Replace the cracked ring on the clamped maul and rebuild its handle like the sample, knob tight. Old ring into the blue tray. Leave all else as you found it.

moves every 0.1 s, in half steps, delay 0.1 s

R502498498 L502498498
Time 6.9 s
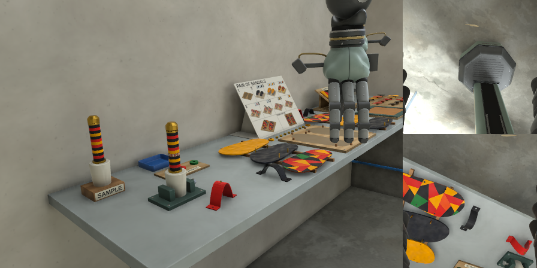C514 R607533493500600500474500403126t500425645i523574647m500574647r477574647e670459533 L564541405500600499526500596126t500576645i523426647m500426647r477426647e612460347

Li500498499r500498499
Li500490495r500490495
Li500486493r500486493
Li500480489r500480489
Li500485491r500485491
Li500487491r500487491
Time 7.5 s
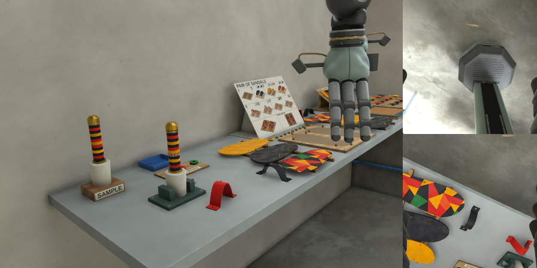C514 R607532493500600500474500403126t500425645i523574647m500574647r477574647e670459532 L564541405500600499526500597126t500576645i523408638m500426647r477408638e612460347

Li500491493r500491493
hold
hold
Ri500503499r500503499
Ri500511495r500511495
Ri500517491r500517491
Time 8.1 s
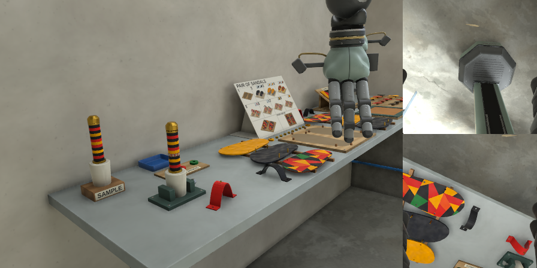C514 R607532493500600500474500403126t500425645i523575646m500574647r477575646e670459532 L564541405500600499526500596126t500576645i523398630m500426647r477398630e612460347

Ri500521487r500521487
Ri500516489r500516489
Ri500511492r500511492
Ri500507495r500507495
hold
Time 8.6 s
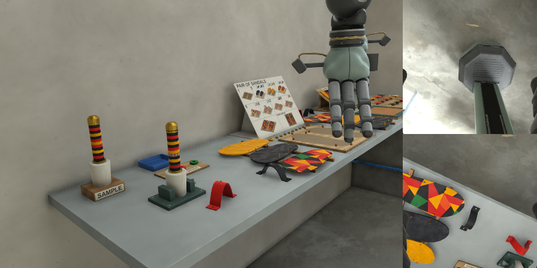C514 R607532493500600500474500403126t500424645i523600631m500574647r477600631e670459532 L564541405500600499526500596126t500576645i523398630m500426647r477398630e612460347

Ri500502498r500502498
R502494500 L502494500
R502482500i500501499r500501499e496484499 L502482500e497484503
R504466499i500502498r500502498e496466499 L504466499e497466503
R504452499e497456497 L504452499e499456504
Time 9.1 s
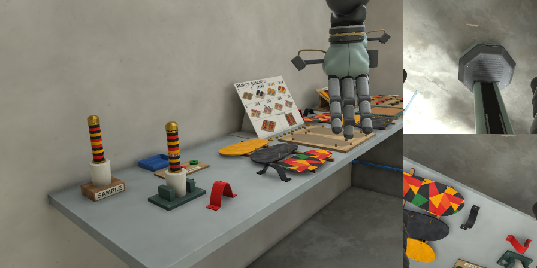C514 R607530493500600500474500403126t500424645i523600632m500574647r477600632e670458532 L564538405500600499526500597126t500576645i523398630m500426647r477398630e613459347

R504448499i500504496r500504496e499456496 L502448498e499458506
R502452498i500504496r500504496e497456495 L502450500e499458506
R500456500e497458497 L502456500e497458505
R502458500e497458497 L502458500e497460503
R502460498e496460499 L502460498e497462503
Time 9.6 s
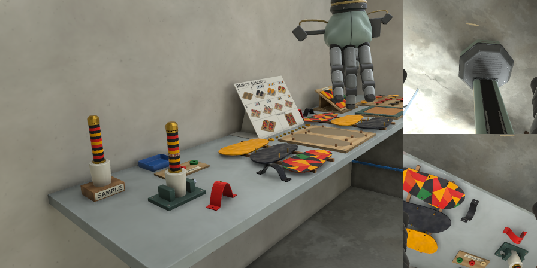C514 R607516493500600500474500403126t500424645i523599632m500574647r477599632e671444532 L564524405500600499526500597126t500576645i523398630m500426647r477398630e613445347

R502460498e494462501 L502462498e495460503
R502474498e493470505 L504474499e492468500
hold
hold
R502498500
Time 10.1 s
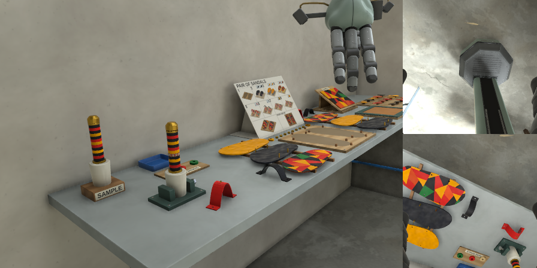C514 R607511493500600500474500403126t500424645i523599632m500574647r477599632e670437533 L564519405500600499526500596126t500576645i523398630m500426647r477398630e612438347

hold
hold
B501501499
B504503495
B511508489
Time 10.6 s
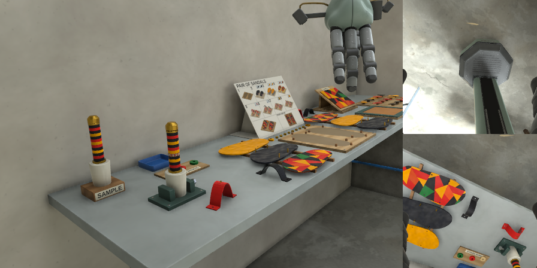C514 R607510493500600500474500403126t500424645i523599632m500574647r477599632e670437532 L564519405500600499526501596126t500576645i523398630m500426647r477398630e612438347

B518514482
B525519475
B531523468
B537527462
B542531457
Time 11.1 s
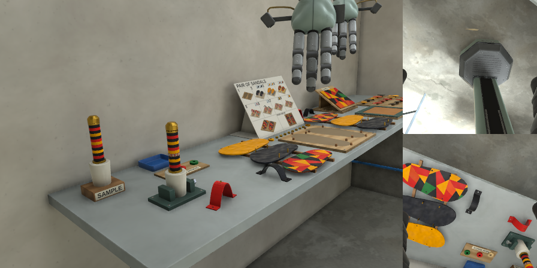C514 R598510497500600500464500407126t500424645i523599632m500574647r477599632e665437529 L546519414500600499537500593126t500576645i523398630m500426647r477398630e587438351

B546534453
B551537448
B554538445
B557540443
B559541444
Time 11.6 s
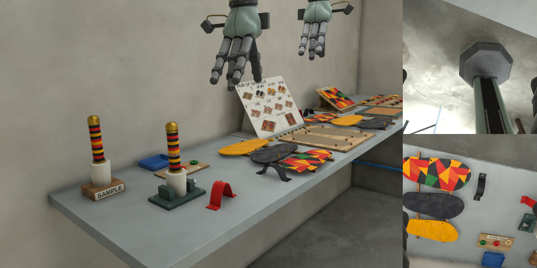C514 R581511504501600500447501415126t500424645i523599632m500574647r477599632e656437524 L513520433501600500554500584126t500576645i523398630m500426647r477398630e544438364

B559540440
B559539438
B555539445
B552539449
B549536450
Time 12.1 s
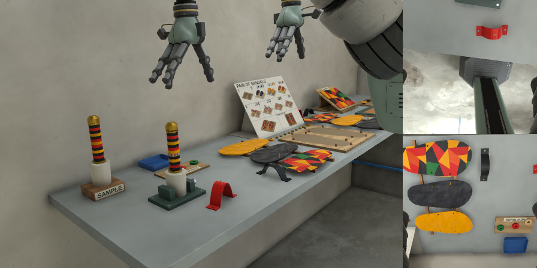C514 R565511518502600500430501429126t500424645i523599632m500574647r477599632e641437521 L484520464501600499571500571126t500576645i523398630m500426647r477398630e499438389

B543531454
B538527459
B533524464
B529521470
B523518476
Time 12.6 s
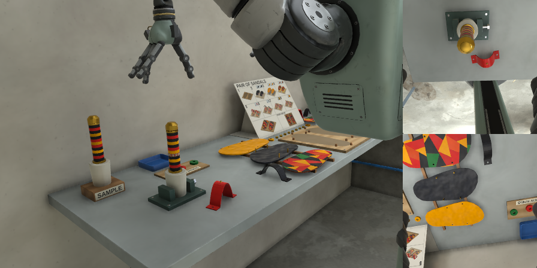C514 R561510529500600500420500440126t500424645i523599632m500574647r477599632e635437520 L473519487500600499581501559126t500576645i523398630m500426647r477398630e473438411

B516513483
B509508490
hold
hold
hold
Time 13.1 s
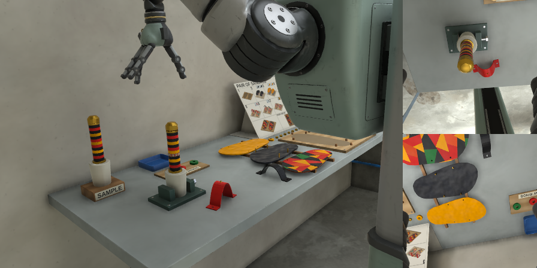C514 R559510531501600500418500443126t500424645i523599632m500574647r477599632e633437520 L469519493500600499583500556126t500576645i523398630m500426647r477398630e467438417

hold
hold
hold
hold
hold
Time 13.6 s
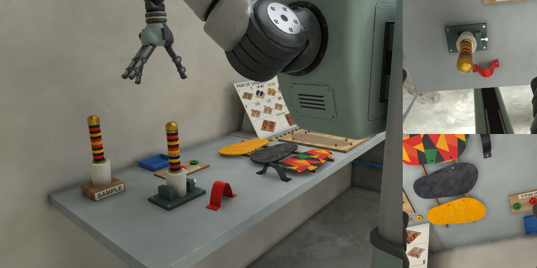C514 R558511532501600500418500443126t500424645i523599632m500574647r477599632e632437520 L469519493500600499583500556126t500576645i523398630m500426647r477398630e468438417

hold
hold
R502502500498504502500t500503500i500503497m500498500r500503497 L500500498500502500500t500497500m500503500
R503506503493508503500t500506500m500494500e508504502 L501502496500506500500t500494500m500506500
R507510508488512508500t500509500m500491500e520506502 L503504495500510500500t500491500m500509500
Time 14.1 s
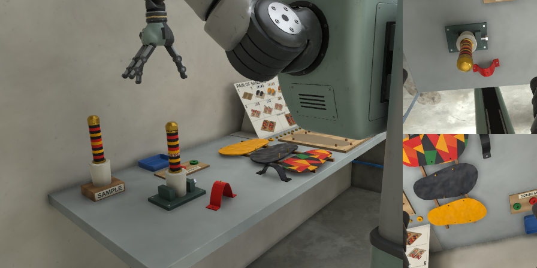C514 R559511532499600498416498446126t500427645i523599632m500571647r477599632e633438521 L469519492500600499584500555125t500573645i523398630m500429647r477398630e468438417

R510512508485518511500t500510500m500490500e530510504 L504506491500514500500t500490500m500510500
R514516509481522512500t500510500m500490500e537518510 L504506491500516500500t500490500m500510500
R516518512479524512500t500508500m500489500 L504506491500518500500t500492500m500511500
R516520514479526514500t500506499m500489499 L504508491500520500500t500494500m500511500
R514522513477526513500t500506499m500489499 L504510491500520500500t500494500m500511500
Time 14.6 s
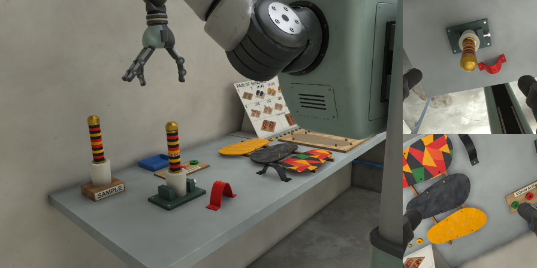C514 R562516535486597481408480466096t500440646i523599633m500554647r477599633e645444524 L470521491500600499591500541096t500560646i523398630m500446647r477398630e467438415

R514522511477526513500t500506500m500490500 L504508489500520500500t500494499m500511500
R514520511479526514500t500507500m500489500 L502506488500520500500t500493499m500511500
R514520509479526512500t500508500m500489500 L502508488502520500500t500492499m500511500
R512520509479524512500t500509500m500488500 L504508489502518500500t500491500m500512500
R512522509479524514500t500509499m500495500 L502508488500518500500t500491500m500505500
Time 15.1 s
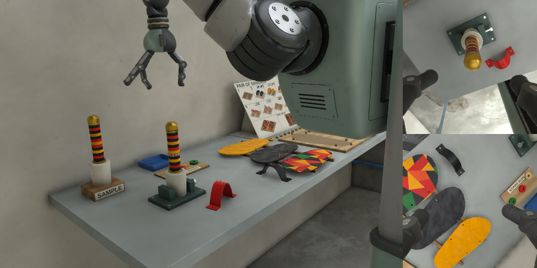C514 R565522538469589467407465494071t500450645i523599633m500538646r477599633e658459529 L470524488500600500597500523070t500550645i523398630m500462647r477398630e465439413

R514522511479526514500t500509500m500495500 L502508490500520500500t500491500m500505500
R514522511477526513500t500509500m500496500 L502506490500520500500t500491500m500504500
R514522509477526513500t500509500 L502508488500520500500t500491500
R515522507479526514500t500509500 L504508489500518500500t500495500m500501500
R515522507479526514500t500508499i500503498m500486497r500503498 L502508488500518500500t500492499i500501500m500514497r500501500
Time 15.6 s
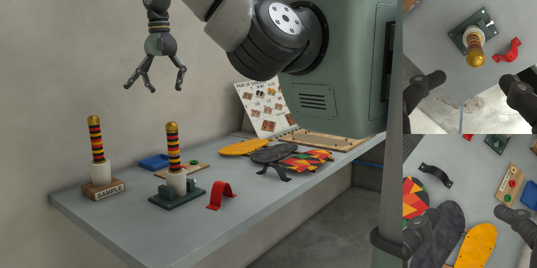C514 R568528541449576460414455525053t500462645i523599633m500532647r477599633e672475528 L471526486500600499600500505053t500539645i523398630m500468647r477398630e465439411

R512522509479526512500t500501500i500504496m500499500r500504496 L502508488500520500500t500499500i500499499m500501500r500499499
R512522509479526512500t500502500 L502508488500520500500t500497500m500498500
R513522507479524514500i500502498m500506501r500502498 L500508490500518500500t500498500i500496496r500496496
R513522507477526513500 L500508490500518500500i500497497r500497497
R513522507477526513500 L502508488502520500500
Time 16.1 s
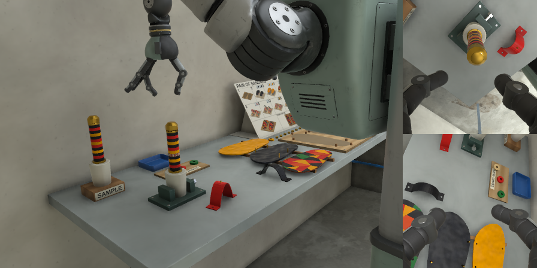C514 R571534544431560460429454554048t500465645i523602629m500531646r477602629e683490522 L472529484499600499599500487048t500535645i523399631m500469646r477399631e464439410

R513522507479526514500 L502508488502520498500i500498498r500498498
R513522507479526512500 L502508488500518498500
R513522507479526512500 L502506490500514500500
R513524507479526514500 L499504494500510500500
R511522504479524514500e524548466 L499502494500508500500
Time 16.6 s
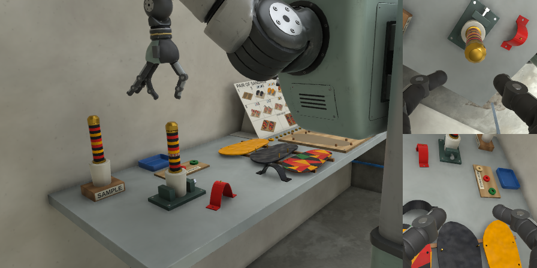C514 R574540547415542468451461578048t500466645i523602629m500532646r477602629e692503513 L472531482500600500596500472048t500534645i523400632m500468646r477400632e463440408

R511524504479524514500
R511522504479526514500
R513522505479526512500
R511522504479526512500
R509522504479526512500
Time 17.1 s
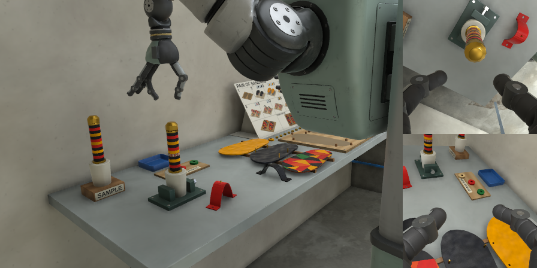C514 R577545549406527481474473593048t500466645i523602629m500532646r477602629e697514504 L472531482500600500595500470048t500534645i523400632m500468646r477400632e463440408

R511522504479526514500
R511522504479526514500e510540455
R512522502477526513500
R510520502479522512500
R508516502483520511500
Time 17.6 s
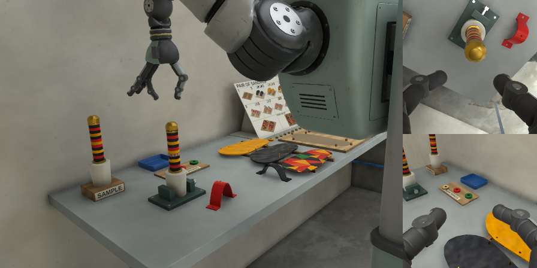C514 R580552551401513500499492600048t500466645i523602629m500532646r477602629e700526491 L472531482500600500595500470048t500534645i523400632m500468646r477400632e463440408

R504512501489516506500
R502506498493510505500
R502502498
hold
R498498498500500500500
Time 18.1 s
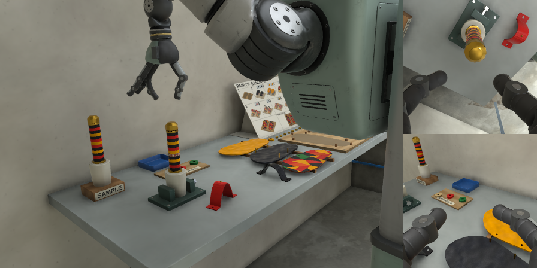C514 R581554552401508510510500600048t500466645i523602629m500532646r477602629e700533484 L472531482500600500595500470048t500534645i523400632m500468646r477400632e463440408

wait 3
R501496496
R501496494 L499498494
hold
R499498496
hold
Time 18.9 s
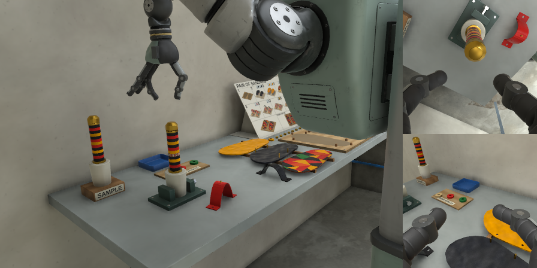C514 R581554552401508510510500600048t500466645i523602629m500532646r477602629e700533483 L472531482500600500595500470048t500534645i523400632m500468646r477400632e463440407

hold
L501506496500502500500m500501500e503498505
L503516497500504500500t500493499i500498498m500510498r500498498
L505530497500506500500t500499500i500497497m500501500r500497497e485518511
L505544495500508500500t500495499i500497498m500507499r500497498e472534515
L505554497500510500500t500501500i500496496m500496501r500496496
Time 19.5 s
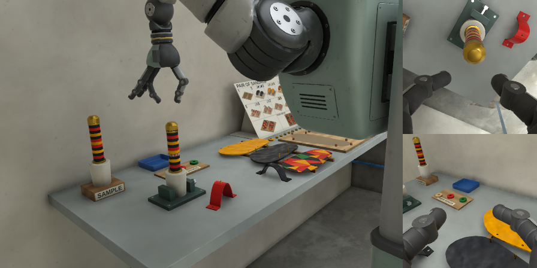C514 R581554552401508510510500600048t500466645i523602629m500532646r477602629e700533483 L473535481500600500595500467040t500531644i523401632m500473646r477401632e462441409

L507558497502512500500i500497497r500497497
L507552495502510500500
L505542495500506500500
L503534497500504500500
L500524498t500499500m500502500
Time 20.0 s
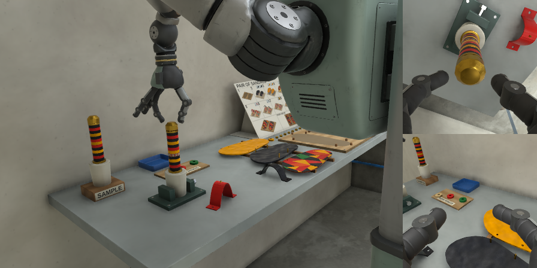C514 R580554552401508510510500600048t500466645i523602629m500532646r477602629e700533483 L475550481500600499591500459044t500532644i523398629m500470647r477398629e456449414

L498516498t500496500m500505500
L498508498
L499504496t500496500m500505500
L501500496t500496500m500505500
Lt500496500m500505500
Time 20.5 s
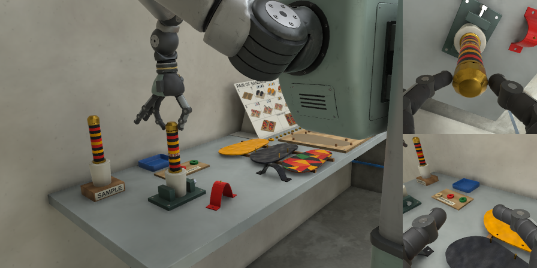C514 R580554552401508510510500600048t500466645i523602629m500532646r477602629e700533483 L474553481500600500591500458036t500529644i523398629m500475647r477398629e456451414

Lt500496501m500499500
L500498498500494500500t500501501m500501500
L500500498500468500500t500489497i500503502m500521493r500503502e485522501
L498500498500442500500t500476490i500506505m500539481r500506505
L499500496500428500500t500467483i500506505m500550468r500506505
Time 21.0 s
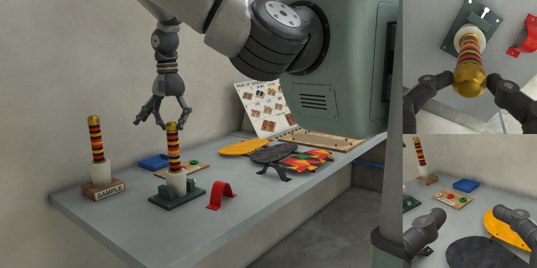C514 R581554552401508510510500600048t500466645i523602629m500532646r477602629e700533483 L475553482500600500596500473030t500525645i523399630m500477647r477399630e455452414

L499498494500424500500i500506505m500548469r500506505
L501498494500424500500t500467483i500506505m500548469r500506505
L501498496500424500500i500507505r500507505
L501498496500424500500i500507504r500507504
L501498496500430498500t500468484i500507504r500507504e496506499
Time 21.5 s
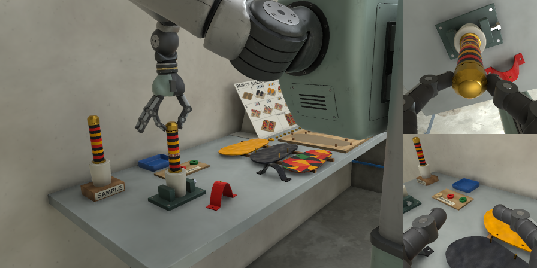C514 R580554552401508510510500600048t500466645i523602629m500532646r477602629e700533483 L474553481499600500591501541028t500523644i523409638m500478646r477409638e452457414

L501498496500456498500i500507504r500507504
L501498496500484500500i500507504r500507504
Li500507504r500507504
hold
L501498496502492498500t500470486i500504502m500546473r500504502
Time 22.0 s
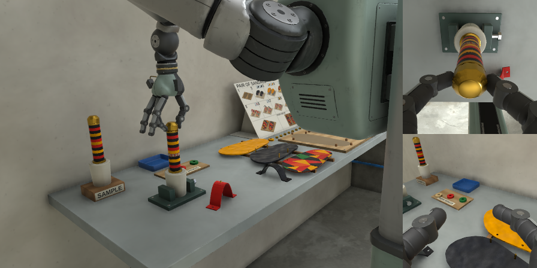C514 R580554552401508510510500600048t500466645i523602629m500532646r477602629e700533483 L474553481499600499577501564028t500523644i523420644m500478646r477420644e452457414

L501498496502454498500t500474489i500503501m500540479r500503501
L501498496500416500500t500477491m500536483
L501498496500396500500t500479492m500533485
L501498496500392500500t500481493m500531487e495510503
L501498496500390500500t500482494m500529488
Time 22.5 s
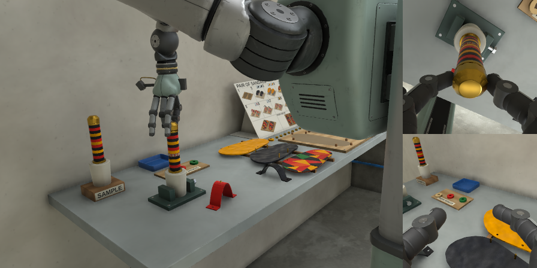C514 R580554552401508510510500600048t500466645i523602629m500532646r477602629e700533483 L474553481500600500524500597028t500524644i523423645m500478646r477423645e450460414

L500498498500392500500t500482494m500528489e498504502
L500498498502392498500t500483494m500527489e504492499
L500498498502390500500m500526490
L500498498500394500500e499504504
L500498498500392500500
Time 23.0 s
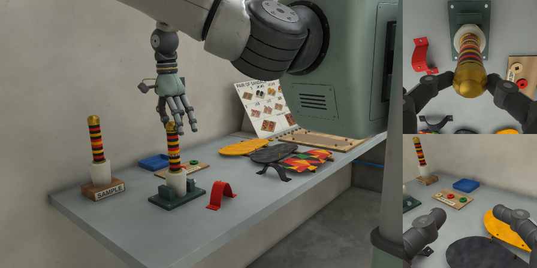C514 R580554552401508510510500600048t500466645i523602629m500532646r477602629e700533483 L474553481500600500430500572029t500524644i523423645m500478646r477423645e450460414

L500498498500392500500t500484494m500525490e504494501
L500500498500392500500e506488501
L500498498500390500500
L498498498500390500500m500525491
L498500498500390500500e500498500
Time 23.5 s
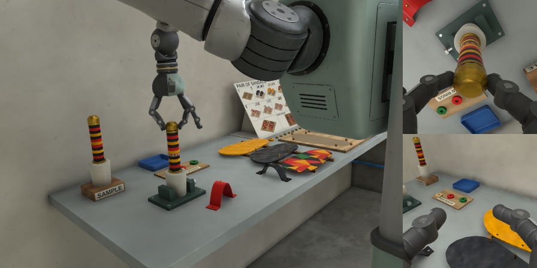C514 R581554552401508510510500600048t500466645i523602629m500532646r477602629e700533483 L475553481500600500402500479029t500525644i523423645m500478646r477423645e450460414

L498498498502390500500e506486499
L499498496502390500500
L499498496500390500500e498508502
L498498498498390500500e499504504
L498498498500392500500t500488496m500519493e505490503
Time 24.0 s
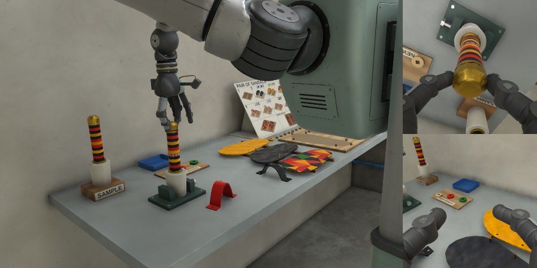C514 R581554552401508510510500600048t500466645i523602629m500532646r477602629e700533483 L475553481500600500467500406029t500524644i523423645m500478647r477423645e450461414

L499498496500392500500t500496499m500507498
L499498496500400500500t500501500m500499500e500504502
L499500496500436500500
Lt500501500
Lt500501500m500500499
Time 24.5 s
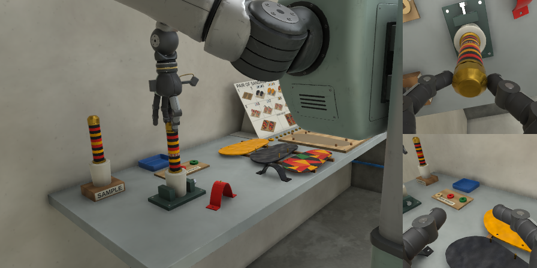C514 R580554552401508510510500600048t500466645i523602629m500532646r477602629e700533483 L474553481500600500544500410033t500526644i523423645m500476647r477423645e450460414

Lt500503500m500498500
Lt500507500i500492496m500493500r500492496
L500498498500508500500t500506500i500484491m500493500r500484491
L500498498500546500500t500503500i500483491m500496500r500483491
L500498498500588500500i500484489r500484489e506488501
L500500498500606500500i500489492r500489492
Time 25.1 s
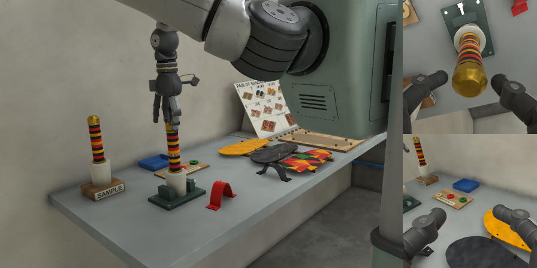C514 R580554552401508510510500600048t500466645i523602629m500532646r477602629e700533483 L474553481500600500522500402045t500532645i523407637m500469647r477407637e450459414

L499500496500612500500i500493494r500493494e508486502
L499498496500612500500
L499498496500610500500i500499499r500499499e508486500
L500500498500612500500
L500498498500612500500e508486502
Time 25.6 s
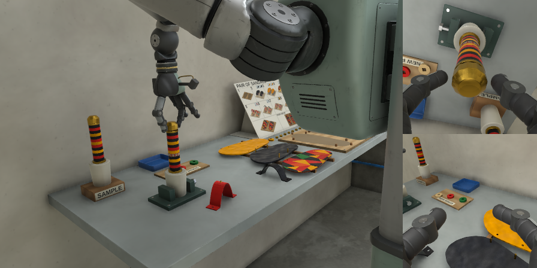C514 R580554552401508510510500600048t500466645i523602629m500532646r477602629e700533483 L474553481500600500435500424045t500532645i523401632m500469647r477401632e452456414

L500498498500610500500i500497497r500497497
L499500496500610500500r500497497
L498500498500610500500i500497497e498504502
L500498498502608500500
L500498498502608500500
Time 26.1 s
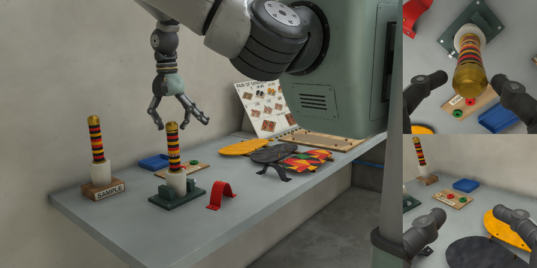C514 R581554552401508510510500600048t500466645i523602629m500532646r477602629e700533483 L474553481500600500404500529045t500532645i523400632m500469647r477400631e453455414

L499498496500610500500e498502502
L499498496500610500500
L500500498500610500500
L500500498500610500500
L500498498502610500500e498508502
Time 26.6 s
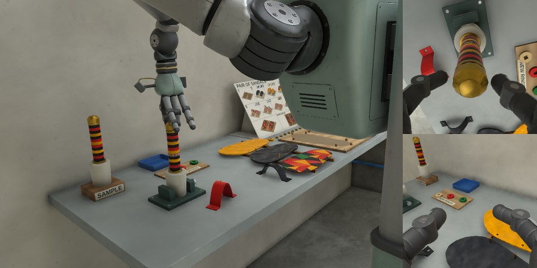C514 R580554552401508510510500600048t500466645i523602629m500532646r477602629e700533483 L474553481500600500467500595045t500532645i523400631m500469647r477400631e453454414

L499498496502612500500
L499500496500612500500
L500498498500612500500
L500498498502608500500e499504504
L501498496502612500500
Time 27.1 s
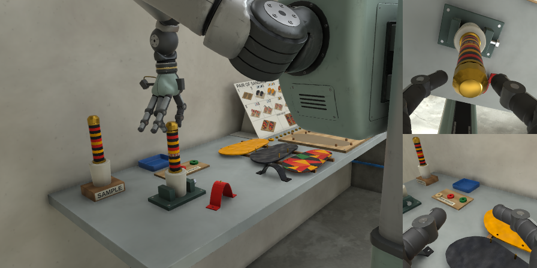C514 R580554552401508510510500600048t500466645i523602629m500532646r477602629e700533483 L474553481500600500572500569045t500532645i523400631m500469647r477400631e453454414

L499500496500612500500t500499500i500498498m500502500r500498498
L498500498500610502500t500496500m500505500
L500498498500604500500m500505500
L501498496500564500500t500496500i500497497m500505500r500497497
Lt500496500m500505500
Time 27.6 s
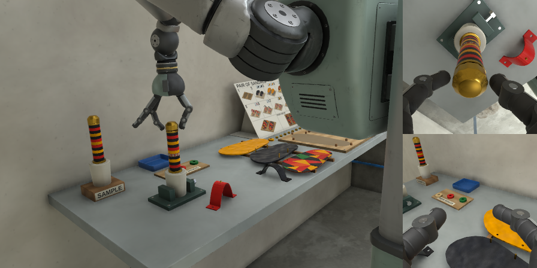C514 R581554552401508510510500600048t500466645i523602629m500532646r477602629e700533483 L475553481500600500598500478038t500529645i523401632m500473647r477401632e454452414

Lt500496500m500505500
Lt500496501m500501500
L500500498500492500500t500499501
L500500498500454500500t500495499i500497498m500510497r500497498
L498498498500412500500t500489496i500501500m500520493r500501500e492510498
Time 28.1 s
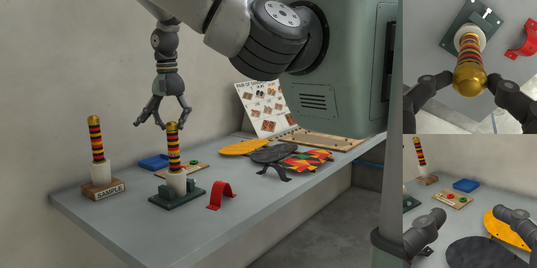C514 R580554552401508510510500600048t500466645i523602629m500532646r477602629e700533483 L475553481500600500597500477033t500526645i523401632m500475647r477401632e454452414

L499498496500394498500t500485494i500504503m500526490r500504503
L501498496502390500500i500506505r500506505e492512498
L501498496500388500500t500484494i500506505m500525490r500506505
L501498496500390500500i500507505m500525491r500507505
L501498496500388500500i500506504r500506504e493512503
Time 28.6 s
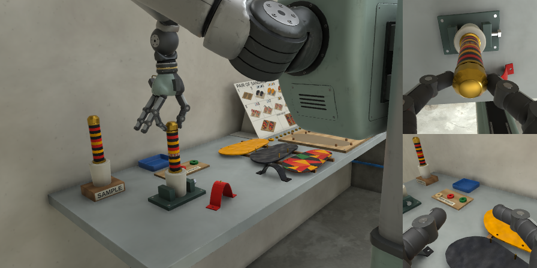C514 R580554552401508510510500600048t500466645i523602629m500532646r477602629e700533483 L474553481500600500569500572029t500524645i523406637m500478646r477406637e452457414

L501498496500390500500i500505504r500506504
L500498498500388500500i500506503r500506504
L500498498500390500500e494510501
L500498498502388500500
L500498498502390500500i500505502
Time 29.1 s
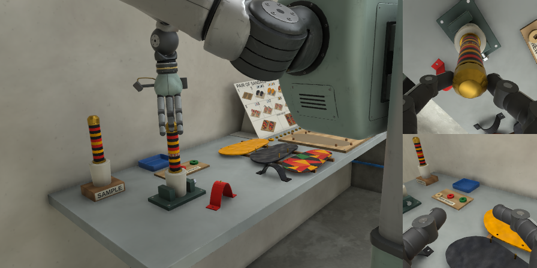C514 R580554552401508510510500600048t500466645i523602629m500532646r477602629e700533483 L474553481500600500482500598029t500524645i523415642m500478646r477414642e450459414

L500498498500390498500i500506503r500500499e504494501
L500498498500388498500e508486502
L500498498500390500500i500504502r500501500
L500498498500388500500r500504502
L498498498500390500500r500506503e502498500
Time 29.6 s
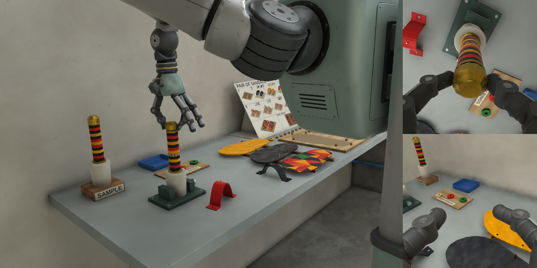C514 R581554552401508510510500600048t500466645i523602629m500532646r477602629e700533483 L475553481500600500406500534029t500525645i523421645m500478646r477416642e450460414

L498498498500390500500e508486502
L501498496500388500500
L498498498500390500500e496508501
L498498498500388500500e500502502
L499498496500390500500e507490504
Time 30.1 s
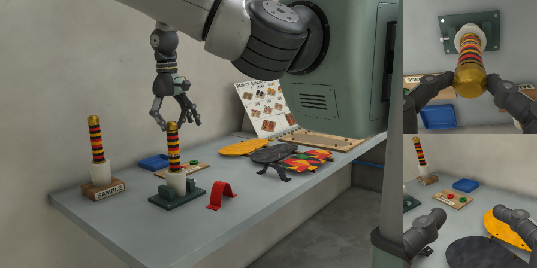C514 R581554552401508510510500600048t500466645i523602629m500532646r477602629e700533483 L475553481500600500423500436029t500525644i523422645m500478647r477421645e450461414

L499498496500386500500
L499498496500390500500t500488496m500519493r500501500e499504504
L499498496500390500500t500496499m500507498
L499498496500396500500t500501500m500500501r500499500
L501498496500434500500m500499500r500499500
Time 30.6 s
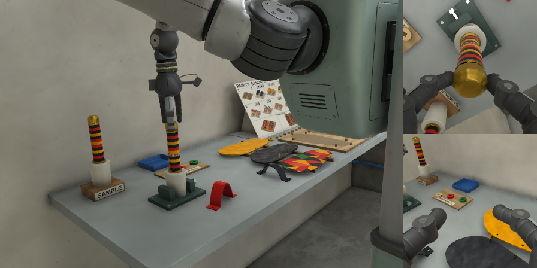C514 R581554552401508510510500600048t500466645i523602629m500532646r477602629e700533483 L474553481500600500526500403030t500525645i523422645m500477647r477422645e449462414

Lt500501500
Lt500501500m500500499
Lt500503500m500498499
Lt500507500i500492496m500494499r500492496
L498498498500508500500t500506500i500486492m500493499r500486492
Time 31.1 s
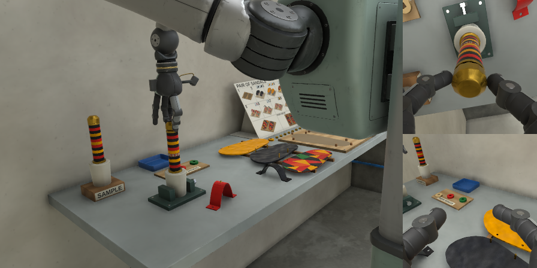C514 R580554552401508510510500600048t500466645i523602629m500532646r477602629e700533483 L475552481500600500544500410038t500529645i523421645m500473646r477420644e449462414

L498498498500546500500t500503500i500486492m500496500r500483489e506490501
L500500498500588500500t500501500i500487491r500485489
L501498496500606500500i500489492r500489492
L501498496500610500500i500491494r500493495e508486502
L498498498500610500500
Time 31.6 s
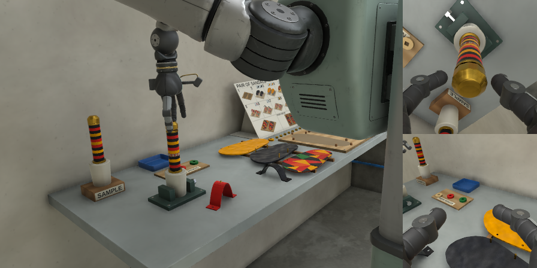C514 R580554552401508510510500600048t500466645i523602629m500532646r477602629e700533483 L475552481500600500480500402045t500532645i523403633m500469646r477400631e450460414

L498500498500610500500i500496497r500499499e508486502
L500500498500610500500
L501498496500610500500r500498498
L501498496502612500500e509484498
L498500498502612500500
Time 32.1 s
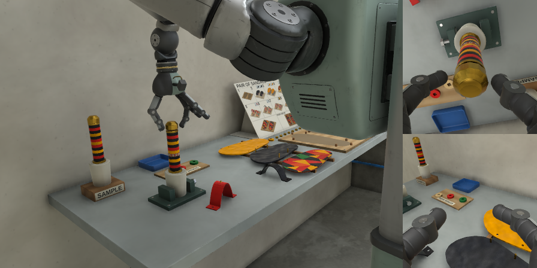C514 R580554552401508510510500600048t500466645i523602629m500532646r477602629e700533483 L475553481500600500403500478045t500532645i523397629m500469646r477399631e452456414

L498498498500610500500
L498498498500612500500
L500498498500612500500e500502502
L501500496500612500500
L499500496502610500500
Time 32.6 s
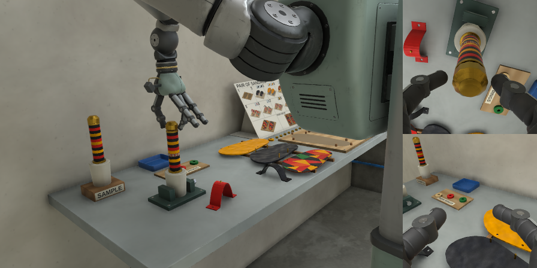C514 R580554552401508510510500600048t500466645i523602629m500532646r477602629e700533483 L475553481500600500431500572045t500532645i523397629m500469646r477399631e453455414

L498498498502612500500
L500498498500610502500e499502506
L500498498500610502500
L500500498500610500500
L499500496500610500500e498504500
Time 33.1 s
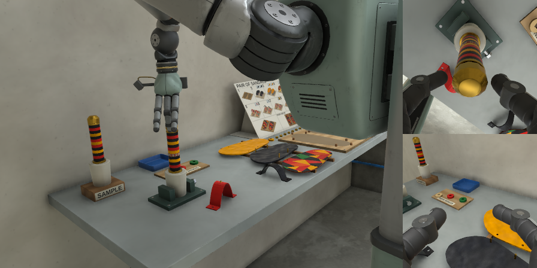C514 R580554552401508510510500600048t500466645i523602629m500532646r477602629e700533483 L474552481500600500518500598045t500532645i523397629m500469646r477399631e453454414

L499498496500612500500
L499498496500612500500
L500498498502612500500
L500500498500610500500t500499500m500501500r500498498e494508501
L501500496500610500500t500495500m500505500
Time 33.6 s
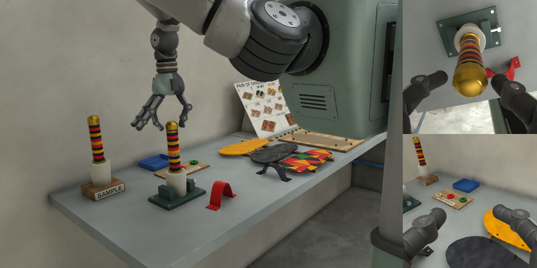C514 R580554552401508510510500600048t500466645i523602629m500532646r477602629e700533483 L474552481500600500594500534045t500532645i523397629m500469646r477399631e454453414

L498500498500604500500
L498498498500566500500m500505500
Lt500495500m500505500
Lm500505500
Lt500496500m500505500
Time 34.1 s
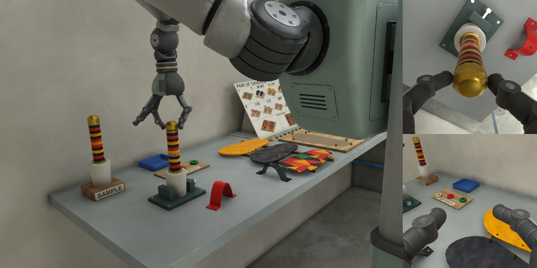C514 R581554552401508510510500600048t500466645i523602629m500532646r477602629e700533483 L474552481500600500597500475033t500526645i523397629m500476647r477400631e454454414

L501500496500492500500t500497499m500505499r500498498
L501500496500454500500t500491497i500503503m500514495r500501500
L499500496500412500500t500486495i500506505m500522491r500504503e494510501
L498498498500392500500t500485495i500508506m500524491r500506505
L501498496500390500500t500484495i500506505r500505504
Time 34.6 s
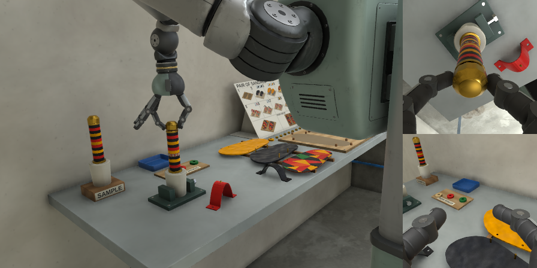C514 R580554552401508510510500600048t500466645i523602629m500532646r477602629e700533483 L474553481500600499596500529029t500525644i523403634m500478646r477406637e452456414

L501498496502390500500i500506505r500503502e492512500
L501498496502388500500i500507505r500503502
L500498498500390500500i500506504
L498498498500388498500r500503502e495512503
L501498496500390500500i500504502r500503502
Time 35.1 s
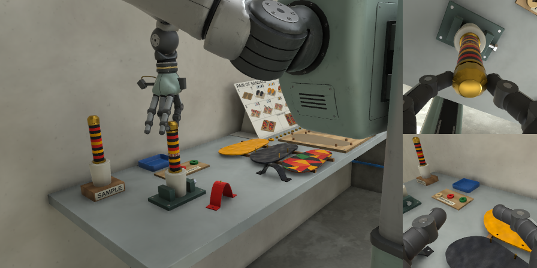C514 R580554552401508510510500600048t500466645i523602629m500532646r477602629e700533483 L474552481500600500524500597029t500524644i523411640m500477646r477410640e450459414

L501498496500388500500i500505503m500524491
L498498498500390500500e504494501
L499498496500388500500i500505502e506488499
L501498496500390500500
L500498498500390500500e494510501
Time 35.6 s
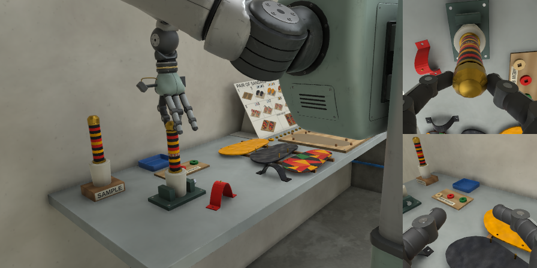C514 R581554552401508510510500600048t500466645i523602629m500532646r477602629e700533483 L475552481500600500435500576029t500524645i523418643m500478646r477413641e450459414

L498498498500390500500i500504502m500523491e502496500
L501498496500388500500e506490501
L501498496500390500500
L499498496500386500500e496508501
L499498496500388500500e498502500
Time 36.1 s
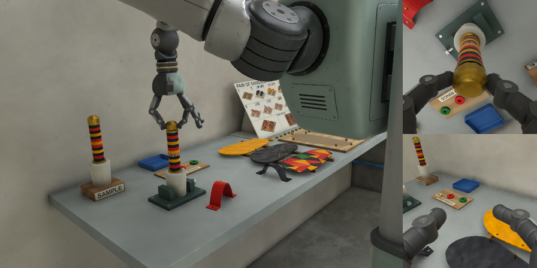C514 R580554552401508510510500600048t500466645i523602629m500532646r477602629e700533483 L474552481500600500401500483029t500524645i523422645m500478646r477413641e450460414

L501498496502388500500e504490499
L501498496502390500500
L499498496500388498500e498504502
L498498498500390498500
L500498498500390500500t500488496m500518494e504492501
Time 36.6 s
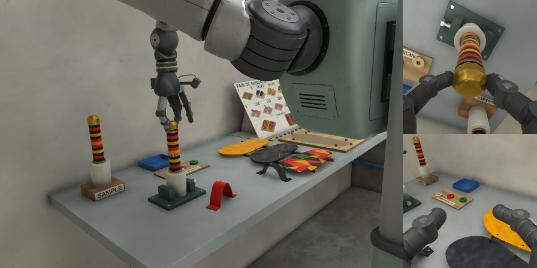C514 R580554552401508510510500600048t500466645i523602629m500532646r477602629e700533483 L474552481500600500475500403029t500524645i523422645m500478646r477413641e450460414

L501498496500388500500t500496499m500506498
L501498496500394500500t500501500m500499500e500500500
L498498498500434500500
L498498498500476500500t500501500
Lt500501500m500500499
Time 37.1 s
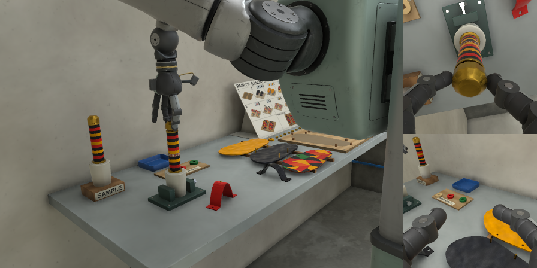C514 R580554552401508510510500600048t500466645i523602629m500532646r477602629e700533483 L474552481500600500544500410033t500526645i523422645m500475647r477413641e450460414

Lt500503500m500498500
Lt500507500i500492496m500494500r500495497
L500500498500506500500i500486492r500492494
L500500498500542500500t500504500i500484491r500492494
L501498496502584500500i500485490r500492494
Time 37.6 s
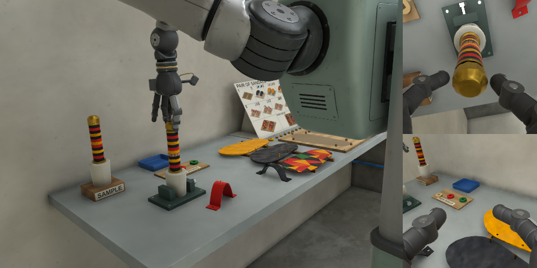C514 R580554552401508510510500600048t500466645i523602629m500532646r477602629e700533483 L474552481500600500539500408043t500531645i523413640m500470646r477408638e450460414

L501498496502606500500i500489491r500492493e507486497
L499498496500610500500i500495495r500494494
L500498498500612500500i500494494
L500500498500610500500i500493494r500496496e509486504
L500500498500610500500r500496496
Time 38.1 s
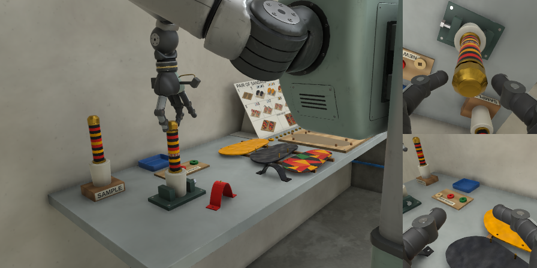C514 R581554552401508510510500600048t500466645i523602629m500532646r477602629e700533483 L475552481500600500444500417045t500532645i523403634m500469646r477402633e451457413

L499498496500610500500i500496496
L499498496500614500500e512484502
L498500498500612500500e507490504
L500498498502612500500r500496496e498504502
L500498498502610500500
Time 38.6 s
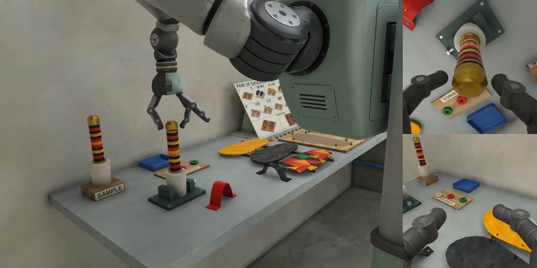C514 R581554552401508510510500600048t500466645i523602629m500532646r477602629e700533483 L474552481500600500400500506045t500532645i523398629m500469646r477402633e454454414

L499500496500612500500
L499498496500610502500e499502504
L500498498500610500500
L500500498500612500500r500496496
L500500498502614500500
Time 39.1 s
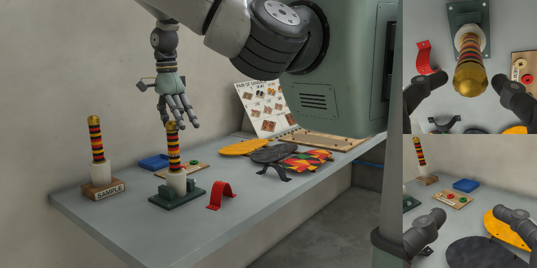C514 R580554552401508510510500600048t500466645i523602629m500532646r477602629e700533483 L474552481500600500455500589045t500532645i523398629m500469646r477403634e453454414

L501498496502612500500e496506499
L499498496500610500500
L498500498500610500500
L500498498500610500500r500496497e502498502
L501498496502610500500e498506500
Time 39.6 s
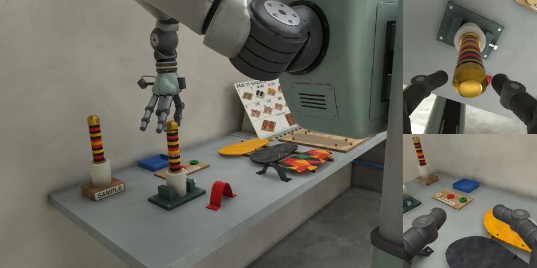C514 R580554552401508510510500600048t500466645i523602629m500532646r477602629e700533483 L474552481500600500554500584045t500532645i523398629m500469646r477403634e453454414

L499498496502612500500
L498500498500614500500t500499500m500501500r500496496
L500498498500612500500t500495500m500504500
L500498498500606500500
L501498496500568500500t500495500m500505500
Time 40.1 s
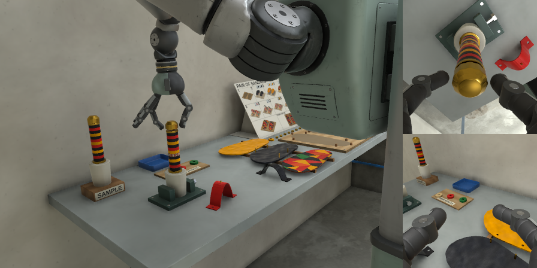C514 R580554552401508510510500600048t500466645i523602629m500532646r477602629e700533483 L474552481500600500599500485039t500529645i523398629m500472646r477401633e454452414

L499500496502524500500t500495500m500504500
Lt500495500m500504500
L498498498500500500500t500495500m500504500
L500498498t500498499
Lt500492497i500503503m500512496r500498498
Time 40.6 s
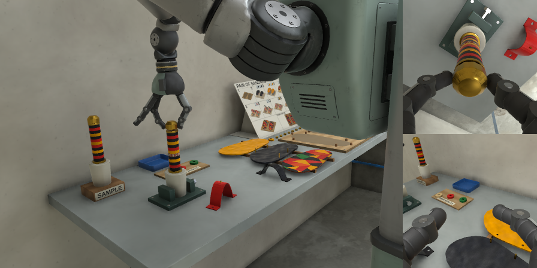C514 R581554552401508510510500600048t500466645i523602629m500532646r477602629e700533483 L475552481500600500597500474032t500525645i523398629m500475647r477402633e455452414

L498500498500494500500t500486495i500505504m500521492r500501501
L498500498500458500500t500484495i500506505m500524491r500504503e500500502
L501498496500416500500t500484495i500506505r500505504
L501498496500394500500i500506505r500506504
L498498498500388500500i500507505r500506504
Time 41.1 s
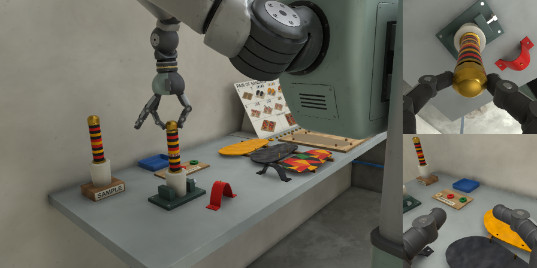C514 R580554552401508510510500600048t500466645i523602629m500532646r477602629e700533483 L475552481500600500597500526029t500524645i523405635m500477646r477407637e453454414

L498498498500388500500i500507504e494512501
L501498496500388500500i500507504r500505503
L501498496500388500500i500507504r500505503
L499498496500388500500i500507504r500505503e492512500
L499498496500390500500i500507504r500504502
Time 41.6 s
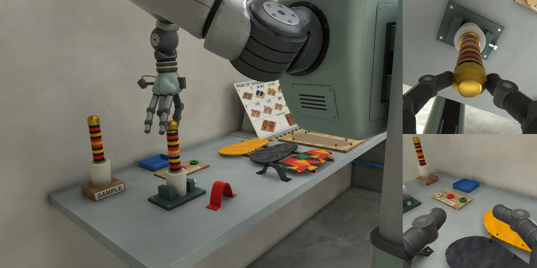C514 R580554552401508510510500600048t500466645i523602629m500532646r477602629e700533483 L474552481500600500536500593029t500524645i523414641m500477646r477414642e452457414

L501498496500388500500i500507503
L501498496500390500500e495510503
L499498496500390500500r500503501
L501498496500390500500e504494501
L501498496500388500500r500503501e506490501
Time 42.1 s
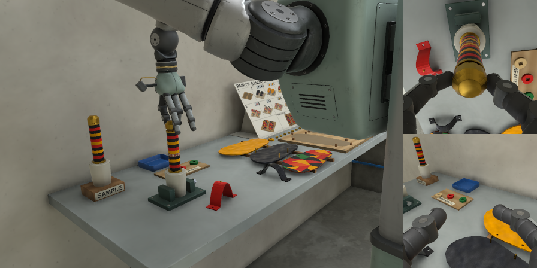C514 R580554552401508510510500600048t500466645i523602629m500532646r477602629e700533483 L474552481500600500430500571029t500524645i523423645m500477646r477420644e450459414

L501498496500388500500r500503501
L501498496500388500500e495510503
L501498496500386500500e500498502
L501498496500390500500e506490501
L501498496500390500500
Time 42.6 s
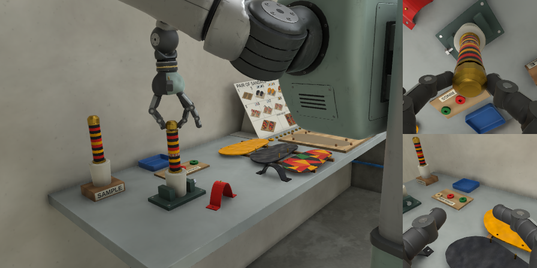C514 R580554552401508510510500600048t500466645i523602629m500532646r477602629e700533483 L474552481500600500403500475029t500524645i523423645m500477646r477422645e450459414

L501498496500388500500e496508501
L498498498500390498500e496506501
L500498498502388500500e502492498
L501498496502388500500e504492499
L501498496500390500500t500487496m500518494
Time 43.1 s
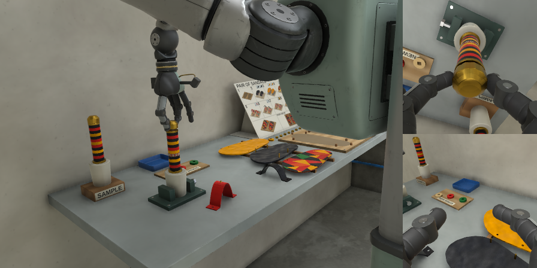C514 R580554552401508510510500600048t500466645i523602629m500532646r477602629e700533483 L474552481499600500463500407029t500524645i523423645m500477646r477422645e450459414

L500498498500388498500t500495499m500507498
L498498498500394498500t500501500m500501500e495512503
L498498498500432500500m500499500
L501498496500472500500t500501500
Lm500499500
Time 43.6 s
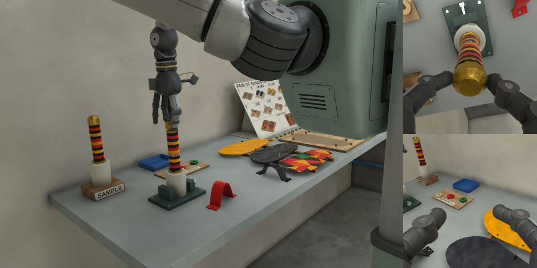C514 R580554552401508510510500600048t500466645i523602629m500532646r477602629e700533483 L474552481500600500544500410033t500526645i523423645m500475646r477422645e449461414

Lt500503500i500498499m500498500r500498499
Lt500507500i500492496m500495500r500492496
L498500498500506500500t500506500i500487493m500495500r500486493
L500500498500540500500i500482490r500486492
L500500498500582500500i500487492r500487491e505490503
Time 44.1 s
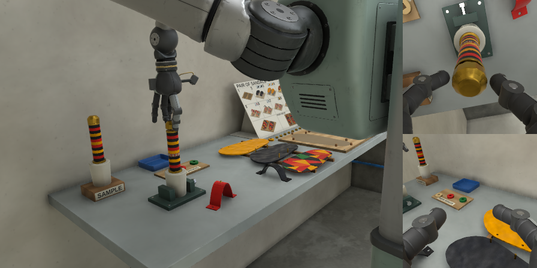C514 R580554552401508510510500600048t500466645i523602629m500532646r477602629e700533483 L475552481500600500533500406044t500532645i523410638m500470647r477410639e449461414

L500498498502602500500i500489492r500488491
L501498496502606500500i500493494
L499498496500604500500e508486502
L499498496500606502500r500498498
L500498498500606500500
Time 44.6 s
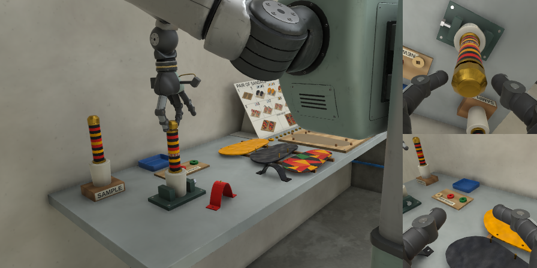C514 R580554552401508510510500600048t500466645i523602629m500532646r477602629e700533483 L474552481500600500440500420045t500532645i523398630m500469647r477399630e451458414

L500498498500606500500r500499499e510486502
L498498498500606500500
L498498498502608500500
L500498498502606500500e508486502
L501500496500604500500
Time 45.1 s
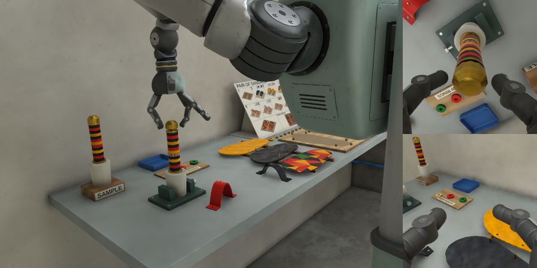C514 R581554552401508510510500600048t500466645i523602629m500532646r477602629e700533483 L474552481500600500400500497045t500532645i523398629m500469647r477397629e453455413

L501500496500606500500e501500504
L498500498500606500500
L498498498500604500500
L500496498502606500500
L501498496502608500500e498506502
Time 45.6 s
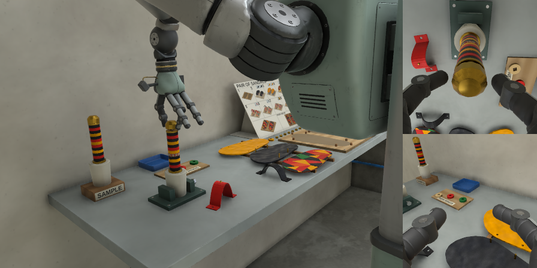C514 R580554552401508510510500600048t500466645i523602629m500532646r477602629e700533483 L474552481500600500451500587045t500532645i523398629m500469647r477397629e454453413

L499500496500608500500
L498500498500604500500
L500498498502604500500
L501498496502608500500e496508501
L501498496500606502500
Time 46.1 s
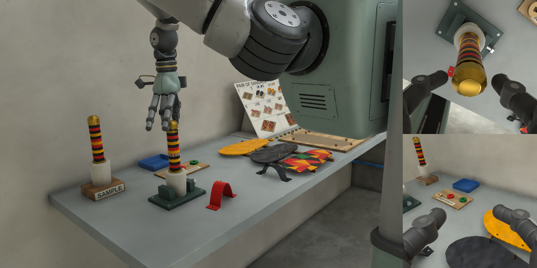C514 R580554552401508510510500600048t500466645i523602629m500532646r477602629e700533483 L474552481500600500538500592045t500532645i523398629m500469647r477397629e454453413

L499500496500606500500
L498498498500604500500
L500498498502604500500e498506502
L500498498502608500500t500498500m500501500
L499500496500608500500t500495500m500505500
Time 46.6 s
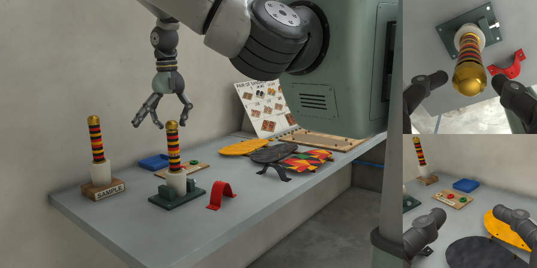C514 R581554552401508510510500600048t500466645i523602629m500532646r477602629e700533483 L475552481500600500600500508045t500532645i523398629m500469647r477397629e453454413

L499498496500602500500
L500498498500564500500t500495500m500505500
L500498498500524500500t500495500m500505500
Lt500495500m500505500
Lt500498500m500501500
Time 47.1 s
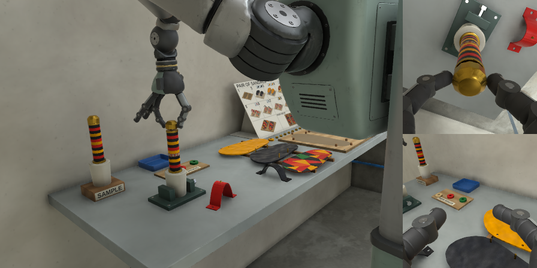C514 R581554552401508510510500600048t500466645i523602629m500532646r477602629e700533483 L475551481500600500591500459034t500526645i523398629m500475647r477397629e454452414

L499500496500494500500t500495498i500501501m500509497r500501501
L499500496500458500500t500489496i500506505m500518494r500506505
L501500496500416500500t500484494m500525490
L501498496500396500500i500506505m500524491r500506505e494512501
L499498496500390500500t500484495i500506505m500524491r500506505
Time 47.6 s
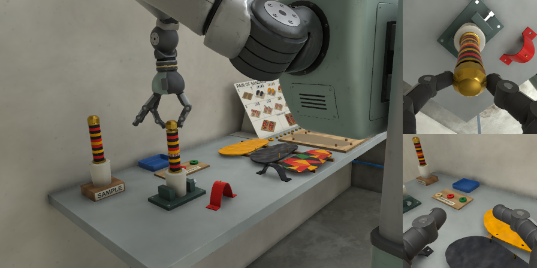C514 R580554552401508510510500600048t500466645i523602629m500532646r477602629e700533483 L474552481500600500600500510030t500525644i523403634m500477646r477403634e453454413

L501498496500392500500i500507505r500506505
L501498496500390500500i500507505r500507505e493510503
L498498498500392500500i500506504r500506504
L501498496500392500500i500506504
L501498496500390500500r500504502
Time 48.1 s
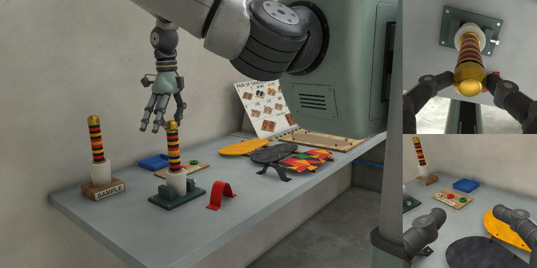C514 R581554552401508510510500600048t500466645i523602629m500532646r477602629e700533483 L474551481500600500544500590030t500525645i523412641m500477646r477411640e451458414

L501498496500388500500e495510503
L501498496500390500500r500504502
L501498496500390500500r500505502e504492501
L500498498500390500500e506486499
L501498496500392500500r500505502
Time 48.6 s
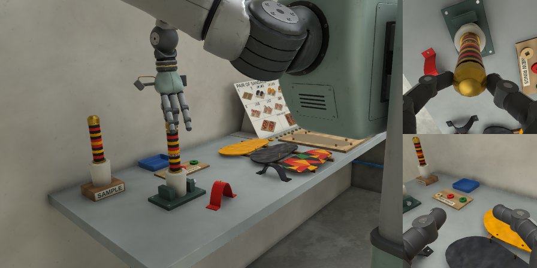C514 R580554552401508510510500600048t500466645i523602629m500532646r477602629e700533483 L474551481500600500454500589030t500525645i523415642m500477646r477418643e450459414

L501498496500390500500
L498498498500388500500e500502502
L498498498500390500500e506488499
L501498496500390500500
L501498496500392500500e496506501
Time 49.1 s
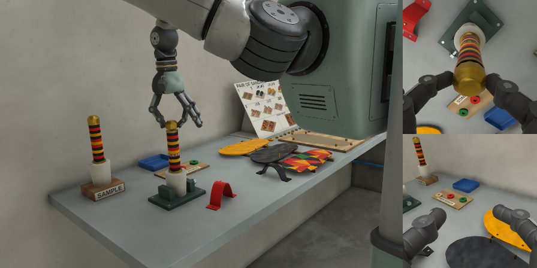C514 R581554552401508510510500600048t500466645i523602629m500532646r477602629e700533483 L474551481500600500400500506030t500524645i523415642m500477646r477421644e451459414

L500498498500392500500e497504503
L500498498500392500500e504492501
L501498496502390500500e504492499
L501498496500392500500
L498498498500390498500
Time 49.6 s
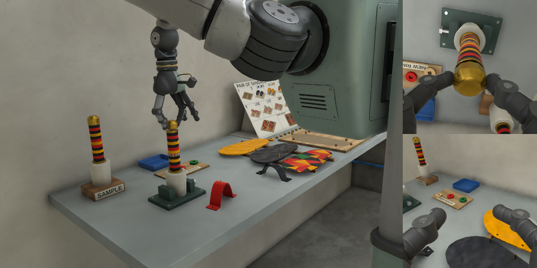C514 R581554552401508510510500600048t500466645i523602629m500532646r477602629e700533483 L475551481500600500451500413030t500524645i523415642m500477646r477421644e450459414

L498498498500392500500e502494500
L499498496500390500500e508484500
L501498496500392500500
L501498496500394500500
L498490498500430500500e498502500
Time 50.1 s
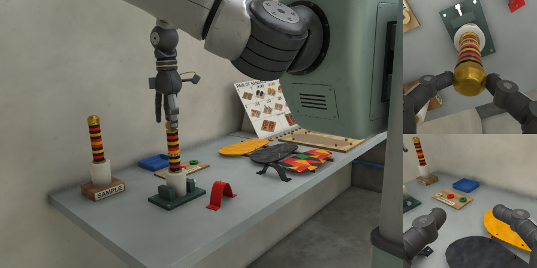C514 R581554552401508510510500600048t500466645i523602629m500532646r477602629e700533483 L475551481500600500547500412030t500524645i523415642m500477646r477421644e450460414

L498482498
L501470496502496500500
L503462497e514474493
L500464498e518468494
L500474498e515476497
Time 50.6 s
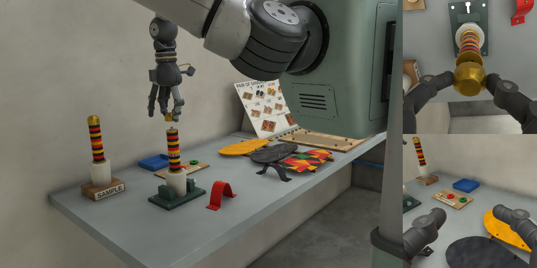C514 R581554552401508510510500600048t500466645i523602629m500532646r477602629e700533483 L474544481500600500558501418030t500524645i523415642m500477646r477421644e452455412

L500486498e508486500
L498494498
hold
hold
R494498491 L489502496500504500500
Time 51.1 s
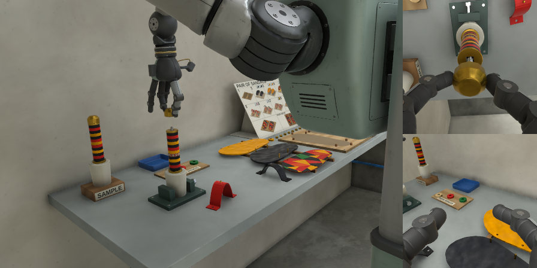C514 R580554552401508510510500600048t500466645i523602629m500532646r477602629e700533483 L474542481500600500558500418030t500524645i523415642m500477646r477421644e453453411

R485500485 L473506494500512500500
R474502478500498498500 L448514493500520500500
R464504470 L428522493500528500500
R450508459500498498500 L414526492500532500500
R441510451500496498500e491506523 L406530488500536500500e490516490
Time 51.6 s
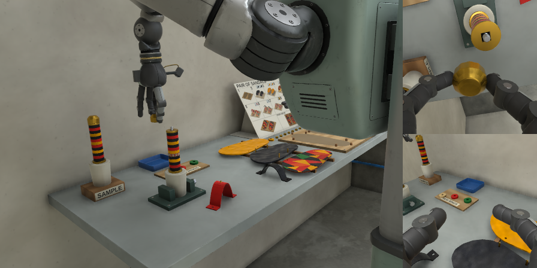C514 R574555547401509508509500600048t500466645i523602629m500532646r477602629e699534484 L462546481500600500542500409030t500524645i523415642m500477646r477421644e451456409

R436512445500496498500e487506530 L412534489502538500500e491514494
R434512443500496498500 L424540492502536502500e489520502
R431512440500496498500 L442556492500538502500e482538508
R432512443500496498500 L464572494500538500500e477552511
R431512442500496498500 L482588496500538500500e475564511
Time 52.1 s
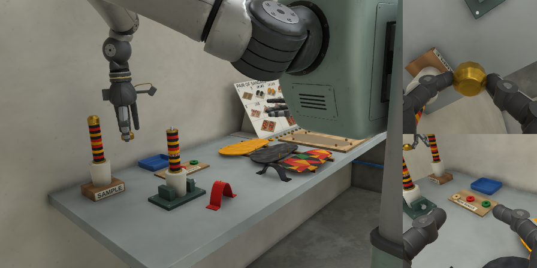C514 R555558532401511505505500600048t500466645i523602629m500532646r477602629e695538491 L442559479500600499509499400030t500524645i523415642m500477646r477421644e448462408

R432512443499496496500 L497596497502538502500e477570513
R432512443499496496500 L503598497502538502500e481570514
R433512441500496498500 L503596497502536500500e483570513
R432512443500496498500 L500594498500534500500e488566518
R432514443500494498500 L500590498500534500500e492564519
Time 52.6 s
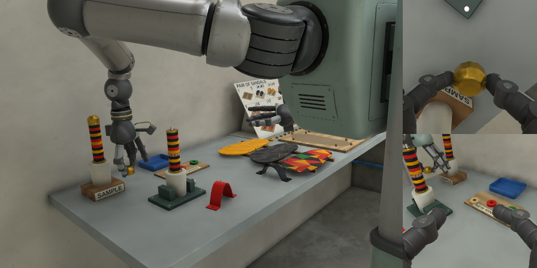C514 R536562517401513501501500600048t500466645i523602629m500532646r477602629e683553494 L440586479500600500474500403030t500524645i523415642m500477646r477421644e442480411

R432514443 L502576498502526500500e495552513
R432512443500496498500 L503562497502518500500
R433510441500496498500 L502544498502510500500
R433512441501496496500 L502530498t500488496m500518494r500501501
R432514443501496496500 L502516498t500496499m500506499r500501500
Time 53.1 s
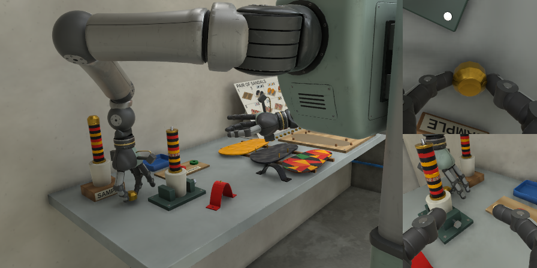C514 R515566500401515497497500600048t500466645i523602629m500532646r477602629e660572490 L440605479500600500457500410030t500524645i523415642m500477646r477421644e440493415

R434512445500494498500 L502510498500500500500t500501500m500499500r500500499
R436512445 Lr500499500
R441510451498496498500 Lt500501500r500499500
R450510457 Lt500501500m500499500
R462506467500498498500 Lt500504500m500498500
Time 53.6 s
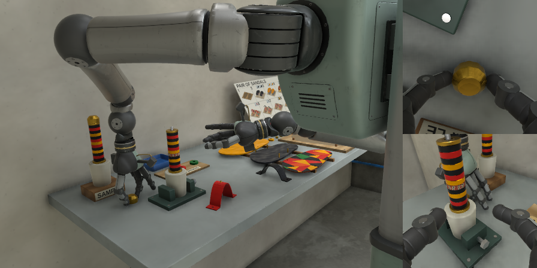C514 R498569486402517493493500600048t500466645i523602629m500532646r477602629e642581484 L440606479500600500457500410033t500526645i523415642m500475646r477421644e441494415

R474504476 Lt500508500i500494496m500493500r500492496
R483502484 Lt500511500i500491494m500490500r500486492
Lt500512500i500487491m500490500r500486492
R500498498500498500500 Lt500510500i500488491m500491500r500487491
Lr500489492
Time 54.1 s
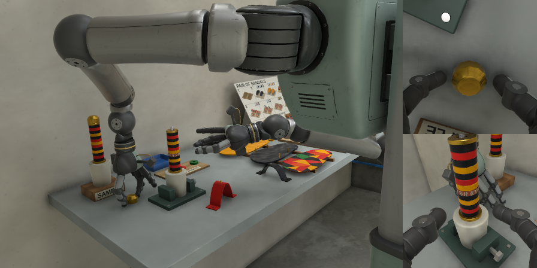C514 R493570483402518492492500600048t500466645i523602629m500532646r477602629e637582483 L440606479500600500457500410053t500536644i523403634m500466646r477406636e441494415

Lt500502500i500495495m500499500r500492493
Lt500491500i500499499m500512499r500498498
Lt500484498i500503502m500522496r500504503
R504498501 Lt500481497i500505504m500525494r500505504
R506500501 Lt500501501i500494495m500493502r500492493
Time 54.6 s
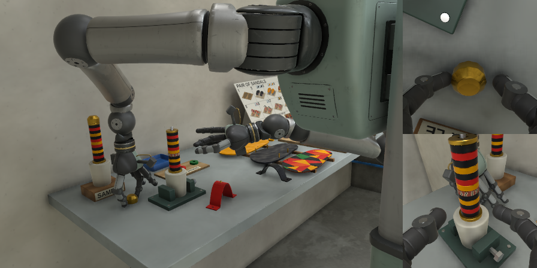C514 R493570483402518492492500600048t500466645i523602629m500532646r477602629e637582483 L440606479500600500457500410031t500529644i523405636m500480644r477406636e441494415

Lt500507501i500495496m500484503
R504498501 Lt500508502m500483503r500491492
Lt500508501i500496496m500491501r500497497
Lm500494501
R498500498 L502498498i500497497r500497497
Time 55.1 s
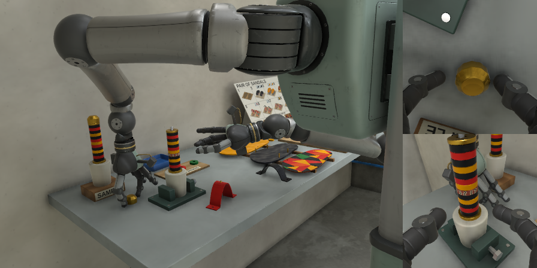C514 R494570483402518492492500600048t500466645i523602629m500532646r477602629e638582483 L440606479500600500457500410051t500535645i523400632m500466646r477400631e441494415

R492498498 L502492498i500497498
R484498497 L502480498t500500501
R475496495 L502462498t500498500i500497497m500501500
R465498493 L502442498t500497500m500503500r500497497
R459498493 L502424498
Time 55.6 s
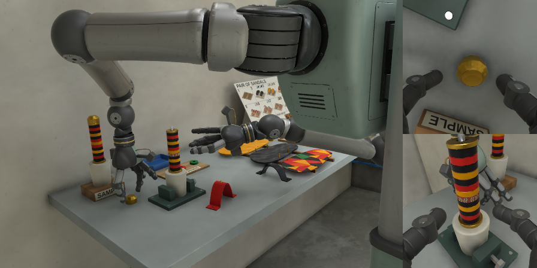C514 R489570483402518492492500600048t500466645i523602629m500532646r477602629e633583483 L440600479500600500457500410055t500537645i523398630m500464647r477399631e440492414

R459498493 L504410501e504454489
R460498494 L504394501e507446487
R468500495502502502500 L504394499e508450490
R476502497 L504400501
R484502497500500500500t500503500m500497500 L502418500
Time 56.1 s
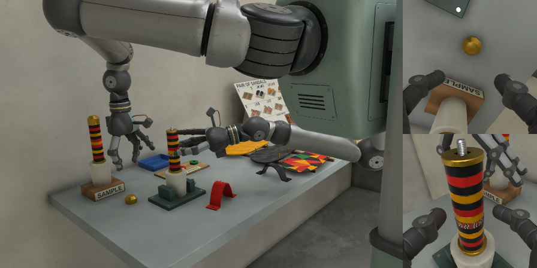C514 R477571481402517493493500600048t500466645i523602629m500532646r477602629e621584481 L440572479500600500457500410051t500535645i523397629m500466647r477399631e442478408

R492498498t500505500m500495500 L502444498
R496500499t500505500 L502466500e509474506
Rt500505500m500496500 L502484500
Rt500505500m500496500
Rt500505500m500496500
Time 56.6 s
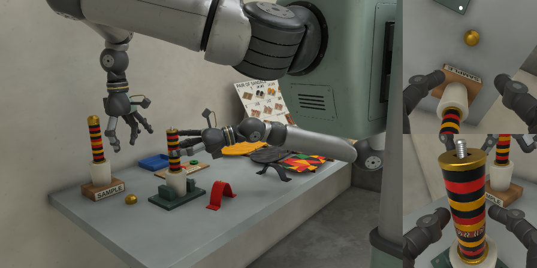C514 R475571481402517493492500600038t500471645i523602629m500526646r477602629e619584481 L440564479500600500457500410051t500535645i523397629m500466647r477399631e443473407

Rt500505500m500496500
Rt500505500m500496500
Rt500501500m500500501
Rt500503499i500499501m500495499r500499501 L506498501
Rt500506498i500494505m500490497r500494505 L507498504
hold
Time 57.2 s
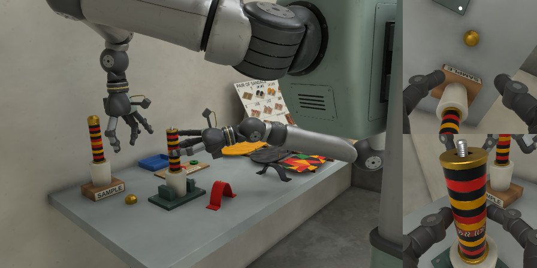C514 R475571481402517493492500600031t500475645i523602629m500524647r477602629e619584481 L440564479500600500457500410051t500535645i523397629m500466647r477399631e443473407

Rt500507498i500494505m500489497r500494505
Ri500494505m500490497r500494505
Ri500493505r500493505
Rt500507498i500493505r500493505
Ri500493504r500493504
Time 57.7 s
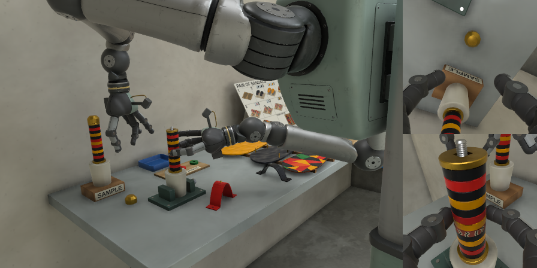C514 R475571481402517493492500600029t500475645i523592638m500522646r477592638e619584481 L441564479500600500457500410051t500535645i523397629m500466647r477399631e443473408

Ri500493504r500493504
Ri500494504r500494504
Ri500493503r500493503
hold
R502496500i500498501r500498501 L502498498
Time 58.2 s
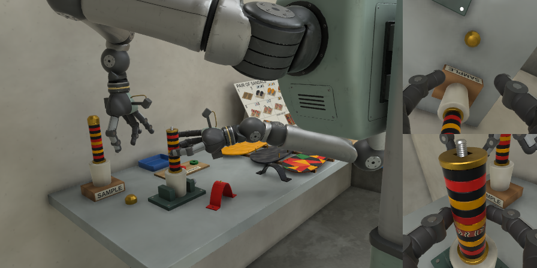C514 R475571481402517493492500600029t500475645i523583643m500522646r477583643e619584481 L441564479500600500457500410051t500535645i523397629m500466647r477399631e443473408

R502494500i500497501r500497501
R504490501
R504486499
R502488498
R502490500
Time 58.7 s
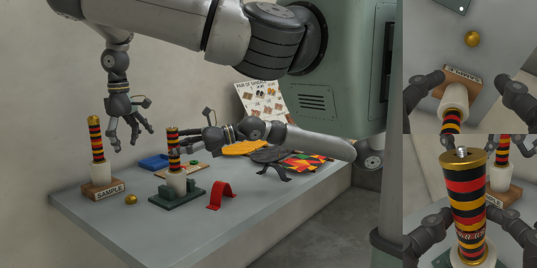C514 R475569481402517493492500600029t500475645i523577645m500522646r477577645e619584481 L440564479500600500457500410051t500535645i523397629m500466647r477399631e443473408

hold
hold
R504494499 L502496498
R504490499 L502494498
R502486500 L504490499
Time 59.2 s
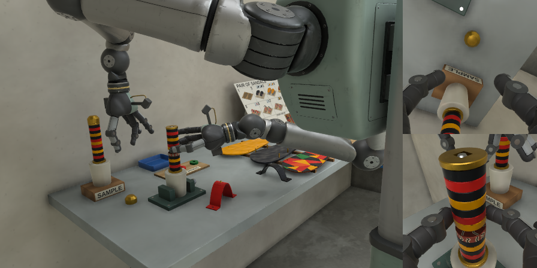C514 R475568481402517493492500600029t500475645i523577645m500522646r477577645e618584482 L440564479500600500457500410051t500535645i523397629m500466647r477399631e443473408

R502480500 L504488501
R504474499 L504486501
R502470500 L504486501e505486505
R502466500 L504484499e507480504
R504464501 L502482498e507482504
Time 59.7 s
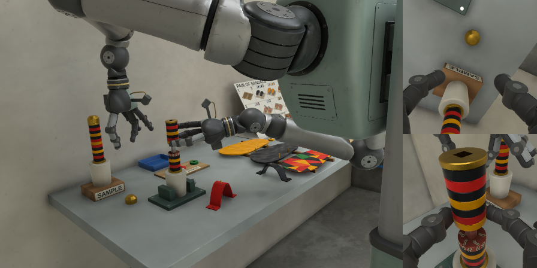C514 R475562481402517492492500600029t500475645i523577645m500522646r477577645e616583483 L440561479500600500457500410051t500535645i523397629m500466647r477399631e444470408

R504464501 L502482498e505488503
R502464500 L504482501e505488503
R502464500 L504482501e503492503
R504466499 L502482498
R504464499 L502482498
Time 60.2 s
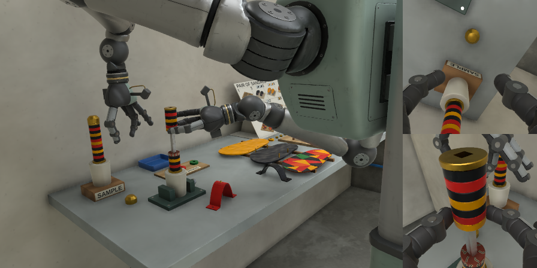C514 R475553481402517493492500600029t500475645i523577645m500522646r477577645e612582486 L440556479500600500457500410051t500535645i523397629m500466647r477399631e445467407

R502468498 L502482498
R506474501 L504482499
R509478504 L504482499
R515484507 L504482501
R520490510 L504482501e509482506
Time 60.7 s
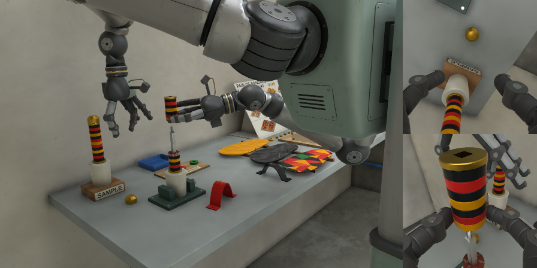C514 R476546482402517493492500600029t500475645i523577645m500522646r477577645e610581489 L440552479500600500457500410051t500535645i523397629m500466647r477399631e446465407

R525494516 L504482499e511478504
R531496519 L504482499e509482504
R536498522 L504482499e507488504
R540498523 L509482498500502500500t500498500m500503500r500498498
R543498528e542490525 L519486496502504502500t500496499i500501501m500506499r500499499
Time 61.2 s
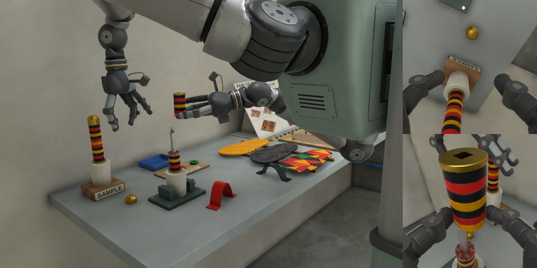C514 R484545487402517493492500600029t500475645i523577645m500522646r477577645e617581493 L441548479500600500457500410051t500535645i523397629m500466647r477399631e448461406

R547498530e547488528 L531488496503506503500t500498500i500500501m500502500r500498498
R552498534 L546490495503510505500r500496497
R554498534 L559494492503514505500m500499500
R552498534 L570496490505516507500r500498498
R550498533 L578496490505518507500i500499499
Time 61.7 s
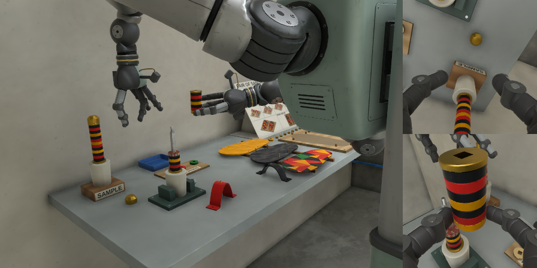C514 R495545495402517492492500600029t500475645i523577645m500522646r477577645e628578498 L450546478497600502450500414046t500533645i523398630m500469647r477398630e448459404

R551498531 L580498490505518507500
R550498533 L580498490505518507500e509486506
R547498530 L578498490505518507500i500498498e510482508
R542498525 L574498489505516505500e510484512
R534498522 L563498491505514505500e509486514
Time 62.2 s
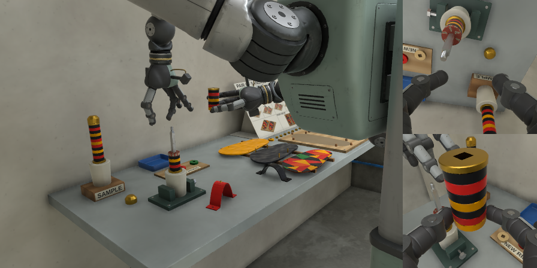C514 R508545503402517492492500600029t500475645i523577645m500522646r477577645e643573502 L470546476491599508436500423046t500533645i523399631m500469647r477398629e450456403

R529498518 L551500492503512503500
R525498516 L536500495502508502500
R520498512 L523500497502506502500
R514498509 L511498496
R511498504
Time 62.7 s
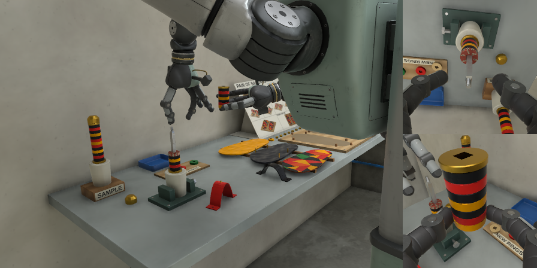C514 R516545509402517492492500600029t500475645i523577645m500522646r477577645e652569504 L482546474488598512428500430046t500533645i523399631m500469647r477398629e452453406

hold
hold
hold
hold
hold
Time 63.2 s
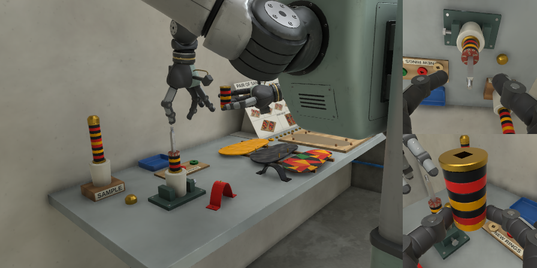C514 R517545509402517492492500600029t500475645i523577645m500522646r477577645e653569503 L482546474488598512428500430046t500533645i523399631m500469647r477398629e452453406

hold
R500500498 L502498498
hold
hold
hold
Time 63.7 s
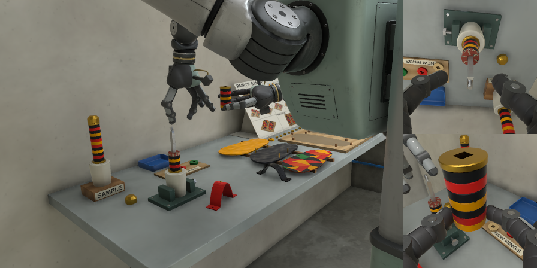C514 R517545509402517492492500600029t500475645i523577645m500522646r477577645e653569503 L482546474488598512428500430046t500533645i523399631m500469647r477398629e452453406

L500508500502500502500
L498518502503500505500
L493530505507500508500
R500498498 L490542508512500511500
L488556510516500514500
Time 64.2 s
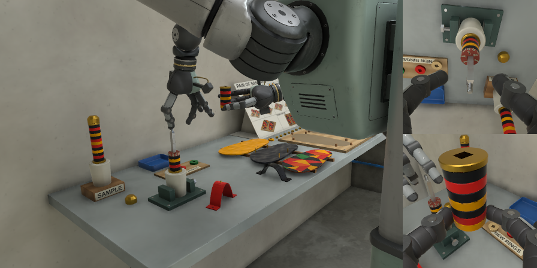C514 R517545509402517492492500600029t500475645i523577645m500522646r477577645e653569503 L481552476483597517429500430046t500533645i523399631m500469647r477398629e451456409

L486564509515500515500e493526533
L486560509515500515500e494526536
L488552510514502513500e493530533
L488546510509502508500e494530527
L488538508505500505500
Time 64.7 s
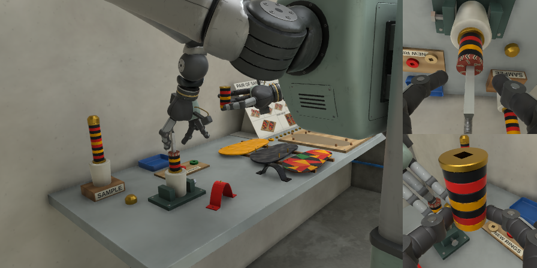C514 R517545509402517492492500600029t500475645i523577645m500522646r477577645e652569503 L477567479472592528428500431046t500533645i523399631m500469647r477398629e449462416

L492528507
L495518503t500498500i500498498m500502500
L498512502502500500500t500494500m500505500
L500506500m500505500
L500502500t500494500m500505500
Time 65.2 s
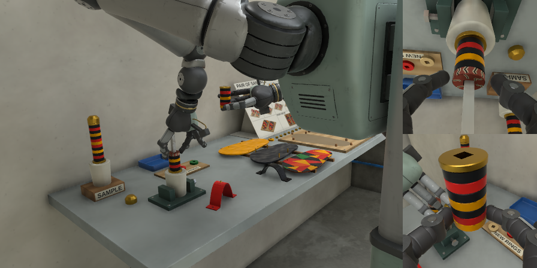C514 R517545509402517492492500600029t500475645i523577645m500522646r477577645e652569504 L475573481471591530428500430040t500530645i523400631m500472647r477398629e448467420

Lt500494500m500505500
Lt500494500m500505500
Lt500494500m500505500
Lt500497499i500498498m500504499
Lt500495498i500500499m500509497r500504503
Lt500493497i500504503m500513495r500506505
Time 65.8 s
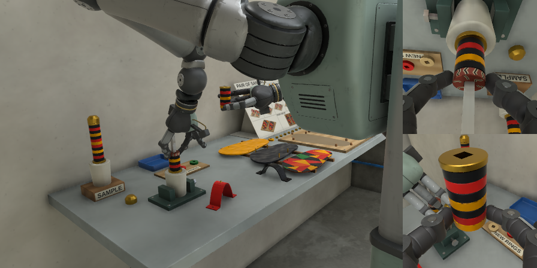C514 R517545509402517492492500600029t500475645i523577645m500522646r477577645e652569504 L475573481471591530428500430030t500524646i523400631m500476647r477398629e448468420

L501498496i500506505m500512496r500506505
Lt500491497i500505504m500513496r500506505
Li500504503r500506505
Lt500492498r500507505
Li500503502r500507504
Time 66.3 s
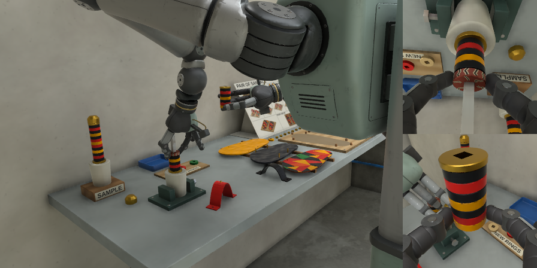C514 R517545509402517492492500600029t500475645i523577645m500522646r477577645e652569504 L475573481471591530428500430029t500524645i523409638m500477646r477407637e448468420

hold
Lr500506503
Li500501500r500507504
L500498498
L500492498i500502501r500506503
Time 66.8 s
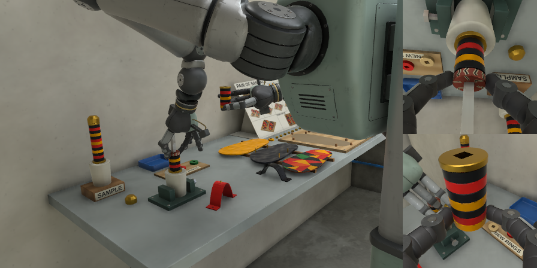C514 R517545509402517492492500600029t500475645i523577645m500522646r477577645e652569504 L475573481471591530428500430029t500524645i523412640m500477646r477417643e448468420

L500482498i500505503
L500470498
L500458498
L500446498
L503438497e511464476
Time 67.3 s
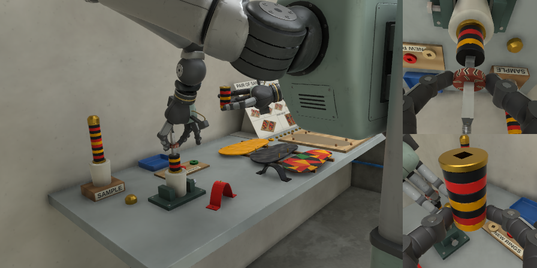C514 R517545509402517492492500600029t500475645i523577645m500522646r477577645e652569503 L475564481471591530428500430029t500523645i523417643m500477646r477421645e449463415

L503436497e514462474
L500434498e512466472
L500442502
L498450508
L495464525
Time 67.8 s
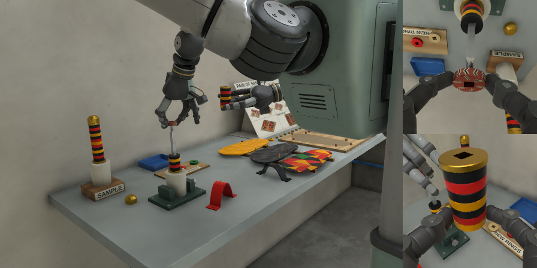C514 R517545509402517492492500600029t500475645i523577645m500522646r477577645e652569503 L475550481471591530428500430029t500524645i523417643m500477646r477421645e451455409

L488476547500500498500
L483494568502500498500
L479514581502500498500e507512553
L475534587502500498500e507520563
L478550585505500497500e504532566
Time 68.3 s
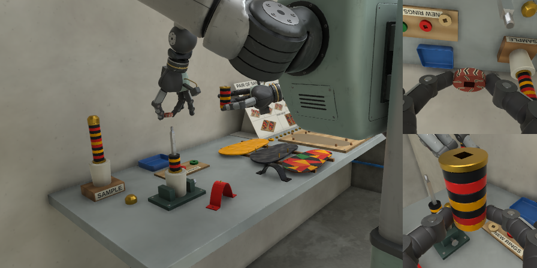C514 R517545509402517492492500600029t500475645i523577645m500522646r477577645e652569504 L470548498472591531428502430029t500524645i523417643m500477646r477421645e453455416

L479560581
L477566581504500499500
L477566579505500497500
L479566579507498497500
L479566581e519552565
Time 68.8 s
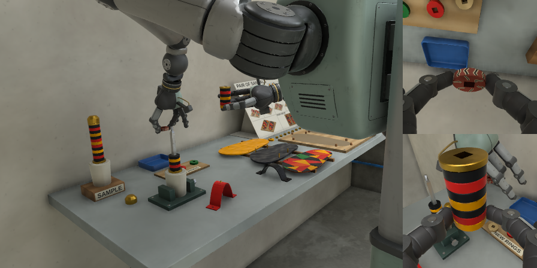C514 R517545509402517492492500600029t500475645i523577645m500522646r477577645e653569503 L464567524475591533429506430029t500524645i523417643m500477646r477421645e456469437

L479564579504500499500
L479562577505502497500e515572554
L479560571505500497500e514578548
L482546555e520558541
L490532537e520536531
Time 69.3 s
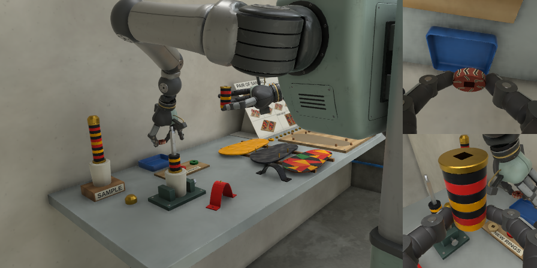C514 R517545509402517492492500600029t500475645i523577645m500522646r477577645e653569503 L459583543477591535430509430029t500524645i523417643m500477646r477421645e460483450

L496516520e514520519
L499504506e507508508
L500500498502500500500
hold
hold
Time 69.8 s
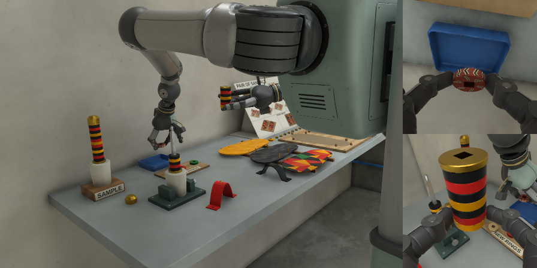C514 R517545509402517492492500600029t500475645i523577645m500522646r477577645e653569503 L458586547477590536430510430029t500524645i523417643m500477646r477421645e463487454

L500498498
hold
L500498498
L500502502
L496510509
L492520519
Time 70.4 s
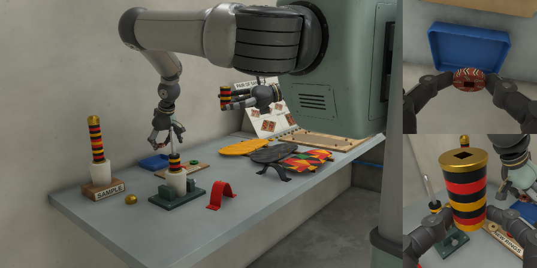C514 R517545509402517492492500600029t500475645i523577645m500522646r477577645e653569503 L457587548477590536430510430029t500524645i523417643m500477646r477421645e463489455

L486526526
L485534532
L484536535
L487538530
L489534522
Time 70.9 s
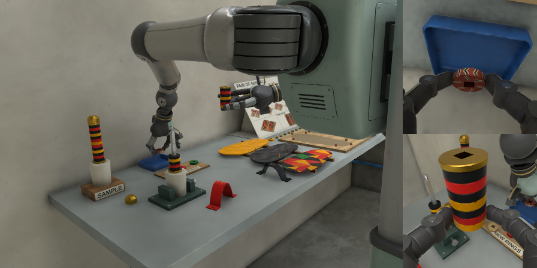C514 R517545509402517492492500600029t500475645i523577645m500522646r477577645e653569503 L454595555477590536430510430029t500524645i523417643m500477646r477421645e469496461

L493532513
L497528503
L498524498502500500500
L500520498t500494498m500510497r500501500
L500512498t500498499m500503499
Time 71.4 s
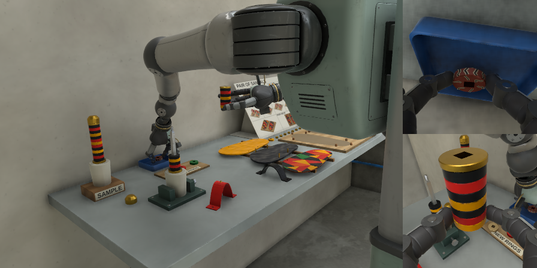C514 R517545509402517492492500600029t500475645i523577645m500522646r477577645e653569503 L452604559477590536430510430029t500524645i523417643m500477646r477421645e474505465

L501508496t500501500m500499500r500499500
Lr500499500
Lt500502501
Lm500500499
Lt500505501m500498500
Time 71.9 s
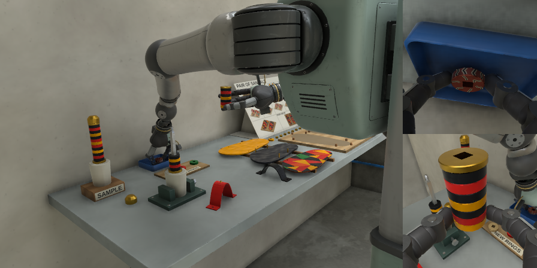C514 R517545509402517492492500600029t500475645i523577645m500522646r477577645e653569503 L452605559476590537430510430031t500523644i523417643m500475647r477421645e475506465

Lt500510501i500494496m500494500r500492496
Lt500512501i500489493m500494500r500486492
Lt500513501i500485490m500496500r500483489
Lt500513501i500488491m500499500r500487491
Lt500512501i500491493r500489492
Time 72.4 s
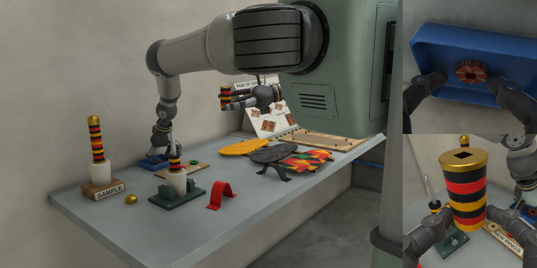C514 R517545509402517492492500600029t500475645i523577645m500522646r477577645e653569503 L453605560476590537430510430041t500528644i523407637m500469647r477409638e475506465

Lt500511501
L499502494r500496496
L499496494i500497497
L499482494t500505501
L501466494t500502501
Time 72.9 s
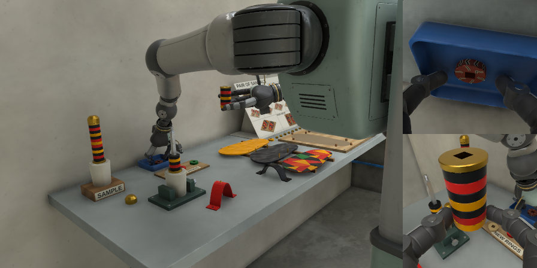C514 R517545509402517492492500600029t500475645i523577645m500522646r477577645e652569503 L453605559476590536430510430050t500537645i523399630m500469647r477399630e475506465

L504458493498504498500t500495500i500497497e496468501
L507458487497506497500t500493500
L514466481492512498500
L522478472486518497500
L528486465484522497500
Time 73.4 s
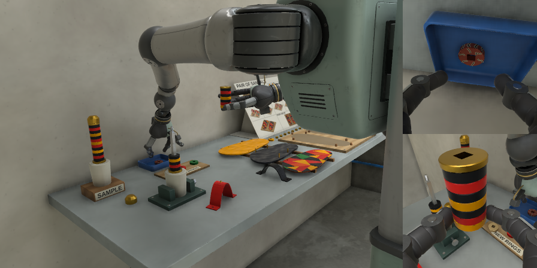C514 R517545509402517492492500600029t500475645i523577645m500522646r477577645e653569503 L454596557480592535426509433048t500534645i523400632m500469647r477398629e472497463

L531490460483526494500
L533494458481528494500
L535494458478528495500e503498503
L537496461478528495500e507498506
L535496460481526494500
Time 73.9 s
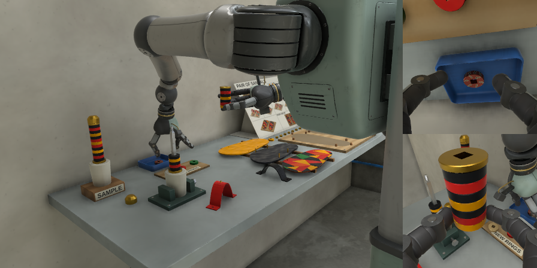C514 R517545509402517492492500600029t500475645i523577645m500522646r477577645e653569503 L463593547490597522412502452046t500533645i523400632m500469647r477398629e470492461

L535494460481528494500
L535494460480528496500
L530494464482524496500
L527496467485522495500
L520496476488516498500e514506511
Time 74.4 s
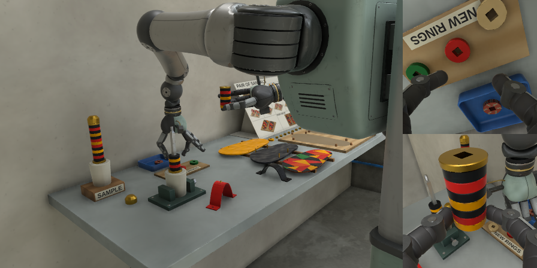C514 R517545509402517492492500600029t500475645i523577645m500522646r477577645e653569503 L473592536499600505402500478046t500533645i523400632m500469647r477398629e472488463

L514496484492510498500e509512508
L506498489
hold
hold
hold
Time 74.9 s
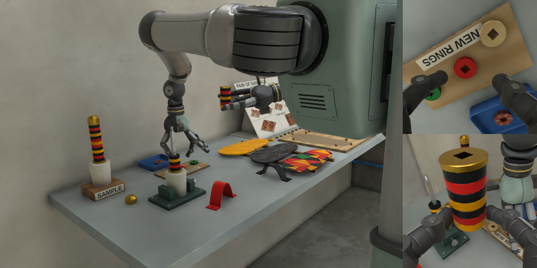C514 R517545509402517492492500600029t500475645i523577645m500522646r477577645e652569503 L475592533500600500401500484046t500533645i523400632m500469647r477398629e473489463

L502506502
L503516507
L504528511
L505536513
L504536511500502502500
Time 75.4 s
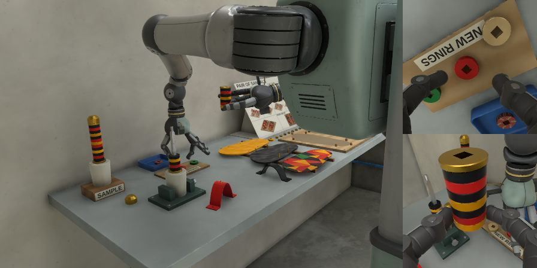C514 R517545509402517492492500600029t500475645i523577645m500522646r477577645e653569503 L476596535500600500401500484046t500533645i523400632m500469647r477398629e475492465

L501532506
L502526502500500500500
L500520500
L500512498
L501508496e505518503
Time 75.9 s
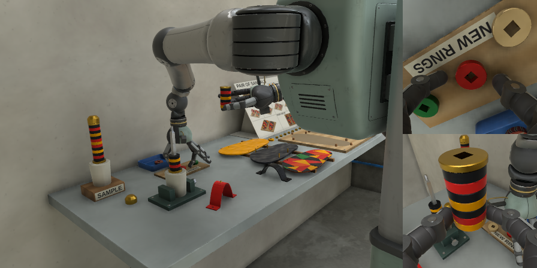C514 R517545509402517492492500600029t500475645i523577645m500522646r477577645e653569503 L476604537500600499401500485046t500533645i523400632m500469646r477398629e480499469

Le503518503
Lt500499500
hold
Lt500498500
Lm500500501
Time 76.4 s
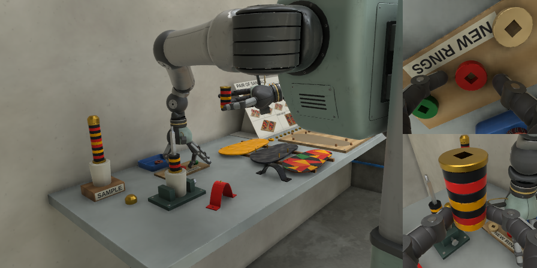C514 R517545509402517492492500600029t500475645i523577645m500522646r477577645e652569503 L476604537500600500401500485046t500533645i523400632m500469646r477398629e480501469

Lt500497500i500497497m500501501
L501504496t500494500m500504501
L499502496
Lt500494500m500505500
Lt500494500i500497497m500506500
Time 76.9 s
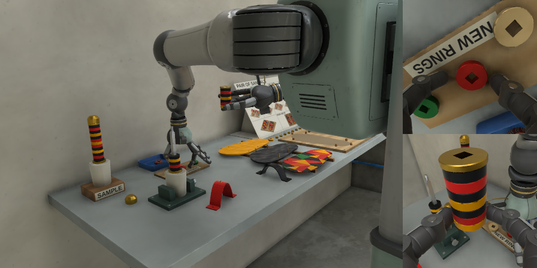C514 R517545509402517492492500600029t500475645i523577645m500522646r477577645e652569503 L476604537500600500401500485040t500529645i523400632m500470647r477398629e480501469

Lt500494500
Lt500494500m500505500
L501504494t500494500m500505500
Lt500494500m500506500
Lt500496498i500497497m500506498r500500501
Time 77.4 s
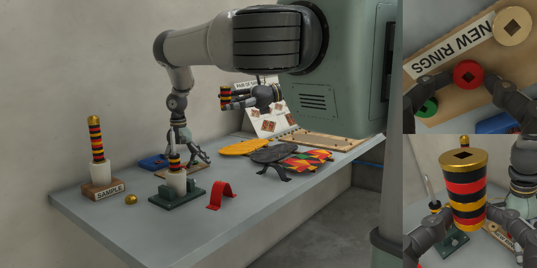C514 R517545509402517492492500600029t500475645i523577645m500522646r477577645e652569503 L476604537500600500401500485030t500523646i523401632m500475647r477398629e480500469

L501504494t500492497i500500499m500512496r500502502
Lt500489496i500503503m500518494r500506505
L501502494t500489496i500505504m500516495r500506505
L501498494t500489496i500505504m500516495r500506505
L501494494i500505504r500506505
L501484496t500491497i500504503m500514496r500507505
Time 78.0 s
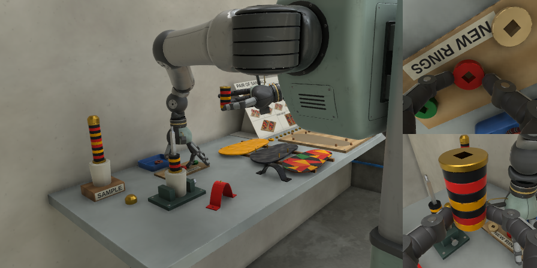C514 R517545509402517492492500600029t500475645i523577645m500522646r477577645e653569503 L476604537500600499401500485028t500522645i523407637m500476646r477404635e479500468

L501472496t500494499i500503502m500509498r500507504
L500460492500496500500t500495499i500501500m500507499r500507504
L499450485500490500500i500499499m500507498r500506504
L496442472500482500500i500500499r500505503
L494436460500476500500i500502501m500508498
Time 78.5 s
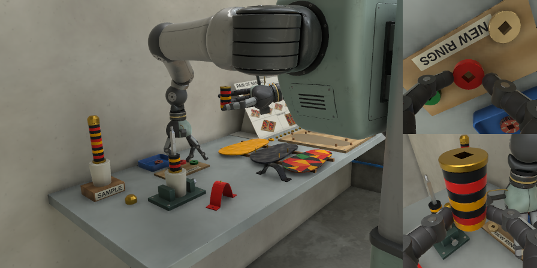C514 R517545509402517492492500600029t500475645i523577645m500522646r477577645e653569503 L476596536500600499402500481029t500522645i523411639m500476647r477413641e477495466

L492436451500470500500i500504502r500501500
L493436447500464498500i500505503
L491438445500462498500e461462455
L491438445498462500500m500509498e471448455
L491436445498462500500i500502501m500508498r500501501e479438455
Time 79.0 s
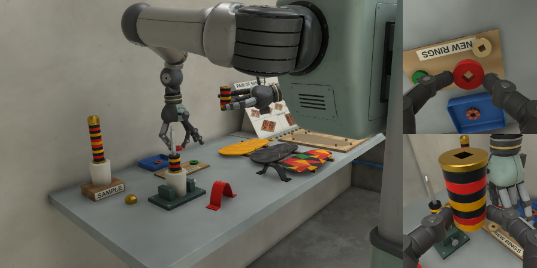C514 R517545509402517492492500600029t500475645i523577645m500522646r477577645e653569503 L474579524500600500411500454029t500522645i523415642m500476647r477416642e463484454

L493438445498464500500e481446453
L493438445500464500500e484448452
L493438445500462500500i500499500r500500499e486450450
L491438445500462498500r500499499e490450451
L491438445498462498500e490456449
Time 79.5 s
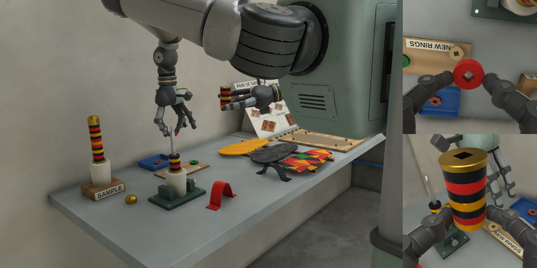C514 R517545509402517492492500600029t500475645i523577645m500522646r477577645e652569503 L471562510499600500433500426029t500522645i523416643m500476647r477417643e457468439

L493438445498462500500i500500499e494458450
L496438444498462500500i500499499e499456447
L500448441498464500500i500500499e495466446
L509460440500464500500e495472448
L516474442500466500500e498474451
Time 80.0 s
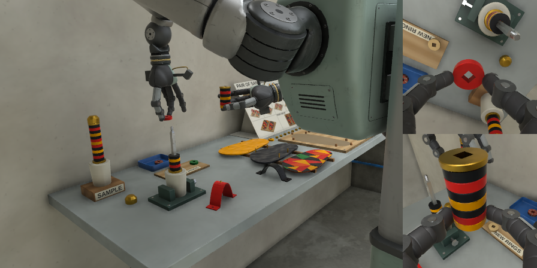C514 R517545509402517492492500600029t500475645i523577645m500522646r477577645e652569503 L469547495500600499463500407029t500522645i523415642m500476647r477416642e455457423

L522486443498470500500e497484456
L522494456498478500500
L516496471500486500500
L507498485500492500500
hold
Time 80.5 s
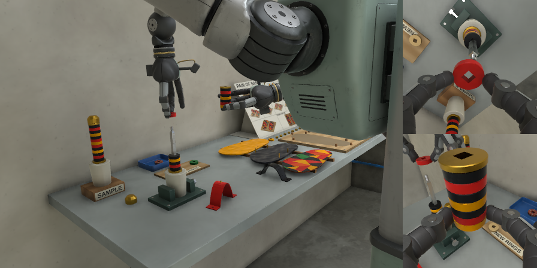C514 R517545509402517492492500600029t500475645i523577645m500522646r477577645e652569504 L474543482500600500487500401029t500522645i523416642m500476647r477416642e454453412

L502500498
hold
hold
hold
L502504498
L501510496500498500500
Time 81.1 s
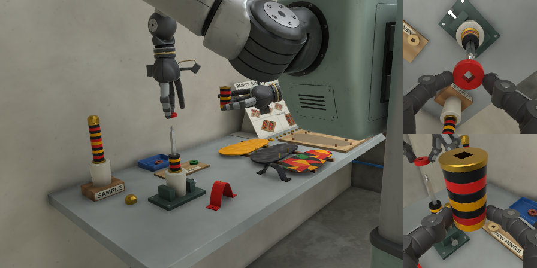C514 R517545509402517492492500600029t500475645i523577645m500522646r477577645e652569504 L474543482500600500488500401029t500522645i523416642m500476647r477416642e453454412

L501516496500496500500
L501522496500496500500
L501524494500496500500
L501526494
L501524496
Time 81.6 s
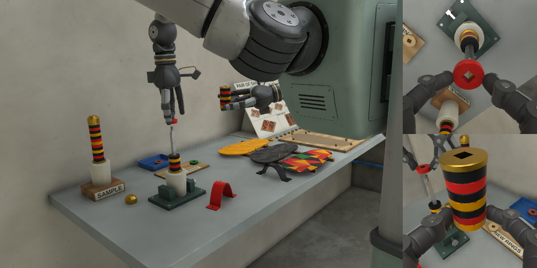C514 R517545509402517492492500600029t500475645i523577645m500522646r477577645e652569504 L474549481500600499491499400029t500522645i523416642m500476647r477416642e451457413

L502520498
L502520498
L502522498
L500526498
L500532498e498510512
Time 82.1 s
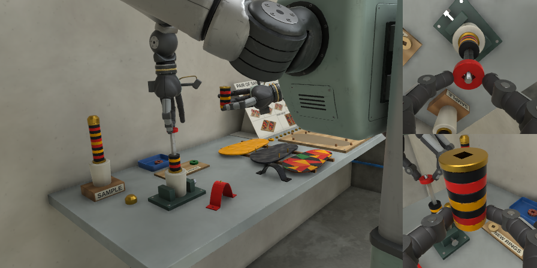C514 R517545509402517492492500600029t500475645i523577645m500522646r477577645e652569504 L474555481500600499491499400029t500522645i523416642m500476647r477416642e450460415

L500538498
L502540498
L503542497
L502540498
L500532498
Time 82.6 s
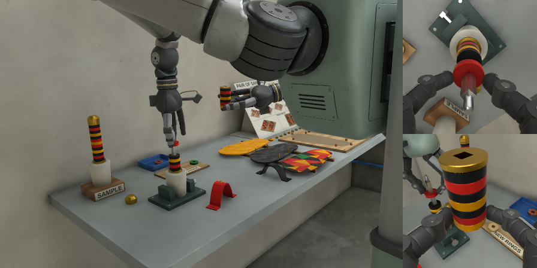C514 R517545509402517492492500600029t500475645i523577645m500522646r477577645e652569504 L474565481500600499491499400029t500522645i523416642m500476647r477416642e449464417

L501524496t500496499m500507499
L500514498t500499500m500502500
L502508498t500501500m500499500
L502504498500498500500
Lt500501500
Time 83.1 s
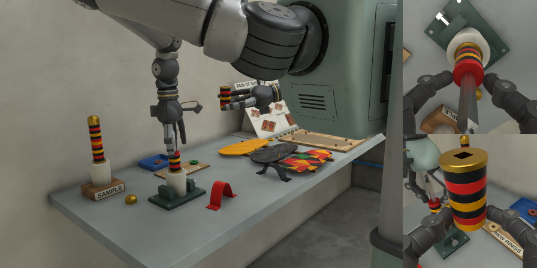C514 R517545509402517492492500600029t500475645i523577645m500522646r477577645e652569504 L474571481500600499491499400031t500523645i523416642m500475647r477416642e448468419

L500498498t500501500m500499500
Lt500503500m500497500
Lt500509500i500494497m500493500r500494497
Li500490494r500489493
Li500489493m500497500r500486491
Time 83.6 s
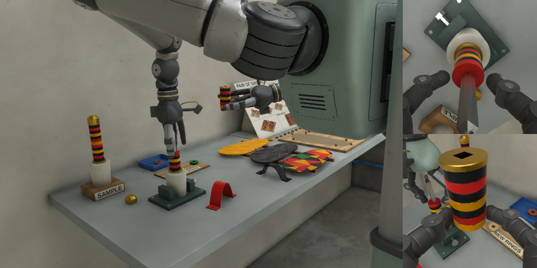C514 R517545509402517492492500600029t500475645i523577645m500522646r477577645e652569504 L474572481500600499492499400043t500530645i523411639m500469647r477411639e448468419

Li500489493m500500499r500489492
Li500492494m500501500r500492494
R499498496 L502494498i500494495
R493498492 L502488498i500496497r500496497
R488498489 L500474498r500498498e507482497
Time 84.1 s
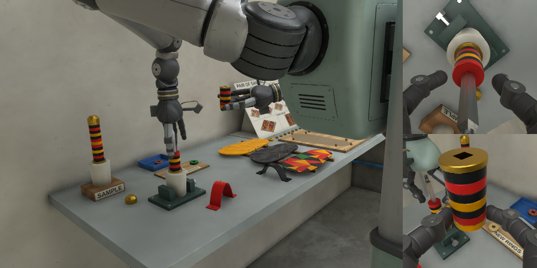C514 R516545509402517492492500600029t500475645i523577645m500522646r477577645e652569503 L474571481500600499492499400046t500533645i523400631m500469647r477399631e448468419

R484498486 L500458498
R481498482 L502442498r500498498
R476498479 L503432497
R469498475 L499426496
R463498474 L493428494500502500500t500501500m500499500
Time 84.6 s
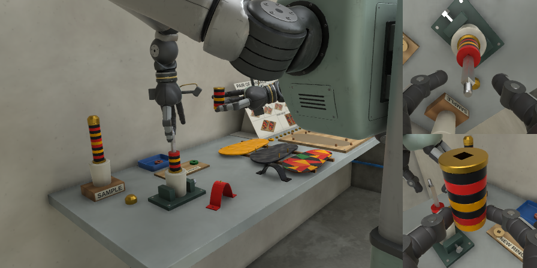C514 R509545504402517492492500600029t500475645i523577645m500522646r477577645e644573502 L474555481500600500492500400046t500533645i523397629m500469647r477400631e450460414

R459498471 L478446487500506500500t500502500m500498500e509474475
R456498466 L459466479500508500500
R455500464 L443494471500512500500
R453500463 L431518467500514500500
R452498465 L436544476500516500500
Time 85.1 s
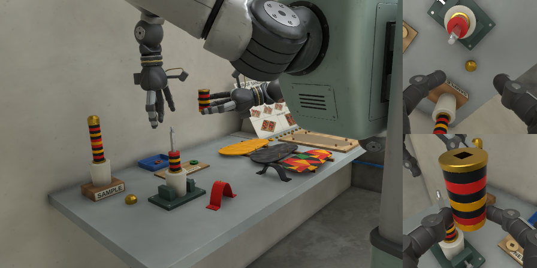C514 R498545497402517492492500600029t500475645i523577645m500522646r477577645e633577500 L463548476500600500484500401049t500534645i523398629m500467647r477399631e450457406

R452498465 L446566486500518500500e484530499
R456498466 L460584498500518502500
R458498467 L470592506500516502500e480552524
R462498469 L474596509500516502500e478566526
R465498472 L474596509502518502500e480574526
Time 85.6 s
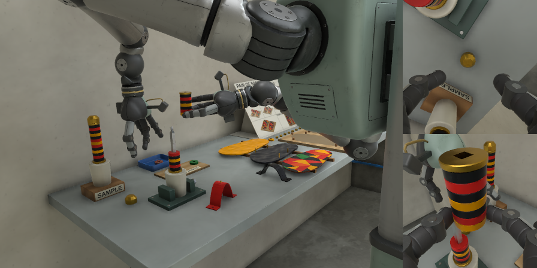C514 R485545488402517492492500600029t500475645i523577645m500522646r477577645e619580494 L450569475501600499469499405050t500534645i523398629m500467647r477399631e445467406

R470498475 L476590509502516500500e483570521
R476498480 L480576508502514500500e488562518
R481498482 L487554505502510502500e492546510
R485498485 L493532503502506502500e498526512
R490500490 L498514502e500508508
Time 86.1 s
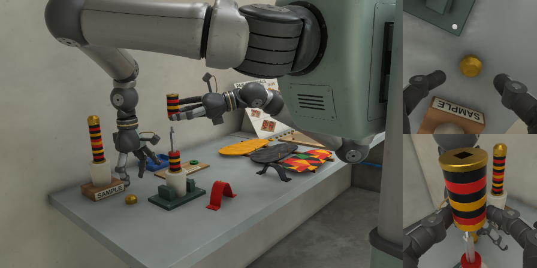C514 R477545482402517492492500600029t500475645i523577645m500522646r477577645e610581490 L444590477500600500457500410050t500534645i523398629m500467647r477399631e441484411

R495502493
R500506498 L504498499500500500500
R502508498
R504510501
R504510499
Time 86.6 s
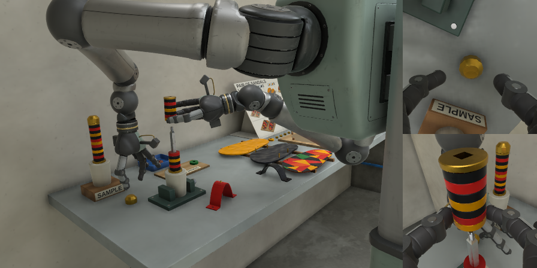C514 R475547481402517492492500600029t500475645i523577645m500522646r477577645e609581488 L444592477500600500456500410050t500534645i523398629m500467647r477399631e441485411

R502508498
R502504498
hold
hold
hold
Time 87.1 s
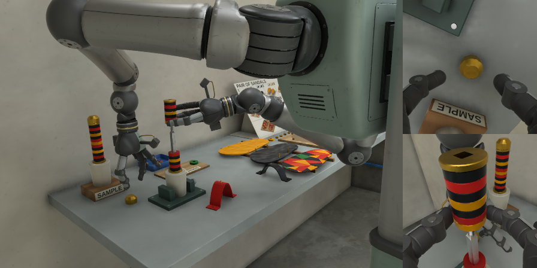C514 R475549481402517492492500600029t500475645i523577645m500522646r477577645e610582487 L444592477500600500456500410050t500534645i523398629m500467647r477399631e441485411

hold
hold
R504498501 L504496501
hold
hold
R504496499
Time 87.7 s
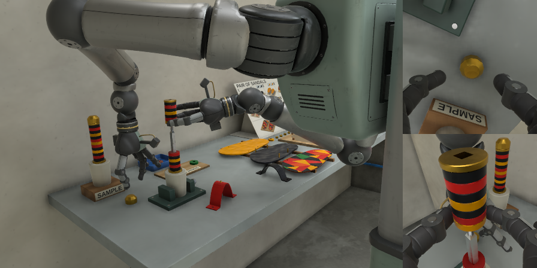C514 R475549481402517492492500600029t500475645i523577645m500522646r477577645e610582487 L444591477500600500456500410050t500534645i523398629m500467647r477399631e441485411

hold
hold
R502500498 L500504500t500498500m500502500r500498498
R502502498 L496510499t500496499m500506499r500499499
R504506499 L494518501t500498500m500502500r500498498
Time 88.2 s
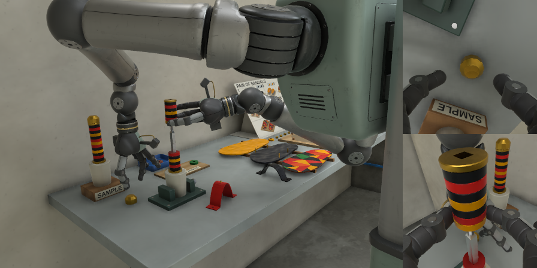C514 R475549481402517492492500600029t500475645i523577645m500522646r477577645e610582487 L444592477500600500456500410048t500534645i523398629m500468647r477400631e441485412

R504506499 L489526502r500497497e498522508
R502506498 L489532502e498536510
R502506498 L489534502
R503506497 L494532501r500496496
R504506499 L498526502
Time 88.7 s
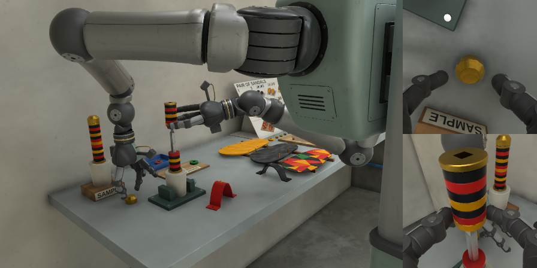C514 R475551481402517493492500600029t500475645i523577645m500522646r477577645e612583486 L440601478500600500456500410045t500532645i523398629m500470647r477400631e440492413

R504506499 L502522500
R504506499 L502514500t500497500m500502500r500498498
R502506498 L502510498t500494500m500505500
R502508498 L502506498m500505500
R504508499 L502502498t500494500m500505500r500497497
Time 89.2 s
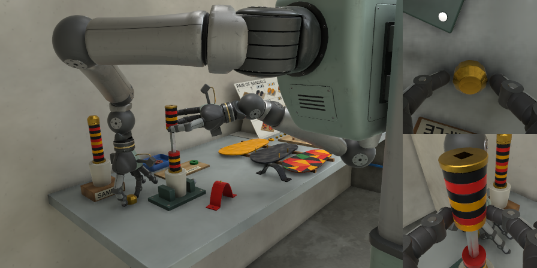C514 R475554481402517492492500600029t500475645i523577645m500522646r477577645e613583485 L440606478500600500456500410038t500528645i523398629m500473647r477401632e440495415

R504506499 Lt500494500m500505500
R502504500 Lt500494500m500505500
R502504500 Lt500498499m500502499
R502504498 Lt500496498i500501501m500506498r500497498
R504504499 Lt500493497i500505504m500511496r500501501
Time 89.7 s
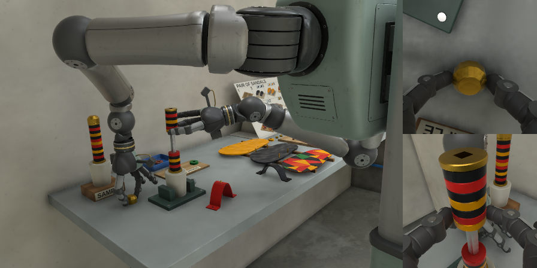C514 R475555481402517493492500600029t500475645i523577645m500522646r477577645e614583485 L440606478500600500456500410032t500525645i523398629m500476647r477401632e440495415

R504506499 Lt500493498i500507506m500511497r500505504
R504508501 Li500506505r500507505
R502510498 Li500506505m500509498r500507505
R502512498 Li500506505r500507505
R504512499 Li500506504r500507504
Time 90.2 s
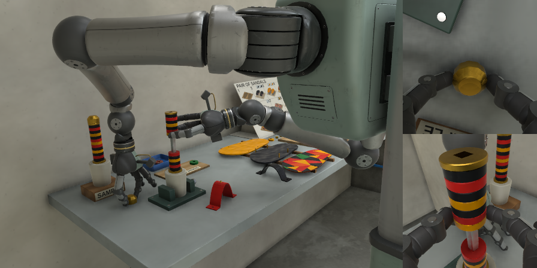C514 R475558481402517492492500600029t500476645i523577645m500522646r477577645e615584484 L440606478500600500456500410031t500525645i523405636m500477646r477408637e440495415

R504514501 Lr500507504
R504514499 Li500504502r500506503
R504514499 Li500505503r500506503
R502514498 Li500506503r500506503
R502514498 Li500506503r500506503
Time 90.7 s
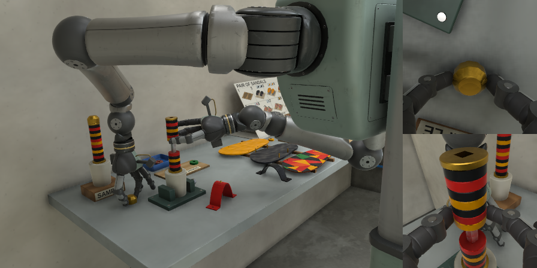C514 R475563481402517492492500600029t500476645i523577645m500522646r477577645e617584482 L440606478500600500456500410031t500525645i523415642m500477646r477418643e440495415

R504512499t500506499m500489497
R504512499 Li500504502
R502514498 Li500504502
R502514498
R504514499
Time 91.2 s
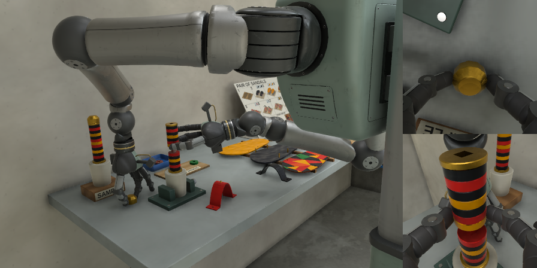C514 R475566481402517493492500600029t500475645i523577645m500522646r477577645e618584481 L440606478500600500456500410031t500525645i523420644m500477646r477422645e440495415

R504514499
R504512499
R502510498t500505499m500492498
R502508498t500502499m500497499
Rt500499500m500501500
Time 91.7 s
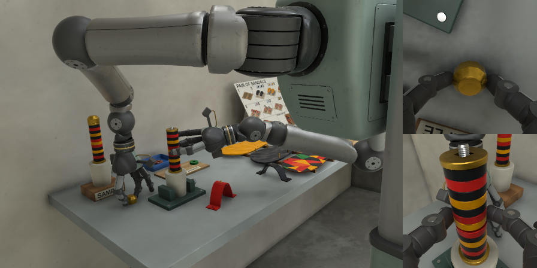C514 R475570481402517493492500600030t500475645i523577645m500523647r477577645e619585480 L440606478500600500456500410031t500525645i523421645m500477646r477422645e440495415

R504500501
Rt500499500
Rt500499500m500501500
Rt500496500i500502499m500503500r500502499
Rt500492500i500509495m500507500r500509495
Ri500514493m500507500r500514493
R502498498i500518489r500518489
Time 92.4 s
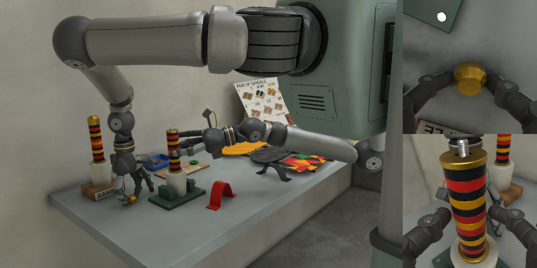C514 R475571481402517493492500600041t500470645i523582643m500528647r477582643e619585480 L440606478500600500456500410031t500525645i523421645m500477646r477422645e440495415

Ri500514491r500514491
Ri500510492r500510492 Lt500493498m500510497
R506498499i500507495r500507495 Lt500489497i500499499m500516495r500499499
R508496500 L502496498t500487496i500500499m500519494
R516496501i500502498r500502498e512496509 L502488500
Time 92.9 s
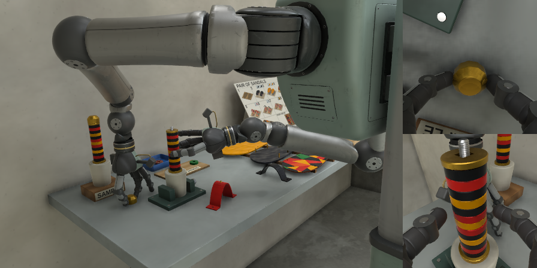C514 R476570481402517493492500600048t500466645i523602630m500532647r477602630e620585480 L440606478500600500456500410030t500525645i523421645m500477646r477422645e440495415

R524494501 L502480500500498500500t500487496i500501500r500501500
R536492504i500501499r500501499 L503462503500492500500m500519493
R545488508i500502498r500502498 L505442505500484500500
R554484516 L504424511500476500500
R558482525i500504496r500504496 L501410513500470500500
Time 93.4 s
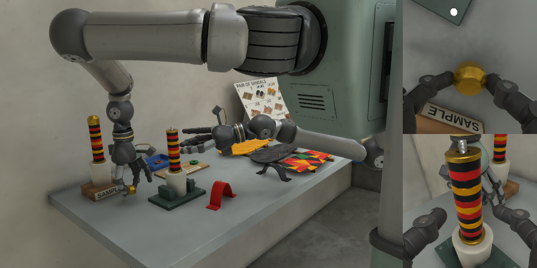C514 R484569482402517493493500600048t500466645i523599632m500532647r477599632e626584482 L440597479500600500464500407030t500524645i523422644m500477646r477423645e440492413

R561480531i500504496r500504496 L501402515500464500500e506458499
R560476535 L501402515500464500500e509452504
R556476536 L505404515500464500500e514444511
R550478533 L514404513500462500500e518434510
R538484524 L529412506500462500500e519440508
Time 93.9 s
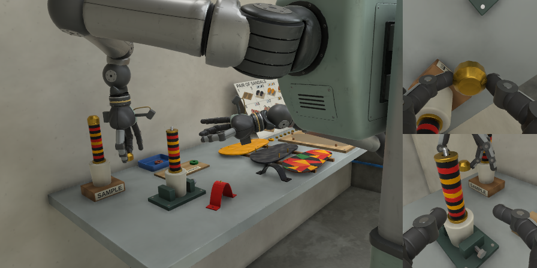C514 R500563492402517493492500600048t500466645i523599632m500532647r477599632e643579490 L441569484500600500500500400030t500524645i523422644m500477646r477423645e443476412

R527488516 L547422502500462500500e520444502
R514492509 L564432497500462500500e522444503
L577438494498462500500e524444501
L583440493498462500500e524450503
R502500498 L583444493500464500500e526452502
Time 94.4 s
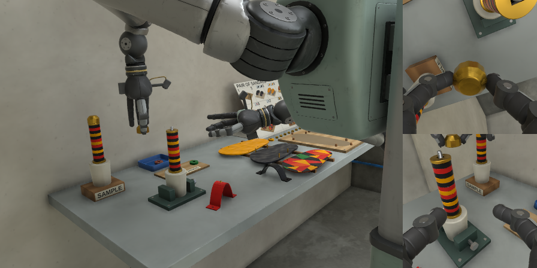C514 R504561494402517492492500600048t500466645i523599632m500532647r477599632e646577492 L455552483500600500532500405030t500524645i523422644m500477646r477423645e447463411

L579446492500464500500e522458501
L573450491500466498500e518468502
R502498498 L557460494500474498500e518472504
L536474495500484500500e520472504
L521484498498490500500e516480503
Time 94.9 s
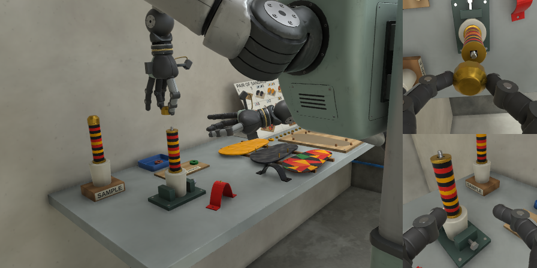C514 R504561494402517492492500600048t500466645i523599632m500532647r477599632e646577492 L473540481500600500557500418030t500524645i523422644m500477646r477423645e453453410

Le507492504
L502498498500500498500
hold
hold
hold
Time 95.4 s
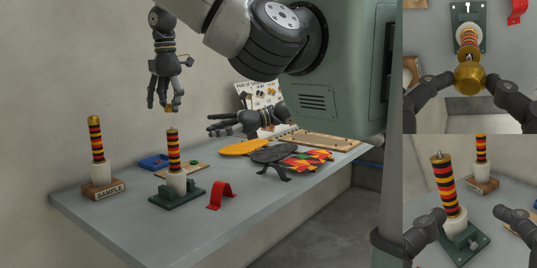C514 R504561494402517492492500600048t500466645i523599632m500532647r477599632e646578492 L475539481500600500560500420030t500524645i523422644m500477646r477423645e455450410

L502502498t500485495i500500501m500521492
L502508498t500484495m500523491
L500516498500502500500
L500524498m500524491
L500528498500504502500
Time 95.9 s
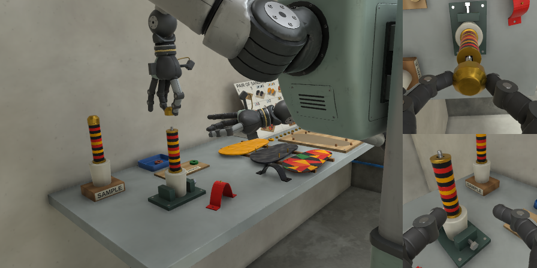C514 R504562494402517492492500600048t500466645i523599632m500532647r477599632e646578492 L474543481500600500559500419029t500524645i523422645m500477646r477423645e454452411

L500528500
L502526500
L502522498
L502514498
L503510497
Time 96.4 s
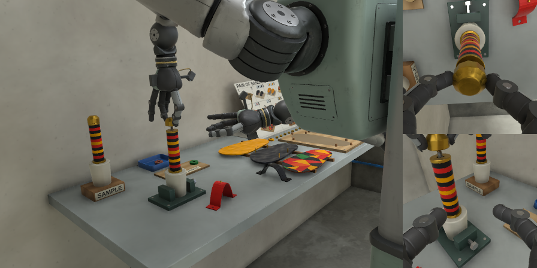C514 R504562494402517492492500600048t500466645i523599632m500532647r477599632e646578492 L474550481500600500558500418029t500524645i523422645m500477646r477423645e452456413

L503506497e502498502
L500504498
hold
hold
hold
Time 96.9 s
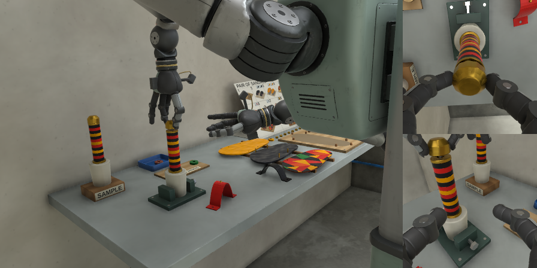C514 R504561494402517492492500600048t500466645i523599632m500532647r477599632e646578492 L474551481500600500558500418029t500524645i523422645m500477646r477423645e452455413

L500498498500546500500
L502498498500590500500e505490503
L502500498500606500500
L502500498500606500500e509486504
L502498498500606500500e503496503
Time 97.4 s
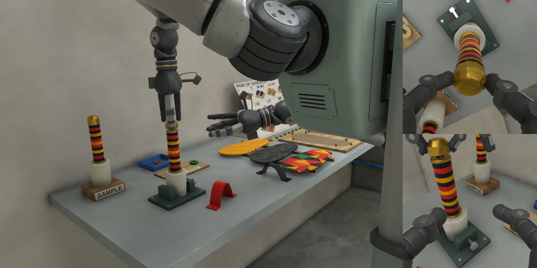C514 R504561494402517492492500600048t500466645i523599632m500532647r477599632e646577492 L474551481500600500499500400029t500524645i523422645m500477646r477423645e453454414

L502498498500606500500
L502498498500608500500
L503498497500606500500
L503498497500608500500e495510503
L503498497500606500500
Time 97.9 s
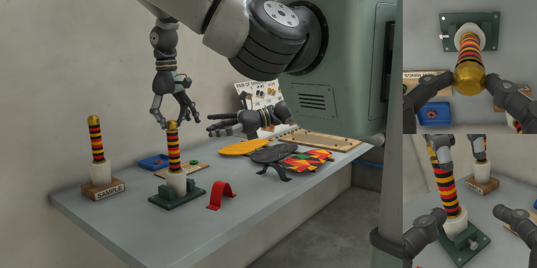C514 R504562494402517492492500600048t500466645i523599632m500532647r477599632e646577492 L474551481500600500415500448029t500524645i523422645m500477646r477423645e454452413

L503498497500606500500
L503498497500606502500
L503498497500606502500e499504504
L503498497500608500500
L501498496500606500500
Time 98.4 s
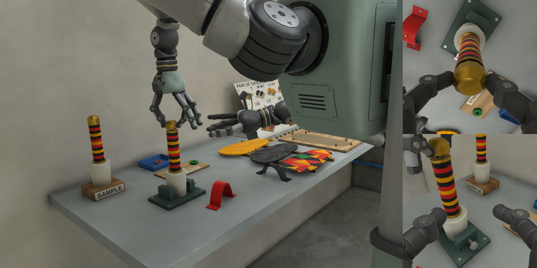C514 R504562494402517492492500600048t500466645i523599632m500532647r477599632e646578492 L474551481500600500410500543029t500524645i523422645m500478646r477423645e454453414

L501498496500606500500
L503498497500606500500e497504503
L501498496500608500500
L501498496502606500500
L501498496502606500500
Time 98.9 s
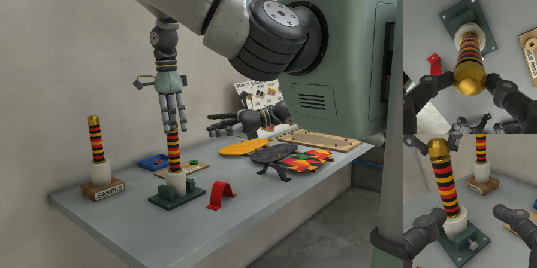C514 R504562494402517492492500600048t500466645i523599632m500532647r477599632e646577492 L474551481500600500498500600029t500524645i523422645m500478646r477423645e454453413

L501498496500606502500e495508503
L501498496500606502500
L501498496500606500500
L501498496500606500500
L500498498500606500500e499504504
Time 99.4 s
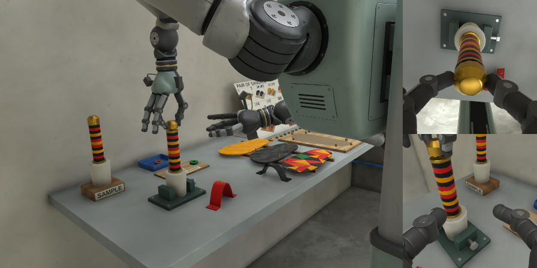C514 R504562494402517492492500600048t500466645i523599632m500532647r477599632e646578492 L474551481500600500577500564029t500524645i523422645m500478646r477423645e454453413

L500498498500606500500t500487496m500518494
L500498498500606500500t500496499m500506498
L500498498500598502500t500501500m500499500
L500498498500560500500
L500498498500522500500t500501500
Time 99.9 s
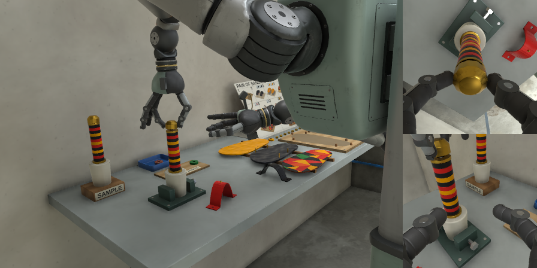C514 R504561494402517492492500600048t500466645i523599632m500532647r477599632e646578492 L474551481500600499596500474033t500526645i523422645m500476647r477423645e455452414

Lt500501500m500499500
Lt500503500i500497499m500497500r500497499
Lt500507500i500490495m500494500r500490495
Lt500507499i500486492r500486493
Lt500504500i500487492r500486492
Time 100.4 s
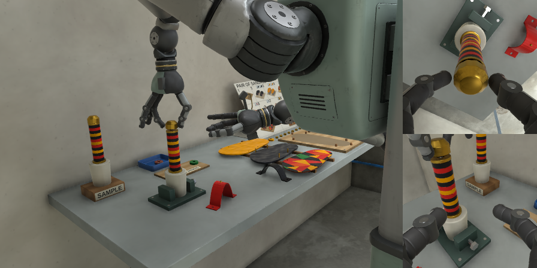C514 R504562494402517492492500600048t500466645i523599632m500532647r477599632e646578492 L474551481500600499596500472041t500530645i523416643m500472647r477417642e455452414

L502498498502480500500t500501500i500489492r500488492
L502500498502436500500i500490492r500489492
L503500497500402500500i500492493r500491493e493510503
L502498498500390500500i500494495
L502498498500388500500
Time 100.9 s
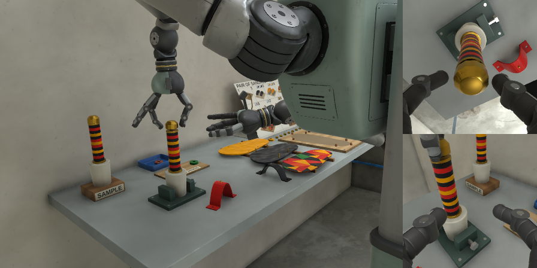C514 R504561494402517492492500600048t500466645i523599632m500532647r477599632e646577492 L474551481499600500594501534045t500533645i523399630m500470647r477399630e453454413

L502498498500388500500
L502500498500388500500e493512503
L502500498500390500500
L502498498500390500500
L502498498500390500500e495510503
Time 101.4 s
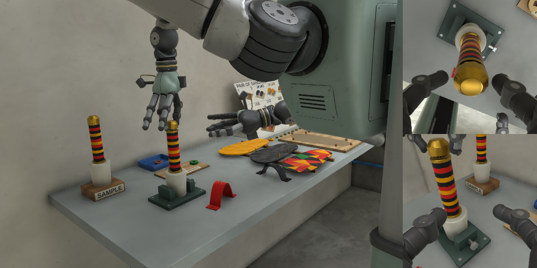C514 R504562494402517492492500600048t500466645i523599632m500532647r477599632e646578492 L474551481500600500518500598045t500533645i523397629m500470647r477398630e451458414

L502498498500388500500
L502498498500388500500e497504503
L502498498500388500500e503492503
L502498498500388500500
L502500498500388500500e499506504
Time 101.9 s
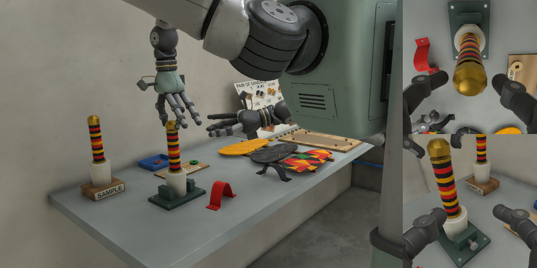C514 R504561494402517492492500600048t500466645i523599632m500532647r477599632e646577492 L474551481500600500424500565045t500533645i523397629m500470647r477398630e450459414

L502500498500390500500e501502504
L502498498500390500500e506490501
L502498498500388500500
L502498498500390500500e497506503
L502498498500388500500
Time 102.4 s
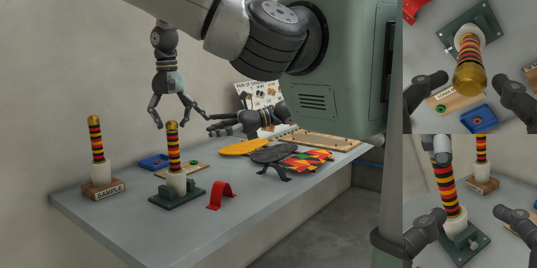C514 R504561494402517492492500600048t500466645i523599632m500532647r477599632e646577492 L475551481500600500406500467045t500533645i523397629m500470647r477398630e450459414

L502498498500390500500e503494503
L502498498500388500500e506490501
L502498498500390500500
L502498498500390500500e493512503
L500498498500388500500t500496500m500503500e502496500
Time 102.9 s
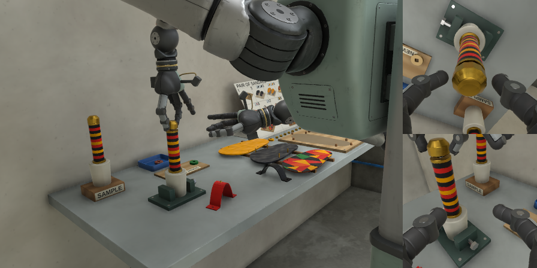C514 R504561494402517492492500600048t500466645i523599632m500532647r477599632e646577492 L475551481500600500480500402045t500533645i523398629m500470647r477398630e450459414

L502498498500388500500t500495500m500505500e506490501
L504498499500410500500t500494500m500505500
L502498498500452500500t500494500m500505500
Lt500494500m500505500
Lt500494500m500501500
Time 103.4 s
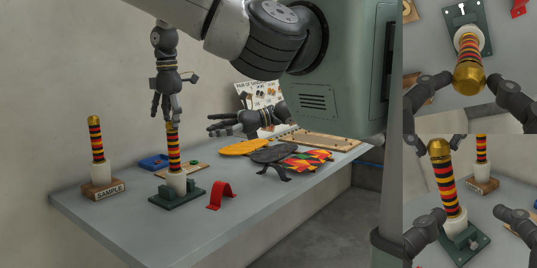C514 R504561494402517492492500600048t500466645i523599632m500532647r477599632e646577492 L475551481500600500542500409033t500526645i523398629m500475647r477398630e450459414

Lt500497499m500504499
Lt500492497i500504503m500513496r500503503
Lt500487495i500506505m500523492r500506505
L500500498t500484494i500506505m500526490
Li500506505r500506505
L501500496i500506505r500506505
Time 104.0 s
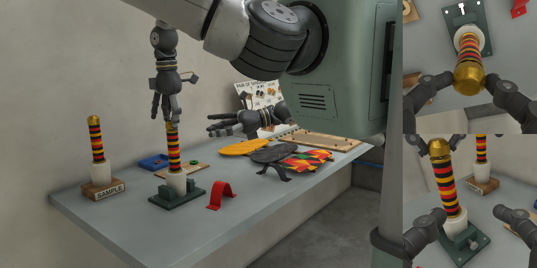C514 R504561494402517492492500600048t500466645i523599632m500532647r477599632e646577492 L475551481500600500542500409029t500524645i523404635m500477646r477404634e450459414

Li500507505r500507505
Li500507504
L500500498500504500500i500506504
L500500498500542500500i500507504r500504503e505492503
L500500498500584500500i500507504r500505503
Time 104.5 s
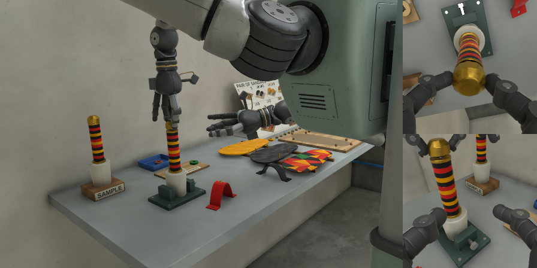C514 R504561494402517492492500600048t500466645i523599632m500532647r477599632e646577492 L475551481500600500537500407029t500523645i523412640m500477646r477411640e450459414

L500500498502606502500i500504502r500504502
L500500498502610500500i500503501r500501500e508486500
L500498498500612500500i500503501r500501500
L502498498500610500500i500503501r500503502
L502500498500610500500i500503501r500505502e509486504
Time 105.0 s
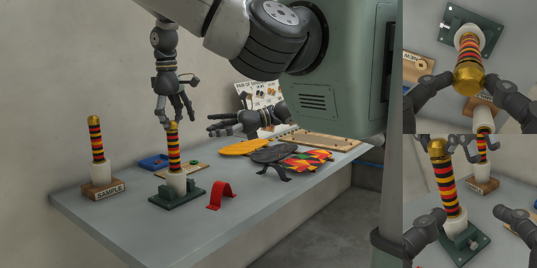C514 R504562494402517492492500600048t500466645i523599632m500532647r477599632e646578492 L474551481500600500434500425029t500523644i523420644m500477646r477416642e452455413

L502500498500612500500
L502498498500610502500
L502500498500612500500r500503501e497506503
L503500497500610500500
L503500497500610500500
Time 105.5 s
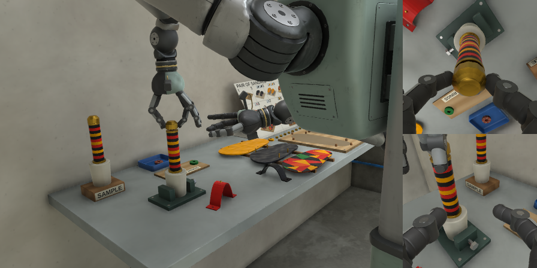C514 R504562494402517492492500600048t500466645i523599632m500532647r477599632e646577492 L474552481500600500402500518029t500524644i523422645m500477646r477422645e453454413

L503500497500614502500e499502504
L503498497500610500500
L503500497500610500500
L503500497500612500500
L503498497500612500500e495508503
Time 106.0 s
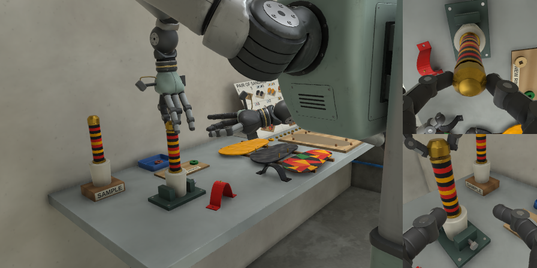C514 R504562494402517492492500600048t500466645i523599632m500532647r477599632e646577492 L474552481500600500457500590029t500524645i523422645m500477646r477422645e454453414

L503500497500612500500
L501500496500612500500
L503498497500612500500
L503500497500610500500e498506502
L501500496500610500500
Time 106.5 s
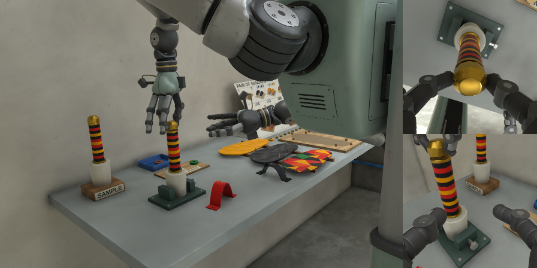C514 R504562494402517492492500600048t500466645i523599632m500532647r477599632e646577492 L474552481500600500557500582029t500524645i523422645m500477646r477422645e454453414

L501500496500610500500
L503500497500612500500t500487496m500519494e497504503
L501500496500612500500t500495499m500507498
L501500496500606500500t500501500m500501500
L501500496502568500500m500499500
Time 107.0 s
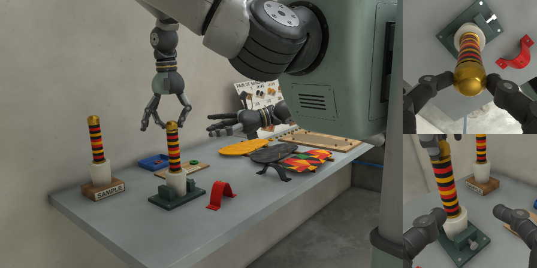C514 R504561494402517492492500600048t500466645i523599632m500532647r477599632e646578492 L474552481500600499599500483031t500525645i523422645m500477646r477422645e454453414

L503500497502526500500t500501500
L502498498m500499500
Lt500503500m500498500
Lt500506500i500493497m500495500r500493497
Li500484491r500484491
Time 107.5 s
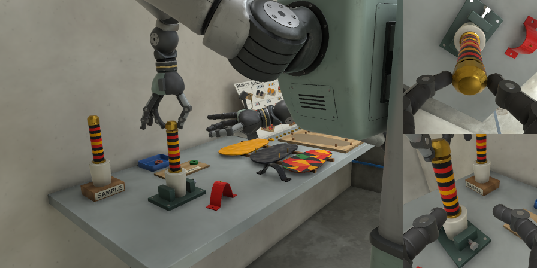C514 R504562494402517492492500600048t500466645i523599632m500532647r477599632e646578492 L474552481500600500596500472037t500528645i523421644m500473646r477421644e454453413

Li500484490r500484490
L500498498500484500500i500485490r500485490
L500498498500440500500i500489492m500499500r500490493
L502500498500404500500i500492494r500493495
L502500498500390500500r500496496
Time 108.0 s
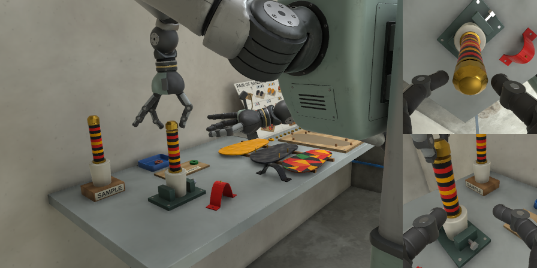C514 R504561494402517492492500600048t500466645i523599632m500532647r477599632e646578492 L474552481500600500600500502044t500532645i523401632m500470647r477401632e453454413

L502498498500390500500e495512505
L500498498500388500500i500499499r500498498
L502498498500390500500
L502498498500388500500e495512505
L502498498500390500500
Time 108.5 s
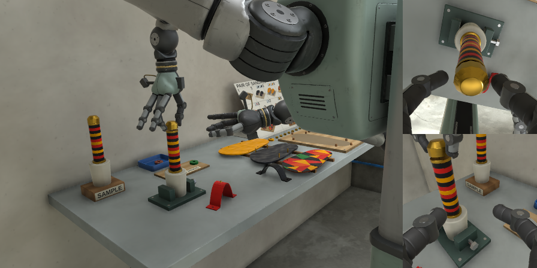C514 R504561494402517492492500600048t500466645i523599632m500532647r477599632e646578492 L474552481500600500539500592045t500532645i523398629m500470647r477397629e451459413

L502498498500390500500
L502500498500388500500e501500504
L502500500500390500500e507486504
L502498498500388500500
L503498497500388500500
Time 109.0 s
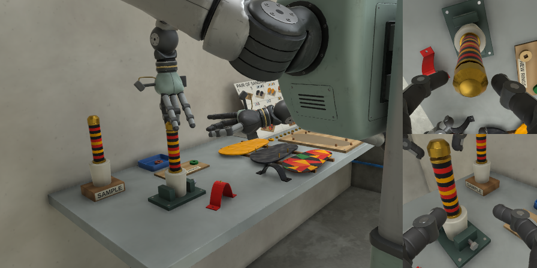C514 R504561494402517492492500600048t500466645i523599632m500532647r477599632e646578492 L474552481500600500449500586045t500532645i523398629m500470647r477397629e451459414

L500498498500390500500e497506503
L500498500500390500500e507488504
L502498498500390500500
L502498498500392500500e498504502
L502500498500388500500e498504502
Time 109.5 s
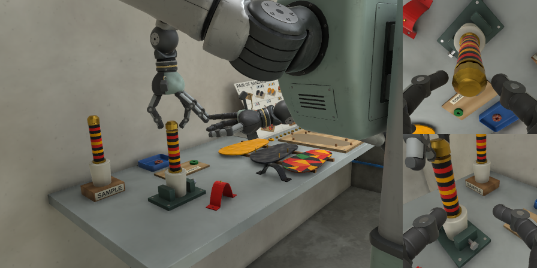C514 R504561494402517492492500600048t500466645i523599632m500532647r477599632e646577492 L474552481500600500401500490045t500532645i523398629m500470647r477397629e450459414

L502498498500388500500e506490501
L502498498500388500500
L502498498500388500500e498504502
L502500498500390500500
L500498498500388500500e504494501
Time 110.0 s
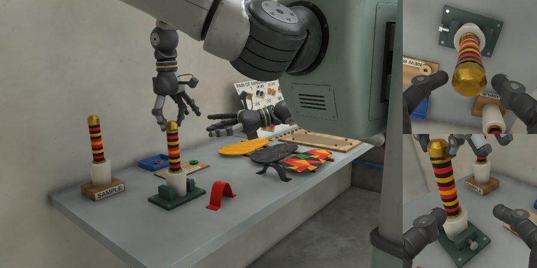C514 R504561494402517492492500600048t500466645i523599632m500532647r477599632e646578492 L474552481500600500450500413045t500532645i523398629m500470647r477397629e450459414

L500498498500390500500t500497500m500503500e506490501
L502498498500390500500t500495500m500505500
L504498499500404500500
L502498498500450500500t500495500m500505500e498504502
L500498498t500495500m500505500
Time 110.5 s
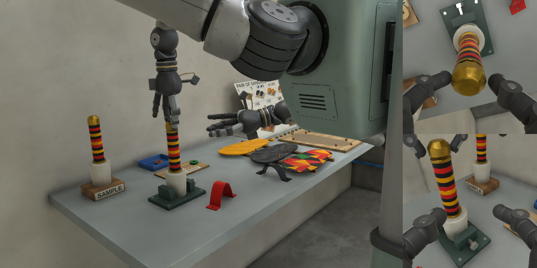C514 R504562494402517492492500600048t500466645i523599632m500532647r477599632e646578492 L474552481500600500541500409036t500528645i523398629m500474647r477397629e450460414

Lt500495500m500501500
Lt500495500
L502498498500518500500t500496499i500501501m500509498r500501501
L502498498500560500500t500491497i500505505m500519494r500504504
L502500498500596500500t500485495i500506505m500527490r500506505e508486502
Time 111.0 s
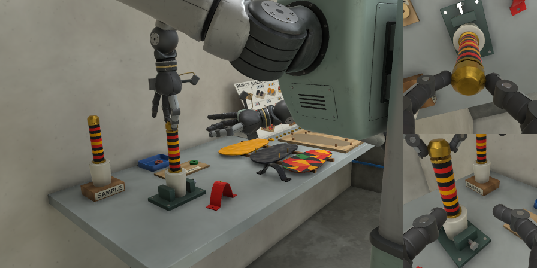C514 R504561494402517492492500600048t500466645i523599632m500532647r477599632e646577492 L474552481500600500523500403030t500524645i523399630m500476647r477398630e450460414

L502500498500608500500i500506505r500506505
L503498497500612500500t500484494i500506505m500526490r500506505
L503498497500612500500i500506505r500506505e508488502
L503498497500610500500i500507505r500507505
L503498497500610500500e509486504
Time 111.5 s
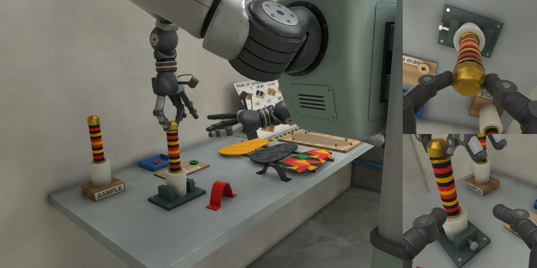C514 R504562494402517492492500600048t500466645i523599632m500532647r477599632e646578492 L474552481500600500428500430029t500523645i523408638m500477646r477407638e452456414

L503498497500612500500
L503498497500612500500i500503502r500505503e510484502
L503498497500612500500i500503502r500506503e503496503
L503498497500612500500
L503498495500612500500r500505502
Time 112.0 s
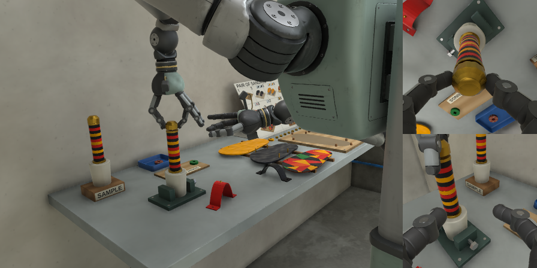C514 R504562494402517492492500600048t500466645i523599632m500532647r477599632e646578492 L474552481500600500402500517029t500523645i523413641m500477646r477415642e454453414

L503498495500610500500r500505502
L501498494500610500500m500525491r500505502e495508503
L501498496500610500500
L501498496500610500500
L501498496502612502500
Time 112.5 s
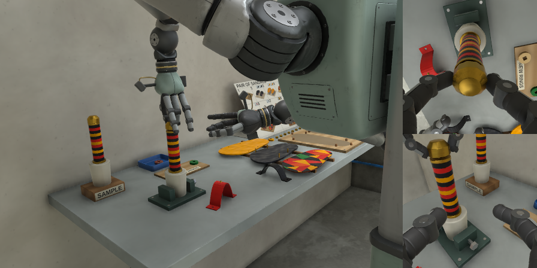C514 R504561494402517492492500600048t500466645i523599632m500532647r477599632e646577492 L475552481500600500465501594029t500524645i523414642m500478646r477421644e453454414

L501498496502610500500e494510501
L501498496500612500500
L499500496500610500500
L501498496500610502500e502500502
L501498496500612502500
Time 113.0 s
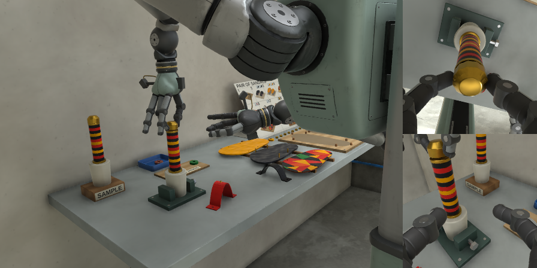C514 R504562494402517492492500600048t500466645i523599632m500532647r477599632e646577492 L475552481500600500571500571029t500524645i523414642m500478646r477422645e454454414

L500498498500612500500
L500498498500612500500t500490497m500515495
L500498498500612500500t500498500m500503500
L500498498500594500500t500501500m500499500
L500500498500550500500
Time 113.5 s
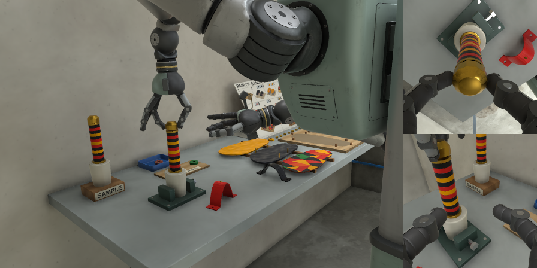C514 R504561494402517492492500600048t500466645i523599632m500532647r477599632e646578492 L474552481500600500599500485031t500525645i523414642m500477647r477422645e455452414

Lt500501500
L502498498m500499500
L502498498t500504500m500496500
Lt500507500i500493495m500493500r500489495
Li500491494r500483491
L502498498500498500500t500503500i500491493m500497500r500484490
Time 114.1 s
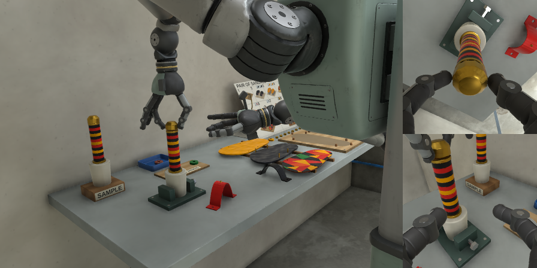C514 R504562494402517492492500600048t500466645i523599632m500532647r477599632e646578492 L474552481500600500596500472039t500529645i523413641m500472647r477419644e455452414

L502498498500462500500i500491493r500490492
L502498498500418500500i500496497r500492494
L500498498502394500500i500495496r500493494e490514500
L500500498502392500500i500496497r500495496
L502500498500388500500i500496496
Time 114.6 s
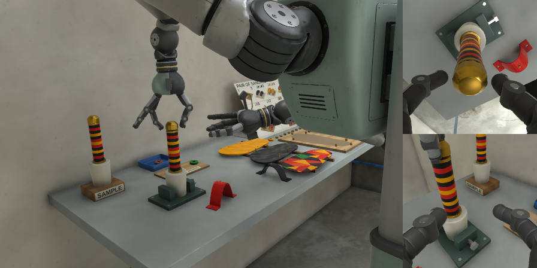C514 R504561494402517492492500600048t500466645i523599632m500532647r477599632e646577492 L474552481500600500598500522045t500532645i523402634m500469647r477400631e454454414

L502498498500386500500i500496496e495512505
L502498498500390500500
L502498498500388500500
L502498498500388500500e493514503
L500498498500390500500
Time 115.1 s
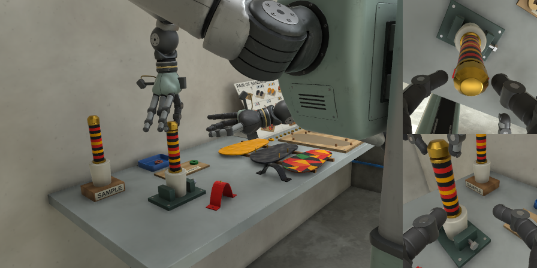C514 R504561494402517492492500600048t500466645i523599632m500532647r477599632e646578492 L474552481500600500520500598045t500532645i523401633m500469647r477398629e451458414

L502498498500390500500
L502500498500390500500e495510505
L502500498500390500500e503492503
L502498498500390500500e506488501
L502498498500390500500
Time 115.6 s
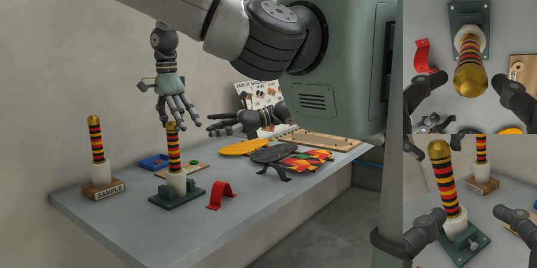C514 R504561494402517492492500600048t500466645i523599632m500532647r477599632e646577492 L474552481500600500426500567045t500532645i523401633m500469647r477398629e450459414

L502498498500388500500
L500500498500390500500e500502502
L500498498500390500500e508486502
L502498498500390500500
L502498498500388500500e497506503
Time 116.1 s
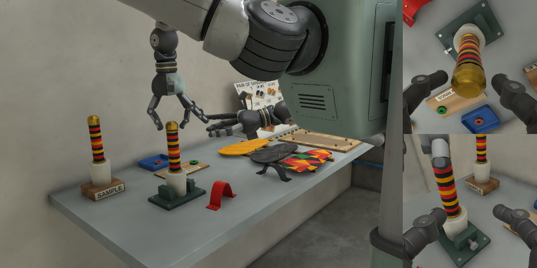C514 R504562494402517492492500600048t500466645i523599632m500532647r477599632e646577492 L474552481500600500402500480045t500532645i523401633m500469647r477398629e450459414

L502500498500388500500
L502498498500390500500e506492501
L502498498500390500500
L502496498500388500500t500499500m500502500e500502502
L502498498500388500500t500495500m500505500
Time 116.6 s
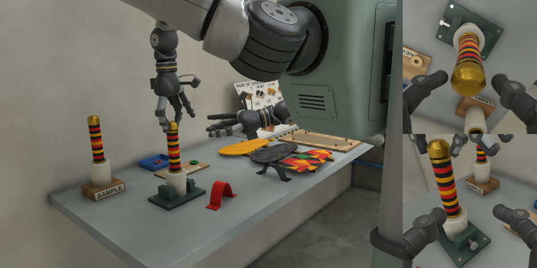C514 R504562494402517492492500600048t500466645i523599632m500532647r477599632e646578492 L474552481500600500468500405045t500532645i523401633m500469647r477398629e450459414

L500498498500394500500m500506500
L500500498500426500500t500495500m500506500e496508501
L502500498500470500500t500494500m500506500
Lt500494500m500501500
Lt500495500
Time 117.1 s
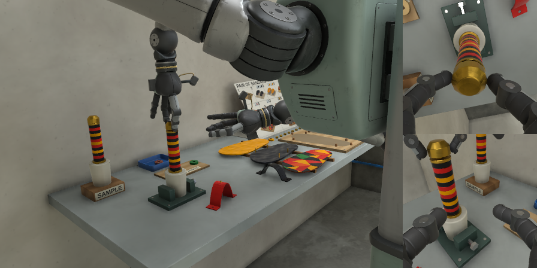C514 R504562494402517492492500600048t500466645i523599632m500532647r477599632e646577492 L474552481500600500542500409033t500526645i523401633m500475647r477398629e449461414

Lt500496498i500496497m500509497
Lt500491497i500499499m500520494r500505504
L500498498502518500500t500486494i500503502m500528489r500506505
L502498498500560500500t500485495i500506505r500506505
L502498498500596500500t500484495i500506505m500526490r500506505e507488504
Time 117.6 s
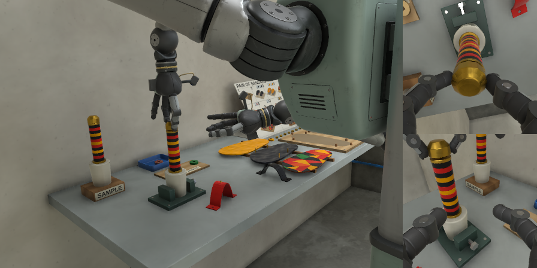C514 R504562494402517492492500600048t500466645i523599632m500532647r477599632e646578492 L474552481500600500531500405029t500524645i523402633m500477647r477402633e449461414

L502498498500608500500i500506505r500506505
L503496497500612500500i500506504r500507505
L503498497500612500500r500507504e508486502
L503498497500612500500
L503496497500610500500i500505503r500505503
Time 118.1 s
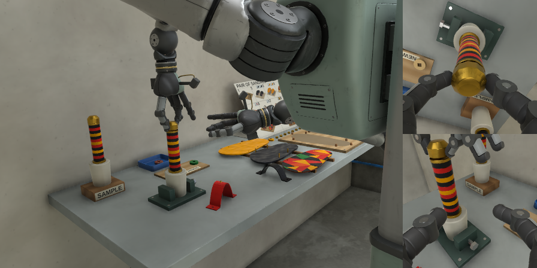C514 R504562494402517492492500600048t500466645i523599632m500532647r477599632e646578492 L474552481500600500436500423029t500523645i523410639m500476647r477412640e451457414

L503498497500612500500i500506503r500507504e509484504
L503498497500612500500
L503498497502612500500i500504502
L503498497502610500500i500505502r500503501e510486500
L503498497500610502500e503498505
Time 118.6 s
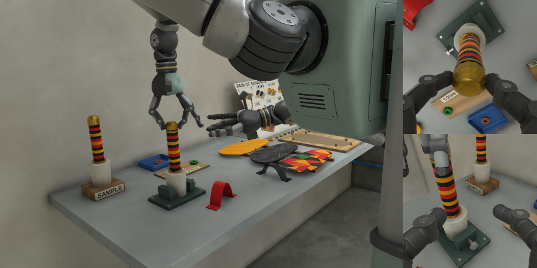C514 R504562494402517492492500600048t500466645i523599632m500532647r477599632e646577492 L474552481500600500400500507029t500524645i523417643m500477647r477419644e453455414

L503498497500612502500t500484494i500504502r500502501
L501498496500612500500
L501498496500612500500
L501498496500612500500e499504504
L501498496500612500500
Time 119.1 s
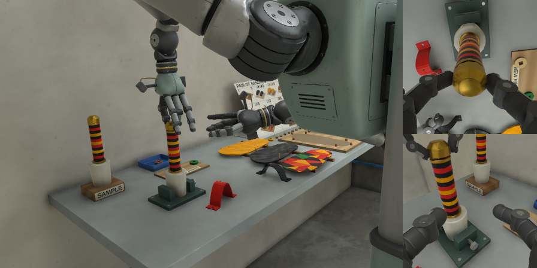C514 R504561494402517492492500600048t500466645i523599632m500532647r477599632e646577492 L475552481500600500455500590029t500524645i523421645m500477647r477421645e454453414

L501498496500610500500
L501498496500610502500
L501498496500610502500e495508503
L501498496500610500500
L500498498500610500500
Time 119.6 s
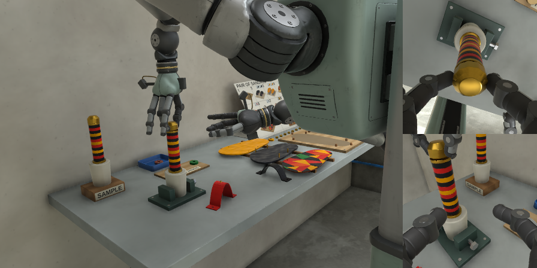C514 R504561494402517492492500600048t500466645i523599632m500532647r477599632e646578492 L475553481500600500563500578029t500524645i523422645m500477647r477421645e453454414

L500498498500612500500
L501498496500614500500t500490497m500515495e496506501
L500498498500610500500t500498500m500503500
L500498498500594500500t500501500m500499500
L500498498502552500500
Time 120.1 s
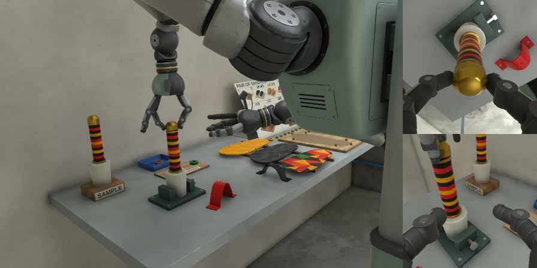C514 R504561494402517492492500600048t500466645i523599632m500532647r477599632e646577492 L474553481500600499599500486031t500525645i523422645m500476647r477421645e454454414

Lt500501500
L502498498500502500500m500500499
Lt500504500m500496500
Lt500507499i500489494m500493499r500489494
L502498498500486500500t500506500i500486492m500494500r500486492
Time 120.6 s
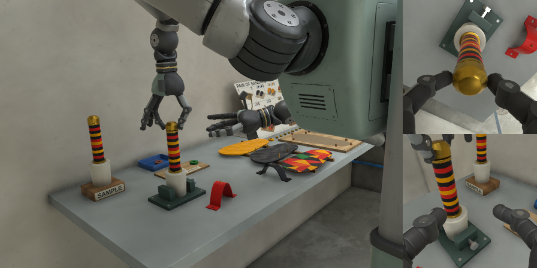C514 R504562494402517492492500600048t500466645i523599632m500532647r477599632e646577492 L474552481500600500596500472037t500528645i523421645m500474647r477421645e454454414

L502498498500444500500t500503500i500486492m500497500r500486492
L500498498500406500500i500487491r500487491e495510503
L500500498500392500500i500489492r500490492
L502500498500390500500i500492493r500494495
L502500498500388500500r500496496e493512503
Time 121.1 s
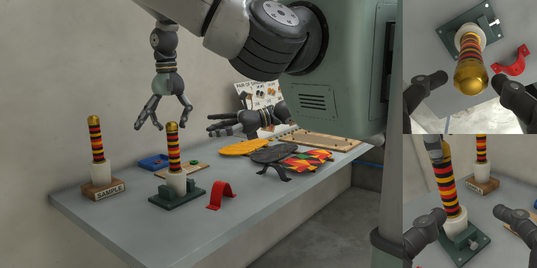C514 R504562494402517492492500600048t500466645i523599632m500532647r477599632e646578492 L474552481500600500595500530045t500532645i523402633m500469647r477402633e452456414

L502498498500390500500
L502498498500392500500i500496496r500496496
L502498498500390500500i500496496r500496496
L502498498500390500500r500496496e495510503
L500498498500390500500
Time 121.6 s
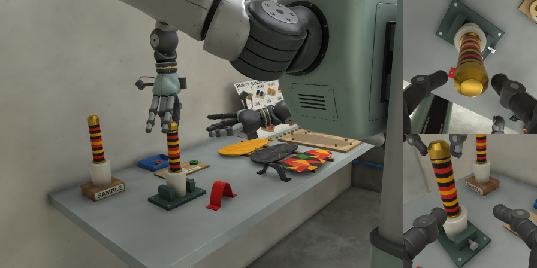C514 R504561494402517492492500600048t500466645i523599632m500532647r477599632e646578492 L474552481500600500522500598045t500532645i523401633m500469647r477402633e450460414

L502498498500390500500e505490503
L502500498500388500500
L502498498500388500500i500496496r500494494e501502504
L502498498500386500500
L500498498500388500500r500496496e503494503
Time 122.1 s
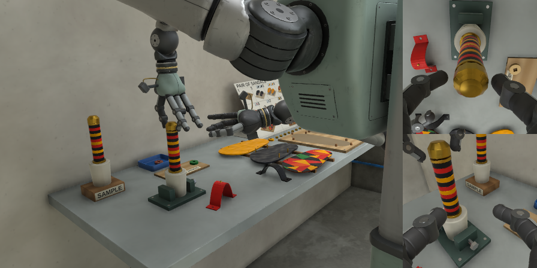C514 R504562494402517492492500600048t500466645i523599632m500532647r477599632e646578492 L474553481500600500420500560045t500532645i523402633m500469647r477402633e450460414

L500498498500388500500r500496496e505490503
L502498498500388500500i500496496
L504498499500390500500i500494494r500496496e495512503
L500500498500390500500e502500502
L500498498500390500500i500496496e506490501
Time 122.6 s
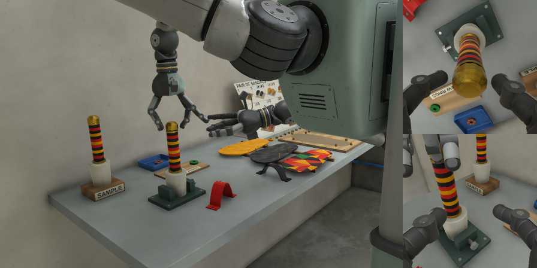C514 R504562494402517492492500600048t500466645i523599632m500532647r477599632e646578492 L474552481500600500408500461045t500532645i523402633m500469647r477402633e450460414

L502498498500388500500i500496496
L504498499500390500500r500496496e497508505
L502500498500390500500i500496496e496506501
L500498498500390500500t500497500m500502500e504492501
L502498498500390500500t500495500m500505500e504492501
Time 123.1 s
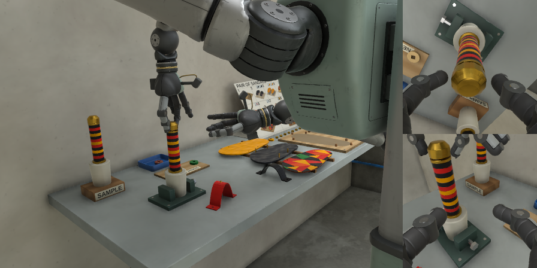C514 R504561494402517492492500600048t500466645i523599632m500532647r477599632e646577492 L474553481500600500477500403045t500532645i523402633m500469647r477402633e450460414

L502496498502402500500t500495500
L502498498500442500500t500495500m500505500
Lt500495500m500505500
Lt500495500m500501500r500495496
Lt500497500m500499500
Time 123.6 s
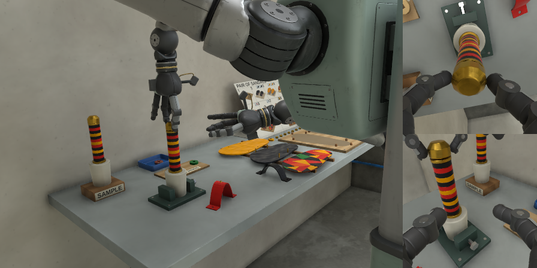C514 R504562494402517492492500600048t500466645i523599632m500532647r477599632e646577492 L474552481500600500542500409034t500526645i523402633m500474647r477402633e450460414

L503500497502514500500t500489497i500497497m500517495r500497497
L502500498502554500500t500477490i500499499m500536483r500501501e504492501
L502498498500590500500t500467482i500502502m500550469r500505504
L502498498500604500500i500504503m500548470r500506505
L502498498500608500500t500468483i500505504m500549470r500507505e510486502
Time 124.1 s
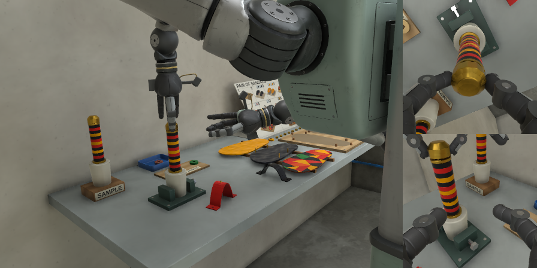C514 R504562494402517492492500600048t500466645i523599632m500532647r477599632e646577492 L474553481500600500496500400028t500522644i523404635m500476646r477403634e450459414

L502496498500608500500i500505503r500506504
L504496499500608502500i500505503r500505503
L504496499500606502500i500504503r500506504e511484506
L504496499500610500500i500506504r500506504
L505496497500608500500
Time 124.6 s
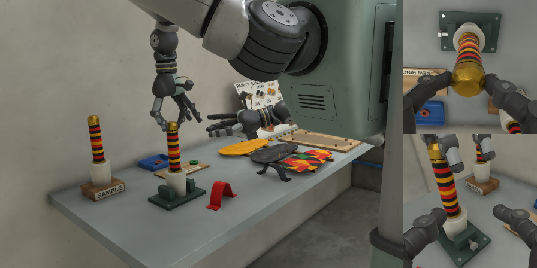C514 R504561494402517492492500600048t500466645i523599632m500532647r477599632e646577492 L474553481500600500413500450028t500522644i523411640m500476646r477412640e453455413

L505496497500608500500i500501500r500502501
L505498497500608502500e501502506
L505496495500608502500i500500499
L503496495500610502500i500504502r500501501
L503498495500608502500i500505503r500502501e501500506
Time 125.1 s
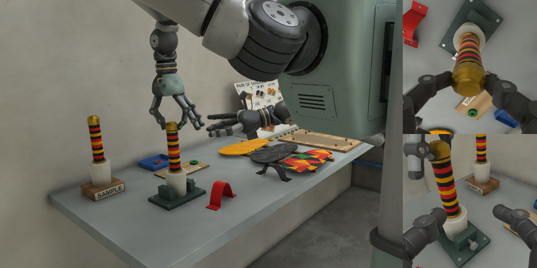C514 R504562494402517492492500600048t500466645i523599632m500532647r477599632e646578492 L474553482500600500412500547028t500523644i523415642m500477646r477415642e453454414

L503498495500608502500i500506503r500501500
L501496494500606500500i500504502r500499499
L501496494500608500500t500467483r500501500
L501498494500604502500i500502500r500503501e495510503
L501498494500590502500
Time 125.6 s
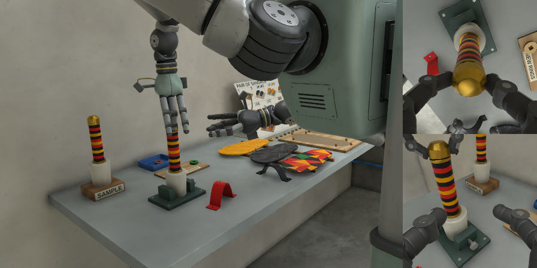C514 R504562494402517492492500600048t500466645i523599632m500532647r477599632e646577492 L475553481500600500493500600028t500523644i523421645m500478646r477417643e453454414

L501498496500576500500i500501500r500503501
L501498496500570500500r500503501
L501496494500560500500
L501498494500536500500
hold
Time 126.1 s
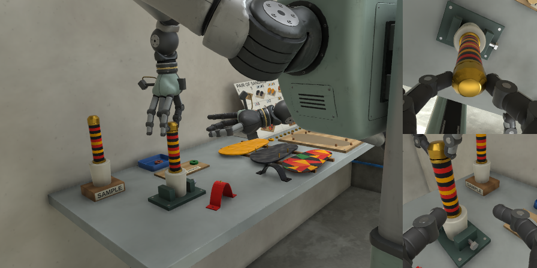C514 R504562494402517492492500600048t500466645i523599632m500532647r477599632e646577492 L475553481500600500554500584027t500523644i523422645m500478646r477422645e454454414

hold
L499498496502524500500
L499498496502548500500
L501498494500558500500e496510501
L501498494500554502500
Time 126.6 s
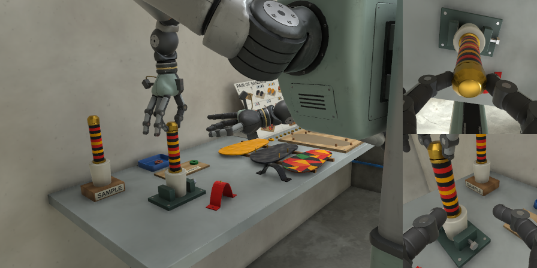C514 R504562494402517492492500600048t500466645i523599632m500532647r477599632e646578492 L474553482500600501572500569028t500523644i523422645m500478646r477422645e453454414

L504498491498536500500
hold
hold
hold
Lt500474489m500537481
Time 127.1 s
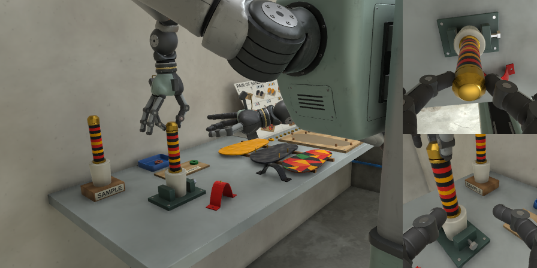C514 R504562495402517492492500600048t500466645i523599632m500532647r477599632e646578492 L474553482500600500584500554027t500523644i523422645m500478646r477422645e453454414

Lt500491497m500514496
Lt500501500m500500501
Lm500499500
hold
Lt500500499m500500499
Lt500502499m500498499
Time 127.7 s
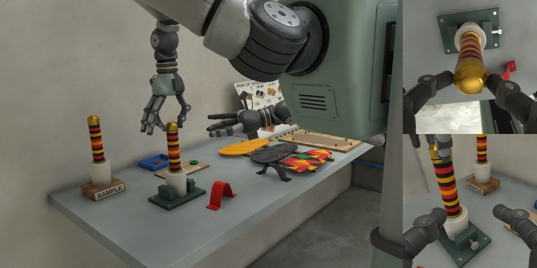C514 R504561494402517492492500600048t500466645i523599632m500532647r477599632e646578492 L475553481500600500585500553033t500526645i523422645m500476646r477422645e453454414

Lt500506500i500492496m500493500r500492496
Lt500511500i500486493m500490500r500486493
Lt500510501i500486492m500491501r500486492
Lt500506501i500487491r500487491
Li500488491r500488491
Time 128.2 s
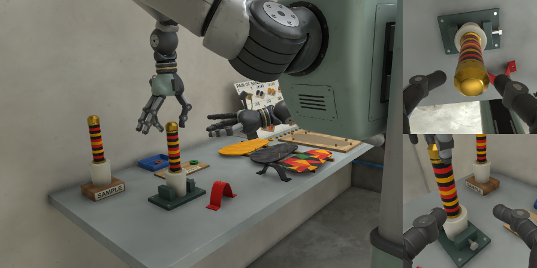C514 R504561494402517492492500600048t500466645i523599632m500532647r477599632e646578492 L474553481500600500585500553053t500536645i523408637m500466647r477408637e453454414

Lt500501500
Lm500499500r500494495
L502498498i500497498
L502494498
L502490498i500499499
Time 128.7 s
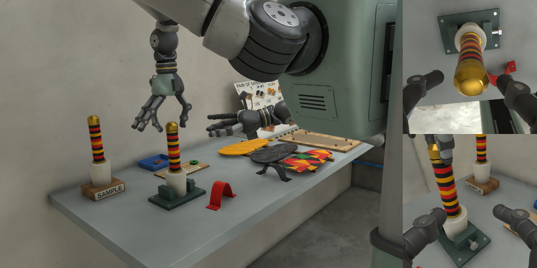C514 R504562494402517492492500600048t500466645i523599632m500532647r477599632e646578492 L474553481500600500585500553055t500537645i523397629m500465647r477398629e453454414

L502480500
L499466504
L493448515
L484438525
L478430536
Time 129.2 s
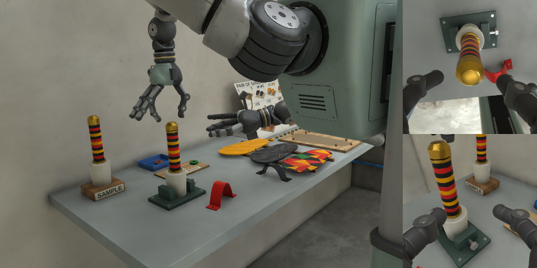C514 R504561494402517492492500600048t500466645i523599632m500532647r477599632e646578492 L472542484500600500585500553055t500537645i523398629m500465647r477398629e456450413

L478432538
L481446531
L490468518
L496484509
hold
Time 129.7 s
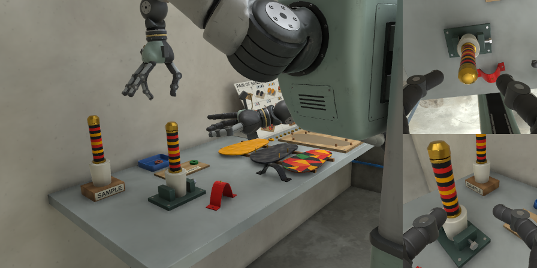C514 R504561494402517492492500600048t500466645i523599632m500532647r477599632e646578492 L468530492500600499585500553055t500537645i523398629m500465647r477398629e461445418

L500498498
hold
hold
hold
hold
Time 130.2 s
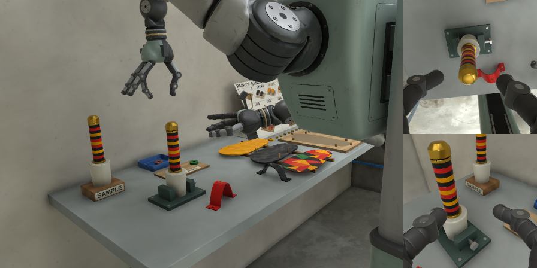C514 R504561494402517492492500600048t500466645i523599632m500532647r477599632e646578492 L468530492500600499585500553055t500537645i523398629m500465647r477398629e461445418

hold
hold
hold
hold
hold
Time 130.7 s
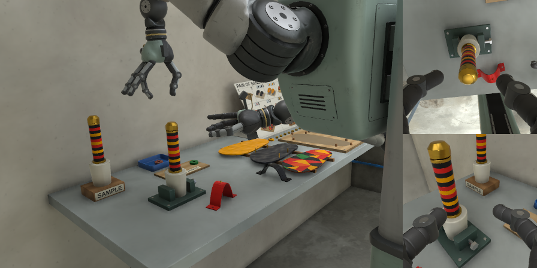C514 R504562494402517492492500600048t500466645i523599632m500532647r477599632e646578492 L468530492500600499585500553055t500537645i523398629m500465647r477398629e461445418

done
